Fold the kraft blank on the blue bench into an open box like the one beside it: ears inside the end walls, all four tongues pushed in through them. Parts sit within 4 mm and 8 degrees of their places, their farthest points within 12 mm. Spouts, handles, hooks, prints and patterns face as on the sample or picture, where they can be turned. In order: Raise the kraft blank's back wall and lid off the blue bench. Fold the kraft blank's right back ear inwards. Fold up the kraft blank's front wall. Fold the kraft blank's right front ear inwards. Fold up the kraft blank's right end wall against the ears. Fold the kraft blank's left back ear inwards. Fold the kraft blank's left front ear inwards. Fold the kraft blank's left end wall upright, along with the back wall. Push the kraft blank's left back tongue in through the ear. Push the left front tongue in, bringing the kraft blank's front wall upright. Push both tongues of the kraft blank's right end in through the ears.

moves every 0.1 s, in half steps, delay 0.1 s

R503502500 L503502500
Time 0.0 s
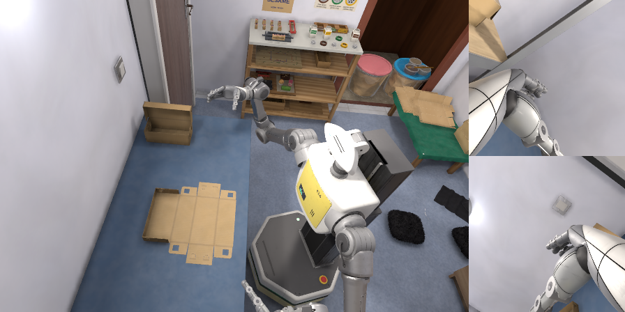C551 R503709492461491408409492540104t509490633i525612635m507613635r489613631e569800534 L516718295421497561561485578104t509510633i525388635m506387635r489387631e621786266

R502498501 L503498500
R502490501e496484502 L502490501e497486498
R503480500e497474500 L502480501e497474498
R503470500e499464502 L503470500e498466499
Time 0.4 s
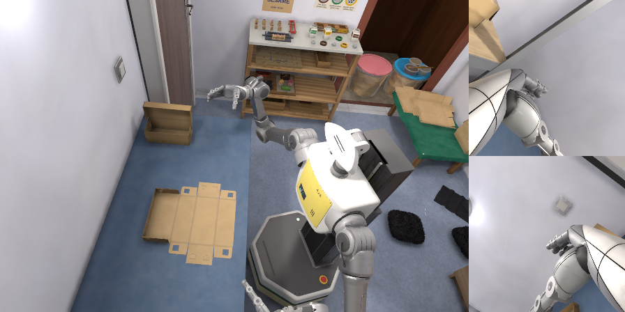C551 R503707492461491408409492540104t509490633i525612635m507613635r489613631e568799534 L515716295421497561561485578104t509510633i525388635m506387635r489387631e620784266

R503462500e498456503 L503462500e497458498
R502454501e495448506 L502452501e494448495
R502450501e493444510 L502450501e493444493
R502454501e493448507 L503454500e496450495
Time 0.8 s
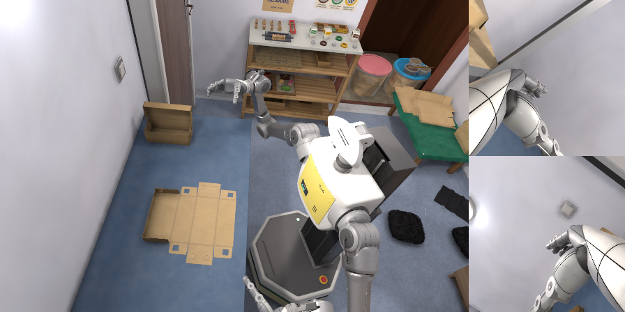C551 R503697492461491408409492540104t509490633i525612635m507613635r489613631e568791535 L516706295421497561561485578104t509510633i525388635m506387635r489387631e620776266

R503460500e496454502 L503460500e497456498
R503460500e497456500 L503460500e496456499
R504460501e498454503 L502460501e497454498
R503462502e498456503 L502462501e498456499
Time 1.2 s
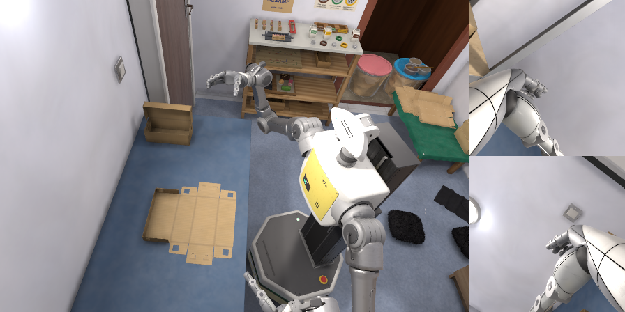C551 R503688492461491408409492540104t509490633i525612635m507613635r489613631e568781535 L516697295421497561561485578104t509510633i525388635m506387635r489387631e620766265

R502460501e496454502 L503460500e497456498
R503458500e496452502 L503458500e497454498
R503458500e498452503 L503458500e497454498
R503458500e498452503 L504458501e497454498
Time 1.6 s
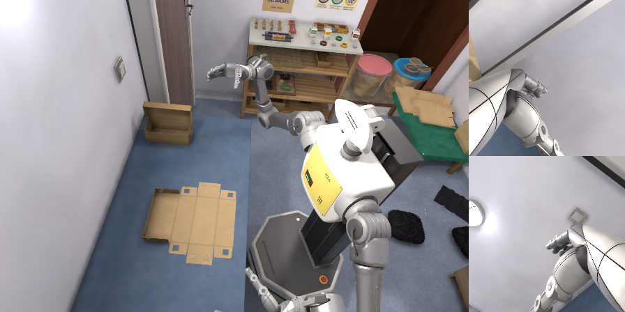C551 R503678492461491408409492540104t509490633i525612635m507613635r489613631e568771535 L515688295421497561561485578104t509510633i525388635m506387635r489387631e620757265

R502460501e496454502 L503458502e497454498
R502460501e496456502 L502460501e497454498
R502462501e497456500 L502462501e498456499
R503462500e499456502 L503462500e498456499
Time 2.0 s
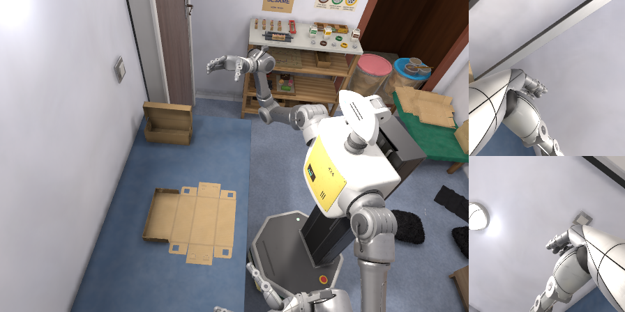C551 R503669492461491408409492540104t509490633i525612635m507613635r489613631e568762535 L516678295421497561561485578104t509510633i525388635m506387635r489387631e620747265

R503460500e499454502 L503460500e498456499
R504458501e496452502 L503458500e497454498
R504458501e496452502 L503458500e497454498
R503464500e499458502 L503464500e497458500
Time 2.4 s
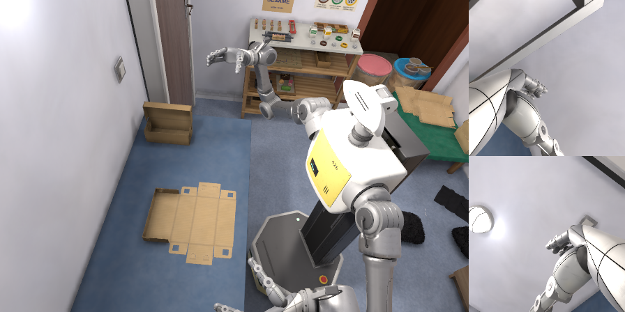C551 R503660492461491408409492540104t509490633i525612635m507613635r489613631e568753535 L516669295421497561561485578104t509510633i525388635m506387635r489387631e620738265

R502472501e502466497 L502472501e500466503
R502482501e501476496 L502482501e500476503
hold
R503500500
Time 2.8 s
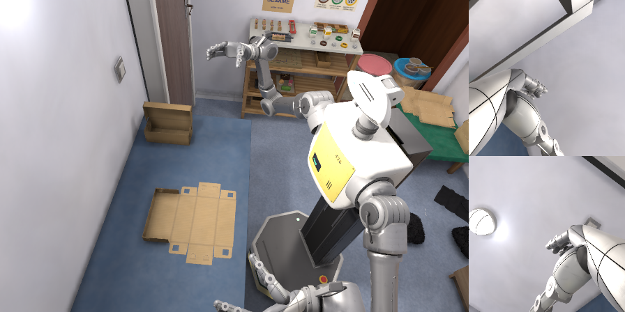C551 R503655492461491408409492540104t509490633i525612635m507613635r489613631e569746534 L515664295421497561561485578104t509510633i525388635m506387635r489387631e620732266

L503500500
hold
hold
hold
B498498492
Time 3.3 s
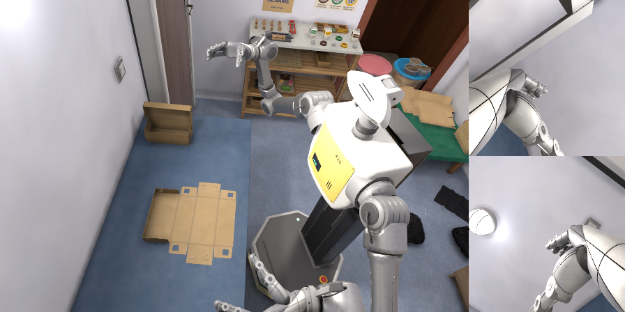C551 R503655492461491408409492540104t509490633i525612635m507613635r489613631e569746534 L516664295421497561561485578104t509510633i525388635m506387635r489387631e621732266

B494493476
B490489459
B487485446
B485483438
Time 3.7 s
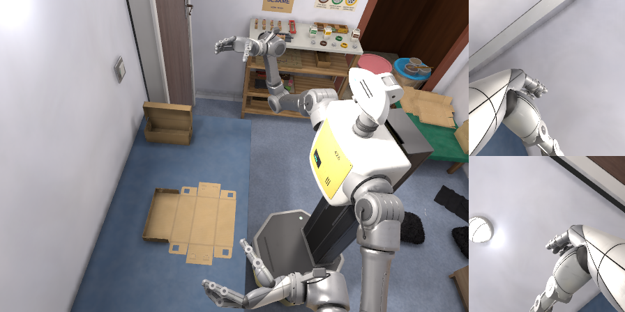C551 R512654506453491412412492548104t509490633i525612635m507613635r489613631e579746541 L508664308426497568567484572104t509510633i525388635m506387635r489387631e613732270

B485483437
B486485442
B488487451
B491491465
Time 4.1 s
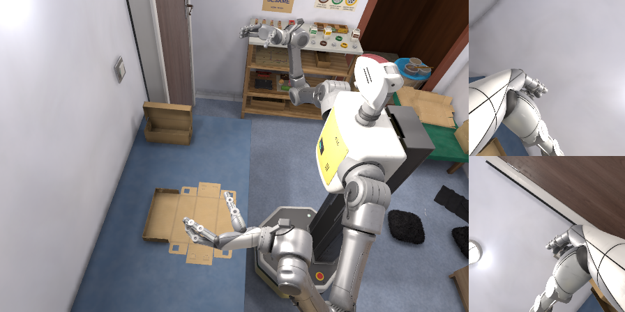C551 R536655535438491422422492563104t509490633i525612635m507613635r489613631e607746556 L496664342440497580579485559104t509510633i525388635m506387635r489387631e591731284

B496495483
hold
hold
hold
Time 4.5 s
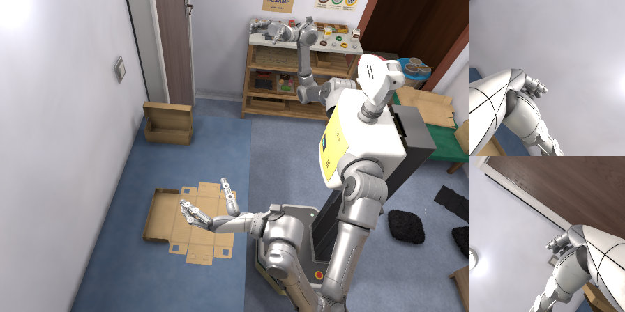C551 R543655540434491425425492566104t509490633i525612635m507613635r489613631e618746560 L494664349443497582582485555104t509510633i525388635m506387635r489387631e585732289

hold
hold
hold
hold
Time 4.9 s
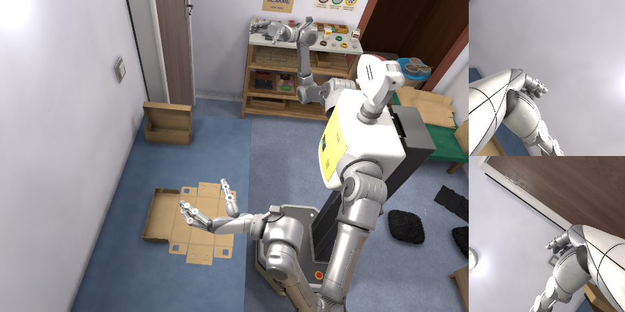C551 R543654540434491425425492566104t509490633i525612635m507613635r489613631e618746560 L494664349444497582582485555104t509510633i525388635m506387635r489387631e585731289

hold
hold
Li498500500m499513500r500505501
Li495500500m499542489r499529498
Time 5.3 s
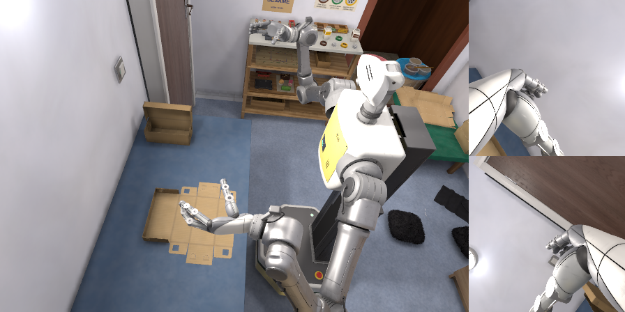C551 R542655540435491425425492566104t509490633i525612635m507613635r489613631e618746560 L494664349444497582582485555104t509510633i525388635m506388635r489387631e585731289

Li493500500m499560463r499563474
Li494500500m501548448r501562447
Lm501522458r505534447
Lm501505481r502507469
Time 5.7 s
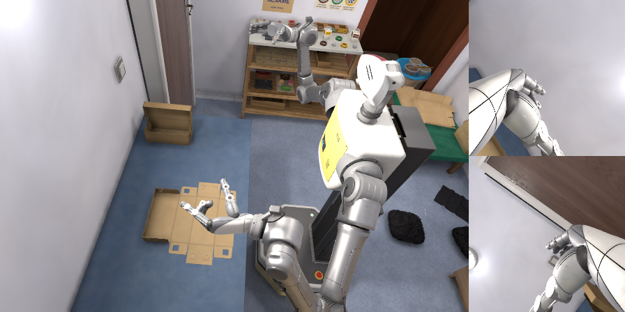C551 R543655540435491425425492566104t509490633i525612635m507613635r489613631e618746560 L494664349443497582582485555074t509510633i518388635m506451591r490455593e585731289

Lm500501494r499501491
Lr500501495
Lm500500499
hold
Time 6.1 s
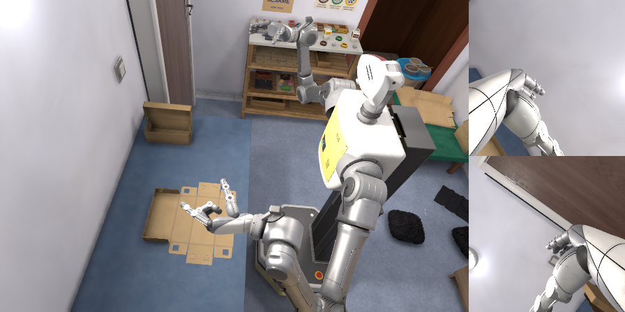C551 R543655540435491425425492566104t509490633i525612635m507613635r489613631e618746560 L494664349443497582582485555073t509510633i517388634m506453580r489457573e585731289

hold
Rm500499500
Ri498500500m499487501r500493501
Ri495500500m498454486r499465497
Ri493500499m499443464r500435471
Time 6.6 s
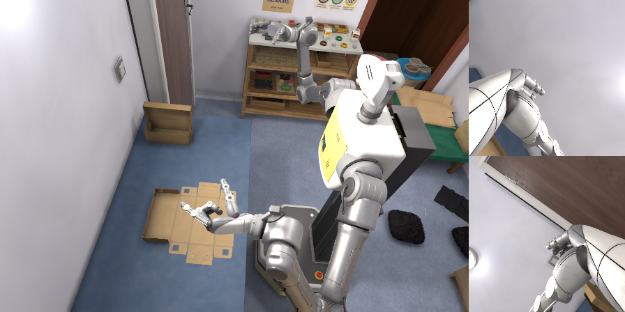C551 R543655540435491425425492566102t509490633i524612635m506604636r489608632e618746560 L494664349444497582582485555073t509510633i517388634m506453580r489457572e585731289

Ri494500499m501453451r500443448
Rm502479463r503470446
Rm501494483r501494468
Rm501498493
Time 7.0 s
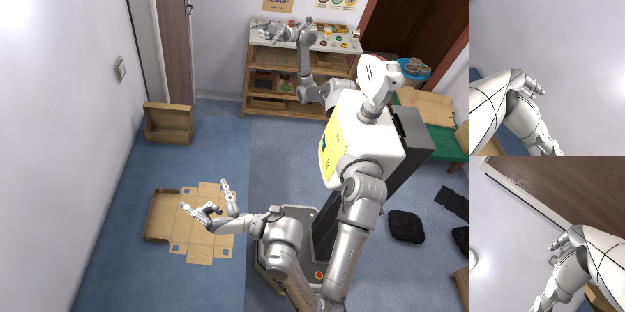C551 R543655540435491425425492566074t509490633i517612634m506548589r489544583e618746560 L494664349444497582582485555073t509510633i517388634m506453580r489457572e585731289

Rm500500495
Rr500500499
hold
hold
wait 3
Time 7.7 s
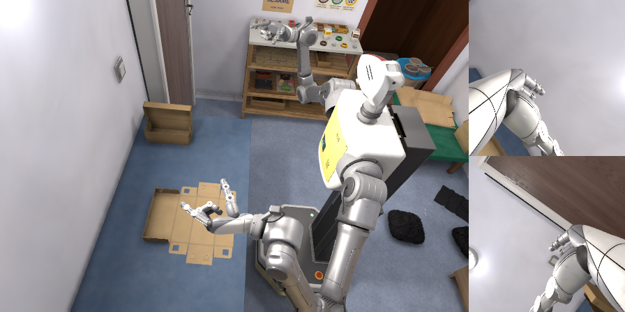C551 R543655540435491425425492566074t509490633i517612634m507547580r489544572e618746560 L494664349444497582582485555073t509510633i517388634m506453580r489457572e585731289

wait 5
L503502502502502501500
L509502511507506500500
L516502526518514499500e499508504
L524500542531524498500e504514508
L534496552545532496500e503526517
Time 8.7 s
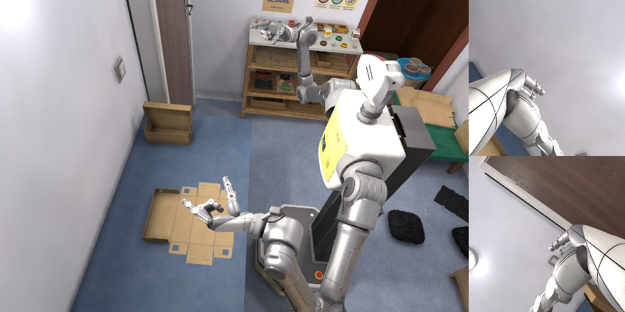C551 R543655540435491425425492566074t509490633i517612634m507547580r489544572e618746560 L495664352448491585584481550073t509510633i517388634m506453580r489457572e585733290

L543490556557540492500e502536524
L551482552573546488500e506542529
L555472537586550483500e511550535
L551466515601552477500e514556542
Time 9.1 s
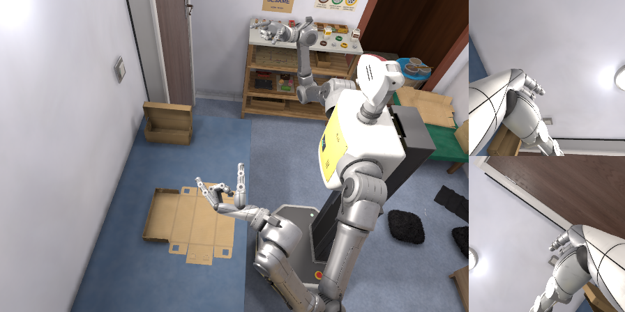C551 R543655540435491425425492566074t509490633i517612634m507547580r489544572e618746560 L505660364471457585592462512073t509510633i517388634m506453580r489457571e587741295

L541468485614554469500e518560550
L520480455623556461500e520564557
L493504428628556452500e523564564
L463538411636554443500e527564569
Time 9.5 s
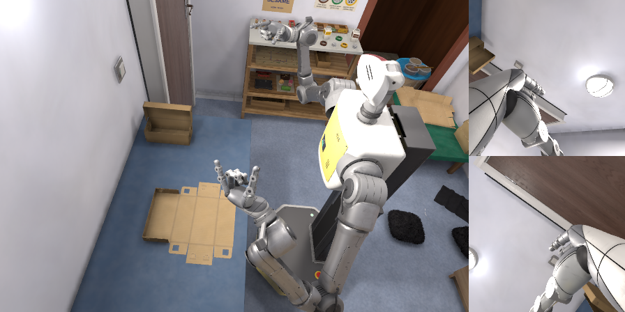C551 R543655540435491425425492566074t509490633i517612634m507547580r489544572e618746560 L513651360479409536573461444073t509510633i517388634m506453580r489457571e592753304

L437582410639550435500e530560571
L421628425636548428500e533556573
L413674459631546422500
L422702498626544418500
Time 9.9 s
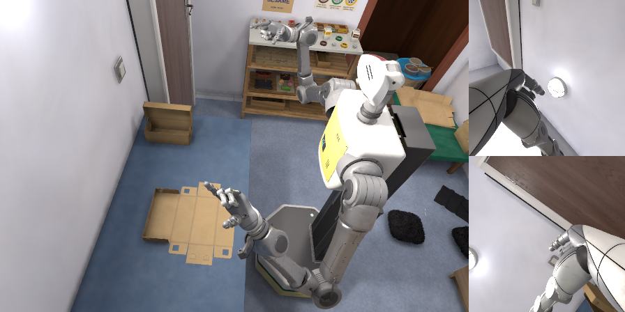C551 R543655540435491425425492566074t509490633i517612634m507547580r489544572e618746560 L499667339436432464535517408073t509510633i517388634m506453580r489457571e599766319

L440716538617542417500e534536569
L462718576607540417500e532532568
L488702608593538419500e528524560
L513674621581534423500e524518552
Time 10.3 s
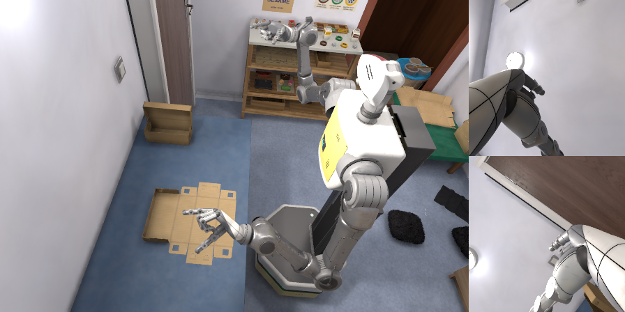C551 R543655540434491425425492566074t509490633i517612634m507547580r489544572e618746560 L484715346407518466536569437073t509510633i517388634m506453580r489457571e608775335

L532642622567532432500e520514544
L541610614554528443500e517510535
L541582597541524453500e511506525
L534554572530520465500e504504518
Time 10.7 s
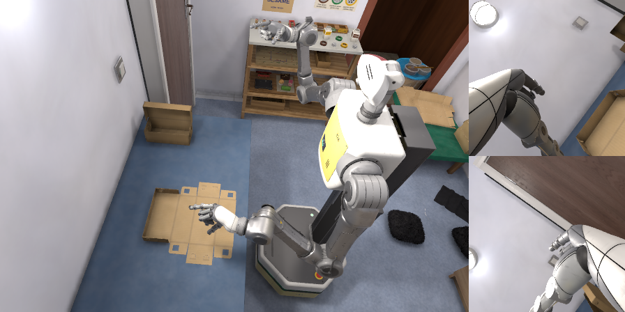C551 R543655541434491425425492566074t509490633i517612634m507547580r489544572e618746560 L490749374427568510560571463073t509510633i517388634m506453580r489457571e614778346

L524532545519512477500e500502510
L513514519508506489500e497500500
Le495500496
L502502497
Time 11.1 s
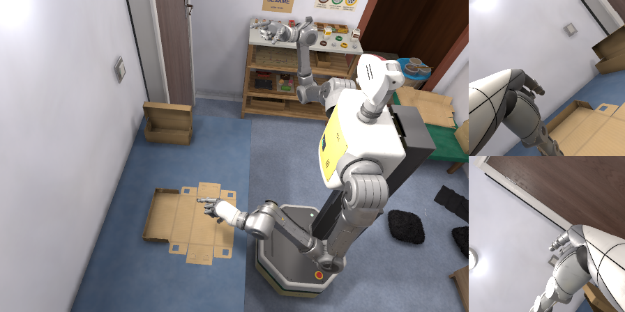C551 R543655541435491425425492566074t509490633i517612634m507547580r489544572e618746560 L495758387442577527569564467073t509510633i517388634m506453580r489457571e616779350

hold
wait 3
L502502497
hold
L502502497
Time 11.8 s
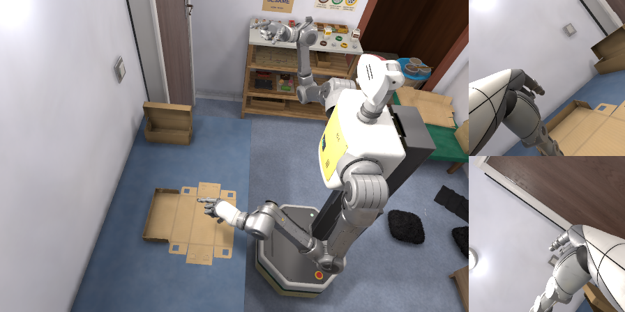C551 R543655540435491425425492566074t509490633i517612634m507547580r489544572e618746560 L496758386442577527569564467073t509510633i517388634m506453580r489457571e616779349

hold
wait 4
Rt501505501i500491502 L502512497t501495501i500508501
Rt501509501i499488502 L502522497502500501500t501493501i499510501e507498483
Rt502511500i500486501 L501534498e513494472
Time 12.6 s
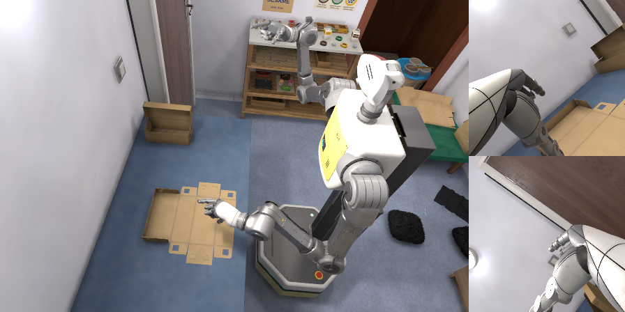C551 R543655541435491425425492566068t509493634i517607635m507547580r489544572e618746560 L496759386442577527569564467068t509507634i517393635m506453580r489457571e616779349

Rt502510500i500488500 L501544498t501496500i500506500e516496482
Rt502509500i500490500 L501548498t500497500i500506500
Rt502510500i500490500 L503546500t500497500i500506500
Rt502511500i500490500 L504536498t501496500i500506500
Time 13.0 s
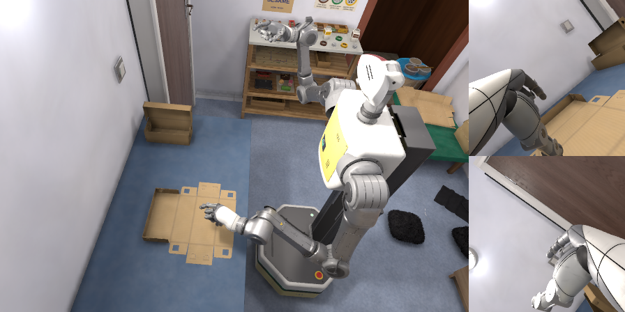C551 R543655540435491425425492566048t511506634i516592636m507547580r489544572e618746560 L496768386442576528569564467058t510501634i516402635m506453580r489457571e620778345

Rt502511500i500489500 L502526497i500506500
Rt502510500i500489500 L502516497t501497500i500506500
Rt502509500i500489500 Lt501496500i500506500
Rt501508500i500494500 L501502498i500506500
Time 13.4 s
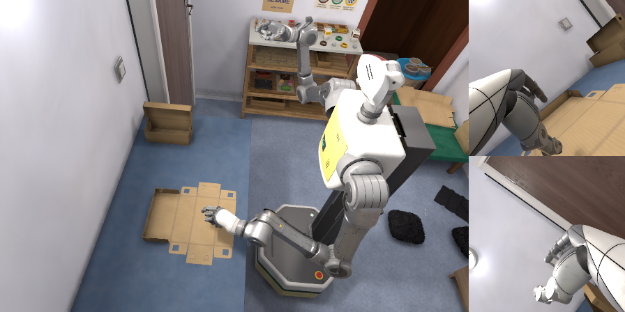C551 R543655540435491425425492566028t513519634i517578636m507547580r489544572e618746560 L496773386442576528569565467050t511497634i516409635m506453580r489457571e623778345

Rt501507500i499494499 Lt501496500i500505500
Rt501508500 Lt501496500i500505500
Rt500506499i501489498m500500499r500500499 Li500505500
R505500496t500499500i500500501m500500501r501500500 Lt501497500i500505500
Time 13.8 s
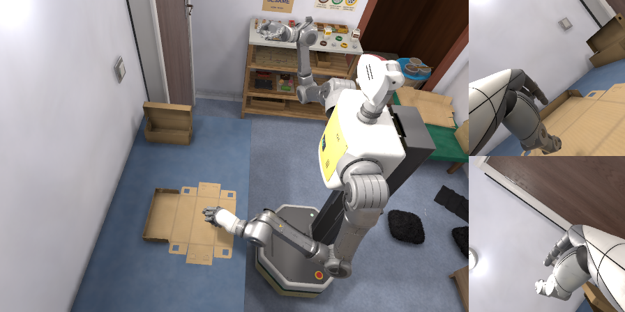C551 R543655541435491425425492566015t515528634i516571635m507547580r489544571e618746560 L496773386442576528569564467042t512492634i516416635m506453580r489457571e623778345

R506502495t500500501i500501501m500500501r501500500 Lt501497500i500505500
Rt500503500i500498500m500500501r500499500 Li500505500
Rt501517496i502484495m500500497r499500497 Lt501497500i500505500
R502500497t500502500i499501500m500500499r499500500 Lt501497500i500504500
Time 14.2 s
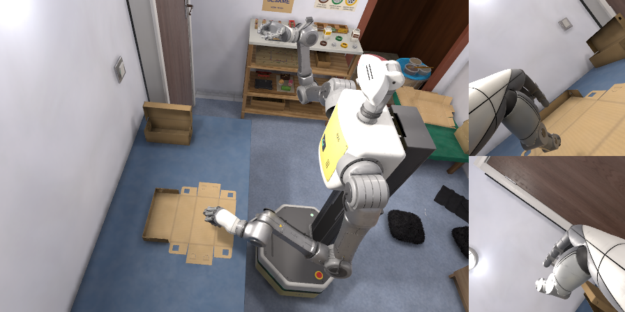C551 R543655540434491425425492566011t515530634i517568635m507547581r490543571e618746560 L496773386442576528569564467035t512489634i517422635m506453580r489457571e623778345

Ri499506501 Lt501496500i500504500
Rm500500502 Lt501496500i500505500
Rm500500501 Lt501495500
Lt501495500i500505500
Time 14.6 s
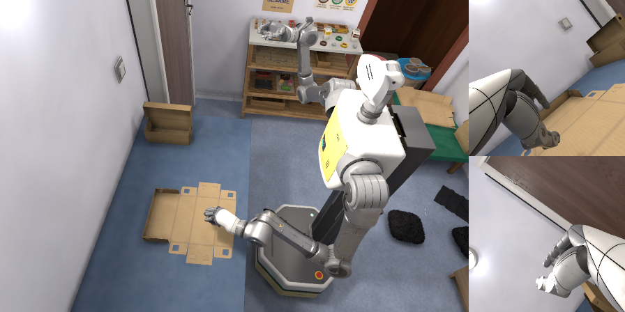C551 R543655540435491425425492566011t515531634i516569635m507547580r489543571e618746560 L496773386442576528569564467028t513485634i517427635m506453580r489457571e623778345

R502498497499500502500i500501500 Lt501495500i500505500
R499494494495498504500 Lt501495500i500505500
R497488490488494506500e490498500 Lt501495500i500505500
R495480486481490509500e488500499 Lt501495500i500505500
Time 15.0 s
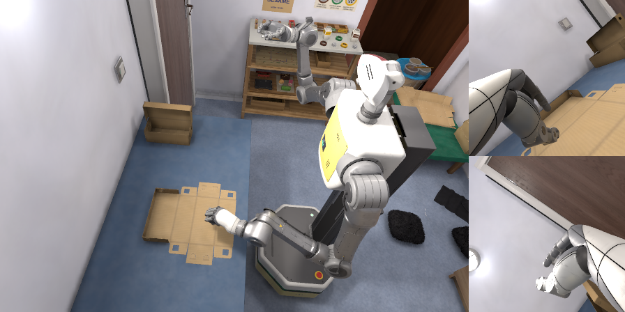C551 R543654540436488424425493565012t515531634i516570635m507547580r489543571e618747560 L496773386442576528569564467020t514479634i517432636m506453580r489457571e623778345

R495472484473488513500e482504494 Lt501495500i500505500
R494464481464484516500e474506491 Lt501496500i501505500
R495458479457478518500e471508489 Lt501496500i501505500
R497452480450474521500e466510485 Lt501496500i501505500
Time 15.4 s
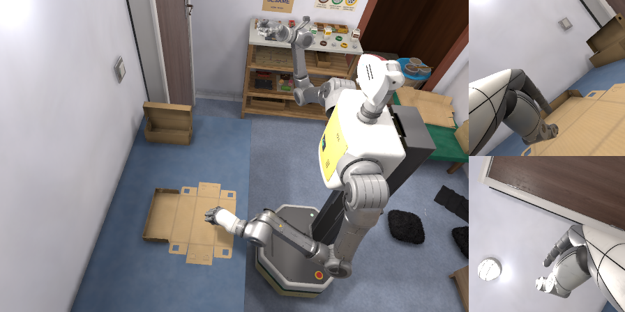C551 R541646536446464424418499558012t515531634i517570635m507547580r489543571e614748558 L496773386442576528569564467011t515473634i518438636m506453580r489457571e623778345

R499448484442468522500e461512482 Lt501496501i500505500
R501446488436462523500e455512480 Lt501496500i500505499
R502446494431454524500e450512476 Lt501495500i500503499
R503450500424448524500e447512471 Lt501494500
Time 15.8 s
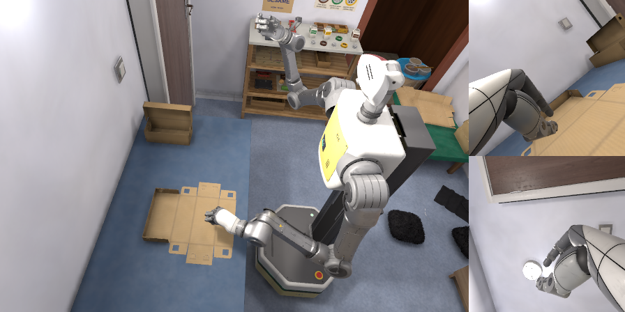C551 R542634534469431434408505538012t515531634i517570635m507547580r489543571e606751554 L496773386442576528569564467004t515469634i518443636m506453580r489457571e623778345

R501456508418440524500e444512469 Lt501495500
R500464517414434527500e441510465 Lt501495500
R492476524412428525500e438508463 Lt501495500
R486488527411422527500 Lt501495500
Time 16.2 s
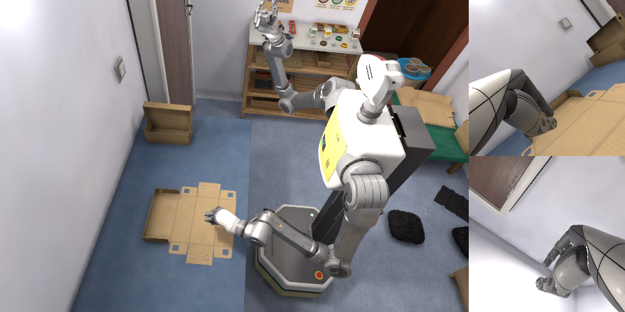C551 R543622540508401490401493487012t515531634i517570635m507547580r489543571e595754547 L496773386442576528569564467000t516462634i518445635m506453580r489457571e623778345

R474504526408416527500e436502459 Lt501495500
R459520522407414529500e437498457 Lt501495500
R445536514408412532500e437496454 Lt501495500
R434548502408412532500e434492452 Lt501492497i501508497m500500499r500499499
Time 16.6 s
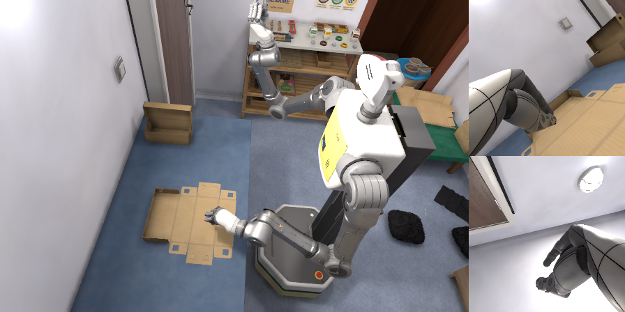C551 R537623548513417554424457451012t515531634i517570635m507547580r489543571e581755537 L496773386442576528569564467000t517458635i518444635m506453580r489457571e623778346

R425560485408414532500e434490447 Lt500495498i501506498m500500496r500500497
R413570464406416531500e435486443 Li501506499r500500497
R400582440402418530500e434484437 Lt500496499m500500497r500500497
R385594414400418526500e435482433 Lm500500497r500500497
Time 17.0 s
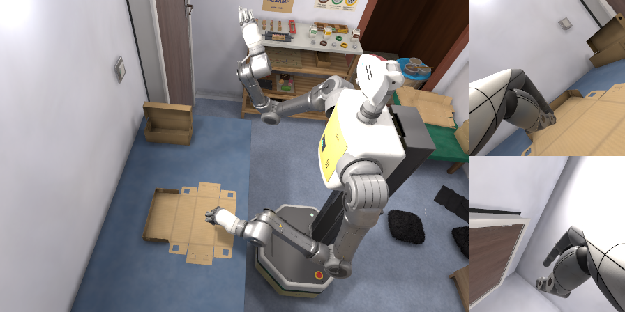C551 R516640546470478593477407471012t515531634i516570635m507547580r489543571e568754526 L496773386442576528569564467000t517457634i518444636m506453577r489457569e623778346

R371608384398424518500e441484428 Lr500499498
R366620361400432509500e448484425 Li501504499r500499498
R371628344404442499500e458486425
R383634334411452490500e465488425
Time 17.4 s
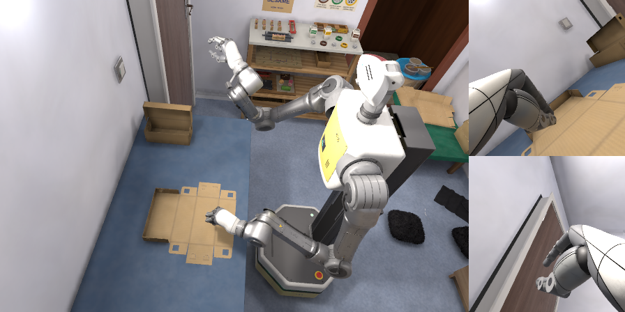C551 R485667518425532559488407535012t515531634i516570635m507547580r489543571e557752511 L496773386442576528569564467000t517457635i518445636m506453574r489456566e623778346

R404636329419462483500e473490428
R427636331426472479500e478492432 Lt501495498
R449634339434482475500e483492435
R468630350443492473500e487492439
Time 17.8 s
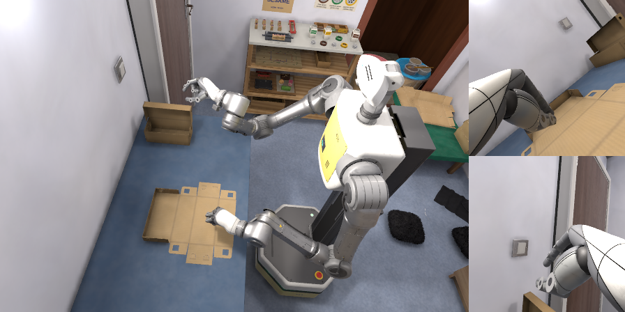C551 R465698479422562511466443575012t515531634i516570635m507547580r489543571e552751496 L496773386442576528569564467000t517458635i519445636m506453574r489456565e623778346

R484618365453498473500e490490443 Li500503499
R498608380460502473500e493490448 Lt501496499
R508596400466506475500e494490454
R517584416474510478500e495492459
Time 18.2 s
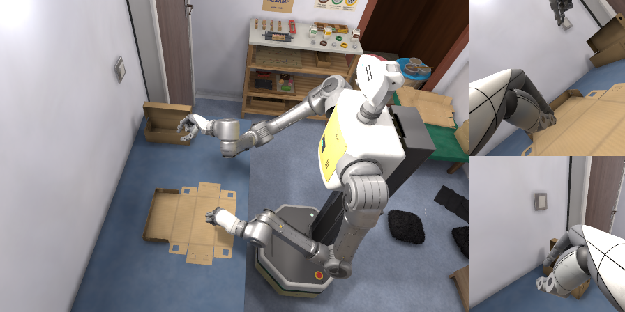C551 R463723449435575488459478589012t515531634i516570635m507547580r489543571e550750483 L496773386442576528569564467000t517458634i518446635m506453574r489456565e623778345

R519570430480510480500e496492465 Li501502499
R520558445485510484500e497492470 Li501501499r500500501
R518546459489510487500e496492478 Lt501496499i500499500m500500501
R517534470491508491500e496494482 Lt501496498m500500502r500500502
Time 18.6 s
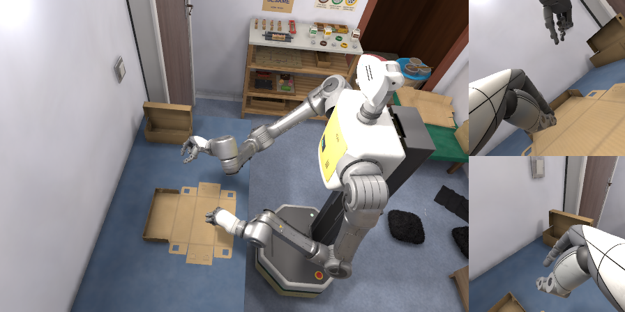C551 R467738434443580483465496594012t515531634i516570635m507547580r489543571e550749476 L496773386442576528569565467000t517459635i519447635m506453574r489456566e623778345

R513522482495504494500e497494488 Lm500500503r500501503
R507512490498502496500e497496493 Lm500500503
Lt501494499i500500499m500500501r500500501
Lt501494499m500500499r500499499
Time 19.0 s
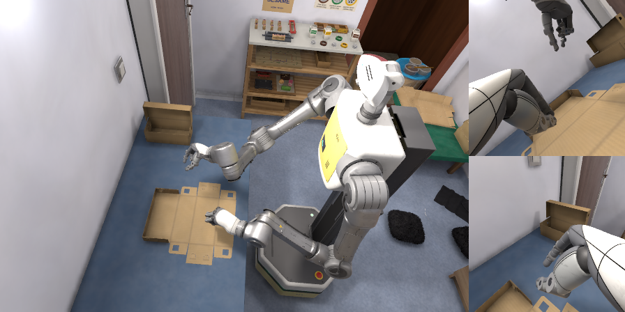C551 R468742430445582482468500595012t515531634i516570635m507547580r489543571e550748473 L496773386442576528569565467000t517459634i519447635m506453577r489456569e623778345

Lm500500497r500499498
Lt501496498i500498500m500500498
Lm501500500r500501500
Lm500500502r500501501
R502500504 Lt501494499i500499500m500500501
R503500507 Lt501494499m500500499r500499499
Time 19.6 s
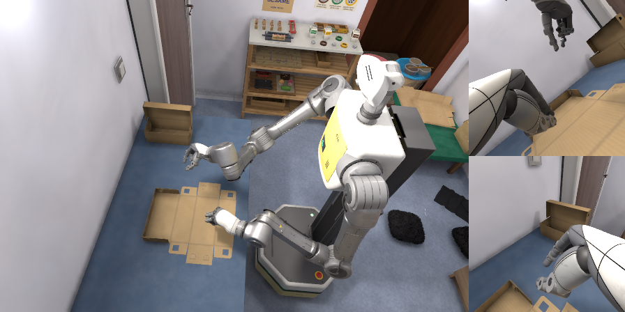C551 R468742430446582482468500595012t515531634i516570635m507547580r489543571e550748473 L496773386442576528569565467000t517460634i519447635m507453576r489456568e623778345

Lm500500498r500499498
Lt501496498i500498500
Lm500500501r500501500
Li500498500m500500501
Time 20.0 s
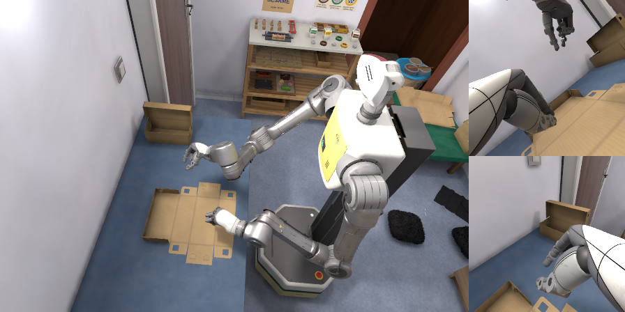C551 R468742431446582482468500595012t515531634i516570635m507547580r489543571e550748473 L496773386442576528569565467000t517460634i519447635m507453575r489456566e623778345

Li500499500
R500508503t500501500 L502508501m500500499r500499499
R497522500t500506499i500496499m500500499 L502520504m500500498r500499499
R493540500t500502500i500499500m499500500 L501538506i500498500
R490554497t500503500i500498500m499500500 L500554507i500498500
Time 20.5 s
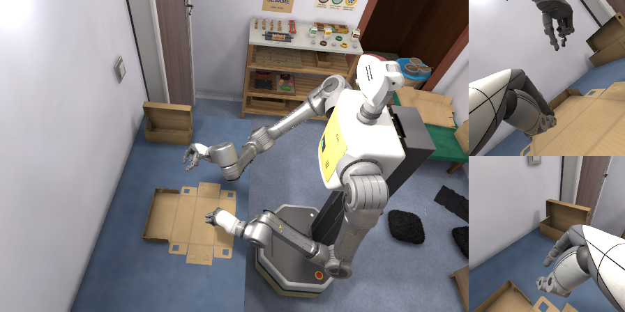C551 R468744431446582482468500595010t516532634i517569635m507547580r489543571e551749473 L496775386442576528569564467000t517460634i519447635m507453575r489455566e623778346

R487564498t501507498i501494499m500500498r500500498 L501556506i500498500
R485566497t500500499i500501500m501500500r501500500e511510505 L503548502i500498500
R488566496t499497500i499501500m500500501e508508506 L504540501i500498500
R488566496i499503501r500500501e510510503 L506534499i500498500
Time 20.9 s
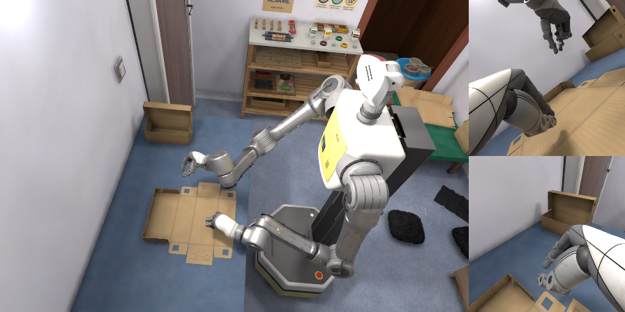C551 R465755430446582482469500595002t516538633i517565635m507547579r489543570e554752474 L495785387442576528569565467000t517460634i519447635m507453574r489455566e626778346

R488566496e507508500 L507528497
R486566495e499500509 L507528497i500498500r500500499
R487560498e492494514 L504530498t503487494i503513493
R488546499497500500500e494496508 L502530501t505477488i506527484m500500499r500500499
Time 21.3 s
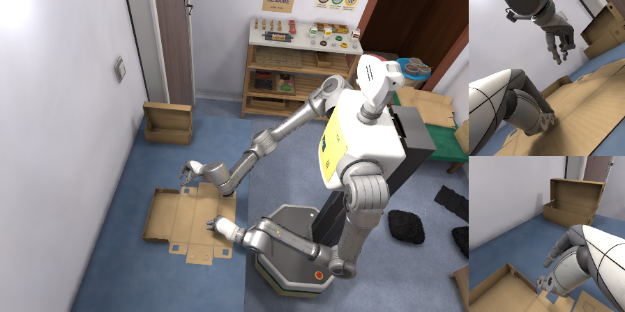C551 R462772428446582482469499595009t516533634i516568635m506547581r489543571e555753474 L497791386441576528568565467000t518454632i519443636m507453574r489455566e627777345

R492530501 L500528503t506474483i506536476m500500497r500499498
Lt505478485i503534478m500500497r500499497
Lt505479488i509537479m500500497
R502500501 Lt496519506i500496501m500500509r500502508
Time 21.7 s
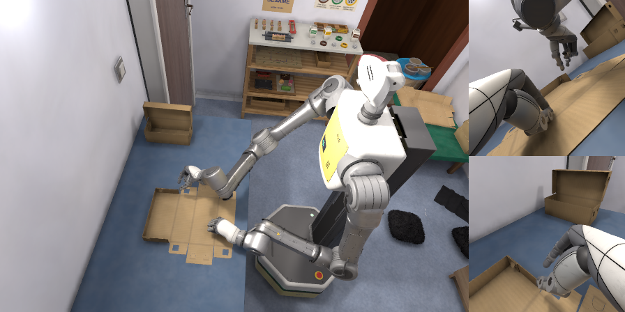C551 R460778428445582482469500595009t516533634i516568635m506547581r489543571e555753475 L497793385441576528568565468000t520447627i517441635m507453571r489455563e628777344

Lt497515506
R499504502 Lt497513507i500497501
R494510501 Lt497515507i500501500
R490518497
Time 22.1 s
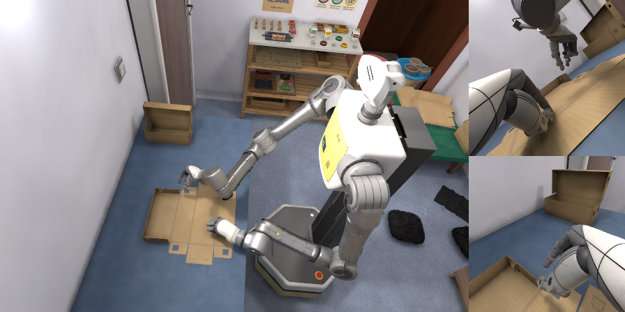C551 R460778428445582482469500595009t516533634i516568635m506547581r489543571e555753475 L497793385441576528569565467000t520447627i517436637m507453580r489457571e628777344

R487524498 Lt497514506
R484526498e491488496 Li500503499
R482528497e483482500 Lt497513506i500504499
R484526498e482482501 Lt497512506
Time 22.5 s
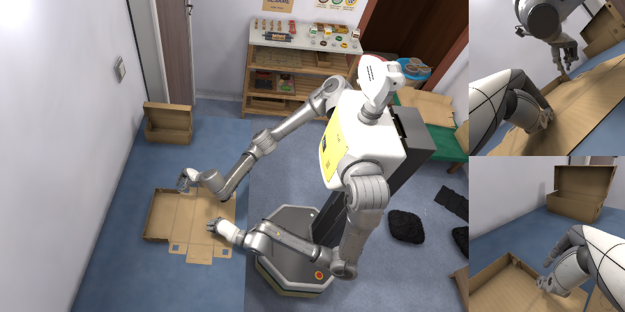C551 R457783427445582482469500595009t516533634i516568635m506547581r489543571e554752474 L497793385441576528569565467000t520446628i517435637m507453580r489457571e628777344

R488520499
R494512501 Lt498512506i501504499
R499506502 Lt498512505
hold
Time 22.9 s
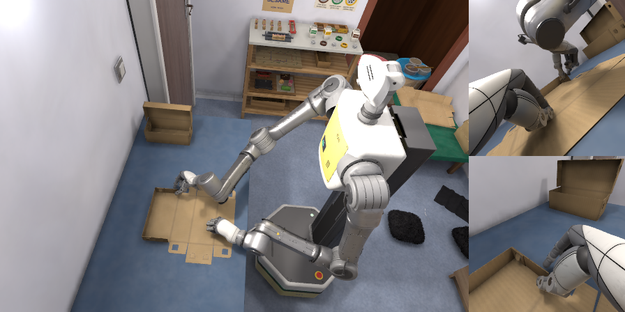C551 R454787427445582482469500595009t516533634i516568635m506547581r489543571e552750473 L497793385441576528569565467000t520444629i517434637m507453580r489457571e628777344

R499502502 Lt498512505
Rt500503500i500496500
Rt501504500i501495500 Li500504499
Rt501504500i501495500 Lt498513504i501508498
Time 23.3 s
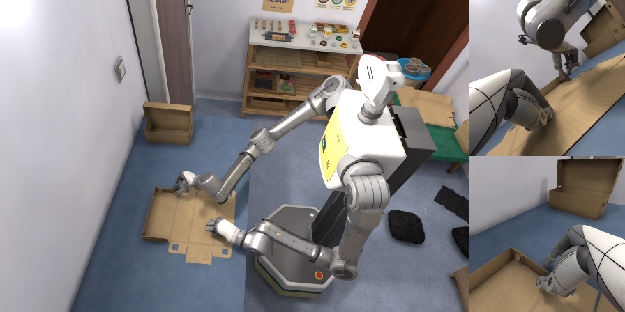C551 R454787427445582482469500595008t516533634i516568636m506547581r489543571e552750473 L497793385441576528568565468000t520443629i517434637m507453580r489457571e628777344

Rt501504500i501495500 Lt499503500i503521493m500500498r500500498
Ri500495500 Lt501494495i505530487m500500496r500500497
Rt500503500i500495500 Lt501497497i505525490r500500497
Rt500503501i500495500 Lt500502500i503519493m500500497r500500497
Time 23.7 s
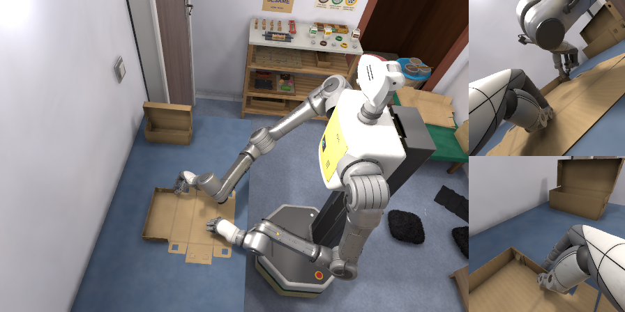C551 R454787427445582482469500595000t517538634i518561636m506547581r489543571e552750473 L497793385441576528569565467000t520444628i517437636m507453578r489456570e628777344

Rt501503501i501495500 Lt499507504i497513496m500500497r500500497
Rt501504500 Lt498509505i489506498m500500497r500500497
Ri501496499 Lm500500497r500499498
Rt501508497i501493498m500500498r500500499 Lt498508504i499510496
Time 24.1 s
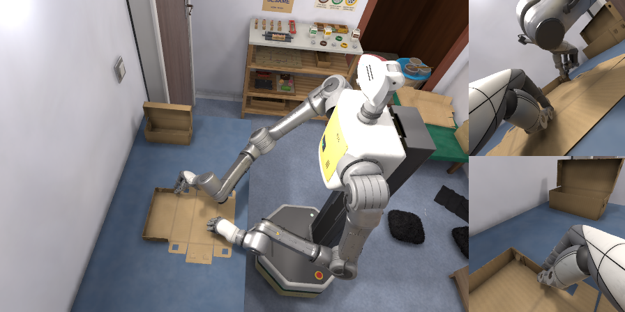C551 R454787427445582482469500595000t517540635i518557636m506547581r489543571e552750473 L497793386441576528568565468000t520444628i519436637m507453574r489456566e628777344

Rt501512496i501489496m500500496r500500497 Lt498507504i501512496
Rt501513495i502488495 Lt499506504i502513496m500500499r500499499
Rt501512496m501500497r500500497 Lt498505503i502515495m500500498r500499498
Rt501511496m501500497r500500497 L499514502t498504503i502517495m500499497
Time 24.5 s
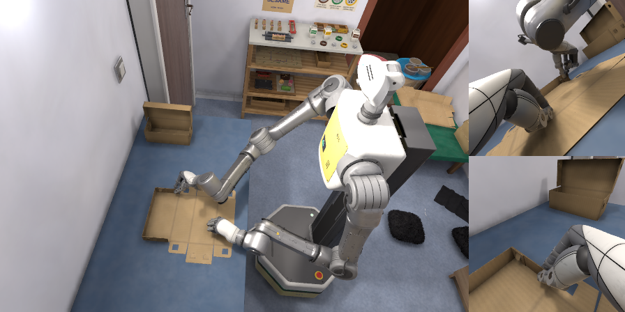C551 R454787427445582482469500595000t517542634i518556636m506547577r489543569e552750473 L497793386441576528569565468000t520444628i517436637m507452572r489455565e628777344

Rt501511496m500500497r500500497 Lt498504502i502517494r500499497
Rt501511496m500500497r500501497 Lt498504502m500499497
Rt501511496m500500497r500501497 Lt498504502
R504494501500500503500 Lt498504503
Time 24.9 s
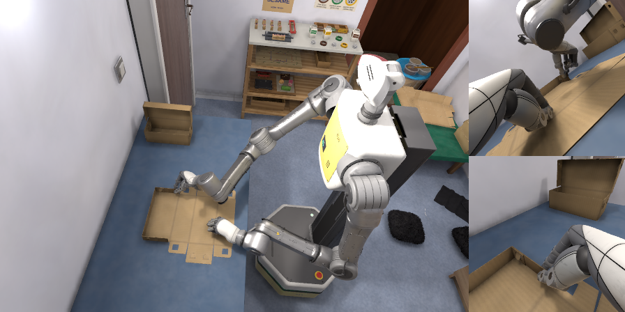C551 R454787427445582482469500595000t517542634i518556636m507547574r489544565e552750473 L497793386441576528569565468000t520443628i517436637m507451569r489454561e628777344

R510480500498500506500t501511496m500500497r500501497 Lt498504503
R522466501496500509500 Lt498504503
R533452502496498512500t501511497m500500497r500501498 Lt498505502
R544450500497498515500 Lt497515506i501506499m500502512r500503510
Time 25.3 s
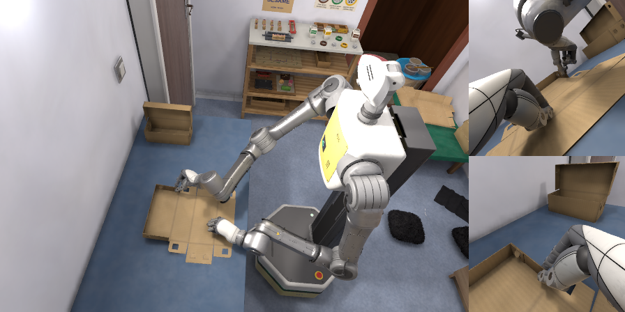C551 R456782427442579481469500595000t517542634i518556635m507547570r489545562e553751475 L497793386441576528569565467000t520443629i517435637m507451568r489454561e628777344

R554454497495500516500t501512496m500501498r500501499e520522530 Lt498512506i501509499
R561464497493500517500e524524528
R568474498494500515500e532528524 Lt498511506i501511498r500500503
R571486497494500515500e536530519 Lt498510504i502514497
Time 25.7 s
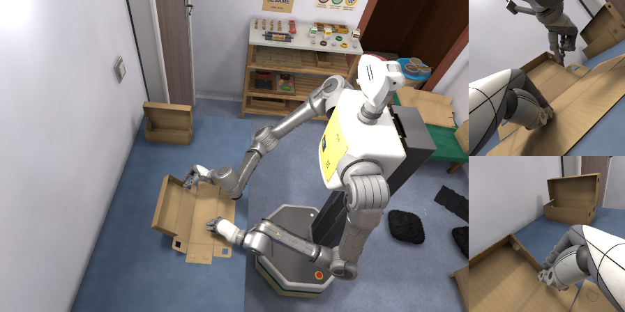C551 R467771426433571477468500595000t517541634i518556635m507548568r489546560e558757482 L497793386441576528568565468000t520443630i517433638m507453579r489457570e628777344

R574496497495500516500e540530519 Lt498506502i503520495m500500498r500499498
R574508497495500516500e543530519 L496516502498500496500t499502500i504524493m500500496r500500497
R572518496494500515500e546530518 L499516502t499501501r500500497
R570530496494500515500e547532517 Lt499502501m500500497r500500497
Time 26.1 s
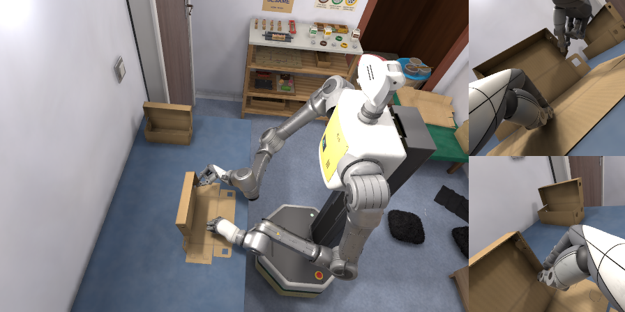C551 R483769425425561475468500595000t517541634i518555635m507548568r489546560e567763486 L497793386441576529568565468000t520444630i517435638m507453578r489456569e628777344

R565540495495500516500e565538510 Lt500502501i503521494m500500497r500500497
R555542496495500514500e568534502 Lt500503500m500500497r500500497
R540538497496500509500t502512496i501490497e548522505 L499516502i502520494m500500497r500499497
R518522499499498504500e519508504 Lt499507501i501516496m500500497r500499497
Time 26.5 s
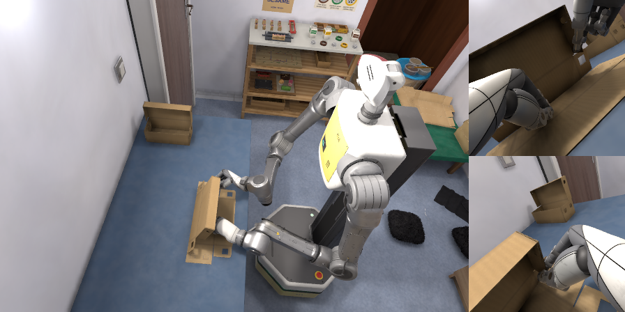C551 R496775425418551473469500595000t517541634i519555635m507548568r489546560e580771489 L497793386442576529569565468000t520444629i518435638m507453574r489456566e627777344

R493496500502498497500e494498498 Lt498510502i501510497m500500497r500499497
R467474501503500490500e471488489 Lt498510502m500499499r500499499
R447464501503500485500e454478482 Lt499508502i502510497m500499501r500500501
R436464503505500484500e446472478 Lt499503502i502515496r500500501
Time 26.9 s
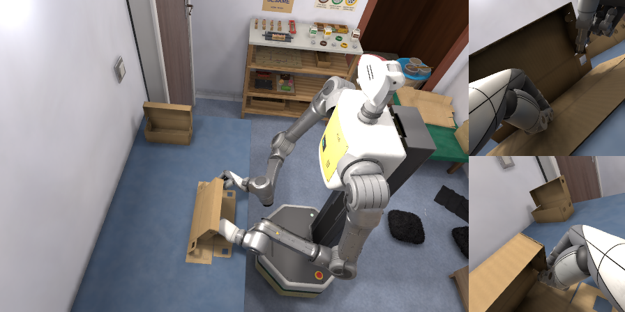C551 R495775425419552473469500595000t517541634i518555636m507548568r489546560e580771488 L496793386442576528569565467000t520447628i517437637m507453570r489455562e627777344

R429470503506500482500e445468477 Lt500501502i503517495m500500499r500499499
R429482503506498485500t501506498i501495498e446468478 Li502517495m500500497
R433492503505498486500t500499500i500499500e451468482 Lt499505504i501514496m500500498
R446498503504500488500i500500501 Lt499505504m500500501r500500501
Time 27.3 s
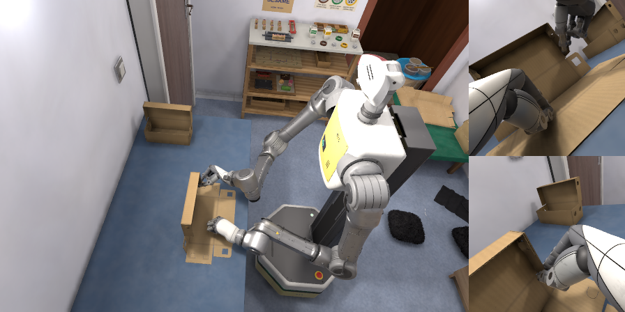C551 R480769425426563475468500595000t517542634i518556636m507548568r489546560e569765483 L497793386442576528569565467000t520446628i519437638m507452570r489454562e627777344

R462502502503500492500t500499500i500501500 Lr500501502
R474506501502500494500 Lt499503503i503517495
R479508502501500496500t500499500i500501500 Lt499503502i503518494r500501500
R482508501502500497500t499495500i499504500m500500501r500500501 Lt499502502i503520494m500500499r500499498
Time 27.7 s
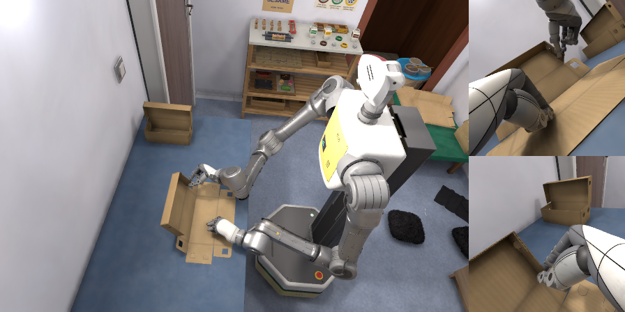C551 R471770426431568477468500595000t517540634i518558636m507548568r489546560e563760480 L497793386442576528569565467000t520445629i517436638m507452571r489455564e627777344

R487506501t499492500i499511499m500500502r500498505 Lt499501502i503522493m500500498
R498508503501496498500t498490500i498513499m500499508r500499506 L499506502t498503502i503520494m500500499
R513514507501488498500t498489500i499513500m500499505r500499506 L496490505t497511504i502511497m500500502r500501504
R524520515501478498500t498489499i499511500m500497505r500499506e516514553 L494474508t496520504i500499498m500500505r500503507
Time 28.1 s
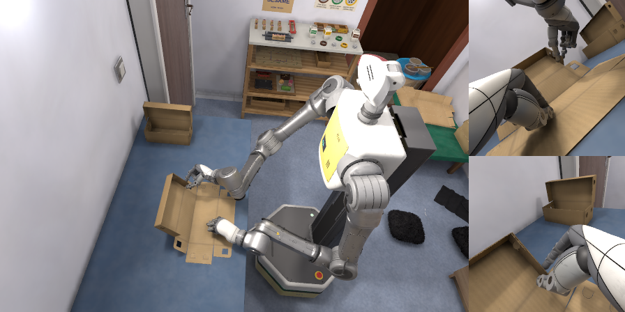C551 R469771426433570477467500595009t516532634i517567635m507548571r489545564e562759480 L497793386442576528569565467000t520444630i516435638m507452570r489454562e627777344

R536524526500468497500m500498504e524518579 L494462508t496520503i499494498m500501510r500503507
R539526538500464497500t500497500r500499503e531516597 L494464508498502499500t498514502i499492499r500501506
R536526546502462497500t500501500i500501500 L494480505494508495500m500501504
R525528548502460497500m500501502 L488494503488512489500m500500501
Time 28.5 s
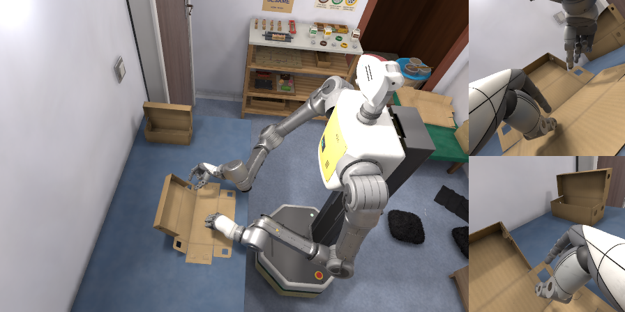C551 R475776430440572464448500586023t514522634i516577635m507545577r489544570e567763495 L495787387443577528570564466005t516465634i517434635m507453579r489457570e625778345

R515532548502460497500 L480498503486518482500
R508534540501466498500e515482588 L477498501484522478500e417478437
R500530527500474497500m499501501 L477498501482522480500e411472438
R497520515500484497500 L477500501482522480500
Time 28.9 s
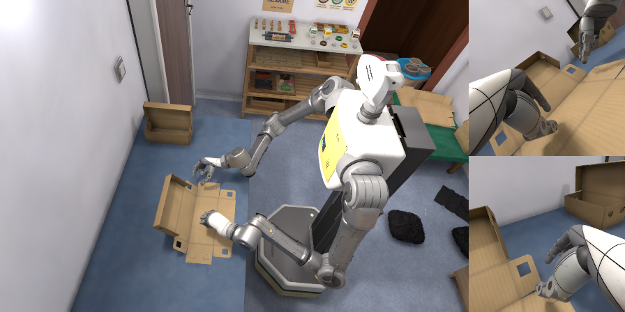C551 R479782439454574451427500568022t514524634i516578635m507546579r489543571e573762516 L492786387456586526571551452008t516467634i516432635m507453580r489457571e612775334

R498510506500492500500m500501501 L477502501481522479500
L477502501482520477500
L479502502482520477500
L479502502482522480500
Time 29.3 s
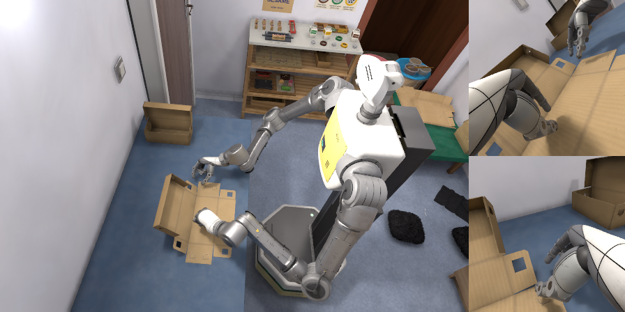C551 R479785441458574447421500562022t514524634i516578635m507547580r489543571e573760521 L487786387474595519569532435008t516467634i516432635m507453580r489457571e593767323

L479504502482522480500
L482506501484520481500
L486512502486518482500
L492518501489512487500
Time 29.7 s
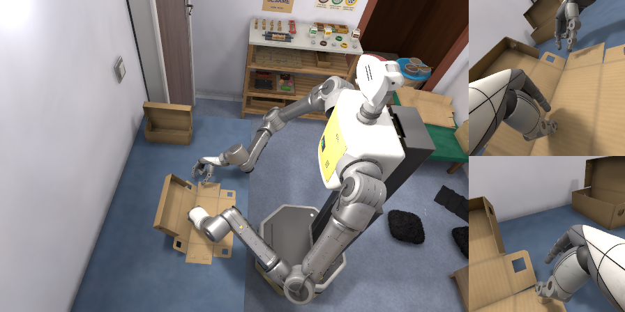C551 R479785441458574447422500562022t514524634i516578635m507547580r489543571e573760521 L483788387491599509560513421008t516467634i516432635m507453580r489457571e575757318

L498526499
L504526498
L507526497500500500500
L506530499
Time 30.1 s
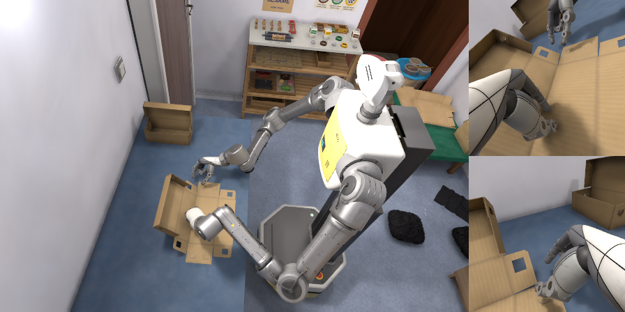C551 R479785441458574447422500562022t514524634i516578635m507547580r489543571e573760521 L482790387497600504557505418007t516466634i516432635m507453580r489457571e570754319

hold
Lt499504502
hold
Lt499505502
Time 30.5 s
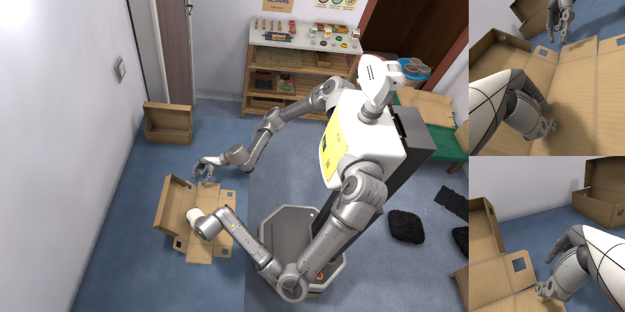C551 R479785441458574447422500562022t514524634i516578635m507547580r489543571e573760521 L482791386497600504556505418006t516464633i516432635m507453580r489457571e570754319

hold
Lt499506502
R498502499
R497504498 Lt499507502
hold
Lt499508502
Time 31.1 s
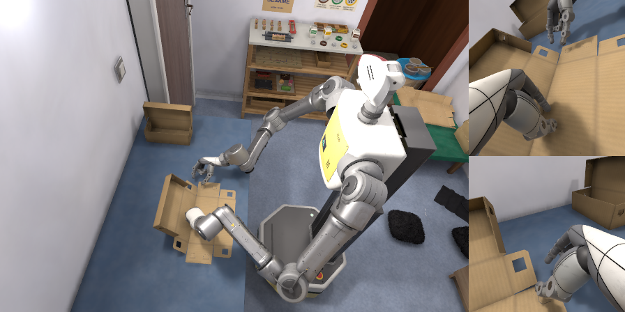C551 R479785441458574447422500562022t514524634i516578635m507547580r489543571e573760520 L482791387497600504557504418006t516465634i516432635m507453580r489457571e570754319

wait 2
R494510495 L504532501t498508502
R488520489 Lt498509502
R489522475 L506536499
R493518465
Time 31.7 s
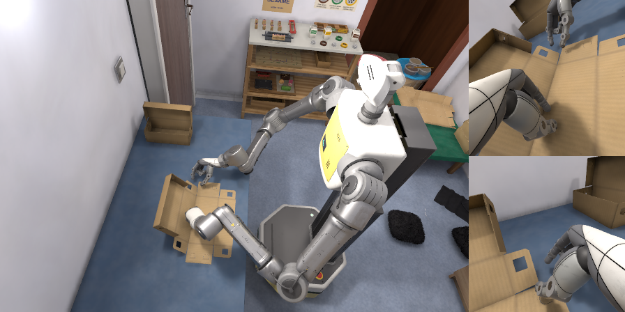C551 R477787439458574447422500562022t514524634i516578635m507547580r489543571e573761519 L482791387497600503557504418007t516466634i516432635m507453580r489457571e570754319

R510500463 Lt498509503
R526480464e493502483
R534472463e495502484 L506538499t498510503
R531474461e495504476 L506538499
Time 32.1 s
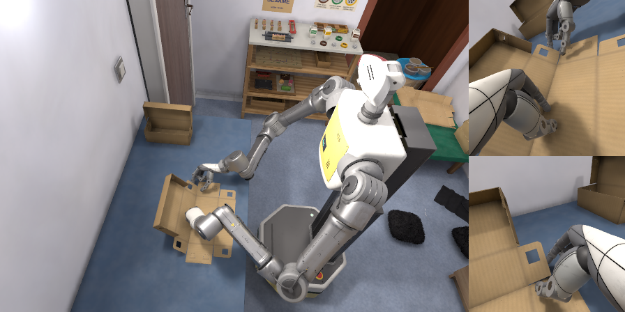C551 R479786432458574447422500562023t514524634i516578635m507547580r489543571e572762513 L482790387497600503557504418007t516465634i516432635m507453580r489457571e569754319

R520480452e490504466 Lt498511502
R509486447e485502457
R501494454e484500461
R499498467e487498473 Lt498512502
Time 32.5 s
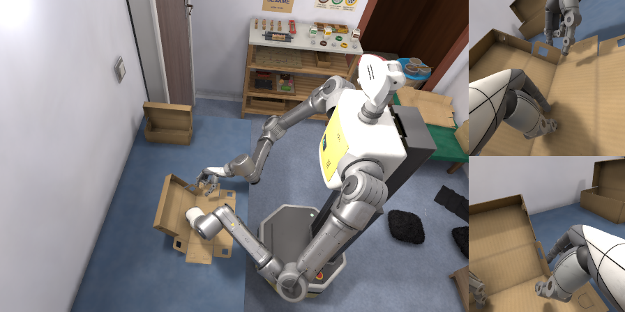C551 R484781422458574447422500562023t514524634i516578635m507547580r489543571e570763506 L482790387497600503557504418007t516466635i516432635m507453580r489457571e569754319

R504496491505496504500i501498500
R511490515510490507500
R526482529516484512500 Lt498513501
R539476531519482514500i499500500
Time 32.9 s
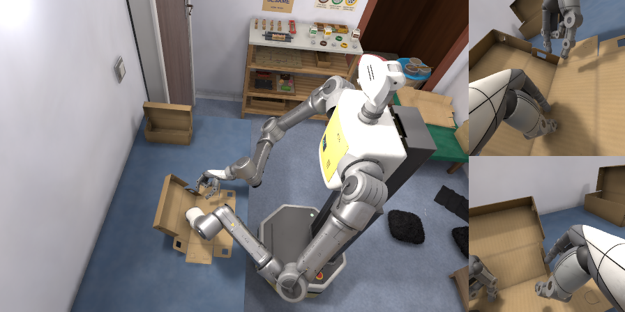C551 R486779420458575449420496559022t514524634i517577635m507547580r489543571e569763505 L482790387497600503557504418007t516466635i516432635m507453580r489457571e569754319

R550476524521480515500e504486555
R558480512523478516500e504484550
R559484501523478516500e504488535
R561488490523478516500e504492522 Lt498513503
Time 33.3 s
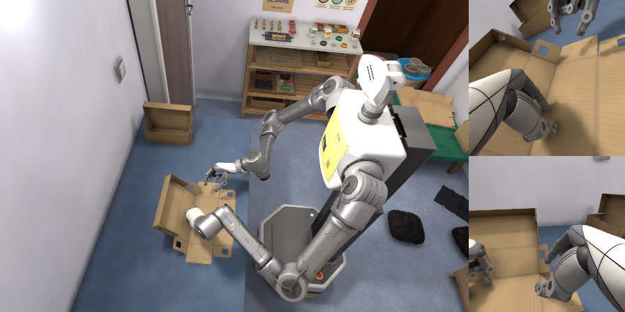C551 R496774425456577455414477545022t514524634i516577635m507547580r489543571e571760517 L482791387497600503557504418008t516467633i516432635m507453580r489457571e569754319

R563494481523478516500e501496513
R562500473523478516500e498498503
R556508467523480516500e495498494
R551512460523478516500
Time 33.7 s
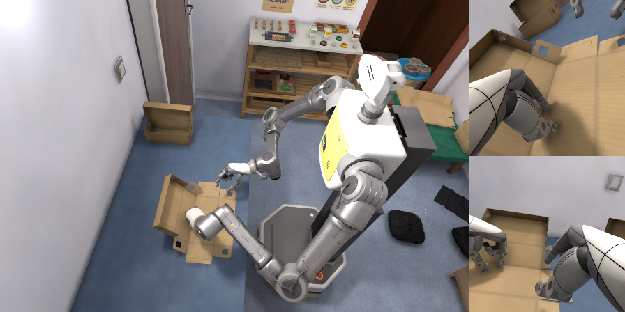C551 R510772422452579461412460525022t514524634i516577635m507547580r489543571e572760520 L482791387497600503557504418008t516467633i516432635m507453580r489457571e569754319

R546520454523478516500 Lt498514503
R538526451521478515500 Lt497514504
R529534450522478514500e480498473
R521538451522480514500e476494472
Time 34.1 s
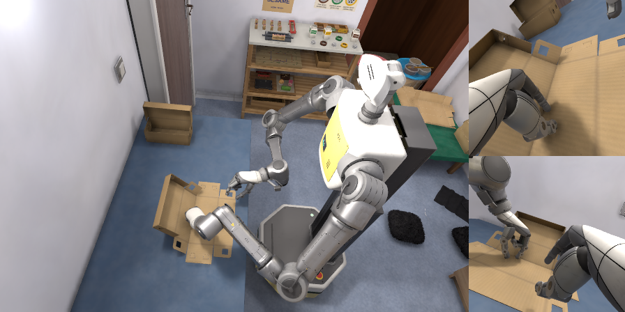C551 R520775413448579467416446504022t514524634i516577635m507547580r489543571e571760516 L482791387497600503557504418008t516466634i516432635m507453580r489457571e569754319

R509534460518484513500
R504526471511488508500
R501516486505492504500 Lt498514501
R499508494
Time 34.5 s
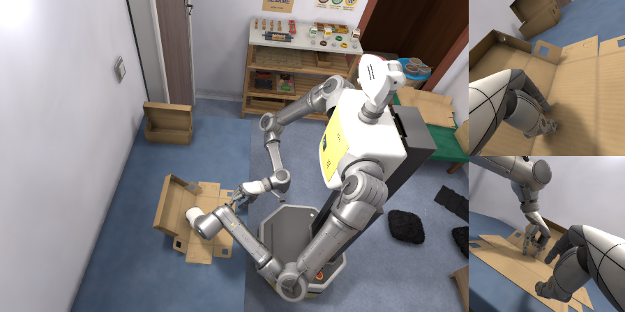C551 R523781405444578471422439487022t514524634i516577635m507547580r489543571e567760510 L482790387497600503557504418007t516466635i516432635m507453580r489457571e569754319

hold
hold
R497508500
R494516501
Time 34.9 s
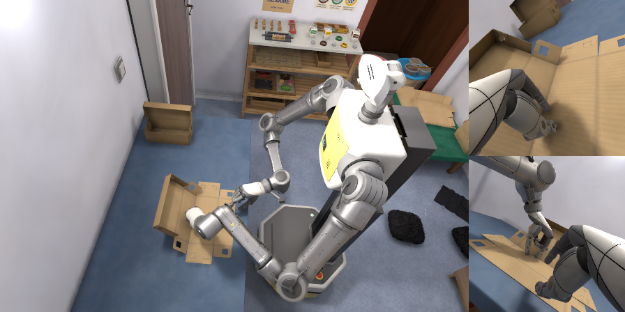C551 R523782404444577470423438485022t514524634i516577635m507547580r489543571e567760510 L482790387497600503557504418008t516467634i516432635m507453580r489457571e569754319

R493524500
R490526500
R487524501e494496498
R486520499
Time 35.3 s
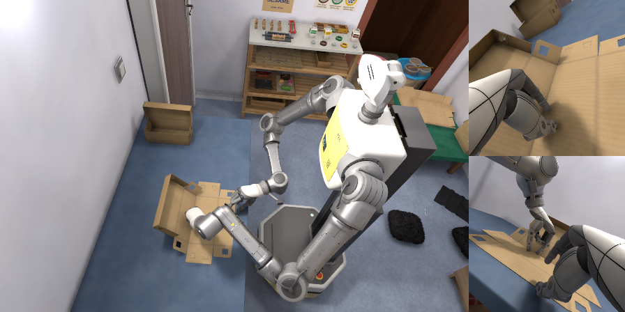C551 R521787404444578470423438485022t514524634i516577635m507547580r489543571e568760510 L482790387497600503557504418008t516467634i516432635m507453580r489457571e569754319

R483512500
R482508501
R480508500
R479510502t500499501 Lt497515502
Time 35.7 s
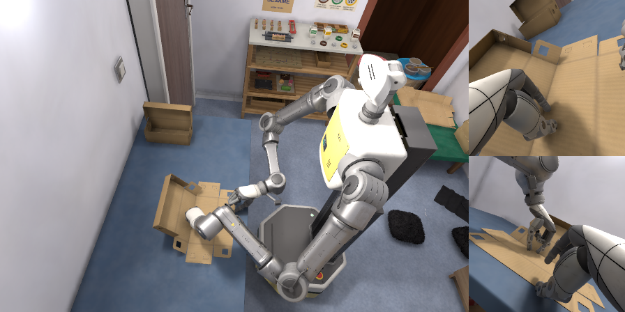C551 R519787404445578469422439485023t514523633i516577635m507547580r489543571e566759510 L482791387497600503557504418007t516466634i516432635m507453580r489457571e569754319

Rt500501501
R482512504
R482508504502502497500t500503501
R479504505502502487500t500504500
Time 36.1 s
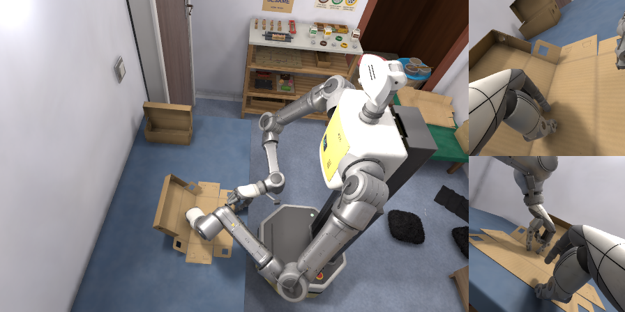C551 R518787404446578469422440485026t514520634i516577635m507547580r489543571e566759510 L482791387497600503556505418007t516466633i516432635m507453580r489457571e569754319

R475496504501500478500t501506500e476482505
R474488506498500472500e470474508 Lt497516503
R474482506499500467500t502510499e468472506
R475482504499500467500t502513499e466470505
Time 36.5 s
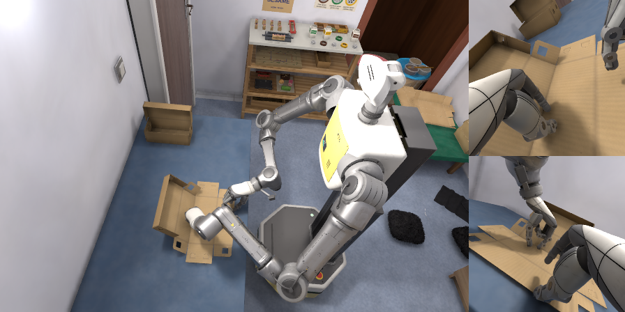C551 R515785404463588469411457486030t513516635i516577635m507547580r489543571e562756511 L482791387497600504556505418007t516466633i516432635m507453580r489457571e569754319

R473484503499500467500t502515498
R473488503499500464500t503516498
R472488502499498464500t503518497
R470490503497498466500t503519497e462460502
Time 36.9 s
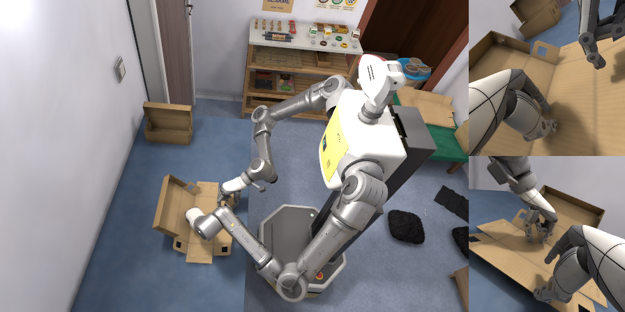C551 R512782404488594468403483486030t513516635i516577635m507547580r489543571e556750512 L482791387497600503556505418007t516466633i516432635m507453580r489457571e569754319

R470492503499500467500t504521496e462458502
R469494502499500467500t504522496e464460499
R470496503499500467500t504523496 Lt497517504
R476494502500500473500t504525495
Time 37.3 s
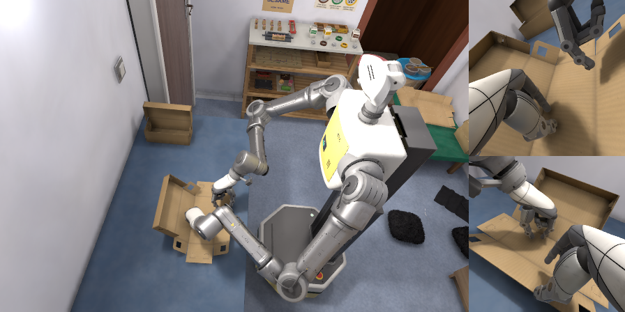C551 R508779405513593466401509486029t513517635i516577635m507547580r489543571e549743512 L482791387497600503556505418007t516466633i516432635m507453580r489457571e569754319

R492486501499500484500t504525495
R510482500500500500500t504525495
R524490498502500514500t500504499
R530500497502500524500t497487503 Lt497517502
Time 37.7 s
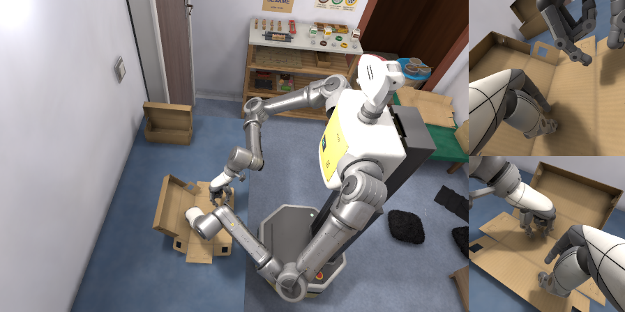C551 R508776405520592466402516486005t517541630i516577635m507547580r489543571e545739511 L482790387497600504556505418007t516466635i516432635m507453580r489457571e569754319

R531506495502500531500t497484504
R528512496501498536500t498489502e523526502 Lt497518501
R527516497501498536500t499495501e526528502
R527518497501500536500e528530498
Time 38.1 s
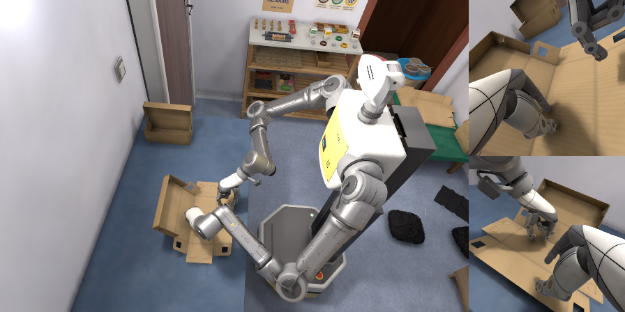C551 R514777405498595467401493486020t514526634i516577635m507547580r489543571e550744512 L482790387497600503556505418007t516466634i516432635m507453580r489457571e569754319

R525518496503500537500
R525520496503500537500
R524524498501500536500
R521526498501500536500e527526497
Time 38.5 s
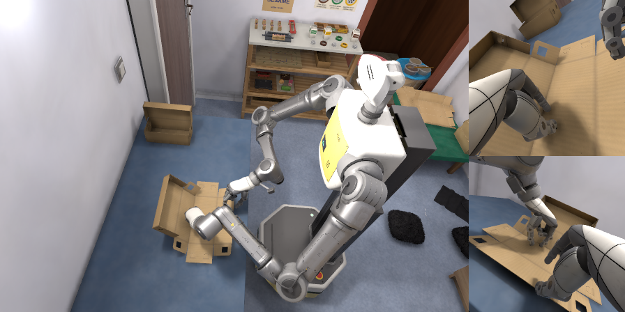C551 R518779404475592469406470486022t514524634i516577635m507547580r489543571e557751511 L482791387497600504556505418007t516466633i516432635m507453580r489457571e569754319

R517528497501500536500e521520495
R514528498503500534500
R508526499502500528500
R504520498500500520500
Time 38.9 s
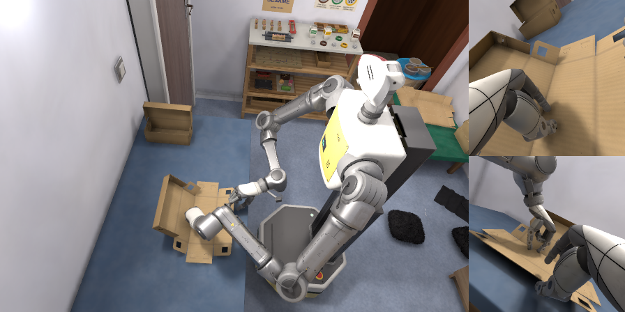C551 R521784404450581471419444485022t514524634i516577635m507547580r489543571e562756510 L482791387497600504556505418007t516466633i516432635m507453580r489457571e569754319

R501512498500498510500
R500506500
hold
hold
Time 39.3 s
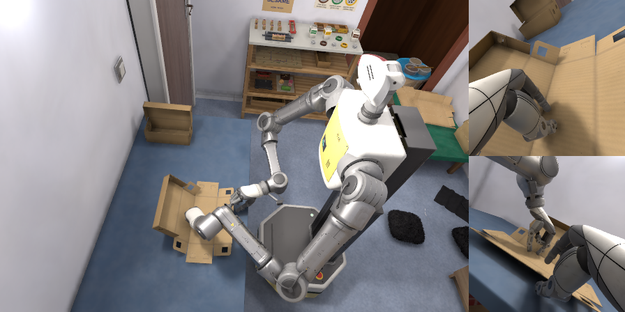C551 R521786404444577470423438484022t514524634i516577635m507547580r489543571e564758510 L482791387497600504556505418007t516466633i516432635m507453580r489457571e569754319

R489500505
R477494511500496500500 Lt497518503
R465480517e474470523
R459468519e468464524
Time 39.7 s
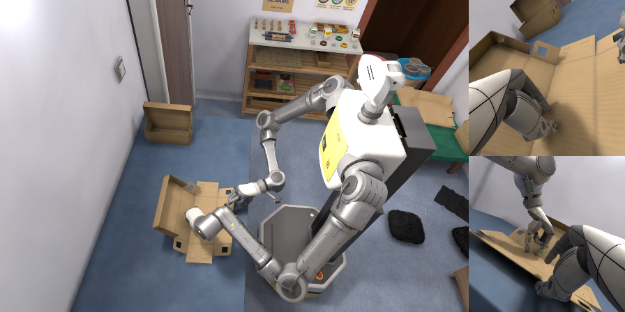C551 R518785405445577469423438483022t514524634i516577635m507547580r489543571e563756512 L482791387497600504556505418007t516466633i516432635m507453580r489457571e569754319

R455462522
R454460523
R450464525 Lt497517503
R446470523e472460524
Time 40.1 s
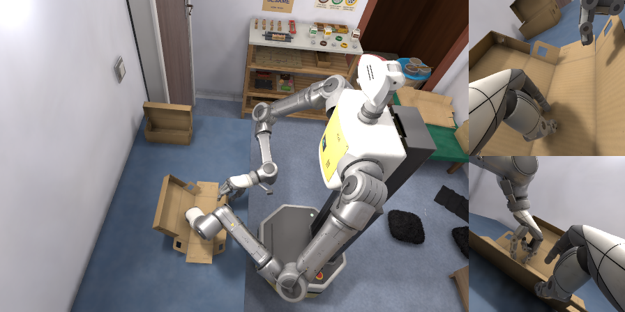C551 R508776410445578469423439483023t514523634i516577635m507547580r489543571e557749517 L482791387497600504556505418007t516466633i516432635m507453580r489457571e569754319

R442482522
R438490517
R447500511
R466504505t500502499e488484503
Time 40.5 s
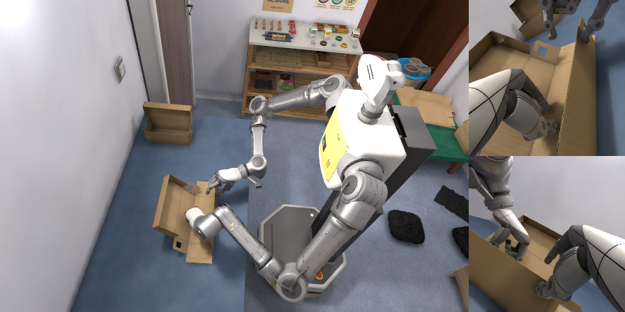C551 R496772414445578469423439483023t514523634i516577635m507547580r489543571e553743521 L482791387497600504556505418007t516466634i516432635m507453580r489457571e569754319

R500508507502498501500
R532512514502494501500t500502499
R556522528500492500500t500501500
R565532543500490500500e537504554
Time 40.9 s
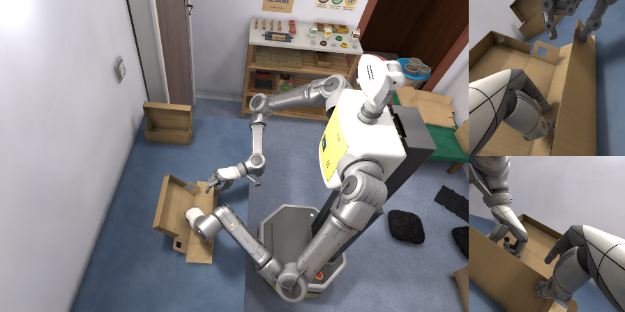C551 R498773417446578468424438480021t514525633i516577635m507547580r489543571e553741524 L482791387497600504556505418007t516466634i516432635m507453580r489457571e569754319

R552544555500490500500e539494563
R531550560500490500500e539488563
R505544548500490497500t500499500e526484549 Lt497518503
R485530531e508484530
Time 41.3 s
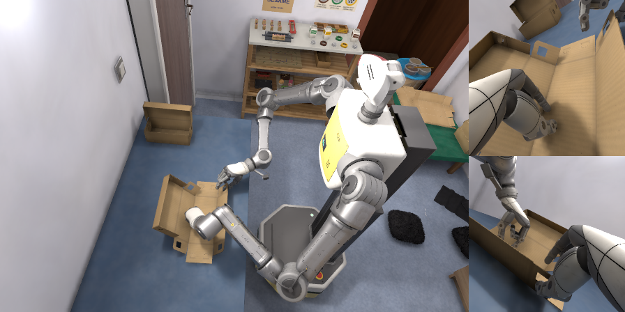C551 R508782429448578464425438475021t514525634i516577635m507547580r489543571e562741536 L482791387497600503556505418007t516466634i516432635m507453580r489457571e569754319

R474510516500496500500e493482513
R469492502e485480504 Lt497517503
R461478486e473480490
R456474473e465482477
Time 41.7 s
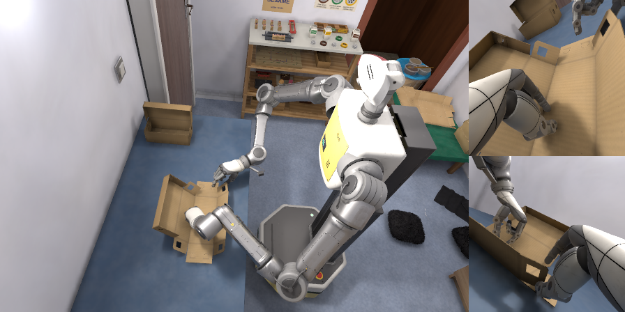C551 R502782431449578463426438473022t514524634i516577635m507547580r489543571e562738540 L482790387497600503556505418007t516466634i516432635m507453580r489457571e569754319

R462476457e461490465
R476480445t500501501e463498456
R488490449e473504458
R497498463e485504469
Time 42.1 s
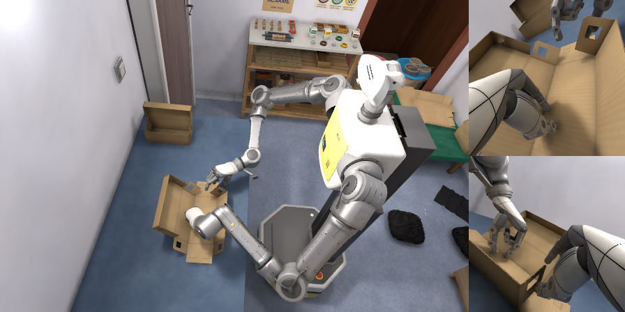C551 R495777422449578462426439473023t514523634i516577635m507547580r489543571e555737533 L482790387497600503556504418007t516466634i516432635m507453580r489457571e569754319

R504502495500502500500e498500496
R507502527e510494524
R513502554500502500500e523488546
R519504569500502500500t500500499e532484558
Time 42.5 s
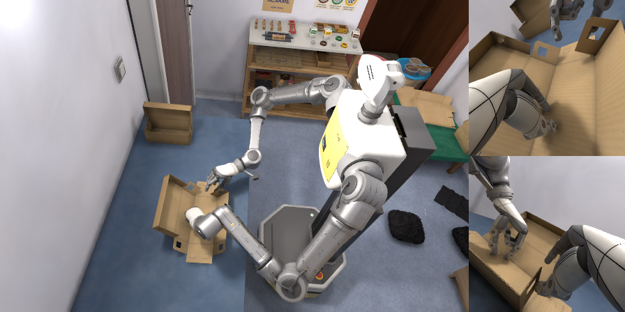C551 R496777423449578463426439474022t514524635i516577635m507547580r489543571e554737532 L482790387497600503556505418007t516466634i516432635m507453580r489457571e569754319

R528512567500502500500e539488558 Lt497518502
R532520558500504500500e539496548
R526526536e529502528
R517528515
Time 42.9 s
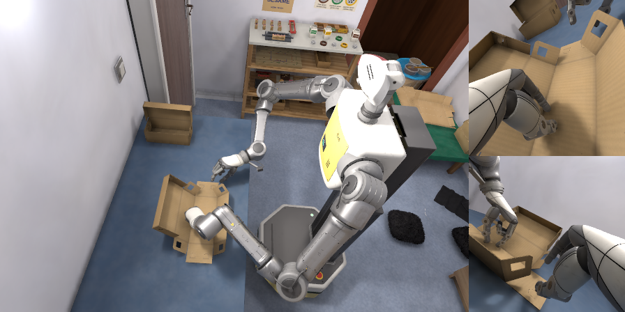C551 R502779437448578464425438476022t514524634i516577635m507547580r489543571e562735543 L482790387497600503556505418007t516466634i516432635m507453580r489457571e569754319

R505518504
hold
R498504499
hold
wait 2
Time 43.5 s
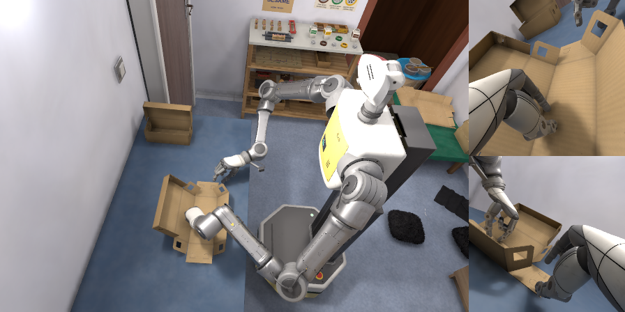C551 R503782439448578464425439476022t514524634i516577635m507547580r489543571e565736545 L482790387497600503556504418008t516466634i516432635m507453580r489457571e569754319

R500502497
R501502496
hold
R500504497
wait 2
R497508498
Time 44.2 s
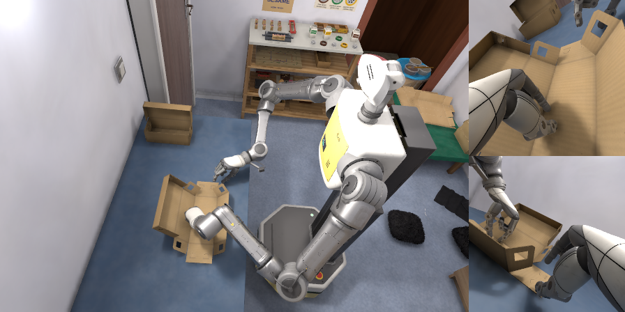C551 R503782438448578464425439476022t514524634i516577635m507547580r489543571e565737545 L482790387497600503556504418008t516466634i516432635m507453580r489457571e569754319

R494516498
R493522500
R491526499
R488524499
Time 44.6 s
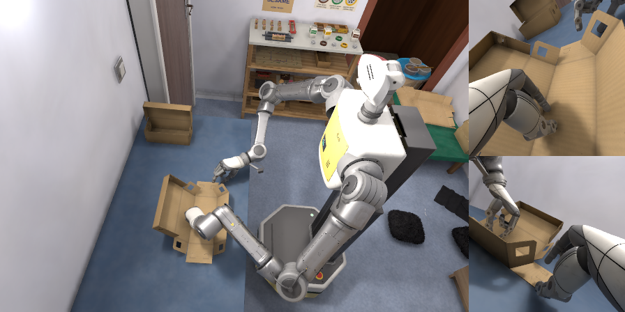C551 R502785438448578465425439476022t514524634i516577635m507547580r489543571e566738544 L482790387497600503556504418008t516466634i516432635m507453580r489457571e569754319

R486520499
R484512498e489496495
R483508500e488492496
R483506500t499497501e491494496
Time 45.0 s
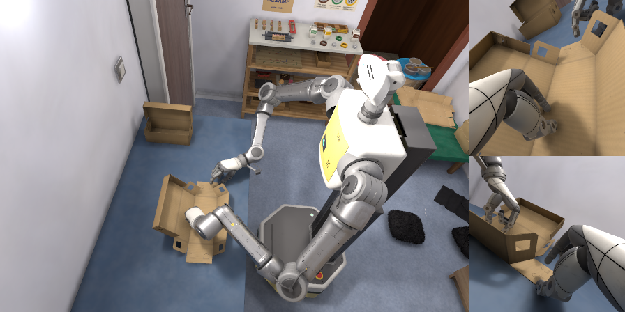C551 R500788438448578464425439476020t515526633i516577635m507547580r489543571e565739543 L482790387497600503556505418007t516466634i516432635m507453580r489457571e569754319

R483508500
hold
R488508499
R490500497508502503500
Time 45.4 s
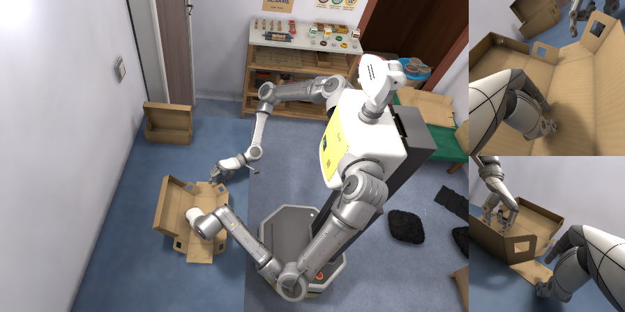C551 R499787438449578464424439476022t514524634i516577635m507547580r489543571e564738542 L482790387497600503556505417007t516466634i516432635m507453580r489457571e569754319

R487490493516502502500
R489476487523500502500t500501501 Lt497519502
R492466480530500502500e448460480
R493466473534500500500t501506500
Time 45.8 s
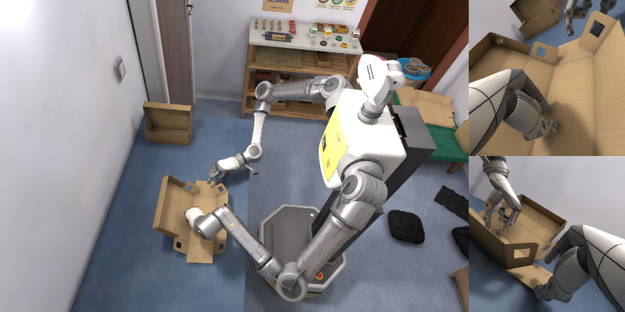C551 R497784437449582474424443469027t513519635i516577635m507547580r489543571e560735541 L481791387497600503556505418007t516466633i516432635m507453580r489457571e569754319

R494468468536500499500t501508499
R496472465534500500500t502510499
R499478464530500500500t502511498e446468448 Lt497518503
R512486474521498498500t502512498e464478461
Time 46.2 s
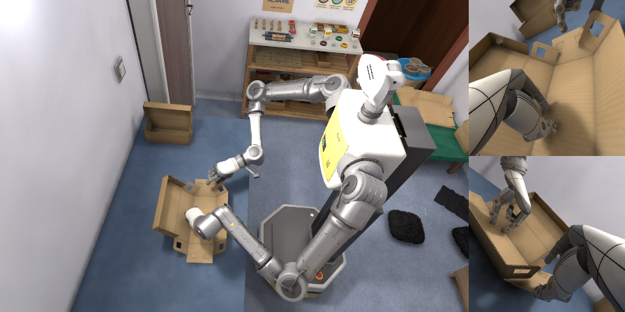C551 R497777431449586496424452456029t513517635i516577635m507547580r489543571e548728532 L481791387497600503556505418007t516466633i516432635m507453580r489457571e569754319

R525496486510498500500t502513498e489496485
R526504509496498502500e513506517
R518510530484498501500t500502500e532506545
R503520547474498501500t499496501e548506567
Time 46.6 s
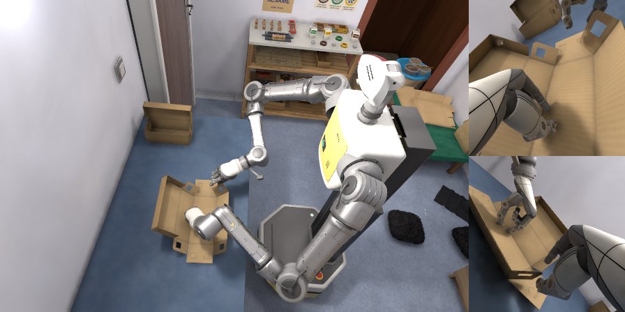C551 R501776431449586498424454454016t515530633i516577635m507547580r489543571e545727529 L482791387497600504556505418007t516466633i516432635m507453580r489457571e569754319

R491526553469496502500t499494501e559508572 Lt497519504
R484536550466496503500e562516565
R481542540466496503500e558522547
R481540526473496503500
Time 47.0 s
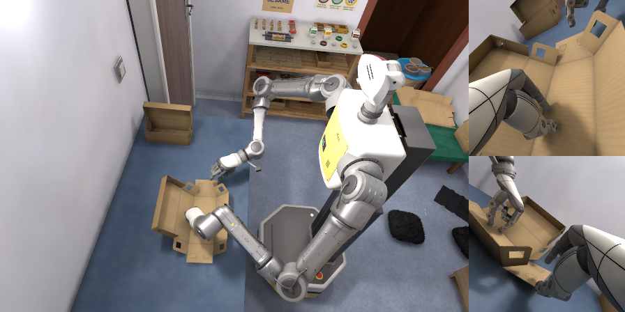C551 R499780439448583480426445462021t514525634i516577635m507547580r489543571e557730542 L481790387497600503556505418007t516466634i516432635m507453580r489457571e569754319

R483532513482496501500
R489518505490498500500 Lt497519502
R497508500
hold
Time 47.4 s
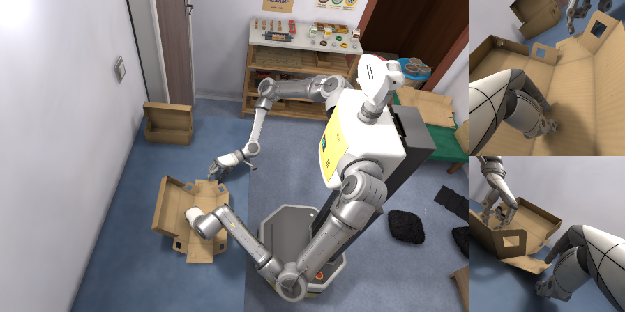C551 R496786443448578466427439469022t514524634i516577635m507547580r489543571e564734546 L481790387497600503556505418007t516466635i516432635m507453580r489457571e569754319

hold
R494496491500498500500
R488490479502496501500 Lt497519501
R487476463504496501500
R488462452504498501500e458480472
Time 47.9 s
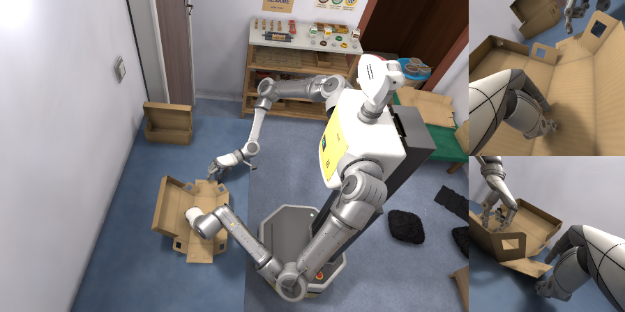C551 R495785441448578466428438468022t514524634i516577635m507547580r489543571e563734545 L481790387497600503556505418007t516466634i516432635m507453580r489457571e569754319

R486456445506498502500e450476466
R482458440506498502500e452480460
R481468437505498504500e454488452 Lt497514502i500502499
R481478431505498504500e457494444 Lt499499500i501509497m500500498r500500498
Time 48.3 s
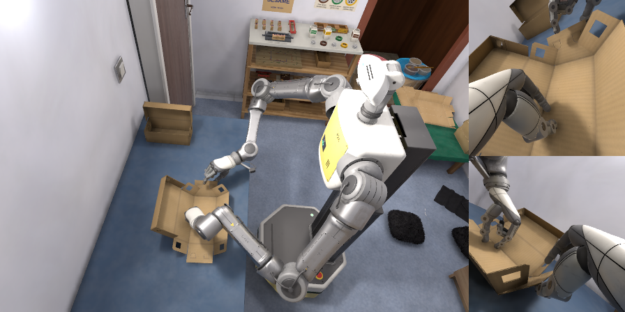C551 R492776430448579468429439464023t514523634i516577635m507547580r489543571e554730538 L481791387497600503556505418008t516466633i516432635m507453580r489457571e569754319

R480494429e461502437 Lt500489498i502516495m500500496r500500497
R481504431503500502500e470508436 Lt501481495i504521492r500500497
R488514445e480512446 L508532503503500500500t501482494i503516493m500500497r500500497
R494514464t501504499i500498500 Lt500487496i501506497m500500497r500500497
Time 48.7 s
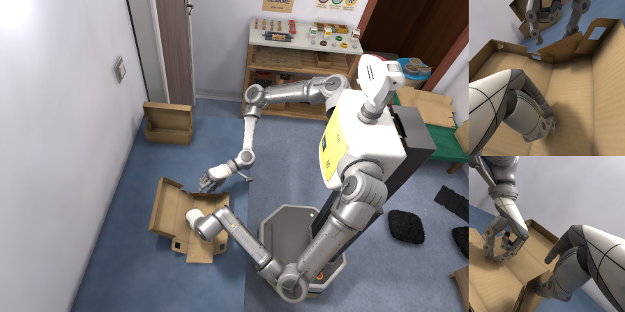C551 R488773415447579470431439462023t514523634i516577635m507547580r489543571e546731525 L482791385497600503557504418000t517460631i519447631m507453577r489456569e570754319

R497500490t501507500i500495500 Lt498509504i497484505m499500504r500500503
R499484509 Lt498511505m500501504
R499472512502496497500i500495500 Lt498512505m500501504r500500504
R501470506506492492500t500501500i500499500 Lt498512505i499493502m500500502
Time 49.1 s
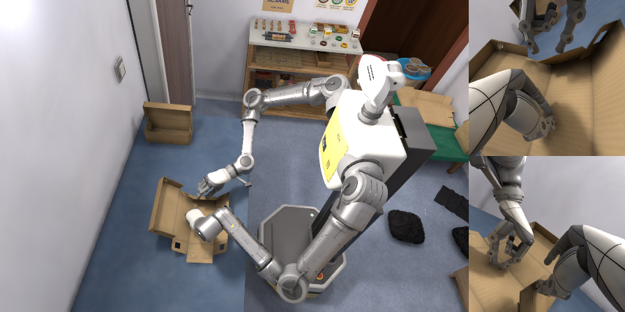C551 R487773411446579470431439462016t515528634i516574635m507547580r489543571e544731521 L482791386497600503556504417000t517462632i517438634m507453579r489457570e570754319

R500490490511486485500t500509498i501491498m500500499r500500499 Lt498511504
R499516477516482482500t502518495i503482495m500500496r500500497e463444486 Lt498511503
R500532473517480480500t500500501i500500501m500500501r500500501e462446477 Lt498512503
R499540477517478480500t499498501i499503501m500500501e468450476 Lt498513503
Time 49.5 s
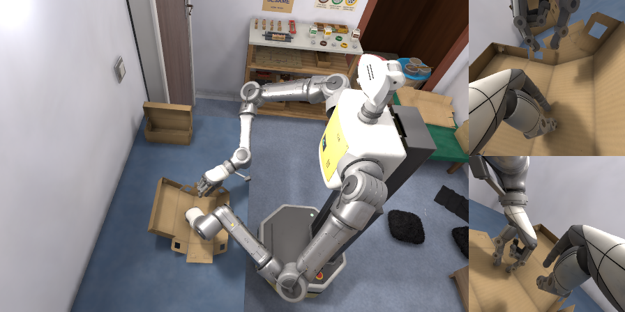C551 R487771410457586472430448451002t516537633i517564633m507547579r489544570e539722521 L482790387497600503556504417005t516464634i517431636m507453580r489457571e569754319

R497544480518478479500t498491502i498509502
R493546485518480479500m500500501 Lt498514502
R493546485518480479500i500502501 Lt498515502
R493544490517480480500
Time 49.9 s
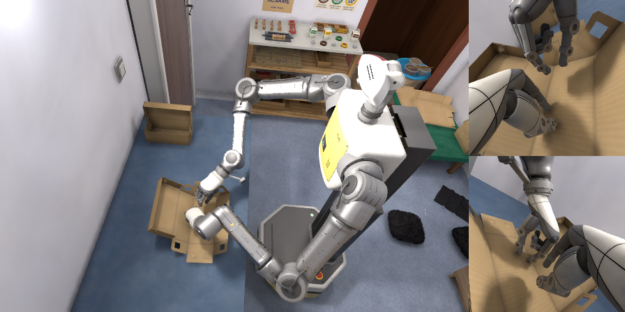C551 R488780406475594478433467434009t516533634i516568635m507547580r489543572e532712515 L482790387497600503556504417006t516464635i517431636m507453581r489457571e569754319

R493540493511484485500 Lt497515502
R495536496507490490500 L508536499t497516502
R500534500 L507526500
R500530503 L506512502503498500500t497518502
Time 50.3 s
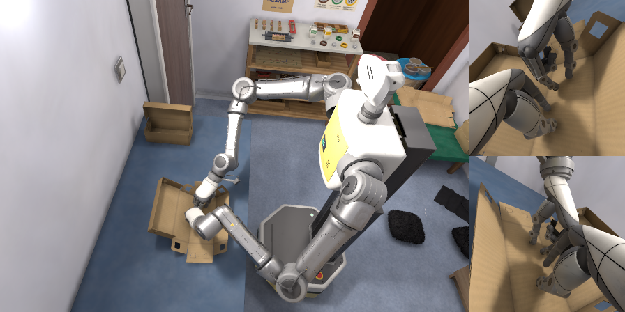C551 R487788404487598484438479425010t516532634i517569636m507547581r489543572e528707508 L482790387497600503556504417006t516464634i517431636m507453581r489457571e569754319

R502530504 L504492501507492500500t496522501i499496500
R500534503e504518495 L502476494511484498500t496523500i499493500
Rt499496502e505520496 L499468484514476498500t499507499i500492500
Rt499494503 L498474476517470497500t501493499
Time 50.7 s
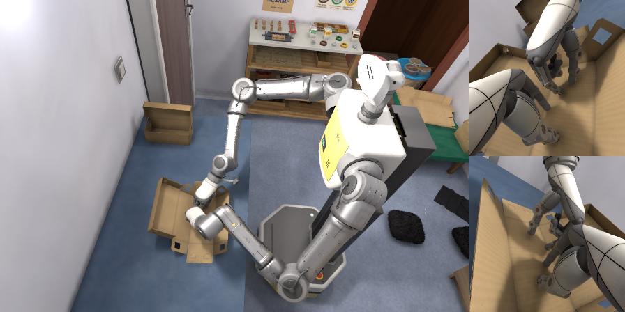C551 R487790405489598485438482424006t516536632i517569636m507547581r489543572e528706507 L482787387498600507561507421028t513485635i516428636m507453581r489457571e571755319

L500478470518468496500t502489499
R500532497t499492504 L502482467518468496500t502491499
Rt498491503 L500486466518468496500
Rt498491503 L500488463518468496500e535520506
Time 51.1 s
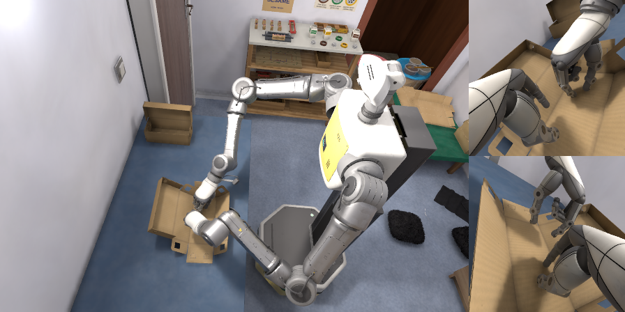C551 R487790405489598486438482423006t516536633i517569636m507547581r489543572e528706507 L483781381498598519578514439024t514478634i517423636m507453581r489457571e578757317

Rt498490503 L498490462516468495500
Rt498490503 L500494463516468495500
Rt498489503 L500496463517468497500
Rt498488502 L499496460517468497500
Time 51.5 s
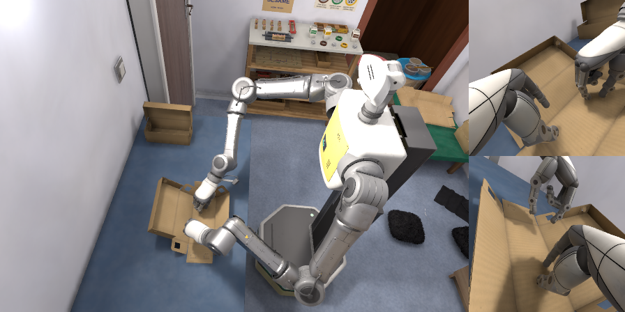C551 R487790405489598486438482423007t516535634i517569636m507547581r489543572e528705506 L483778375496595530589517458022t514477634i517423636m507453581r489457571e586762319

L497498460516468495500
R500536500t498487502 L495500462516468495500
Rt498487502 L495502462516468495500
Rt498487502 L495504462516468495500
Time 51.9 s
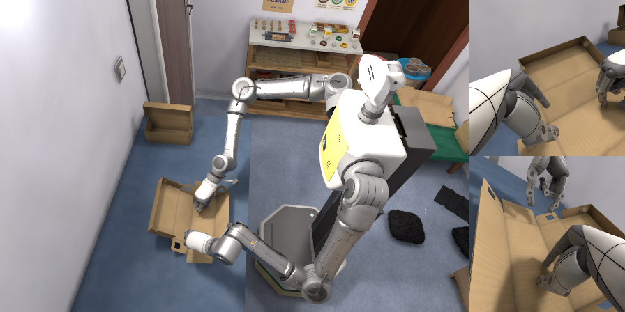C551 R487790404489598486438483423008t516534634i517569636m507547581r489543572e528705506 L482777366489590542598518487022t514477634i517423636m507453581r489457571e592766322

Rt498486503 L494506461515468496500
L491510464515468496500
Rt497485503 L490514466516468495500
L486518468516468495500
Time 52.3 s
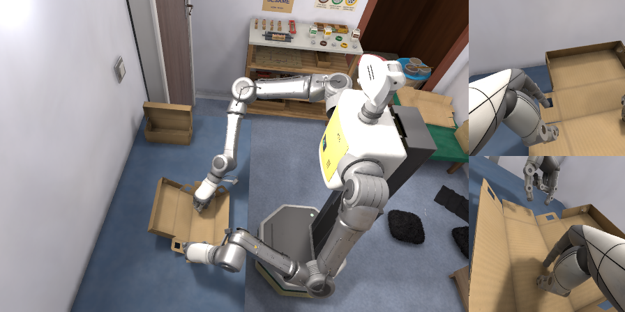C551 R487790404489598486438482423008t516534634i517569636m507547581r489543572e528705506 L481777358481585549598514513022t514477634i517423636m507453581r489457571e597770327

Rt497484502 L483520473515468496500
L479524478517468497500
Rt497484502 L476528485517468497500
Rt497483503 L477528491515468496500
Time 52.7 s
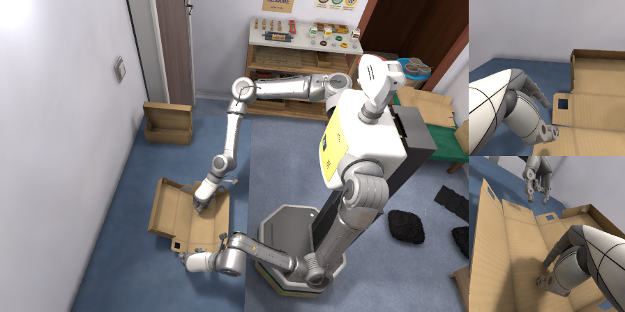C551 R487790404489598486438482423008t516534634i517569636m507547581r489543572e528705506 L477780351472579555593507537022t514477634i517423636m507453581r489457571e598773336

L481524496511474495500
L486520499508482496500
Rt497482502 L492512501504490498500
L496506502
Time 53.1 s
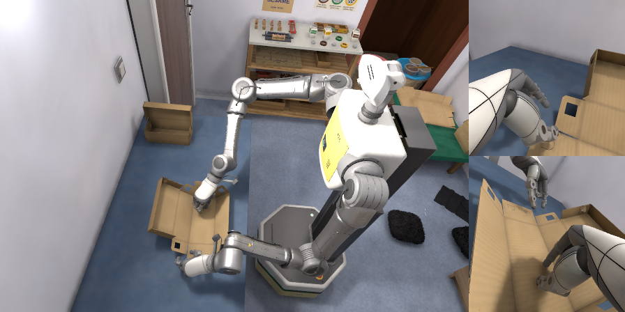C551 R487790404489598486438482423008t516534634i517569636m507547581r489543572e528705506 L473785350463574556584500555022t514477634i517423636m507453581r489457571e596776346

hold
Rt497481503
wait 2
L499504502
L498506503
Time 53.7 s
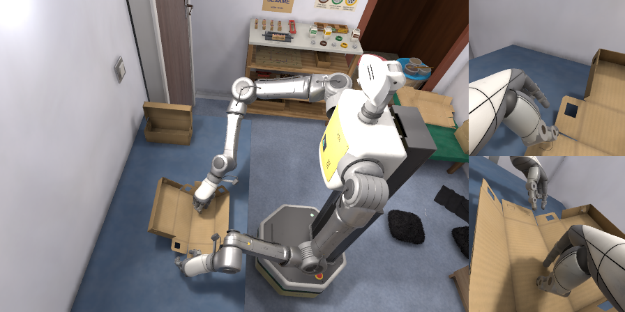C551 R487790404489598486438482423009t516533634i517569636m507547581r489543572e528705506 L472785350463574555583500556022t514477634i517423636m507453581r489457571e596776347

hold
Rt497481502
hold
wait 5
L493514503
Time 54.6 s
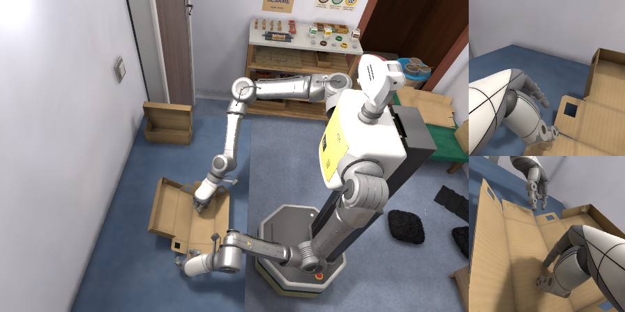C551 R487790404489598486438482423009t516533634i517569636m507547581r489543572e528705506 L472785351463574556583500556022t514477634i517423636m507453581r489457571e596776348

L487524508
L488524521e496500502
L493516530e502500494
L510496530e510502500
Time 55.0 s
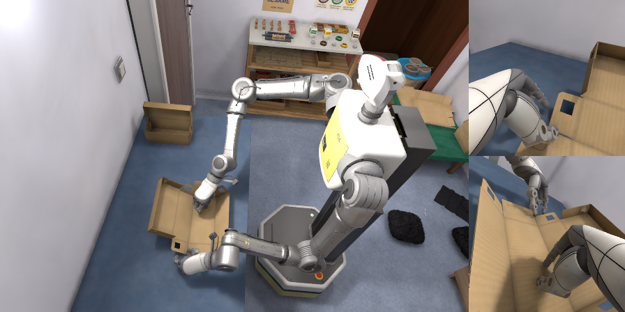C551 R487790404489598486438482423009t516533634i517569636m507547581r489543572e528705506 L470789354463574556583500556022t514477634i517423636m507453581r489457571e595776348

L525476530e516504505
L531468532e521502488
L530470537e518500486
L519476546e506502505
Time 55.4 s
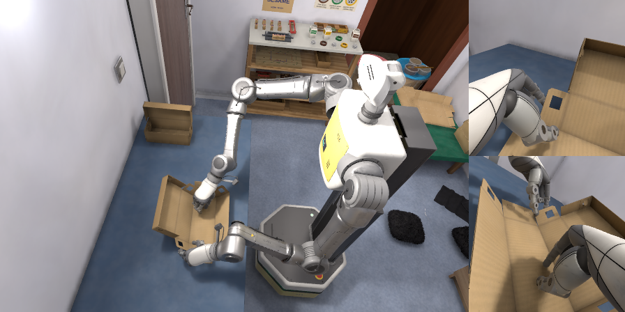C551 R487790404489598486438482423009t516533633i517569636m507547581r489543572e528705506 L476783360462574555583500556023t514477634i516422636m507453581r489457571e599777348

L510484551i500501499e497502510
L502494546e496502509
L499500532500502500500i499501499
L501502508496506505500
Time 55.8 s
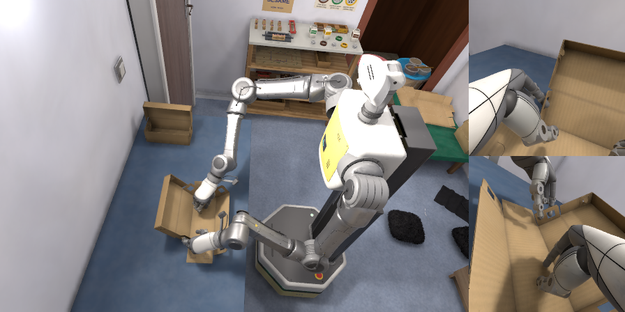C551 R487790404489598486438482423009t516533633i517569636m507547581r489543572e528705506 L478780369462574555583500556022t514476634i517423635m507453581r489457571e599777349

Rt497481503 L505500484493512510500
L511498464488518513500
L518498454483522517500
L526500454480524520500i500500501
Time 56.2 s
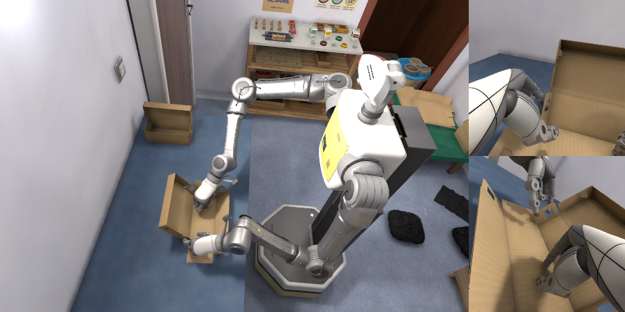C551 R487790404489598486438482423009t516533634i517569636m507547581r489543572e528705506 L480779366462576553588511547022t514476634i516423635m507453581r489457571e602777343

L531500458480526520500
L535504461480526520500
L539506464480524520500
L541508468480524520500
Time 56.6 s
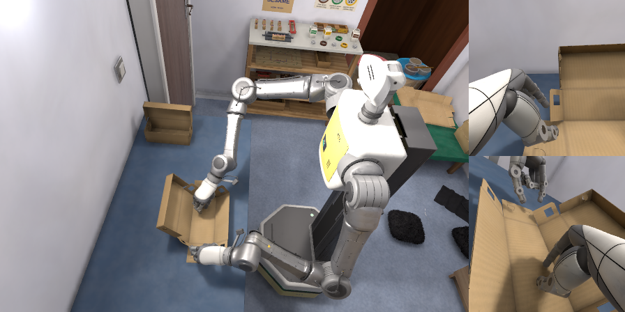C551 R487790404489598486438482423009t516533634i517569636m507547581r489543572e528705506 L487779357460578549591531526022t514476634i516422636m507453580r489457571e613771326

L543510472481526519500
L546512477481524519500
L549514484481524519500
L547518492480526520500
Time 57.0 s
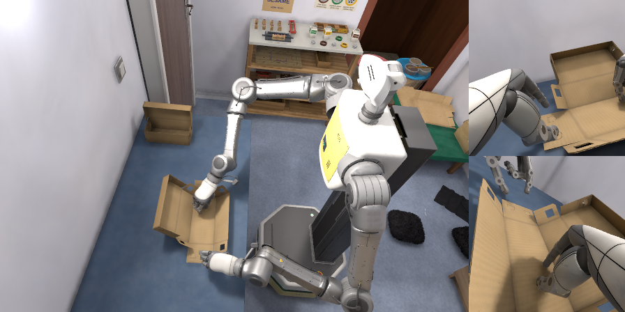C551 R487790404489598486438482423009t516533634i517569636m507547581r489543572e528705506 L497780351457578544588547504022t514476634i516422636m507453580r489457571e624762311

L545522503480526520500
L531526518481524519500
L515526531483524517500
L498518530485520514500
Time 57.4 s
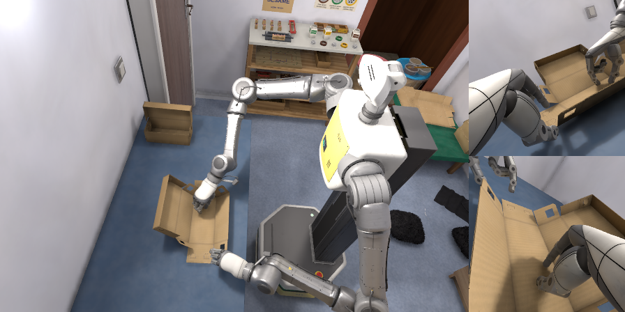C551 R487790404489598486438482423009t516533634i517569636m507547581r489543572e528705506 L505785352453578541579558480022t514476634i516422636m507453580r489457571e631752301

L488508523487514511500
Rt497482503 L481496513494508505500
L474484508
L467472515
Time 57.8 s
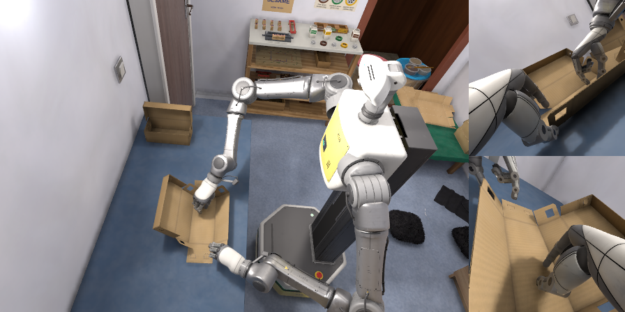C551 R487790404489598486438482423009t516533634i517569636m507547581r489543572e528705506 L502785356451578540573561469022t514476634i516422636m507453580r489457571e625750298

L462466529
L468470544
L480478555
L492488551
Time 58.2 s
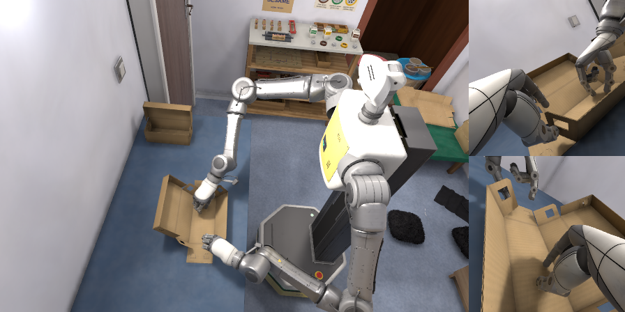C551 R487790404489598486438483423009t516533634i517569636m507547581r489543572e528705506 L496778364451578540573561469023t514477634i516422636m507453580r489457571e618753300

L499498536t500498501
L502502504
L504502474
L509504447500498500500t500499500
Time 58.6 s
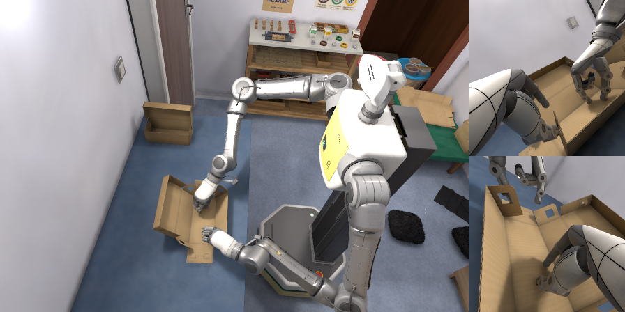C551 R487790404489598486438482423009t516533634i517569636m507547581r489543572e528705506 L496777368451578540573561469022t514476635i516422636m507453580r489457571e617757305

Rt497481502 L511506431t500501500
L516512430500496500500t500501499
L519520440
L517528460500498500500
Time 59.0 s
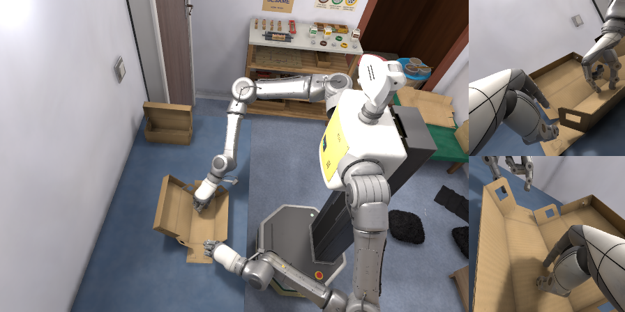C551 R487790404489598486438482423009t516533634i517569636m507547581r489543572e528705506 L499778354450578539573561471022t514476634i516422636m507453580r489457571e621749296

L509530481500498500500
L501520496
hold
hold
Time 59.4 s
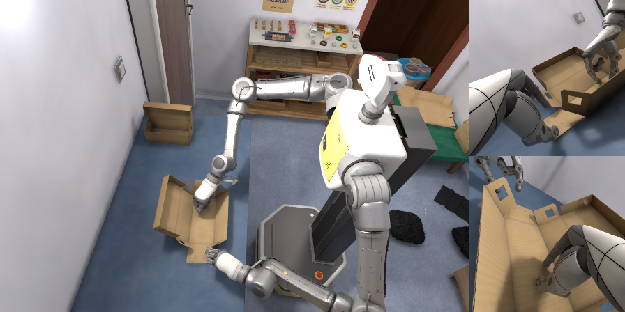C551 R487790404489598486438482423009t516533634i517569636m507547581r489543572e528705506 L500782350450577539573562472022t514476634i516422636m507453580r489457571e624747295

hold
L497510500
L494516501
L492522501
L490526500
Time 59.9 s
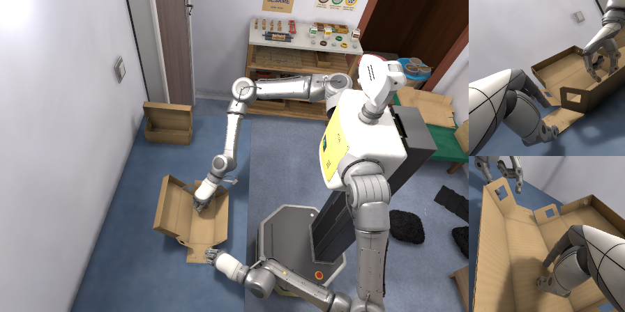C551 R487790404489598486438482423009t516533634i517569636m507547581r489543572e528705506 L500784350450577538573562472022t514476634i516422636m507453580r489457571e624747295

L487526501
L487520501
L484512501
L482508501
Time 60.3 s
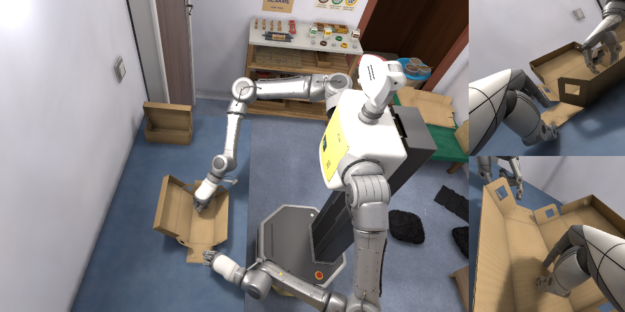C551 R487790404489598486438482423009t516533634i517569636m507547581r489543572e528705506 L497788350450577539573562472020t515474633i516422636m507453580r489457571e621749296

L484508501t499503501
L484508501
R503538502
L492508501
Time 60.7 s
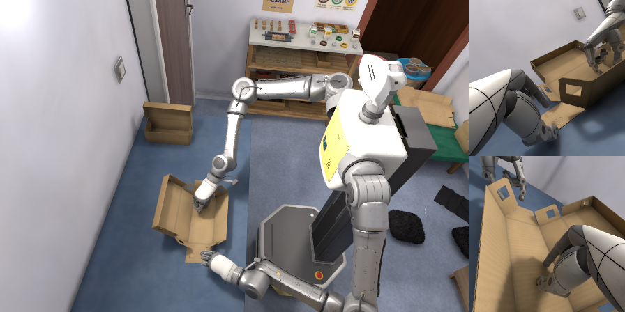C551 R487790404489598486438482423009t516533634i517569636m507547581r489543572e528705506 L495787350450578539574561472022t514476634i516422636m507453580r489457571e619749296

L492500504492500501500t500502501
L491488509483500503500
L491474516474500501500
L494464523467500501500t500498500
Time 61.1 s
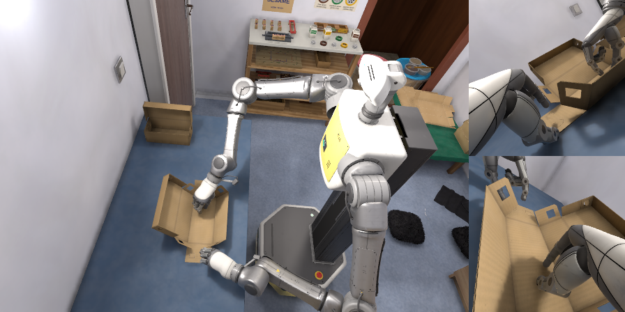C551 R487790404489598486438482423008t516533633i517569636m507547581r489543572e528705506 L495786351450581532574559467026t514480635i516422636m507453580r489457571e619750297

L493462530463502503500t501496500
L494466535463502503500t501494500
Rt497480503 L499472536467500501500t501492499
L506480532472500502500t502490499
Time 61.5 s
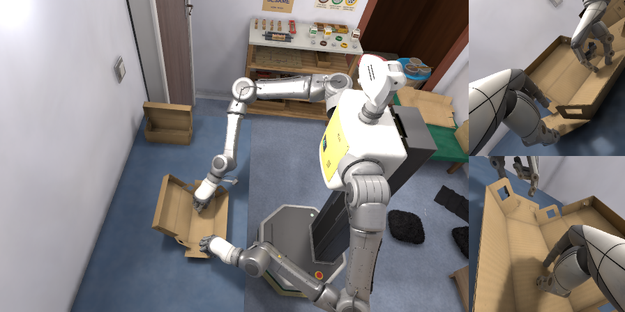C551 R487790404489598486438482423009t516533634i517569636m507547581r489543572e528705506 L494778356450586510573549453029t513483635i516422636m507453580r489457571e615753300

L519488519484500501500t502490499
L526496504498498496500t501493499i500499500
L516502485510496490500t500501499i500496500
Rt496479503 L497506470519494484500t498510500i500492500
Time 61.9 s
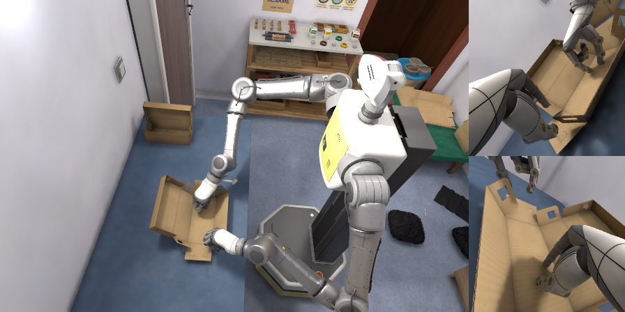C551 R487790404489598486438482423008t516534634i517569636m507547581r489543572e528705506 L498775358451587502575543450019t515473634i516421636m507453580r489457571e615754301

L480510466524490480500t498514500i500490500
L470512466526488477500t498513500i500491499
L465512470526490477500
R503536502 L462512470526490477500i500497500
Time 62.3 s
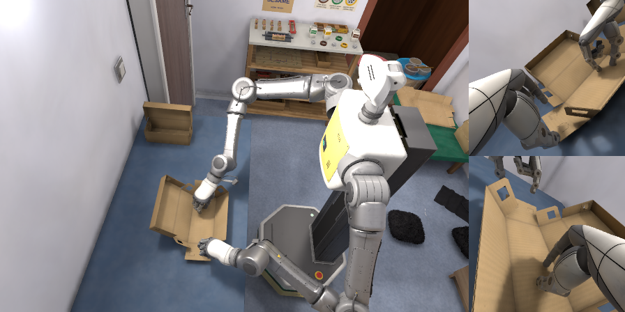C551 R487790404489598486438482423009t516533634i517569636m507547581r489543572e528705506 L495777352462592514583540461037t513486634i516412636m507453581r489457571e612749296

L460514473526488477500
L459516478525488479500
Rt497480502 L460516481525488479500
L459518482526488477500
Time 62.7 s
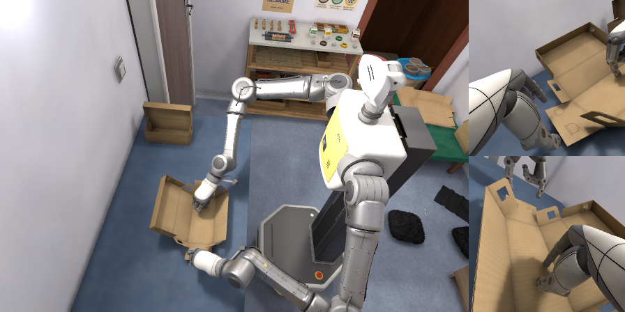C551 R486790404489598486438482423009t516532634i517569636m507547581r489543572e528705506 L487780347478592532593530477042t512490634i516409636m507453581r489457571e603743292

L459520482526488477500
L459520485525490479500
L458520487525490479500
L459524488525488479500
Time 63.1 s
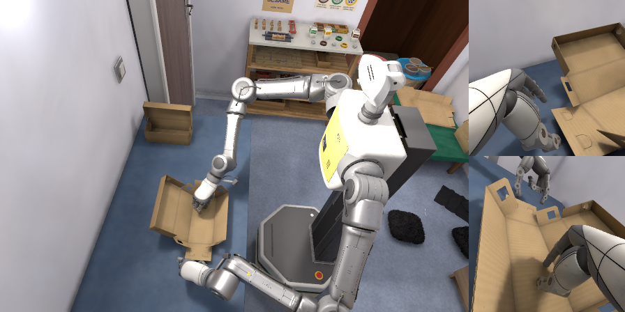C551 R486790404489598486438482423009t516532634i517569636m507547581r489543572e528705506 L478784344490586549598517490042t512490634i516409636m507453581r489457571e593738291

L463526490525488479500
Rt497481502 L465528494525488479500
L472526497520490482500
L481522499514494488500
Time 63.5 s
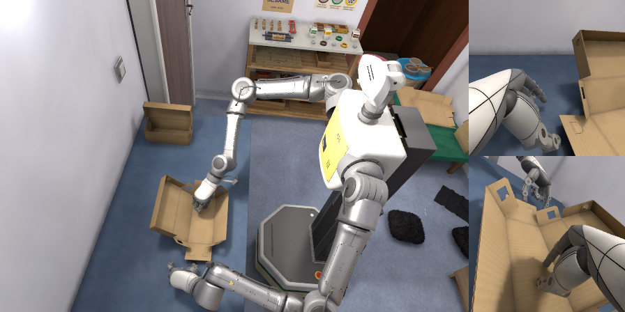C551 R486790404489598486438482423010t516532634i517569636m507547581r489543572e528705506 L470788343498576565600502501042t512490634i516409636m507453581r489457571e583738294

L492512501507498493500
R505536504
hold
hold
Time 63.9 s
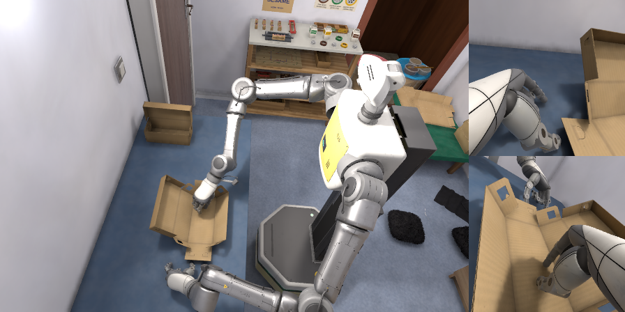C551 R487790404489598486438482423009t516533634i517569636m507547581r489543572e528705506 L469790343500572569600498502042t512490634i516409636m507453581r489457571e580739296

L493502507t499502500i500498500
L485500514501502498500
L485496524504502491500t499504500i500495500
L488492531509502481500i500497500
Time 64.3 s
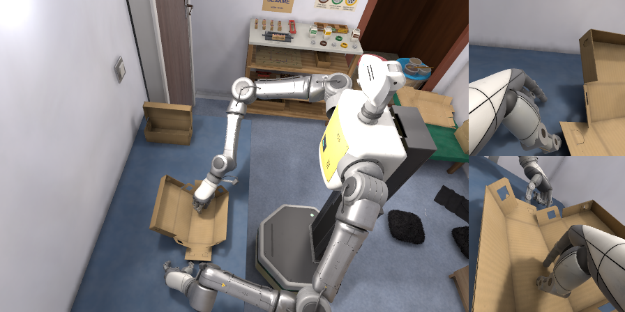C551 R487790404489598486438482423009t516533634i517569636m507547581r489543572e528705506 L467789345502572570600496501045t512491634i516407636m507453581r489457571e578739297

L490490530512500474500t499505500i500495500
L491490526512498469500i500497500
L492492524514502468500
L493494527515508469500
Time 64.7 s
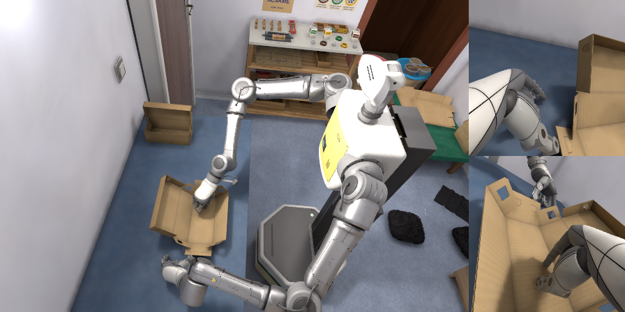C551 R487790404489598486438482423009t516533634i517569636m507547581r489543572e528705506 L466787351515564576597477500053t511496634i516402636m507453581r489457571e571737300

L495496531516514472500
L498498533513520475500
L498498533515522476500
Rt497481503 L500498534516524477500t500499500
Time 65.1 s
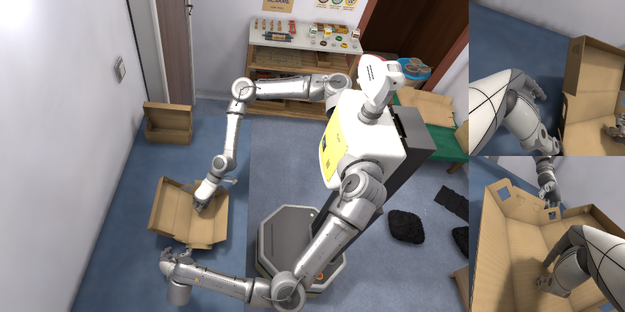C551 R487790404489598486438482423009t516533634i517569636m507547581r489543572e528705506 L466785358536549579589458485053t511497634i516402636m507453581r489457571e559734307

L501498533516522482500t500498500i501501500
L502498528512518487500t500490500i501509500m500500498r500500499
L503498517508514496500t501478499i501521499m500500496r500500497
L503498507504510505500t502473498i502526498
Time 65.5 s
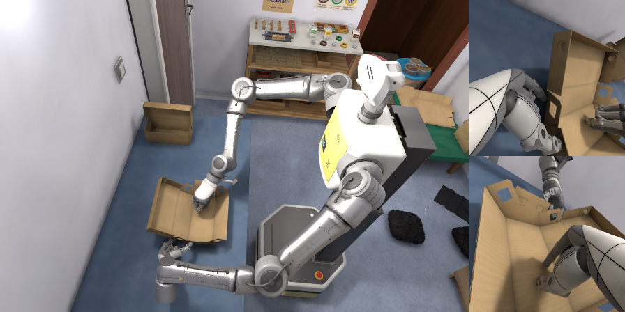C551 R487790404489598486438482423009t516533634i517569636m507547581r489543572e528705506 L468783364553535577580450467045t512492634i517407636m507453579r489457571e547732318

L503496502501506508500t502474496i502524496m500500496r500500497
L504496501501506508500t499508500i499492500m500500503r500500503
L502498501504506508500t498515500i498479501
L499498502504506508500t498511501i498486502
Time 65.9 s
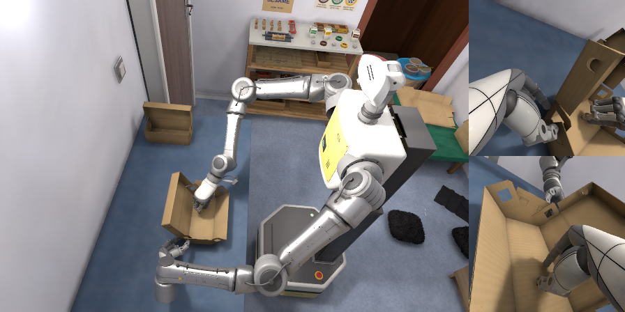C551 R487790404489598486438482423009t516533634i517569636m507547581r489543572e528705506 L469782364555537575581456462021t514475633i517422635m507453578r489457570e546732319

L503500502504506505500t498512501
L503498502504506505500t500500501i500502500
L500498503504506505500t500497500i500504500
Rt497481502 L500500503502508504500t501489499i501505499r500500499
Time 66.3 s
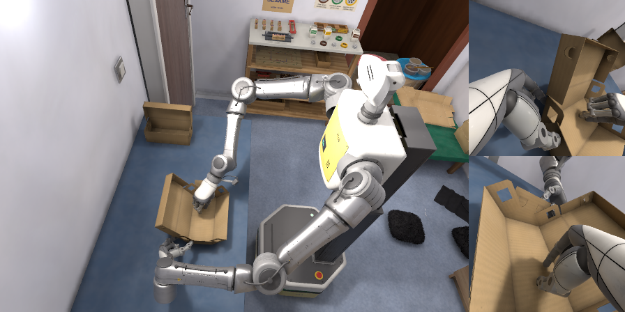C551 R487790404489598486438482423009t516533634i517569636m507547581r489543572e528705506 L469781364557537573581461456038t512487634i516413635m507453580r489457572e545732320

L502500501502508504500t502478497i502517498m500500497r500500497
L500500503501510506500t503466492i503529493
L500500503500512507500t503464488i504534489m500500496r500500497
L502500504500512507500t501479492i503520493m500500497r500500497
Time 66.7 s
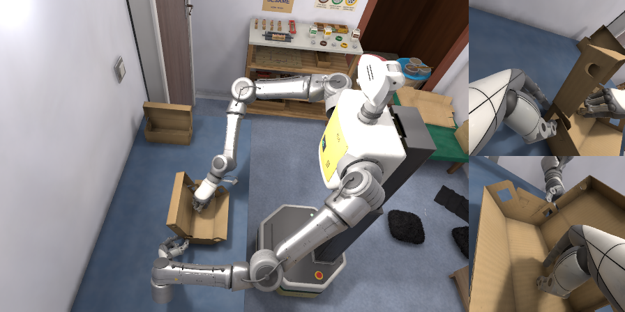C551 R487790404489598486438482423009t516533633i517569636m507547581r489543572e528705506 L470780364560538570579465450000t517461630i518435632m507453577r489456569e543731322

L502500504500512507500t499491498i501509498m500500497r500500497
L500500503500514507500t498501502i500500501m500500497r500500497
L502502504500518507500t497508504i498495503m500500497r500499497
L504504505500518507500t497507503i499496502m500500497r500499497
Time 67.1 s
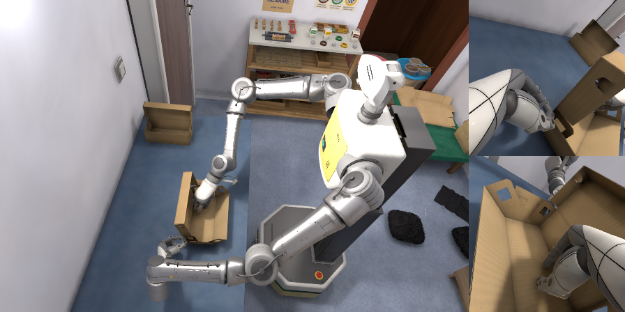C551 R487790404489598486438482423009t516533633i517569636m507547581r489543572e528705506 L470780364565542564576470443000t519452629i519440631m507453573r489456565e539728326

L505504506499516512500t498503501i500501500m500500497r500499497
Rt497482503 L510504507501512518500t498506502i500499500m500499498r500499499
L514504505504504528500t497510502i499495501m500499501r500499501
L516506505507498535500t497512503i499493502m500500503r500500503
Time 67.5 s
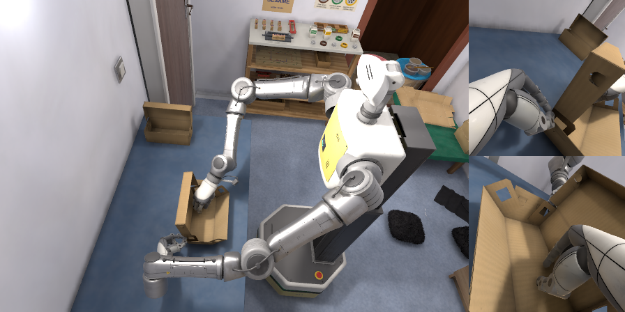C551 R487790404489598486438483423009t516533633i517569636m507547581r489543572e528705506 L470780365566549557573478435000t518453630i518437632m507452570r489455562e536726329

L521506505507496535500t497512503m500500504r500501503e566540439
L520506507508496530500t497520505i499493502m500500505r500501506
L516508512505498521500t496521504i499495501r500501506
L511510513503498510500t496521504r500501505
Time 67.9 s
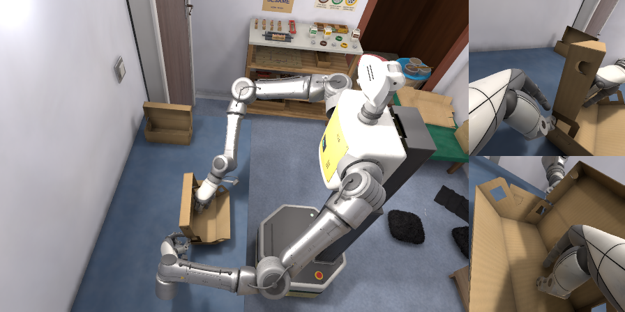C551 R488790404490598486438483423010t516532633i517569636m507547581r489543572e528705506 L473780365552560560576499435006t516463632i517428635m507453575r489456568e548734318

Rt497484503 L506510509t497518502m500500502
Lt497515502m500500502
Lt498513501m500500502
Rt497485503 L500502500500500500500m500500502
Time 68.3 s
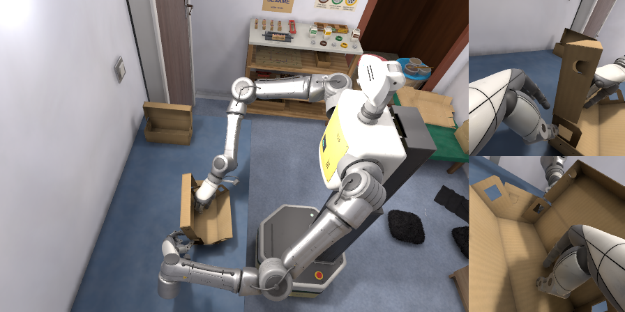C551 R488790404490599486438483423010t515531634i517569636m507547581r489543572e527705506 L473780366551561561576502435020t514475635i517426635m507453578r489457571e550735317

Lt499507500
Lt499504500m500500502
Lt500501500
Rt498485502 Lt500500501
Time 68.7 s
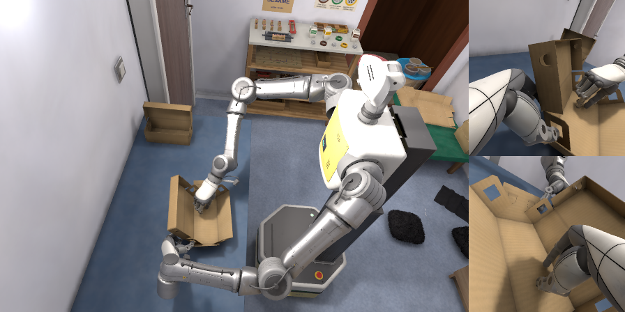C551 R488790404490599486438483423010t515532635i517569636m507547581r489543572e527705506 L473780366551561560576502435023t514479635i516426635m507453580r489457571e550735317

L502506504t500499500
R494536508t498486502 L506510512499498502500t500498500
L510512517t501497499i500501500
L508508513499500502500t501496499
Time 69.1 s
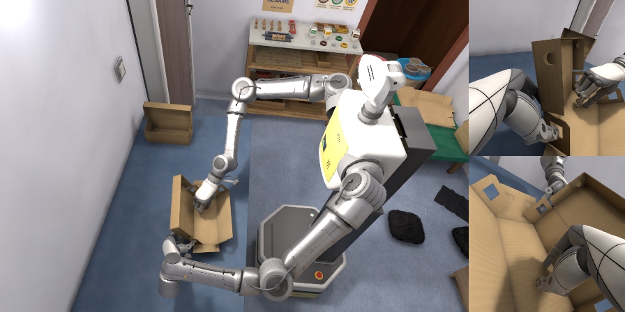C551 R488790404490599486438483423010t515532635i517569636m507547581r489543572e527705506 L474780368550562560576502435022t514477635i516426635m507453580r489457571e551736317

L503506510t501496499
L500506507t501497499
L498504506t501497500
hold
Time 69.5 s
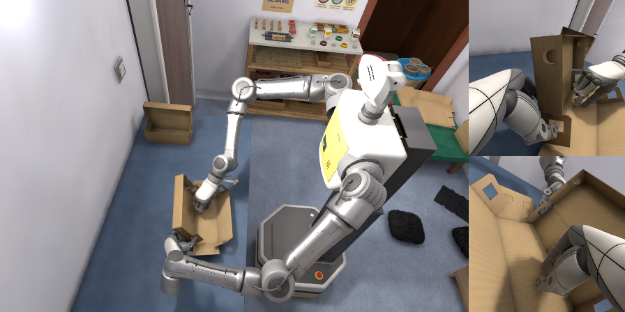C551 R488790404490599486438483423010t515532635i517569636m507547581r489543572e527705506 L475781369550562560576502435017t515473634i517427635m507453580r489457571e552737316

Rt498487502 L498504503
Lt500498500
Rt498487501 Lt500498500
hold
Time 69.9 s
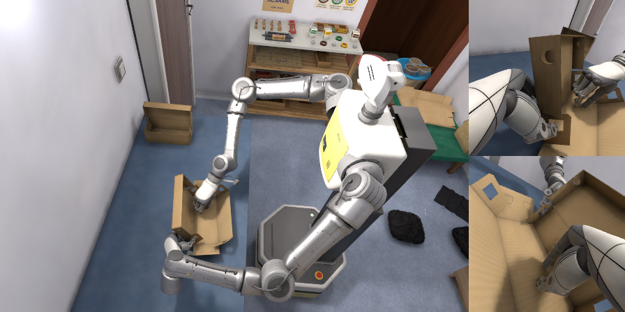C551 R488790404490599486438483423010t515532635i517569636m507547581r489543572e527705506 L475781369550562560576502435016t515472634i517427635m507453580r489457571e552737316

hold
Li499500500
hold
Rt498488503 L499504502496502502500t500500499i499499500
L497502498492504504500
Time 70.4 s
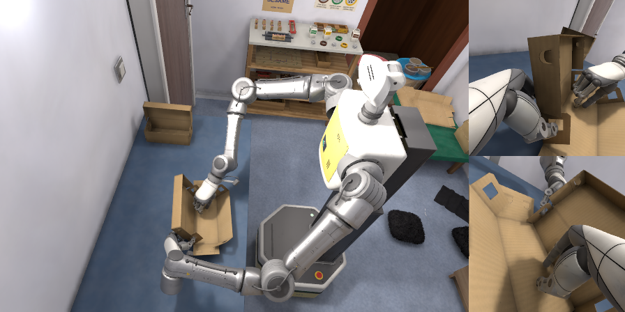C551 R488790404490599486438483423010t516532633i517569636m507547581r489543572e528705506 L475781369550562560576502435016t515472634i516426635m507453580r489457571e552737316

L495502489488512503500t499503499i500497500
Rt498488503 L494502478484520501500
L492502474486522499500t499504500i500496500
L494502481488518499500t499504500i500497500
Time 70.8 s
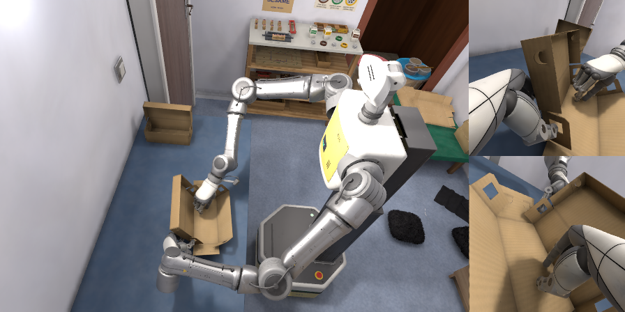C551 R488790404490599486438483423010t516532634i517569636m507547581r489543572e528705506 L474781366553568550570498428019t515474633i516424635m507453581r489457571e548734317

L498502486491512496500t499504501i500497500
Rt498488502 L500502490493508493500t499504501i500498500
L499502492495506494500i500498500
L499502494495504494500t499504500i500496500
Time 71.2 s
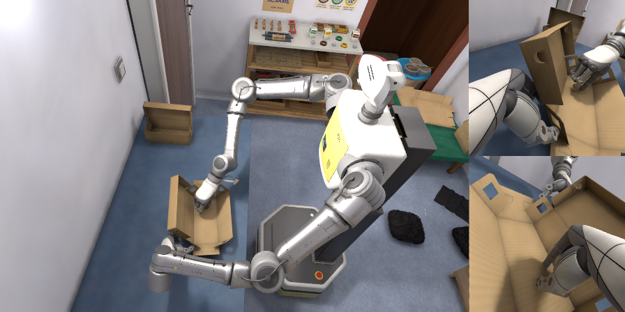C551 R488790404490599486438483423010t516532634i517569636m507547581r489543572e528705506 L474780362560569540562491422026t514479634i516419635m507453581r489457571e542729321

L501502496496502492500t500502500i501498500
L501502496498500489500t499505500i500496500
Rt498489503 L501502496499498487500t500502500i501499500
L501502496499496487500t499504500i500496500
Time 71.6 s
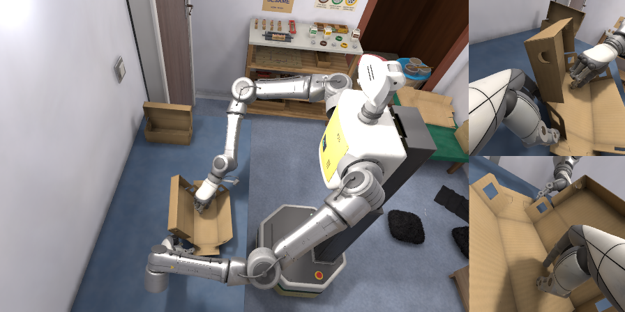C551 R488790404490599486438483423010t516532634i517569636m507547581r489543572e528705506 L475780361565567537560486421032t513482634i516415635m507453581r489457571e540727323

L502504497499496487500t500501500i500499500
L502504497499496487500t499505500i500495500
L502504497500494490500t500502500i500498500
Rt498488502 L502504497502494494500t499505500i500494500
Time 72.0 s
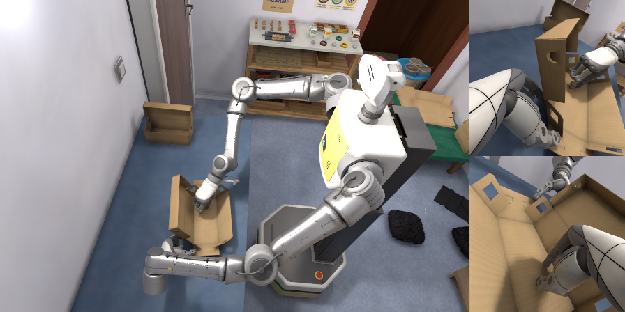C551 R488790404490599486438483423009t516533634i517569636m507547581r489543572e528705506 L476780360569560539561480423037t513486634i516412635m507453581r489457571e538726325

L504504495502496497500t500503500i500498500
L504504495501496496500t499505499i500496500
L504504495500496497500
L504504495501496498500t499506500i500494500
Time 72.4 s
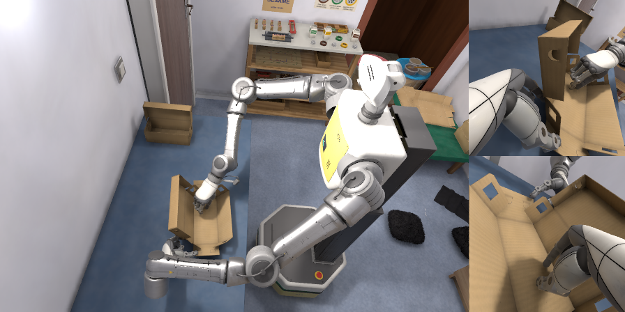C551 R488790404490599486438483423009t516532634i517569636m507547581r489543572e527705506 L477780359570557543563478426044t512490634i516407635m507453581r489457571e539726323

L504504495i500496500
L502506497500500503500t499506500i500494500
L504506498501502508500t499502500i500498500
L505508496502504514500t499504500i500496500
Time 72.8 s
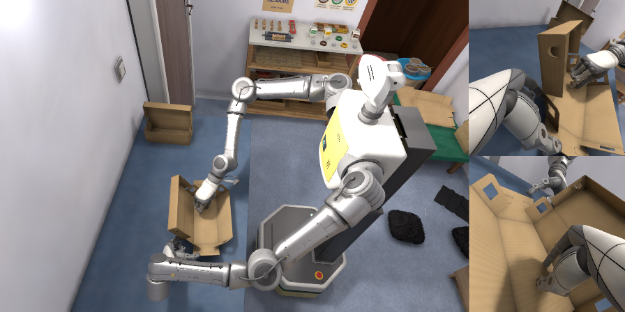C551 R488790404490599486438483423009t516532634i517569636m507547581r489543572e527705506 L477780358569557544564479427053t511496634i516401635m507453581r489457571e541727321

L505512496502506521500
Rt498488501 L507516497503506527500
L506518499506502529500t500499500i501502500
L503516502508498526500t500489501i501512502m500500498r500500499
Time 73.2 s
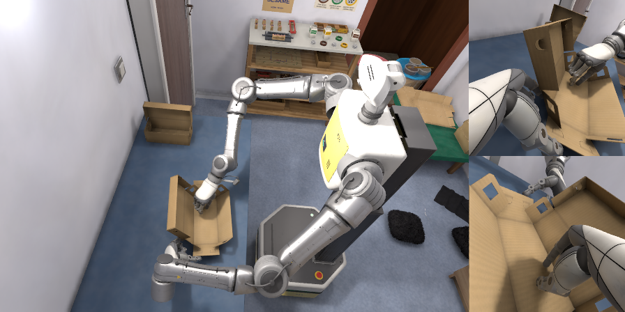C551 R488790404490599486438483423009t516532634i517569636m507547581r489543572e527705506 L479782357561567543564490424060t510501634i516396635m507453581r489457571e547731316

Rt498488502 L502514504509496519500t501478500i501522501m500500496r500500497
L502510504507496510500t501468498i502533499e518506486
L500508503504496505500t500477498i502524498m500500497r500500497e510500490
R494534505t498489503 Lt499493499i501507499m500500497r500500497
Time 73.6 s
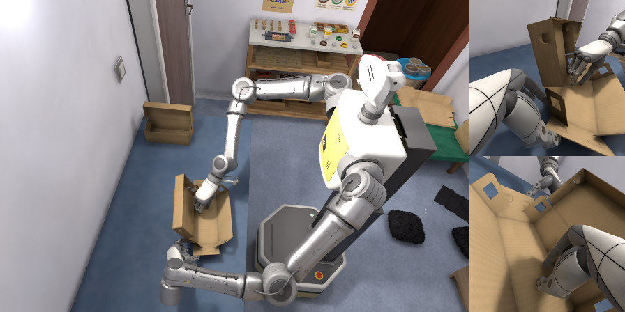C551 R488790404490599486438483423010t516532633i517569636m507547581r489543572e528705506 L479784357550572548566504425030t513481635i517417637m507453577r489457569e553735313

Lt499505501i498494500m500500504r500500503
Lt498510500i498488500
Rt498490503 Lt498511500i498484500
Lt498511500i499480500
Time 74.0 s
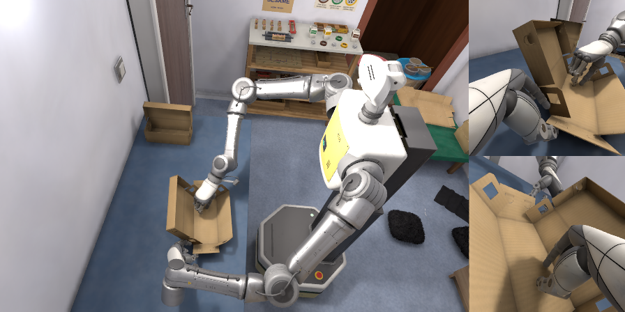C551 R488790404490599486438483423010t516532633i517569636m507547581r489543572e528705506 L479785357549573549567505426021t514476634i517425635m507453579r489457570e554735312

R495536506 Lt498511500i499477499
Lt498511500i500474498
Rt498490503 Lt498511500i501474497
L499504502500500500500i502477497
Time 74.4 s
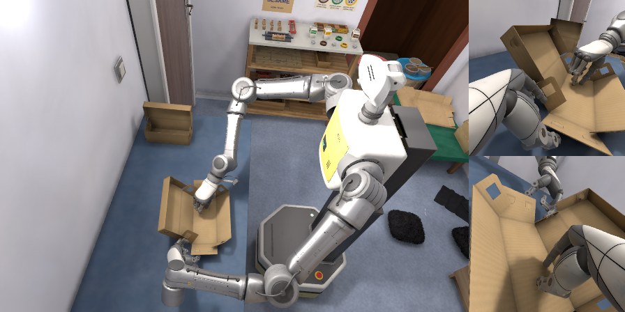C551 R487790404490599486438483423009t516533634i517569636m507547581r489543572e528705506 L479785357549573549567505426043t512490634i515408635m507453580r489457571e554735312

Li503482497
Li502490498
L496502505i501497499
Li501501500
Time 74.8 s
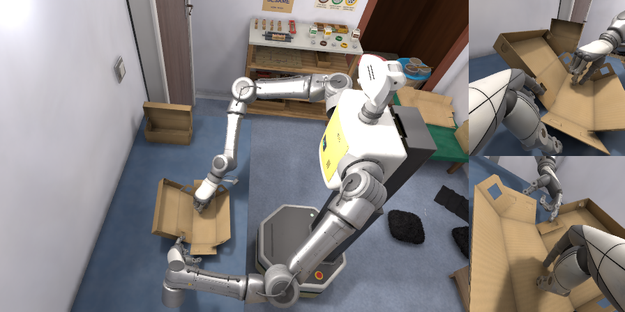C551 R487790404490599486438483423008t516533634i517569636m507547581r489543572e528705506 L479785356548572549567505426061t511498634i517388633m507453580r489457571e554735312

Li501504500
R498534503t498488502 Li500505501
Li500506501
Li500505501
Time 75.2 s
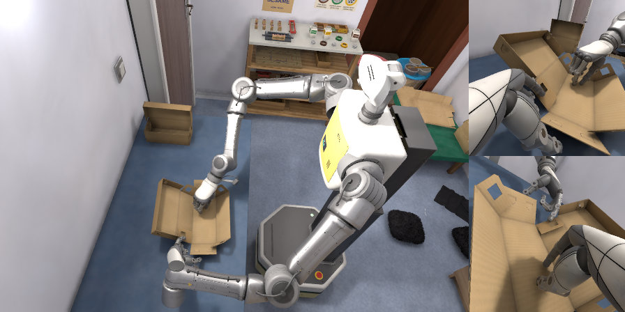C551 R487790404490599486438483423009t516533634i517569636m507547581r489543572e528705506 L479785357548572550568505426058t511498634i517393634m507453580r489457571e554735312

R499534504t498488502 L498500506498506499500i500504501
Li500503501
L498502506i500502500
hold
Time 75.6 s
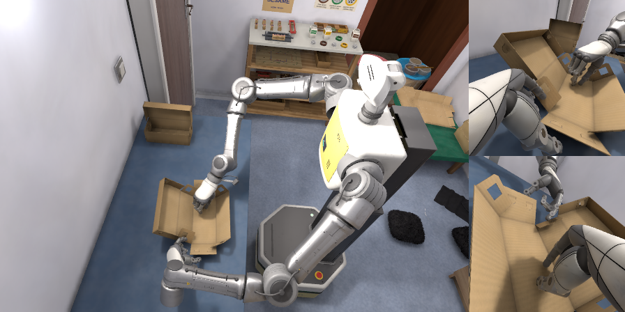C551 R487790404490598486438483423009t516533634i517569636m507547581r489543572e528705506 L479784357549572548566505425055t511498634i516400635m507453580r489457571e553734312

hold
hold
Li500497500
hold
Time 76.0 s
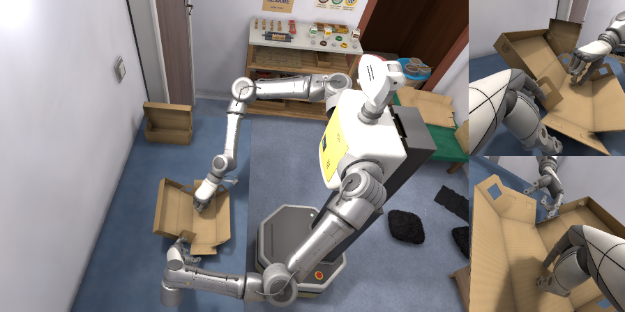C551 R487790404490598486438483423009t516533634i517569636m507547581r489543572e528705506 L479784357549572548566505425053t511498634i516403635m507453580r489457571e553734312

L499504502501502498500i501496500
Rt498487503 L498504496502502497500
L497504488504498491500t500499500i500499500
L495506479507492487500t500498500i500505500m500500499
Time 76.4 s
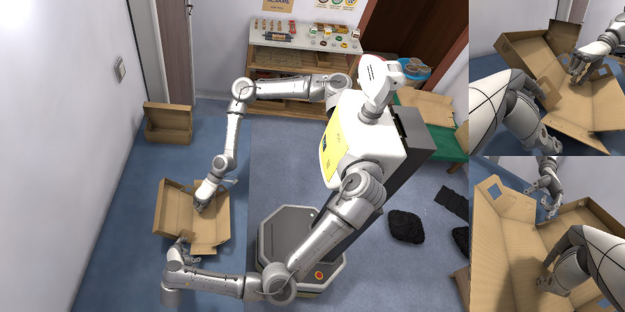C551 R487790404490598486438483423009t516533634i517569636m507547581r489543572e528705506 L479784357550571549566505425055t511498634i517401636m507453580r489457571e552734313

R499532502t498486502 L494510478507486483500t500490500i500513500m500500497r500500498
R499526502 L491510481507482480500t500479500i501523500m500500496r500500497
R500516500 L489510485508480479500t500502500i500496500m499500501r500500501
R500504497499498502500 L488510489506480477500t499508499
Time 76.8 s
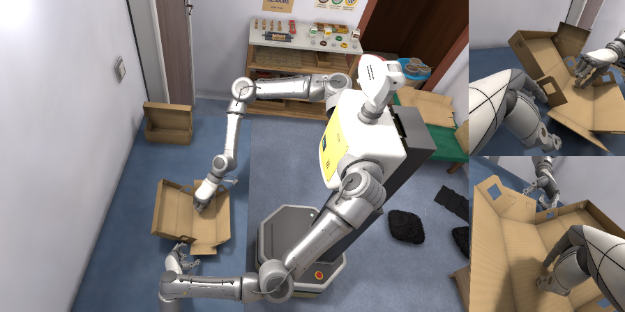C551 R487790404490598486438483423009t516532635i517569636m507547581r489543572e528705506 L478785352553562558573501432039t512488635i517413636m507453578r489457569e550733315

R504494488500492500500 L486510495505480476500t499507499i499490499
R510488475503486500500 L486508499505480479500t500503499i500497499m500500501
R514494468507482497500t500498500 L489506505506482482500t499505500i500495500
R515508466508482496500t502508499 L493506507505484486500
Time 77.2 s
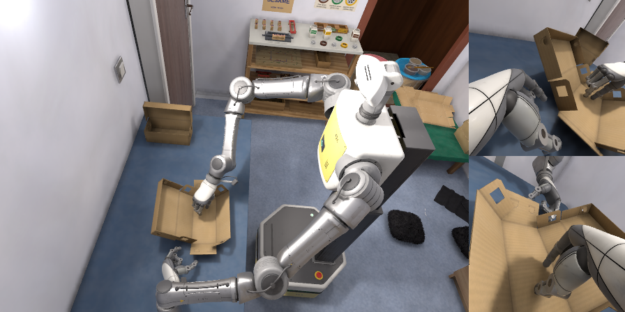C551 R487788401491599487442484420021t513521636i517569636m507547581r489543572e526701503 L474787351554549569582490443047t511493634i516405635m506453580r489457571e547732318

R510522475505486496500t502511498 L495504506501490491500
R505528489 L499502504500496497500
R503532500501498498500t502508499
R503538500t502509499 L502504501
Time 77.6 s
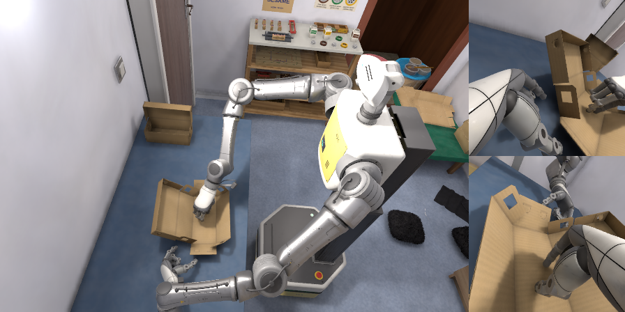C551 R489790396495599491450490414017t514525635i517569636m507547581r489543572e524697494 L472787352551544574585486449057t510499634i516399636m506453580r489457571e546733319

R502540497t502509499
Rt502510499
hold
Rt502511499
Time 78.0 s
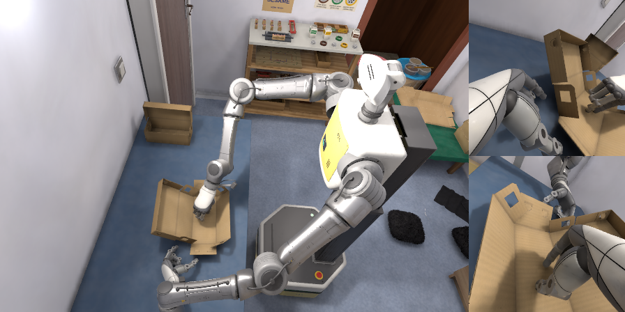C551 R489790396496600493450492414015t515527634i517569636m507547581r489543572e523694492 L473787352551544574585486450057t510499634i516399636m506453580r489457571e546732320

Rt502512499
Rt502513499
Rt502514498
Rt503514498 L498504496
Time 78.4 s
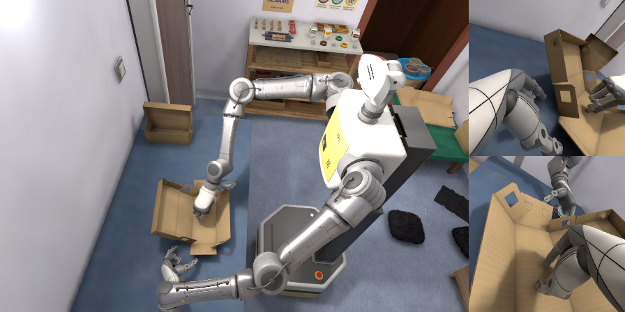C551 R489790396497600494450493414015t515527635i517569636m507547581r489543572e523694491 L473787352551544574585486449057t510499634i516399636m506453580r489457571e546732320

Rt503515498
Rt503516498
Rt503516497
Rt503517497
hold
R502536494t503518496
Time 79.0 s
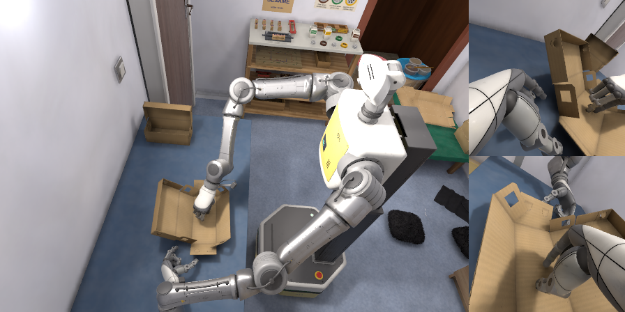C551 R489790397497600494450493414013t515529635i517569636m507547581r489543572e523694491 L473787352551544574585486449057t510499634i516399636m506453580r489457571e545732320

hold
Rt503518496
Rt504519496
R502534494
Rt504520495
hold
R503534500
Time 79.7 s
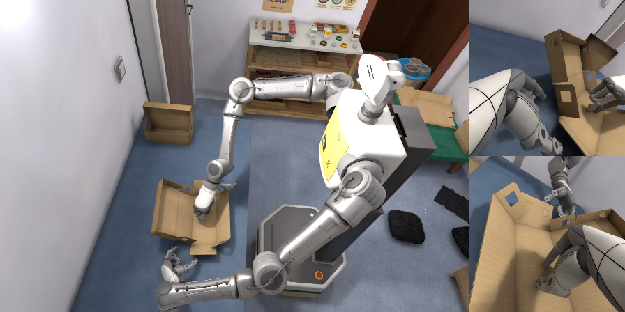C551 R489790397497600494450493414012t515530635i517569636m507547581r489543572e523694492 L473787352551544574585486449057t510499634i516399636m506453580r489457571e545732320

R504532505
R506528509t499495501
Rt497486504i499504501
Rt497485504i499504501
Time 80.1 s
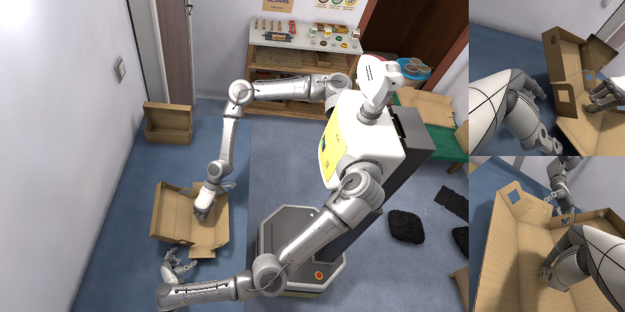C551 R489791396495599490451489414000t518547630i517567635m507547581r489543572e524699495 L472787351551544574585486450057t510499634i516399636m506453580r489457571e546732319

Rt497484504
Rt496481504i499504501 Li500501500
R504530508t496478505 L499500502499496494500t500498500i500502500
R504532508t495476505i499505502 L496498502498492489500t500491501i500509501m500500498r500500498
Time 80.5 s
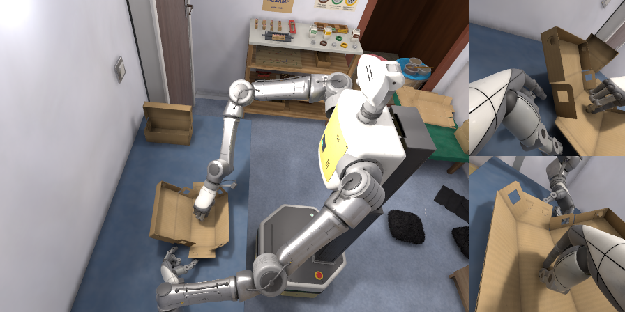C551 R489791396495599490451489414000t518545630i517567635m507547581r489543572e525699496 L472787351551544574585486449057t510499634i516399636m506453580r489457571e546732319

R504536508t495473506i499506502 L493498503496486485500t500498500i500501500m501500500r500499500
R504538508t495471506 L494498505494480481500t500497500i500503500m500500499r500500499
Rt494468505i499507502 L496496509494480478500t500503499i500496499m500500501r500500501
Rt494466505i499508502 L495494514495482476500
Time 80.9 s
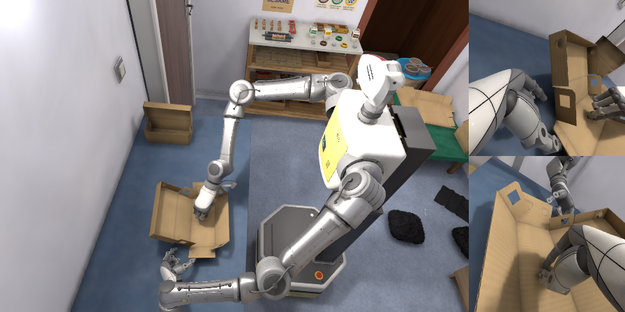C551 R489791396495599489451488414000t518544631i517567635m507547581r489543572e525700495 L471786352548541577587475459050t511495634i516403636m507453580r489456571e549733316

Rt494463505 L496494522492486474500
Rt493462505i498510502 L499496529490490473500i500499500e502488487
Rt493461505 L500496527491494479500i500501500e496486492
Rt493460505i498511503 L502498521495498484500i500501500e493490500
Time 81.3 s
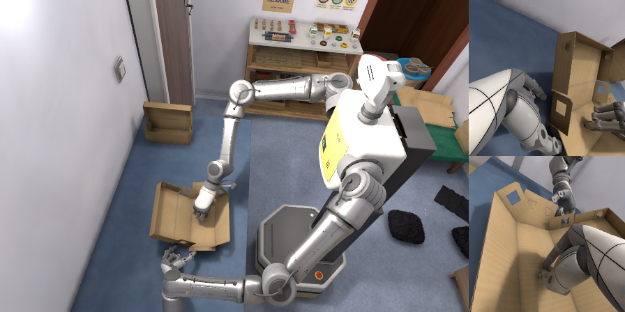C551 R489791396495599490450489414000t518543631i517566635m507547581r489543572e525700495 L470784356547536580585456470054t511497634i516401635m507453580r489456571e552733312

Rt493459504i498512502 L501500513
Rt493458504
Rt493458503i499510501 Lt500499500
Rt493458504i499506501
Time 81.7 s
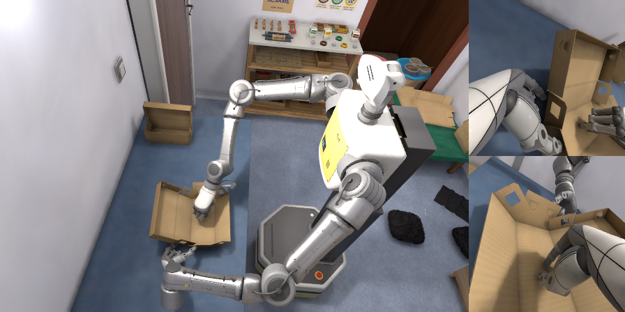C551 R489791396495599490450489414003t517541631i516573636m507547581r489543572e524699495 L471784359549535580582449472053t511497634i516402635m507453580r489456571e552732312

Rt496482504i501494499m499500499
Rt498495502i502486497m500500497r500500498
Rt499502500i503480495m500500496r500500497 L499500504
Rt499504500i503477494r500500497 L501500506
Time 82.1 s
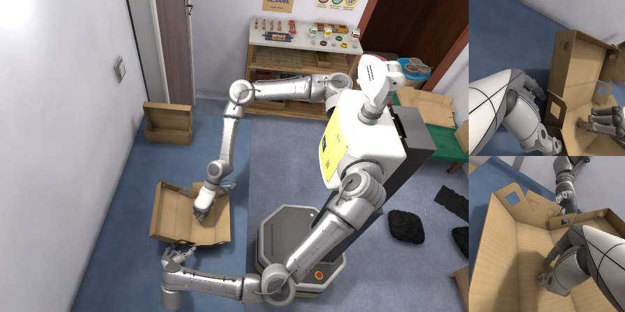C551 R489791396495599490451489414005t517541631i515576637m507547580r489543572e524699495 L471784359549535580582450472053t511496634i516402635m507453580r489456571e552732312

Rt499505499i504476493m500500497r500500497
Rt499504499m500500497r500500497
Rt499501500i503485496m500500497r500500497 Lt500501500
R507538510t498497501i501491498m500500497r500500497
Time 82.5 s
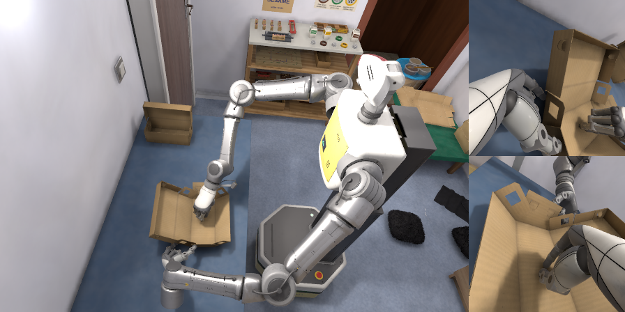C551 R489791396494599489451488414000t518546629i517565633m507547575r489544567e525701496 L471783360549535580582450472052t511496634i516402635m507453580r489456571e552732312

R509538511t498496502m500500497r500501497
Rt498494503i500498501m500500497r500501497 L500500503t500497500i500503500
R507540510t498492503i500499501m500500497r500501497 L499498504500504503500t500492501i500508501m500500499r500500499
Rt498491503i500500501m500500497 L501498506501508508500t501484500i501515500m500500496r500500497
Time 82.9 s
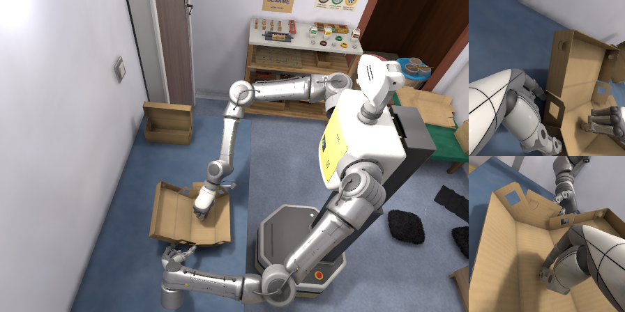C551 R489792396495599489451488414000t518547629i518561632m507547571r489544563e525701496 L471783359549535580582450472052t511496634i516402635m507453580r489456571e552732312

Rt498491503i500501501m500501498r500501498 L502498504503510510500t501476499i501523499
Rt498492503i500500501r500502499 L503496502503508510500t502474496i502525496m500500497r500500497
Rt498493503i500498501 L503496502503508510500t499508500i499491500m500500503r500500503
Rt498494502i500497500 L503498502504508508500t498513500i499484501m500501504r500500503
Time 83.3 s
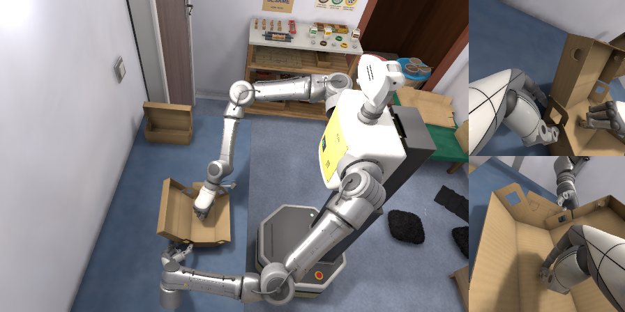C551 R489792396495599489451488414000t518547629i518561632m507548568r489546561e525701496 L471782360552537577583456466020t514476634i518426635m507453576r489456568e551732312

Rt498494502m500501499 L502498504504508505500t497517500i498483501m500500502
Rt498494502i500498500 L502498504504506505500t499506500i500501500m500500501
Rt498494503 L500496503504506505500t500499500i500504500
Rt498495502i500497500 L503498502501508506500t501493501i500503500
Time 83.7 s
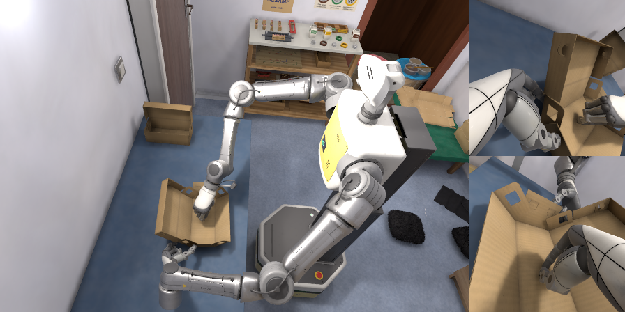C551 R489792396495599489451488414000t518546629i518561632m507549568r489547561e525701496 L472781360554537575583460460041t512489634i516410635m507453579r489456571e551732313

Rt498496502i501496500 L503500502501510506500i500504500
Rt498496502 L500500503501510506500t500497500i500505500
Rt498497502i501495499 L500500503499510504500
Rt498498502i501494499 L500500503498510506500t501497500i500505500
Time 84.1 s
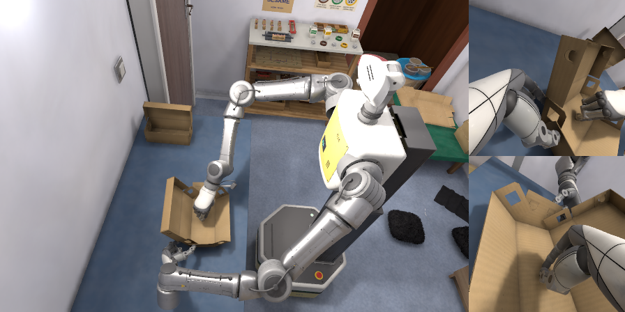C551 R489792396495599489451488414000t518547629i518561632m507549567r489547561e525701496 L473780360557539572582465454033t513484634i516416636m507453580r489456571e549732315

Rt498498502 L502500504500512507500t501493500i500505500
Rt498497501 L502500504500514507500t502491500i500501500
Rt498496501i501495499 L499502504498516506500t500490498i501513497m500500499r500500499
Rt498495502i501496500 L499502504499516509500t501478494i503527492m500500497r500500497
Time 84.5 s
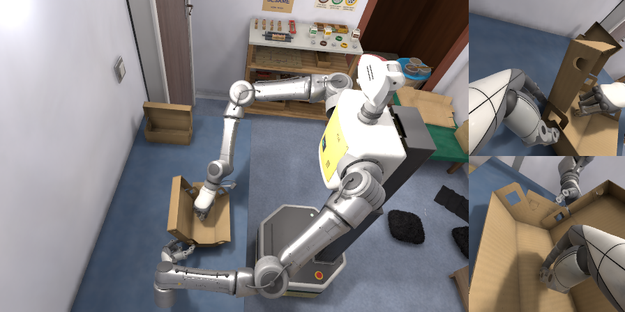C551 R489792396495599489451488414000t518547629i518562632m507549567r489547561e525701496 L473780360561542567579469447026t514479634i516420636m507453580r489456571e546730318

Rt498495502i500497500 L504500505501514513500t501478494i504527492m500500496
Rt498496502i500495500 L506500505502510521500t500484496i502513497r500500497
Rt498496502 L512502504503502530500t499497500i500502501m500500497r500500497
Rt498496502i501496500 L514502505504496535500t497508503i498493504m500500497r500500497
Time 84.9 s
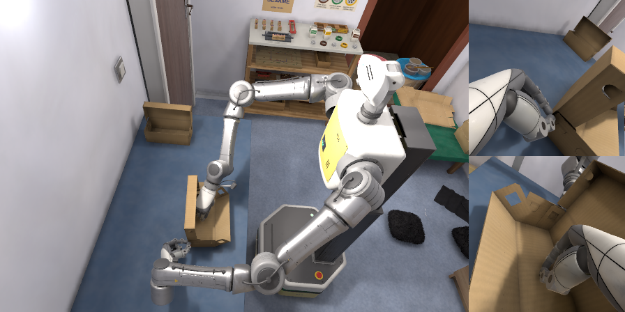C551 R489792396495599489451488414000t518547629i518561632m507549567r489547561e525701495 L474780361563549560576477439000t518458629i520445629m507453576r489456568e545730319

Rt498496502 L515502506504494535500t497512504i498491504m500500497r500500497
Rt498495502i500497500 L513502509504496528500t498507502i499495502m500500497r500499498e544518470
Rt498494502i500498500 L509504511504498518500t499502501m500499498
Rt498494502 L505504514503500510500
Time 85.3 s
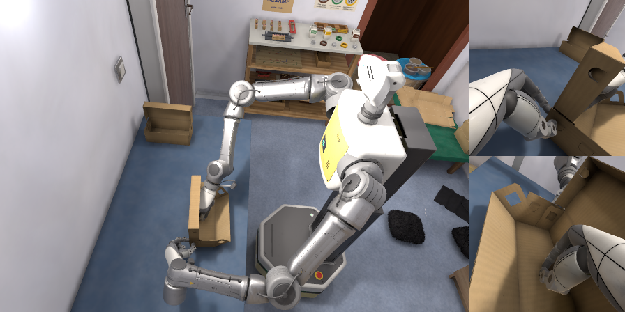C551 R489792396495599489451488414000t518547629i518561632m507549567r489547561e525701496 L476780362548561563580498441007t516468633i518436634m507453573r489456564e557736310

Rt498493503i500499501 L502504514500502503500
Rt498494503 L502502511t499500500i499500501
Rt498494503i500498501 L502502511500502500500
Rt498494502i500498500 L502502511i500500501m500500501
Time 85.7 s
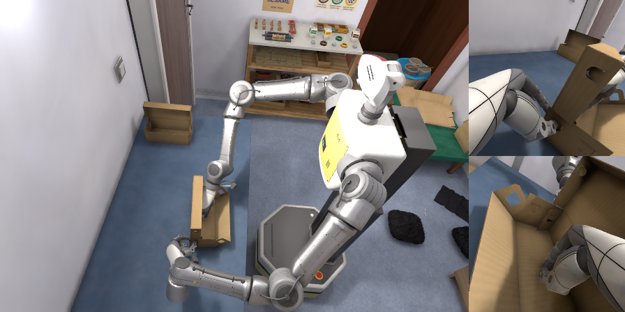C551 R489792396495599489451488414000t518547629i518561632m507549567r489547561e525701496 L477780364545563563580502440007t516468633i517437634m507452571r489455564e558737310

Rt498493502i500499500 Lr500500501
Rt498493503i500500501 L501504508t499500500m500501502
Li500499500m500501502r500500502
Rt498496502i500497500 Lt500501500m500500503
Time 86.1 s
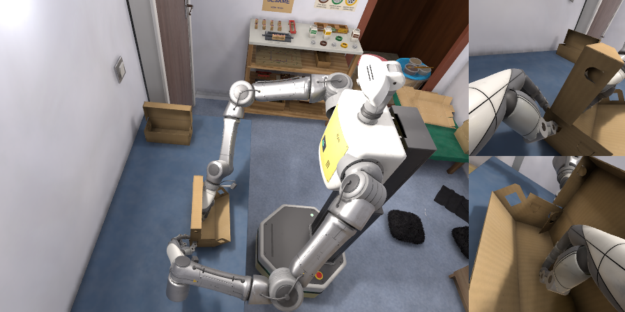C551 R489792396495599489451488414000t518546629i518561632m507549567r489547561e525701496 L477781365546563563580503440009t515469634i517436635m507452572r489455565e558737310

Rt498495502 Lr500501502
Rt498494502i500497500 Lt500501500i500499500m500500503r500501502
Rt498494502 Lr500501502
Rt498496502i501496500 L500502503498502499500m500500501r500500501
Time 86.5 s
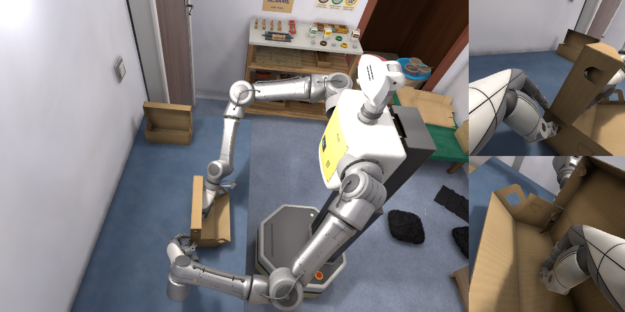C551 R489792396495599489451488414000t518547629i518561632m507549567r489547561e525701495 L477781365546563563580503440011t515471634i517434635m507453576r489456567e558737310

Rt498496502 L499502504497506500500i500501500m500500498r500499499
Rt498496502 L501500506495510504500i500501500
Rt498495502 L500500507494514505500t500501500i500499500m500500499
L501502506495516504500t500501500
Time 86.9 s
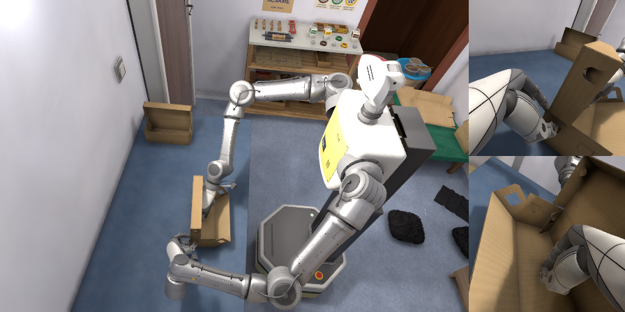C551 R489792396495599489451488414000t518547629i518561632m507549567r489547561e525701496 L477781365547564561578502437012t515471634i517434635m507453575r489456567e557736311

L501502506495514504500t500502500i500498500
L502502504496508502500t499504500i500496500
Lt499504500i500495500
Lt499504500
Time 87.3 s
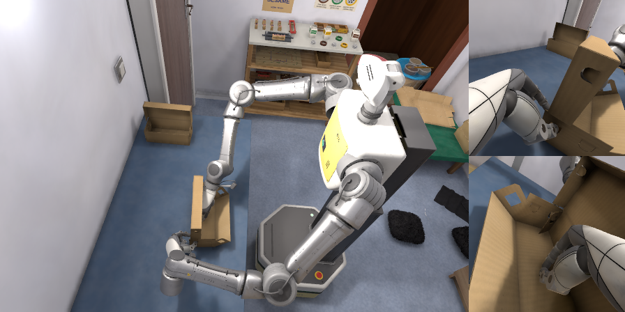C551 R489792396495599489451488414000t518547629i518561632m507549567r489547561e525701496 L477780366551568553571502430015t515474634i517431635m507453575r489455567e553735313

hold
L499502502498500499500
Li500501500
hold
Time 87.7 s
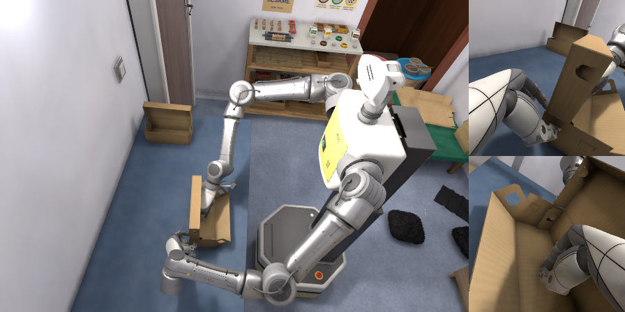C551 R489792396495599489450488414000t518547629i518561632m507549567r489547561e525701496 L477780366551568553571502429019t514475634i517427635m507453575r489455567e553735313

L502504501t500496500m500500505r500501504
Lt500492499i500505499m500500502r500501502
Lt501490498i501507498m500500497r500500498
L500502500t500493499i500506499m500500497r500500497
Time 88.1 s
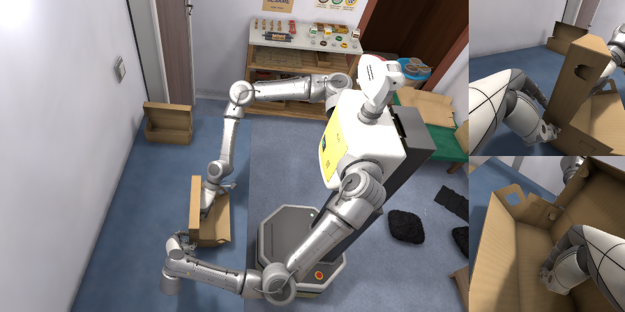C551 R489792396495599489450488414000t518547629i518561632m507549567r489547561e525701496 L477780366551568553571502429018t514474634i517428635m507453578r489456569e553735313

L501502498t500495499i500504499m500500497r500500497
L501502498t500497500i500502500m500500497r500499497
L500502497t499498500i500501500r500499498
L501502496499502502500t499500500i500501500m500500499
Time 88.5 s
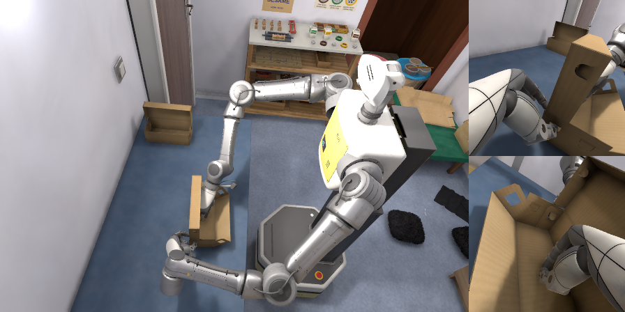C551 R489792396495599489450488414000t518547629i518561632m507549567r489547561e525701496 L477780365551568553571502429016t515473634i516428635m507453573r489456565e553735313

Lt499501500i500501500m500500502r500500502
L500502497i500501500m500500503
Lt500502500i500497500m499500506r500501506
Lm499500505r500501506
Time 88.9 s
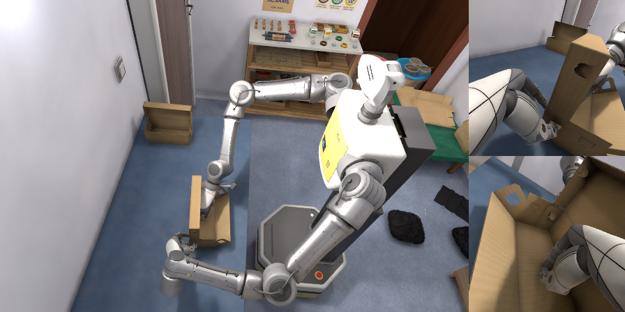C551 R489792396495599489450488414000t518547629i518561632m507549567r489547561e525701496 L477780364551568552570502429017t515473634i516427635m507453574r489455566e553734313

Lm500500505
hold
Li500501500
hold
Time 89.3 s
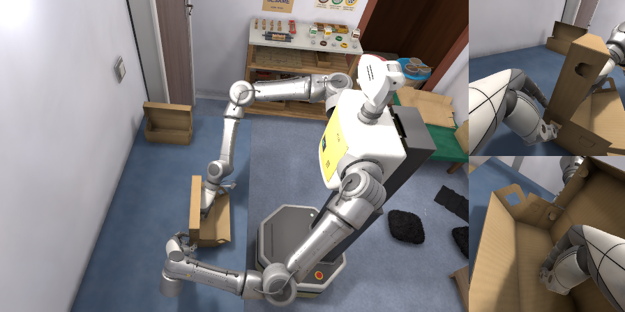C551 R489792396495599489450488414000t518547629i518561632m507549567r489547561e525701495 L477780364551568552570502429019t515474634i516424635m507453580r489456571e553734313

hold
L499504502500498500500
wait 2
L500502497504494495500t500501500i500499500
L497502490506486492500
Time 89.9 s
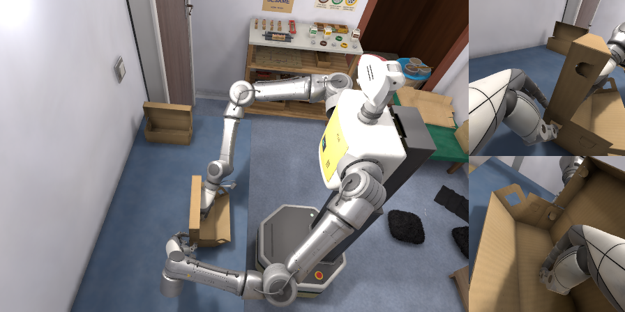C551 R489792396495599489450488414000t518547629i518561632m507549567r489547561e525701495 L477781364551568553571502429019t515474634i516424635m507453580r489456571e553734313

L495502479506482492500
L495502469506480492500t500499500i500501500
L504502461505480494500t500500501i499500500
L513502458500480497500t501491498i501509498m500500499r500500499
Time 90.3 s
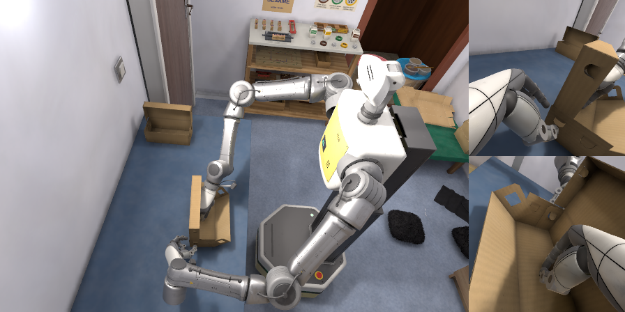C551 R489792396495599489450488414000t518547629i518561632m507549567r489547561e525701496 L476780360547563562579501439020t514475634i517423635m507453580r489456571e557735310

L526504464497474500500t500499500i500501500m499500500r500501500
L536504477499466502500
L545504486499462502500t500490498i501509498m500500499r500500499
L547506490499462502500t500501501i500500501m500500501r500499500
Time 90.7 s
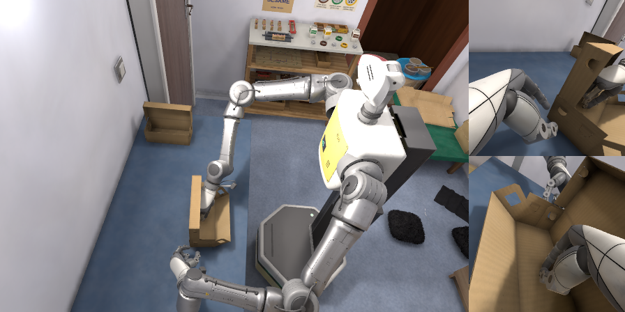C551 R489792396495599489450488414000t518546629i518561632m507549567r489547561e525701496 L481780353535563569590500456016t515472634i517426635m506453580r489457571e571737300

L546508494499462502500t500499500i500502500m500500501
L545508496499462502500t499505501i499496501r500500501e591484457
L547506497499462502500e586480463
L547508500499462502500e585490475
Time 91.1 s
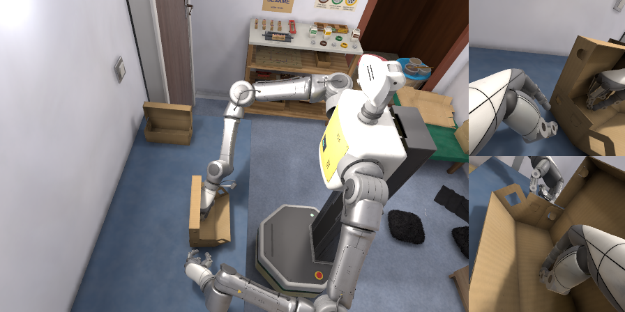C551 R489792396495599489450488414000t518547629i518561632m507549567r489547561e525701496 L490781351513565575599500483013t515470634i517429635m507453580r489456571e593736290

L546508504499462502500e588518497
L546510508500464500500e596558531
L546510508500464503500
L544512507499462502500
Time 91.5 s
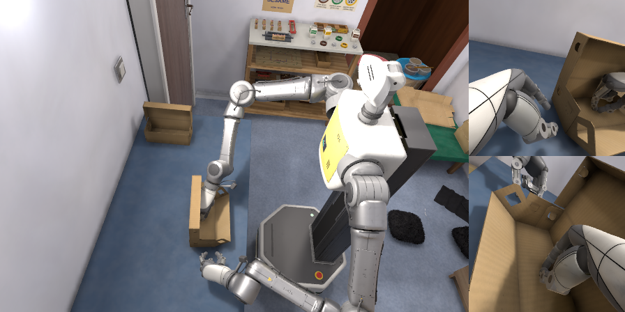C551 R489792396495599489450488414000t518546629i518561632m507549567r489547561e525701496 L500782351491566575599501511014t515471634i517428635m507453581r489457572e613740289

L543512509499460502500
L543514512497460500500
L543518516497460500500
L538520520497460500500
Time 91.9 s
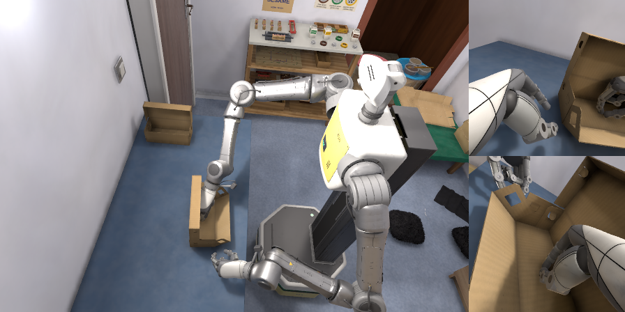C551 R489792396495599489450488414000t518547629i518561632m507549567r489547561e525701495 L509783352469566568592503538014t515471634i517428635m507453581r489457572e634760311

L529520528497462500500
L520520534497462500500
L503516537498466499500e509534637
L487510538498474499500e487522592
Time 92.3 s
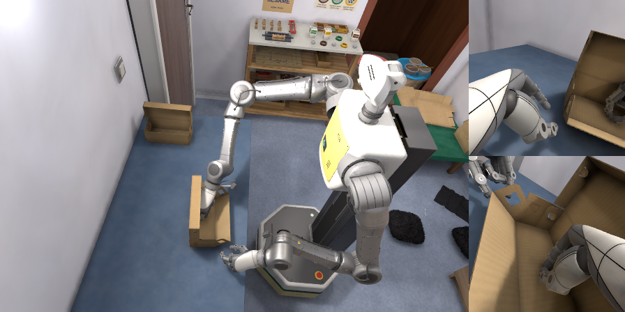C551 R489792396495599489450488414000t518547629i518561632m507549567r489547561e525701495 L515785357450566556577505563014t515471634i517428635m507453581r489457572e646773344

L474502528498486499500e470514535
L465494517e461510486
R509542509 L460488508e452506458
L458482504t500501500i500499500e446504451
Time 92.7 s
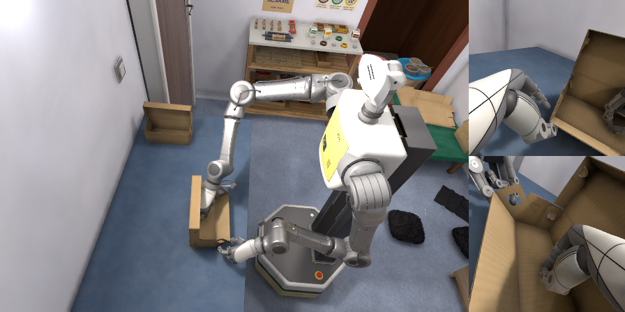C551 R489792396495599489451487414000t518547629i518561632m507549567r489547561e525701495 L510785362444567548569506572014t515471634i517428635m507453581r489457572e641776354

L459486502e447504467
L461494506e453504486
L472498512e468504499
L487502515t500501500i499500500e483504507
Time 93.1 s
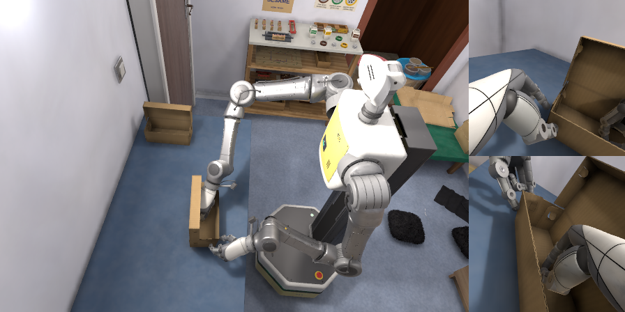C551 R489792396494599489450487414000t518546629i518561632m507549567r489547561e525701495 L503781363444567549569506572016t515472634i517427635m507453581r489457572e631777347

L494504515500496500500t500497500i500502500m500500499r500500499e490504510
L496502512498494499500t500493499i500506499m500500497r500500498e491504509
L497502510t501492499r500500497e491500499
L496504509t500493499i501506499m500500497r500500497e494498488
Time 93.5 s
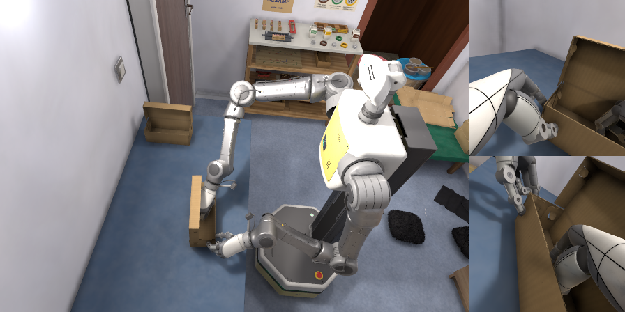C551 R489792396494599489450487414000t518546629i518561632m507549567r489547561e525701495 L500781366443568547568506573015t515472634i516428635m507453579r489456571e628778349

L497504508t500494499i501507499m500500497r500500497e494500491
Lt500494499m500500497r500499497e495502496
Lt500495499m500500497
Lt500495499m500500497r500499498
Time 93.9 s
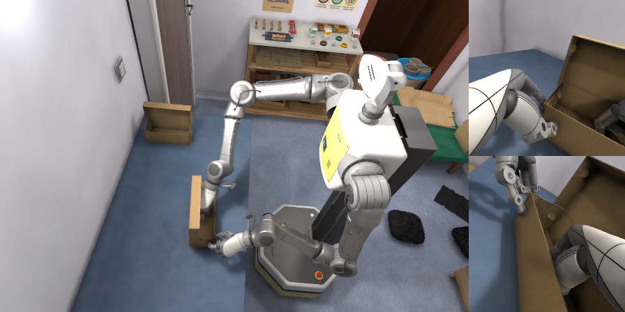C551 R489792396494599489450488414000t518546629i518561632m507549567r489547561e525701495 L500781366443568547567506574014t515470634i516427635m507453576r489456567e628778347

L496502505t500496499i501506499r500500498
L497502500502502501500t500499500i501502500m500500501r500501500
R509540509t498495502i500497500 L502500494503504500500t500501500i500499500m500500502r500500501
R507534507t498493503i500500501m500500502r500499502 L509496484503506500500
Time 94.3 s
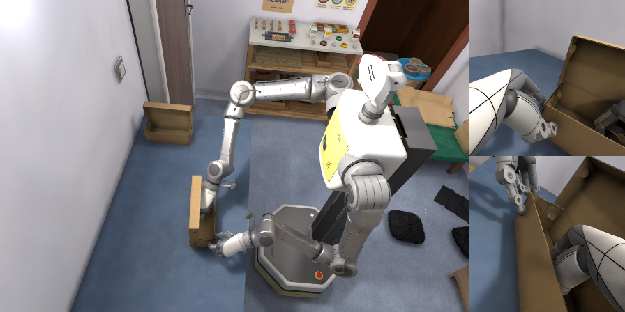C551 R489792396494599489450488414000t518546629i518561632m507549567r489547561e525701495 L500781366443567547568506573014t515471634i516427636m507453573r489456565e628777346

R505526506t497487504i499506502m499498508r500499506 L515490476502510501500t500497500i500505499m500500506r500501506
R502512504t497483505i499511503m499499508r500496508 L519480477495514504500t501490498i502512497m500500503r500501504
R502496501502500501500t496481505i498512503m499499509r500497508 L517472483490518507500t502482495i503520494m500499499r500500499
R502478504493500507500t496479505i498513503r500499505 L514468491486524509500t500501501i500499501m500499502r500500502
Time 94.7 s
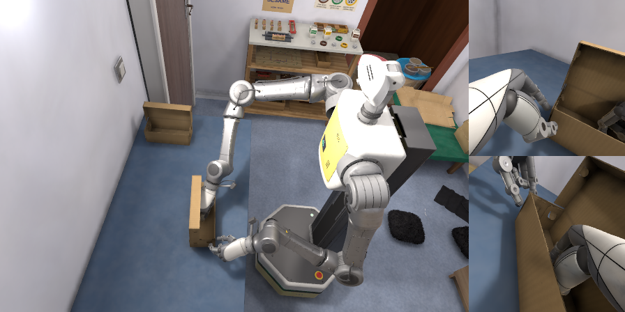C551 R489791396495599490450489414000t518545630i518562633m507547574r489545566e524699495 L503778362446567551573506568009t516468634i517431635m507454578r489457570e631775337

R503464510482500511500t497482504i499504501m500499504 L513466499483530510500t499499500i499499501m500500502r500500501
R505460514474500516500t499496501i499500500m500500502 L510466507482530511500t498510503i498490503m500500502r500500503e491454414
R508466516470500518500t501503500i500498500 L509468511483530513500t499505501i499495501m500500501e486454421
R510468517467500518500 L507470515483530513500r500500501
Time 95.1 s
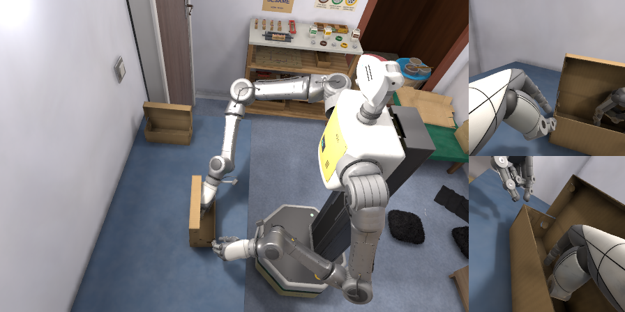C551 R489784396488597479452476416020t514524635i516574636m507547580r489544571e528707505 L505771361452570553584520551003t516464633i517435634m507453579r489457570e631767320

R513468519467500518500 L503472520482532511500
R521460522475502514500 L500476524482532511500
R529452521484502508500t500499500i500501500 L500480527482530511500
R531448518493502503500t500497500i500504500 L499482529483530513500
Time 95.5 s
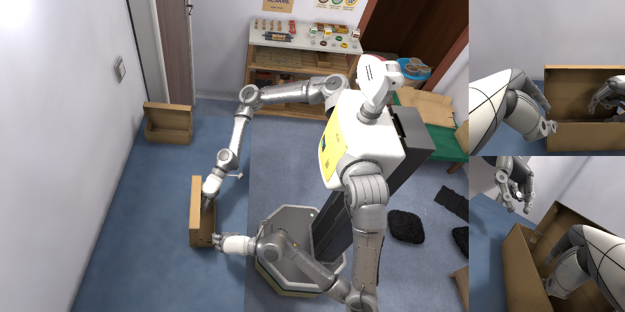C551 R491776399477588459456453423015t515528635i516572636m507547580r489544571e540726520 L506765365458573554591533527010t515468634i516431635m507453580r489457571e627758306

R533452519500506497500 L498486530483530513500
R527462527497514490500e495460531 L496490532482530511500
R520476537492522484500 L495492534482530511500
R513488547490528483500 L493494537482530511500
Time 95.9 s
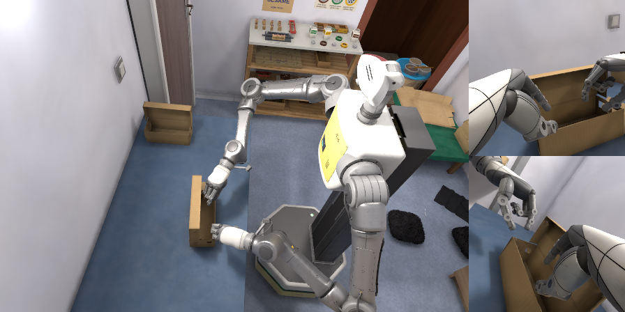C551 R498765403476587458451452427020t514526635i517576636m507547580r489544571e541720527 L505761371463577552590543501010t515468634i516431635m507453580r489457571e619749296

R510496551487530483500 L493496537482532511500
R505500551487530483500 L493498537482532511500
R502502551487530483500 L493500534483530513500
R499506549487532483500 L493504534483530513500
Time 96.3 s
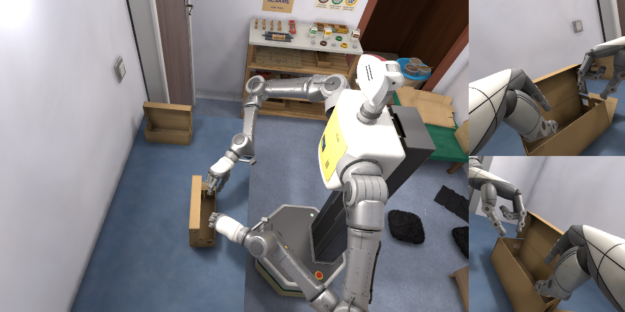C551 R499763412478587455433453442020t514525635i517576636m507547580r489544571e548724535 L504760378467580550584548477010t515468634i516431635m507453580r489457571e606740289

R498508550489532482500e531518525 L491506536482530511500
R495510551489532482500e528512523 L491506536483530510500
R492512551487532483500e529514521 L491508536483532510500
R490514547487530483500 L491510536482532511500
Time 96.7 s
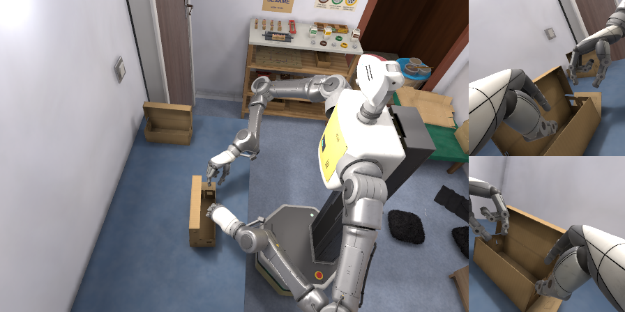C551 R498764424479585452414461468020t514525635i517576636m507547580r489544571e556729541 L501761386471584545570551450010t515468634i516431635m507453580r489457571e592730286

R489516546487530483500 L491510533482530511500
R487518545489532482500 L494508525486524509500
R485520544490532483500 L495506516491516506500
R482524539489532485500 L499504509495508504500
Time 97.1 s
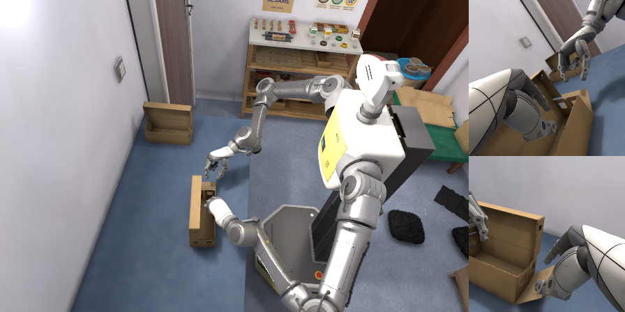C551 R496767433479583449405469489020t514525635i517576636m507547580r489544571e563734545 L499763392473587540554549432010t515468634i516431635m507453580r489457571e578720286

R480528535487532483500e514518495 L502502504497504500500
R479534529489532482500
R478536524490532483500
R479542512489532485500
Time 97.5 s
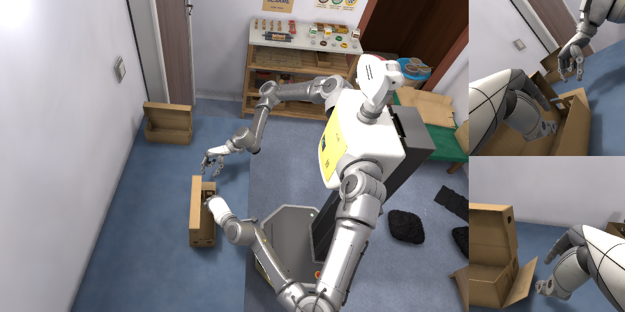C551 R491773442477581446403485518020t514525635i517576636m507547580r489544571e566738544 L499764394474588539549547427010t515468634i516431635m507453580r489457571e575717286

R482542504489530485500
R488536496491524486500e496524468
R495526494494518491500e493516475
R498514496498510496500
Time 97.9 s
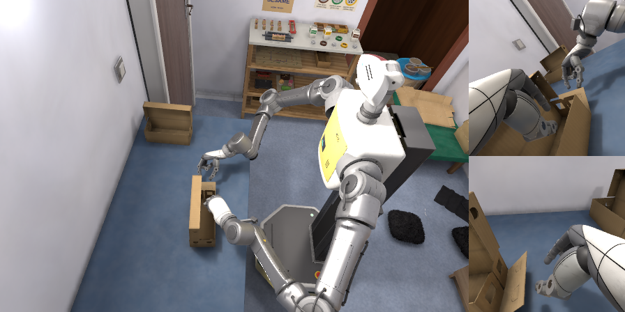C551 R486781443476580445408499539020t514525635i517576636m507547580r489544571e568745537 L499764394474588539550547427010t515468634i516431635m507453580r489457571e575717286

hold
hold
hold
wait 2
R505500504 L503500502
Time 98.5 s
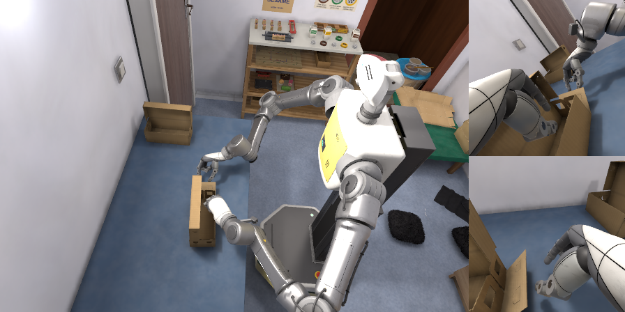C551 R486783442475580445410501543020t514525635i517576636m507547580r489544571e567747535 L499764394474588539550547427010t515468634i516431635m507453580r489457571e575717286

hold
hold
hold
L496514499502500501500
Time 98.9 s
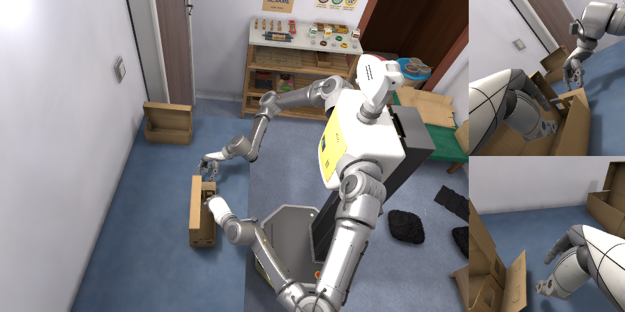C551 R486783442475580445410501543020t514525635i517576636m507547580r489544571e567747536 L499764394474588539550547427010t515468634i516431635m507453580r489457571e575718286

L487528498503500502500
L477544498505500504500
L468556499
L467560501494500495500
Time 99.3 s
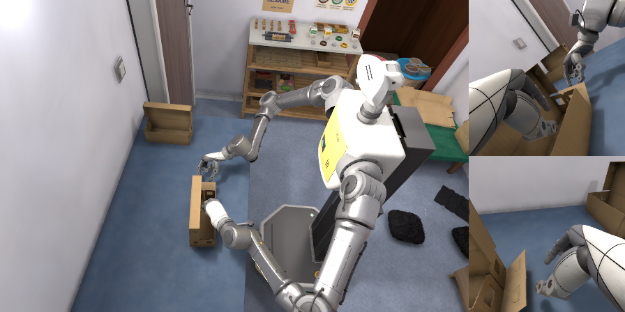C551 R486783442475580445410501543020t514525635i517576636m507547580r489544571e567747536 L495771393472587541549550428010t515468634i516431635m507453580r489457571e575722288

L472554504483500490500
L481542509475500484500
L490532510470500480500
L494530508468498479500
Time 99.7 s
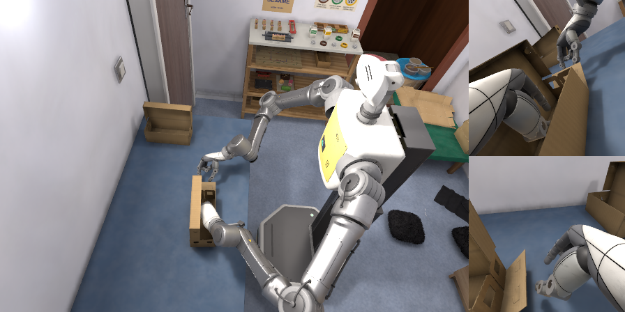C551 R486783442475580445410501543020t514525635i517576636m507547580r489544571e567747536 L489782394481594529552535422010t515468634i516431635m507453580r489457571e565720293

L500532507470498480500
L502532504475500484500e438456534
L503530502481500489500e450466531
L502528504490500493500e472488522
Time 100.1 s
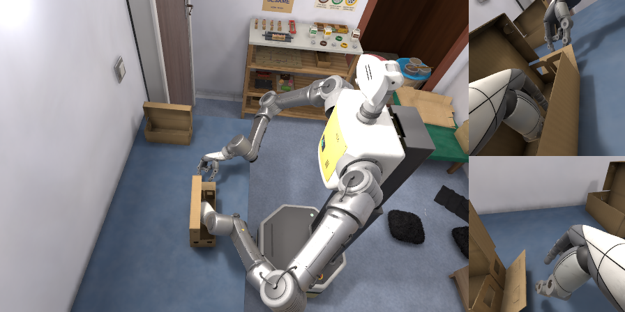C551 R486783443475580445410501543020t514525635i517576636m507547580r489544571e567747536 L489789394493599510556512418010t515468634i516431635m507453580r489457571e551710299

L503526502e488506513
L504530501498500499500e500518507
L504534501
L503534502
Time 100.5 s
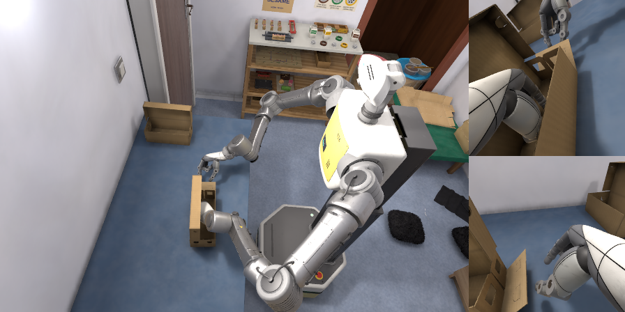C551 R487782442475580445410501543020t514525635i517576636m507547580r489544571e567747535 L489790394495600506556507418009t516467633i516431635m507453580r489457571e547708302

hold
Lt500501502
hold
Lt500501502
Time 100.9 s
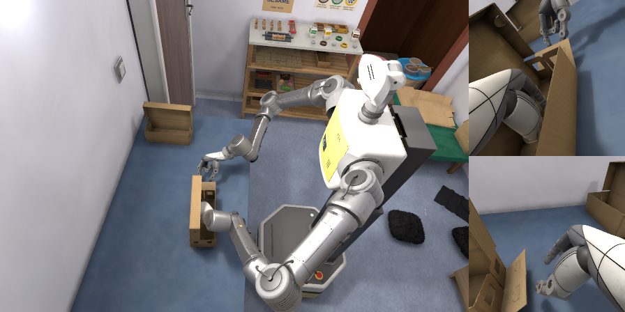C551 R487783443475580445410501543020t514525635i517576636m507547580r489544571e567747535 L489790394496600505556506417010t516468634i516431635m507453580r489457571e547707302

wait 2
Lt500501501
hold
Lt500502501
hold
R498502499
R499506492
R500508483498498499500
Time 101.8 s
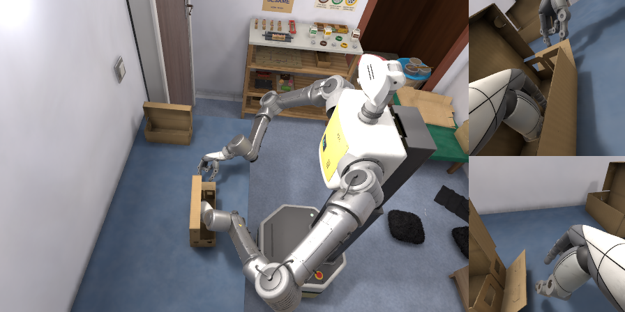C551 R487783442475580445410501543020t514525635i517576636m507547580r489544571e567747535 L489790394496600505556506417010t515468634i516431635m507453580r489457571e546707303

R500502473496492502500
R499494467493484503500
R497488466490476503500
R495488466488472503500e482476511
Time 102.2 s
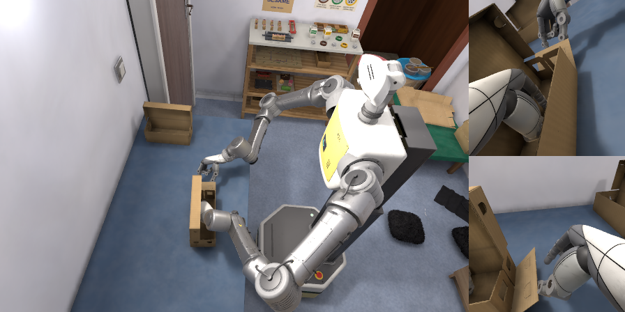C551 R487782437478578441407501537020t514525635i517576636m507547580r489544571e566748533 L489790394496600505556506417010t515468634i516431635m507453580r489457571e546707303

R496492468486470502500
R495496469487468501500
R495502469490468500500
R496508472490470500500
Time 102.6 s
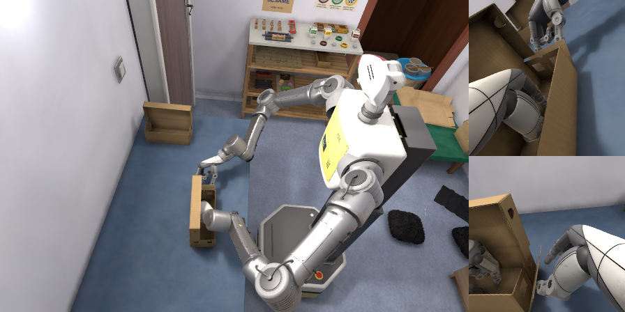C551 R487780429491572431401502515020t514525635i517576636m507547580r489544571e563743535 L489790394496600505556506417010t515468634i516431635m507453580r489457571e546707302

R498508476493478500500
R497506480494486501500
R499506484
R499504487500496500500
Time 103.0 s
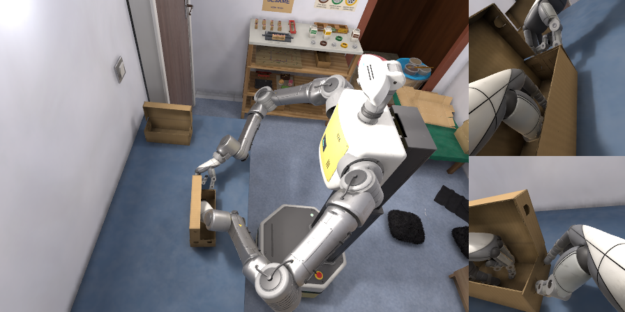C551 R487780424502568427400502499020t514525635i517576636m507547580r489544571e559740534 L489790394496600505556506417010t515468634i516431635m507453580r489457571e546707302

R500502490
R501502488
hold
Lt500500501
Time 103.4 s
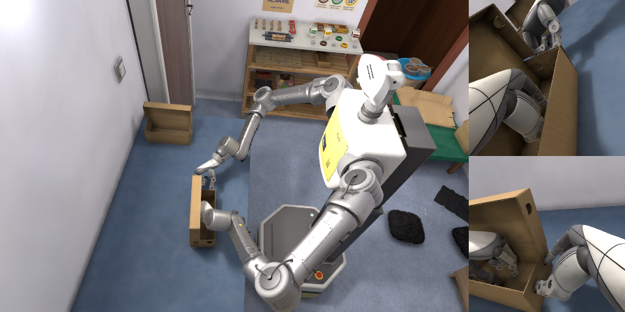C551 R486781422503568427400501497020t514525634i516576636m507547580r489544571e558739534 L489790395496600504556506417011t515469634i516431635m507453580r489457571e546707303

Rt500500499
hold
Lt500499501
R501500496t500498500i501503500
R500498503498502499500
R503490517500506500500t499494500i501506499
R506480529503510500500t499491500i501510499e507484525
R519468536508518499500t498490500i500511500e509484529 L504528501
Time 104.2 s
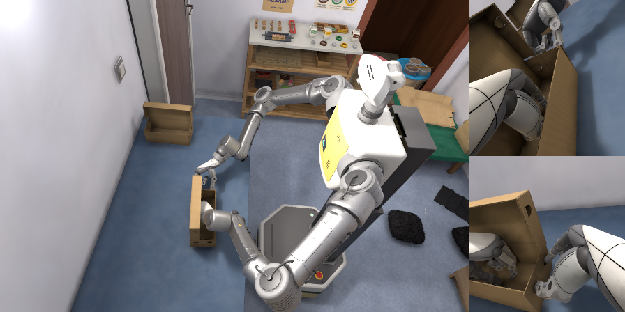C551 R487779424502568427400502499025t514523634i517580635m507547580r489544571e559739535 L489790394496600505556506417009t516467635i516431635m507453580r489457571e546707302

R530458537511526498500t498490500i499510500e513490527 L504520501
R540454534514530498500t498490500i499509500e510494520 L504508501508500503500
R548452530514530498500t498489500i499509500e506494512 L506492499511500505500
R554452524514530498500t498489500i500510501e500496503 L504476498518498513500t500501500
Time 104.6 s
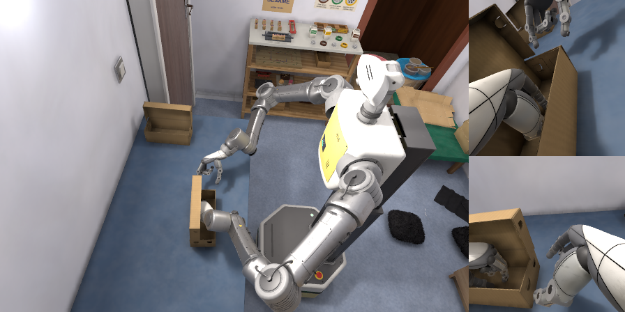C551 R492771432490574433401502516044t512510634i516593635m506547580r489544571e562738541 L489790394496600506556507417010t515468635i516431635m507453580r489457571e547707302

R555456523513528499500t498489500i500510501e495500494 L505464496526498519500
R549466518511522498500t498489500i500510500 L507466493529500521500t500500499
R536478511508516499500t499490499i501509498 L507472493529500521500
R518490506506510499500 L511472495530500520500
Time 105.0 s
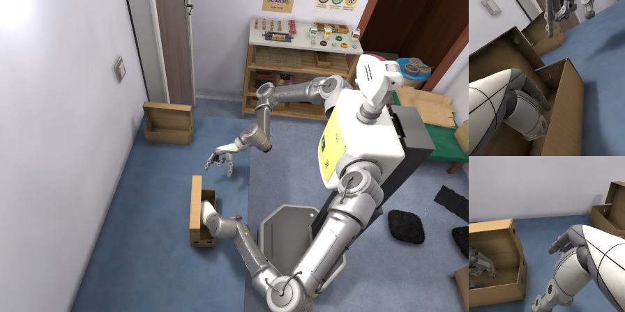C551 R502762437479579443407501536065t510495634i516606636m506547580r489544571e562738540 L490783394485597521555526420010t515468635i516431635m507453580r489457571e557713295

L516468495530500520500
R502502501i500501500 L524458495523500516500
L533450499513500509500t500502500i500498500
L539444501505498504500t499505500i500494500
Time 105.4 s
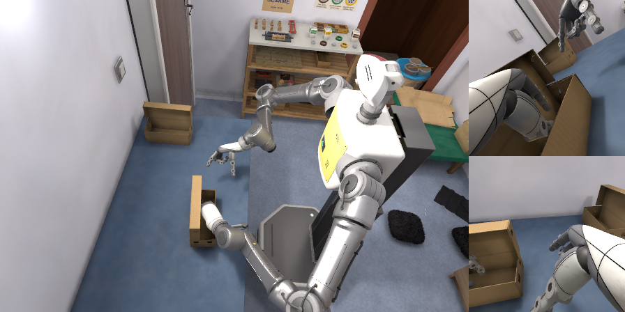C551 R504760438477581446408500540074t509490633i517612634m506547580r489544571e562739539 L492775393474588539550547427010t515468634i516431635m507453580r489457571e572723290

L542442496498496499500t499508500i500491500
L547442480497490498500t499510500i500489500
L550444462497484498500t498511499i499489500
L542458456498484499500t498511499i499489500
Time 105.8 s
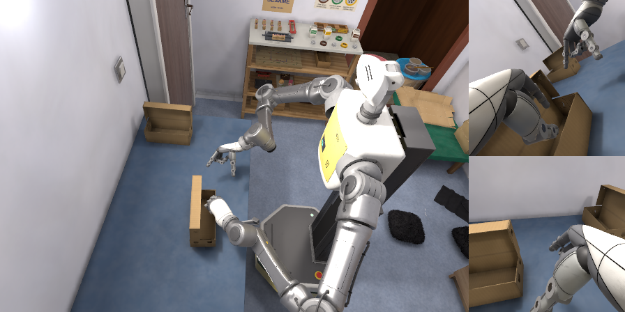C551 R504760438477581446408500540074t509490633i516612634m506547580r489544571e562739539 L501762391471588538553548430022t514476634i517422635m507453580r489457571e580719285

L527472463500486500500t498511500i500489500
L512488479t498511500i500489500
Lt498511500i500489500
L502502501t498511500i500489500
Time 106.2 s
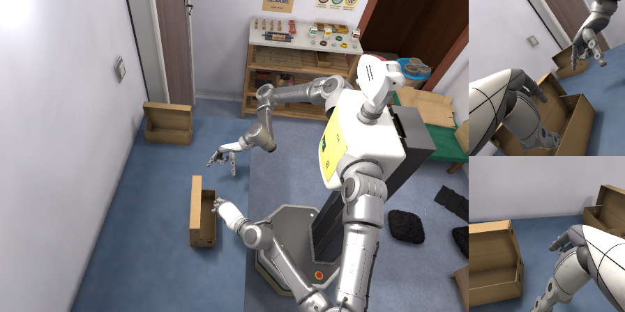C551 R504760438477581446408500540074t509490633i516612634m506547580r489544571e562739539 L507755383468588535560547435043t512490634i516408635m507453580r489457571e590715280

Lt498511500i500490500
Lt498511500i500490500
Lt498510499i500491499
hold
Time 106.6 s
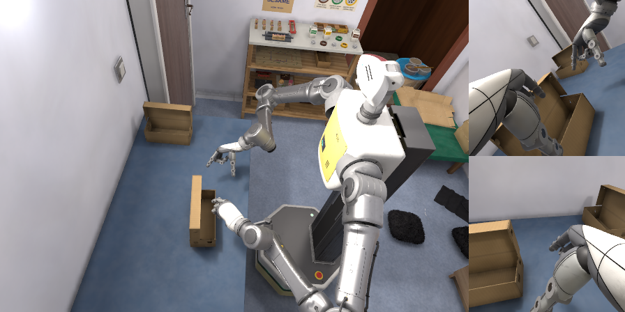C551 R504760438477581446408500540074t509490633i516612634m506547580r489544571e562739539 L507755383469588535560547435065t510504634i516394635m507453580r489457571e590715280

hold
hold
hold
hold
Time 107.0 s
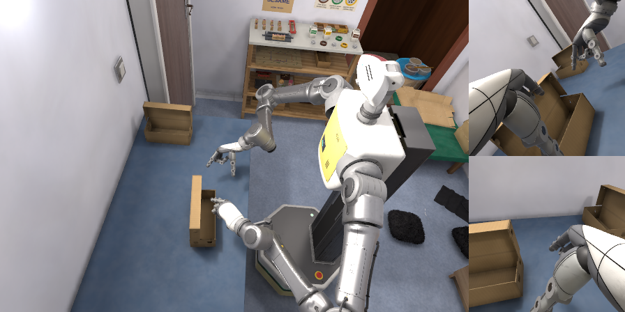C551 R504760438477581446408500540074t509490633i516612634m506547580r489544571e562739539 L507755383469588535560547435073t509510633i516388634m507453580r489457571e590715280

hold
hold
hold
hold
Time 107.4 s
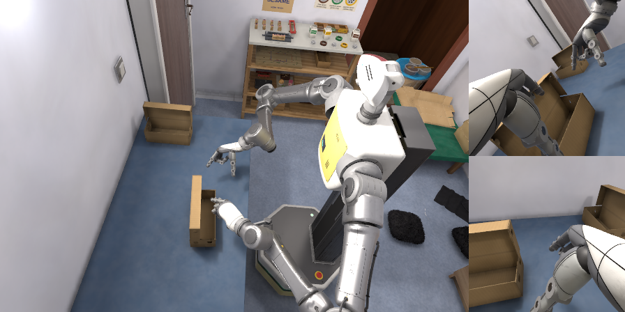C551 R504760438477581446408500540074t509490633i516612634m506547580r489544571e562739539 L507755383469588535560547435074t509510633i516388634m507453580r489457571e590715280

hold
hold
hold
hold
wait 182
done
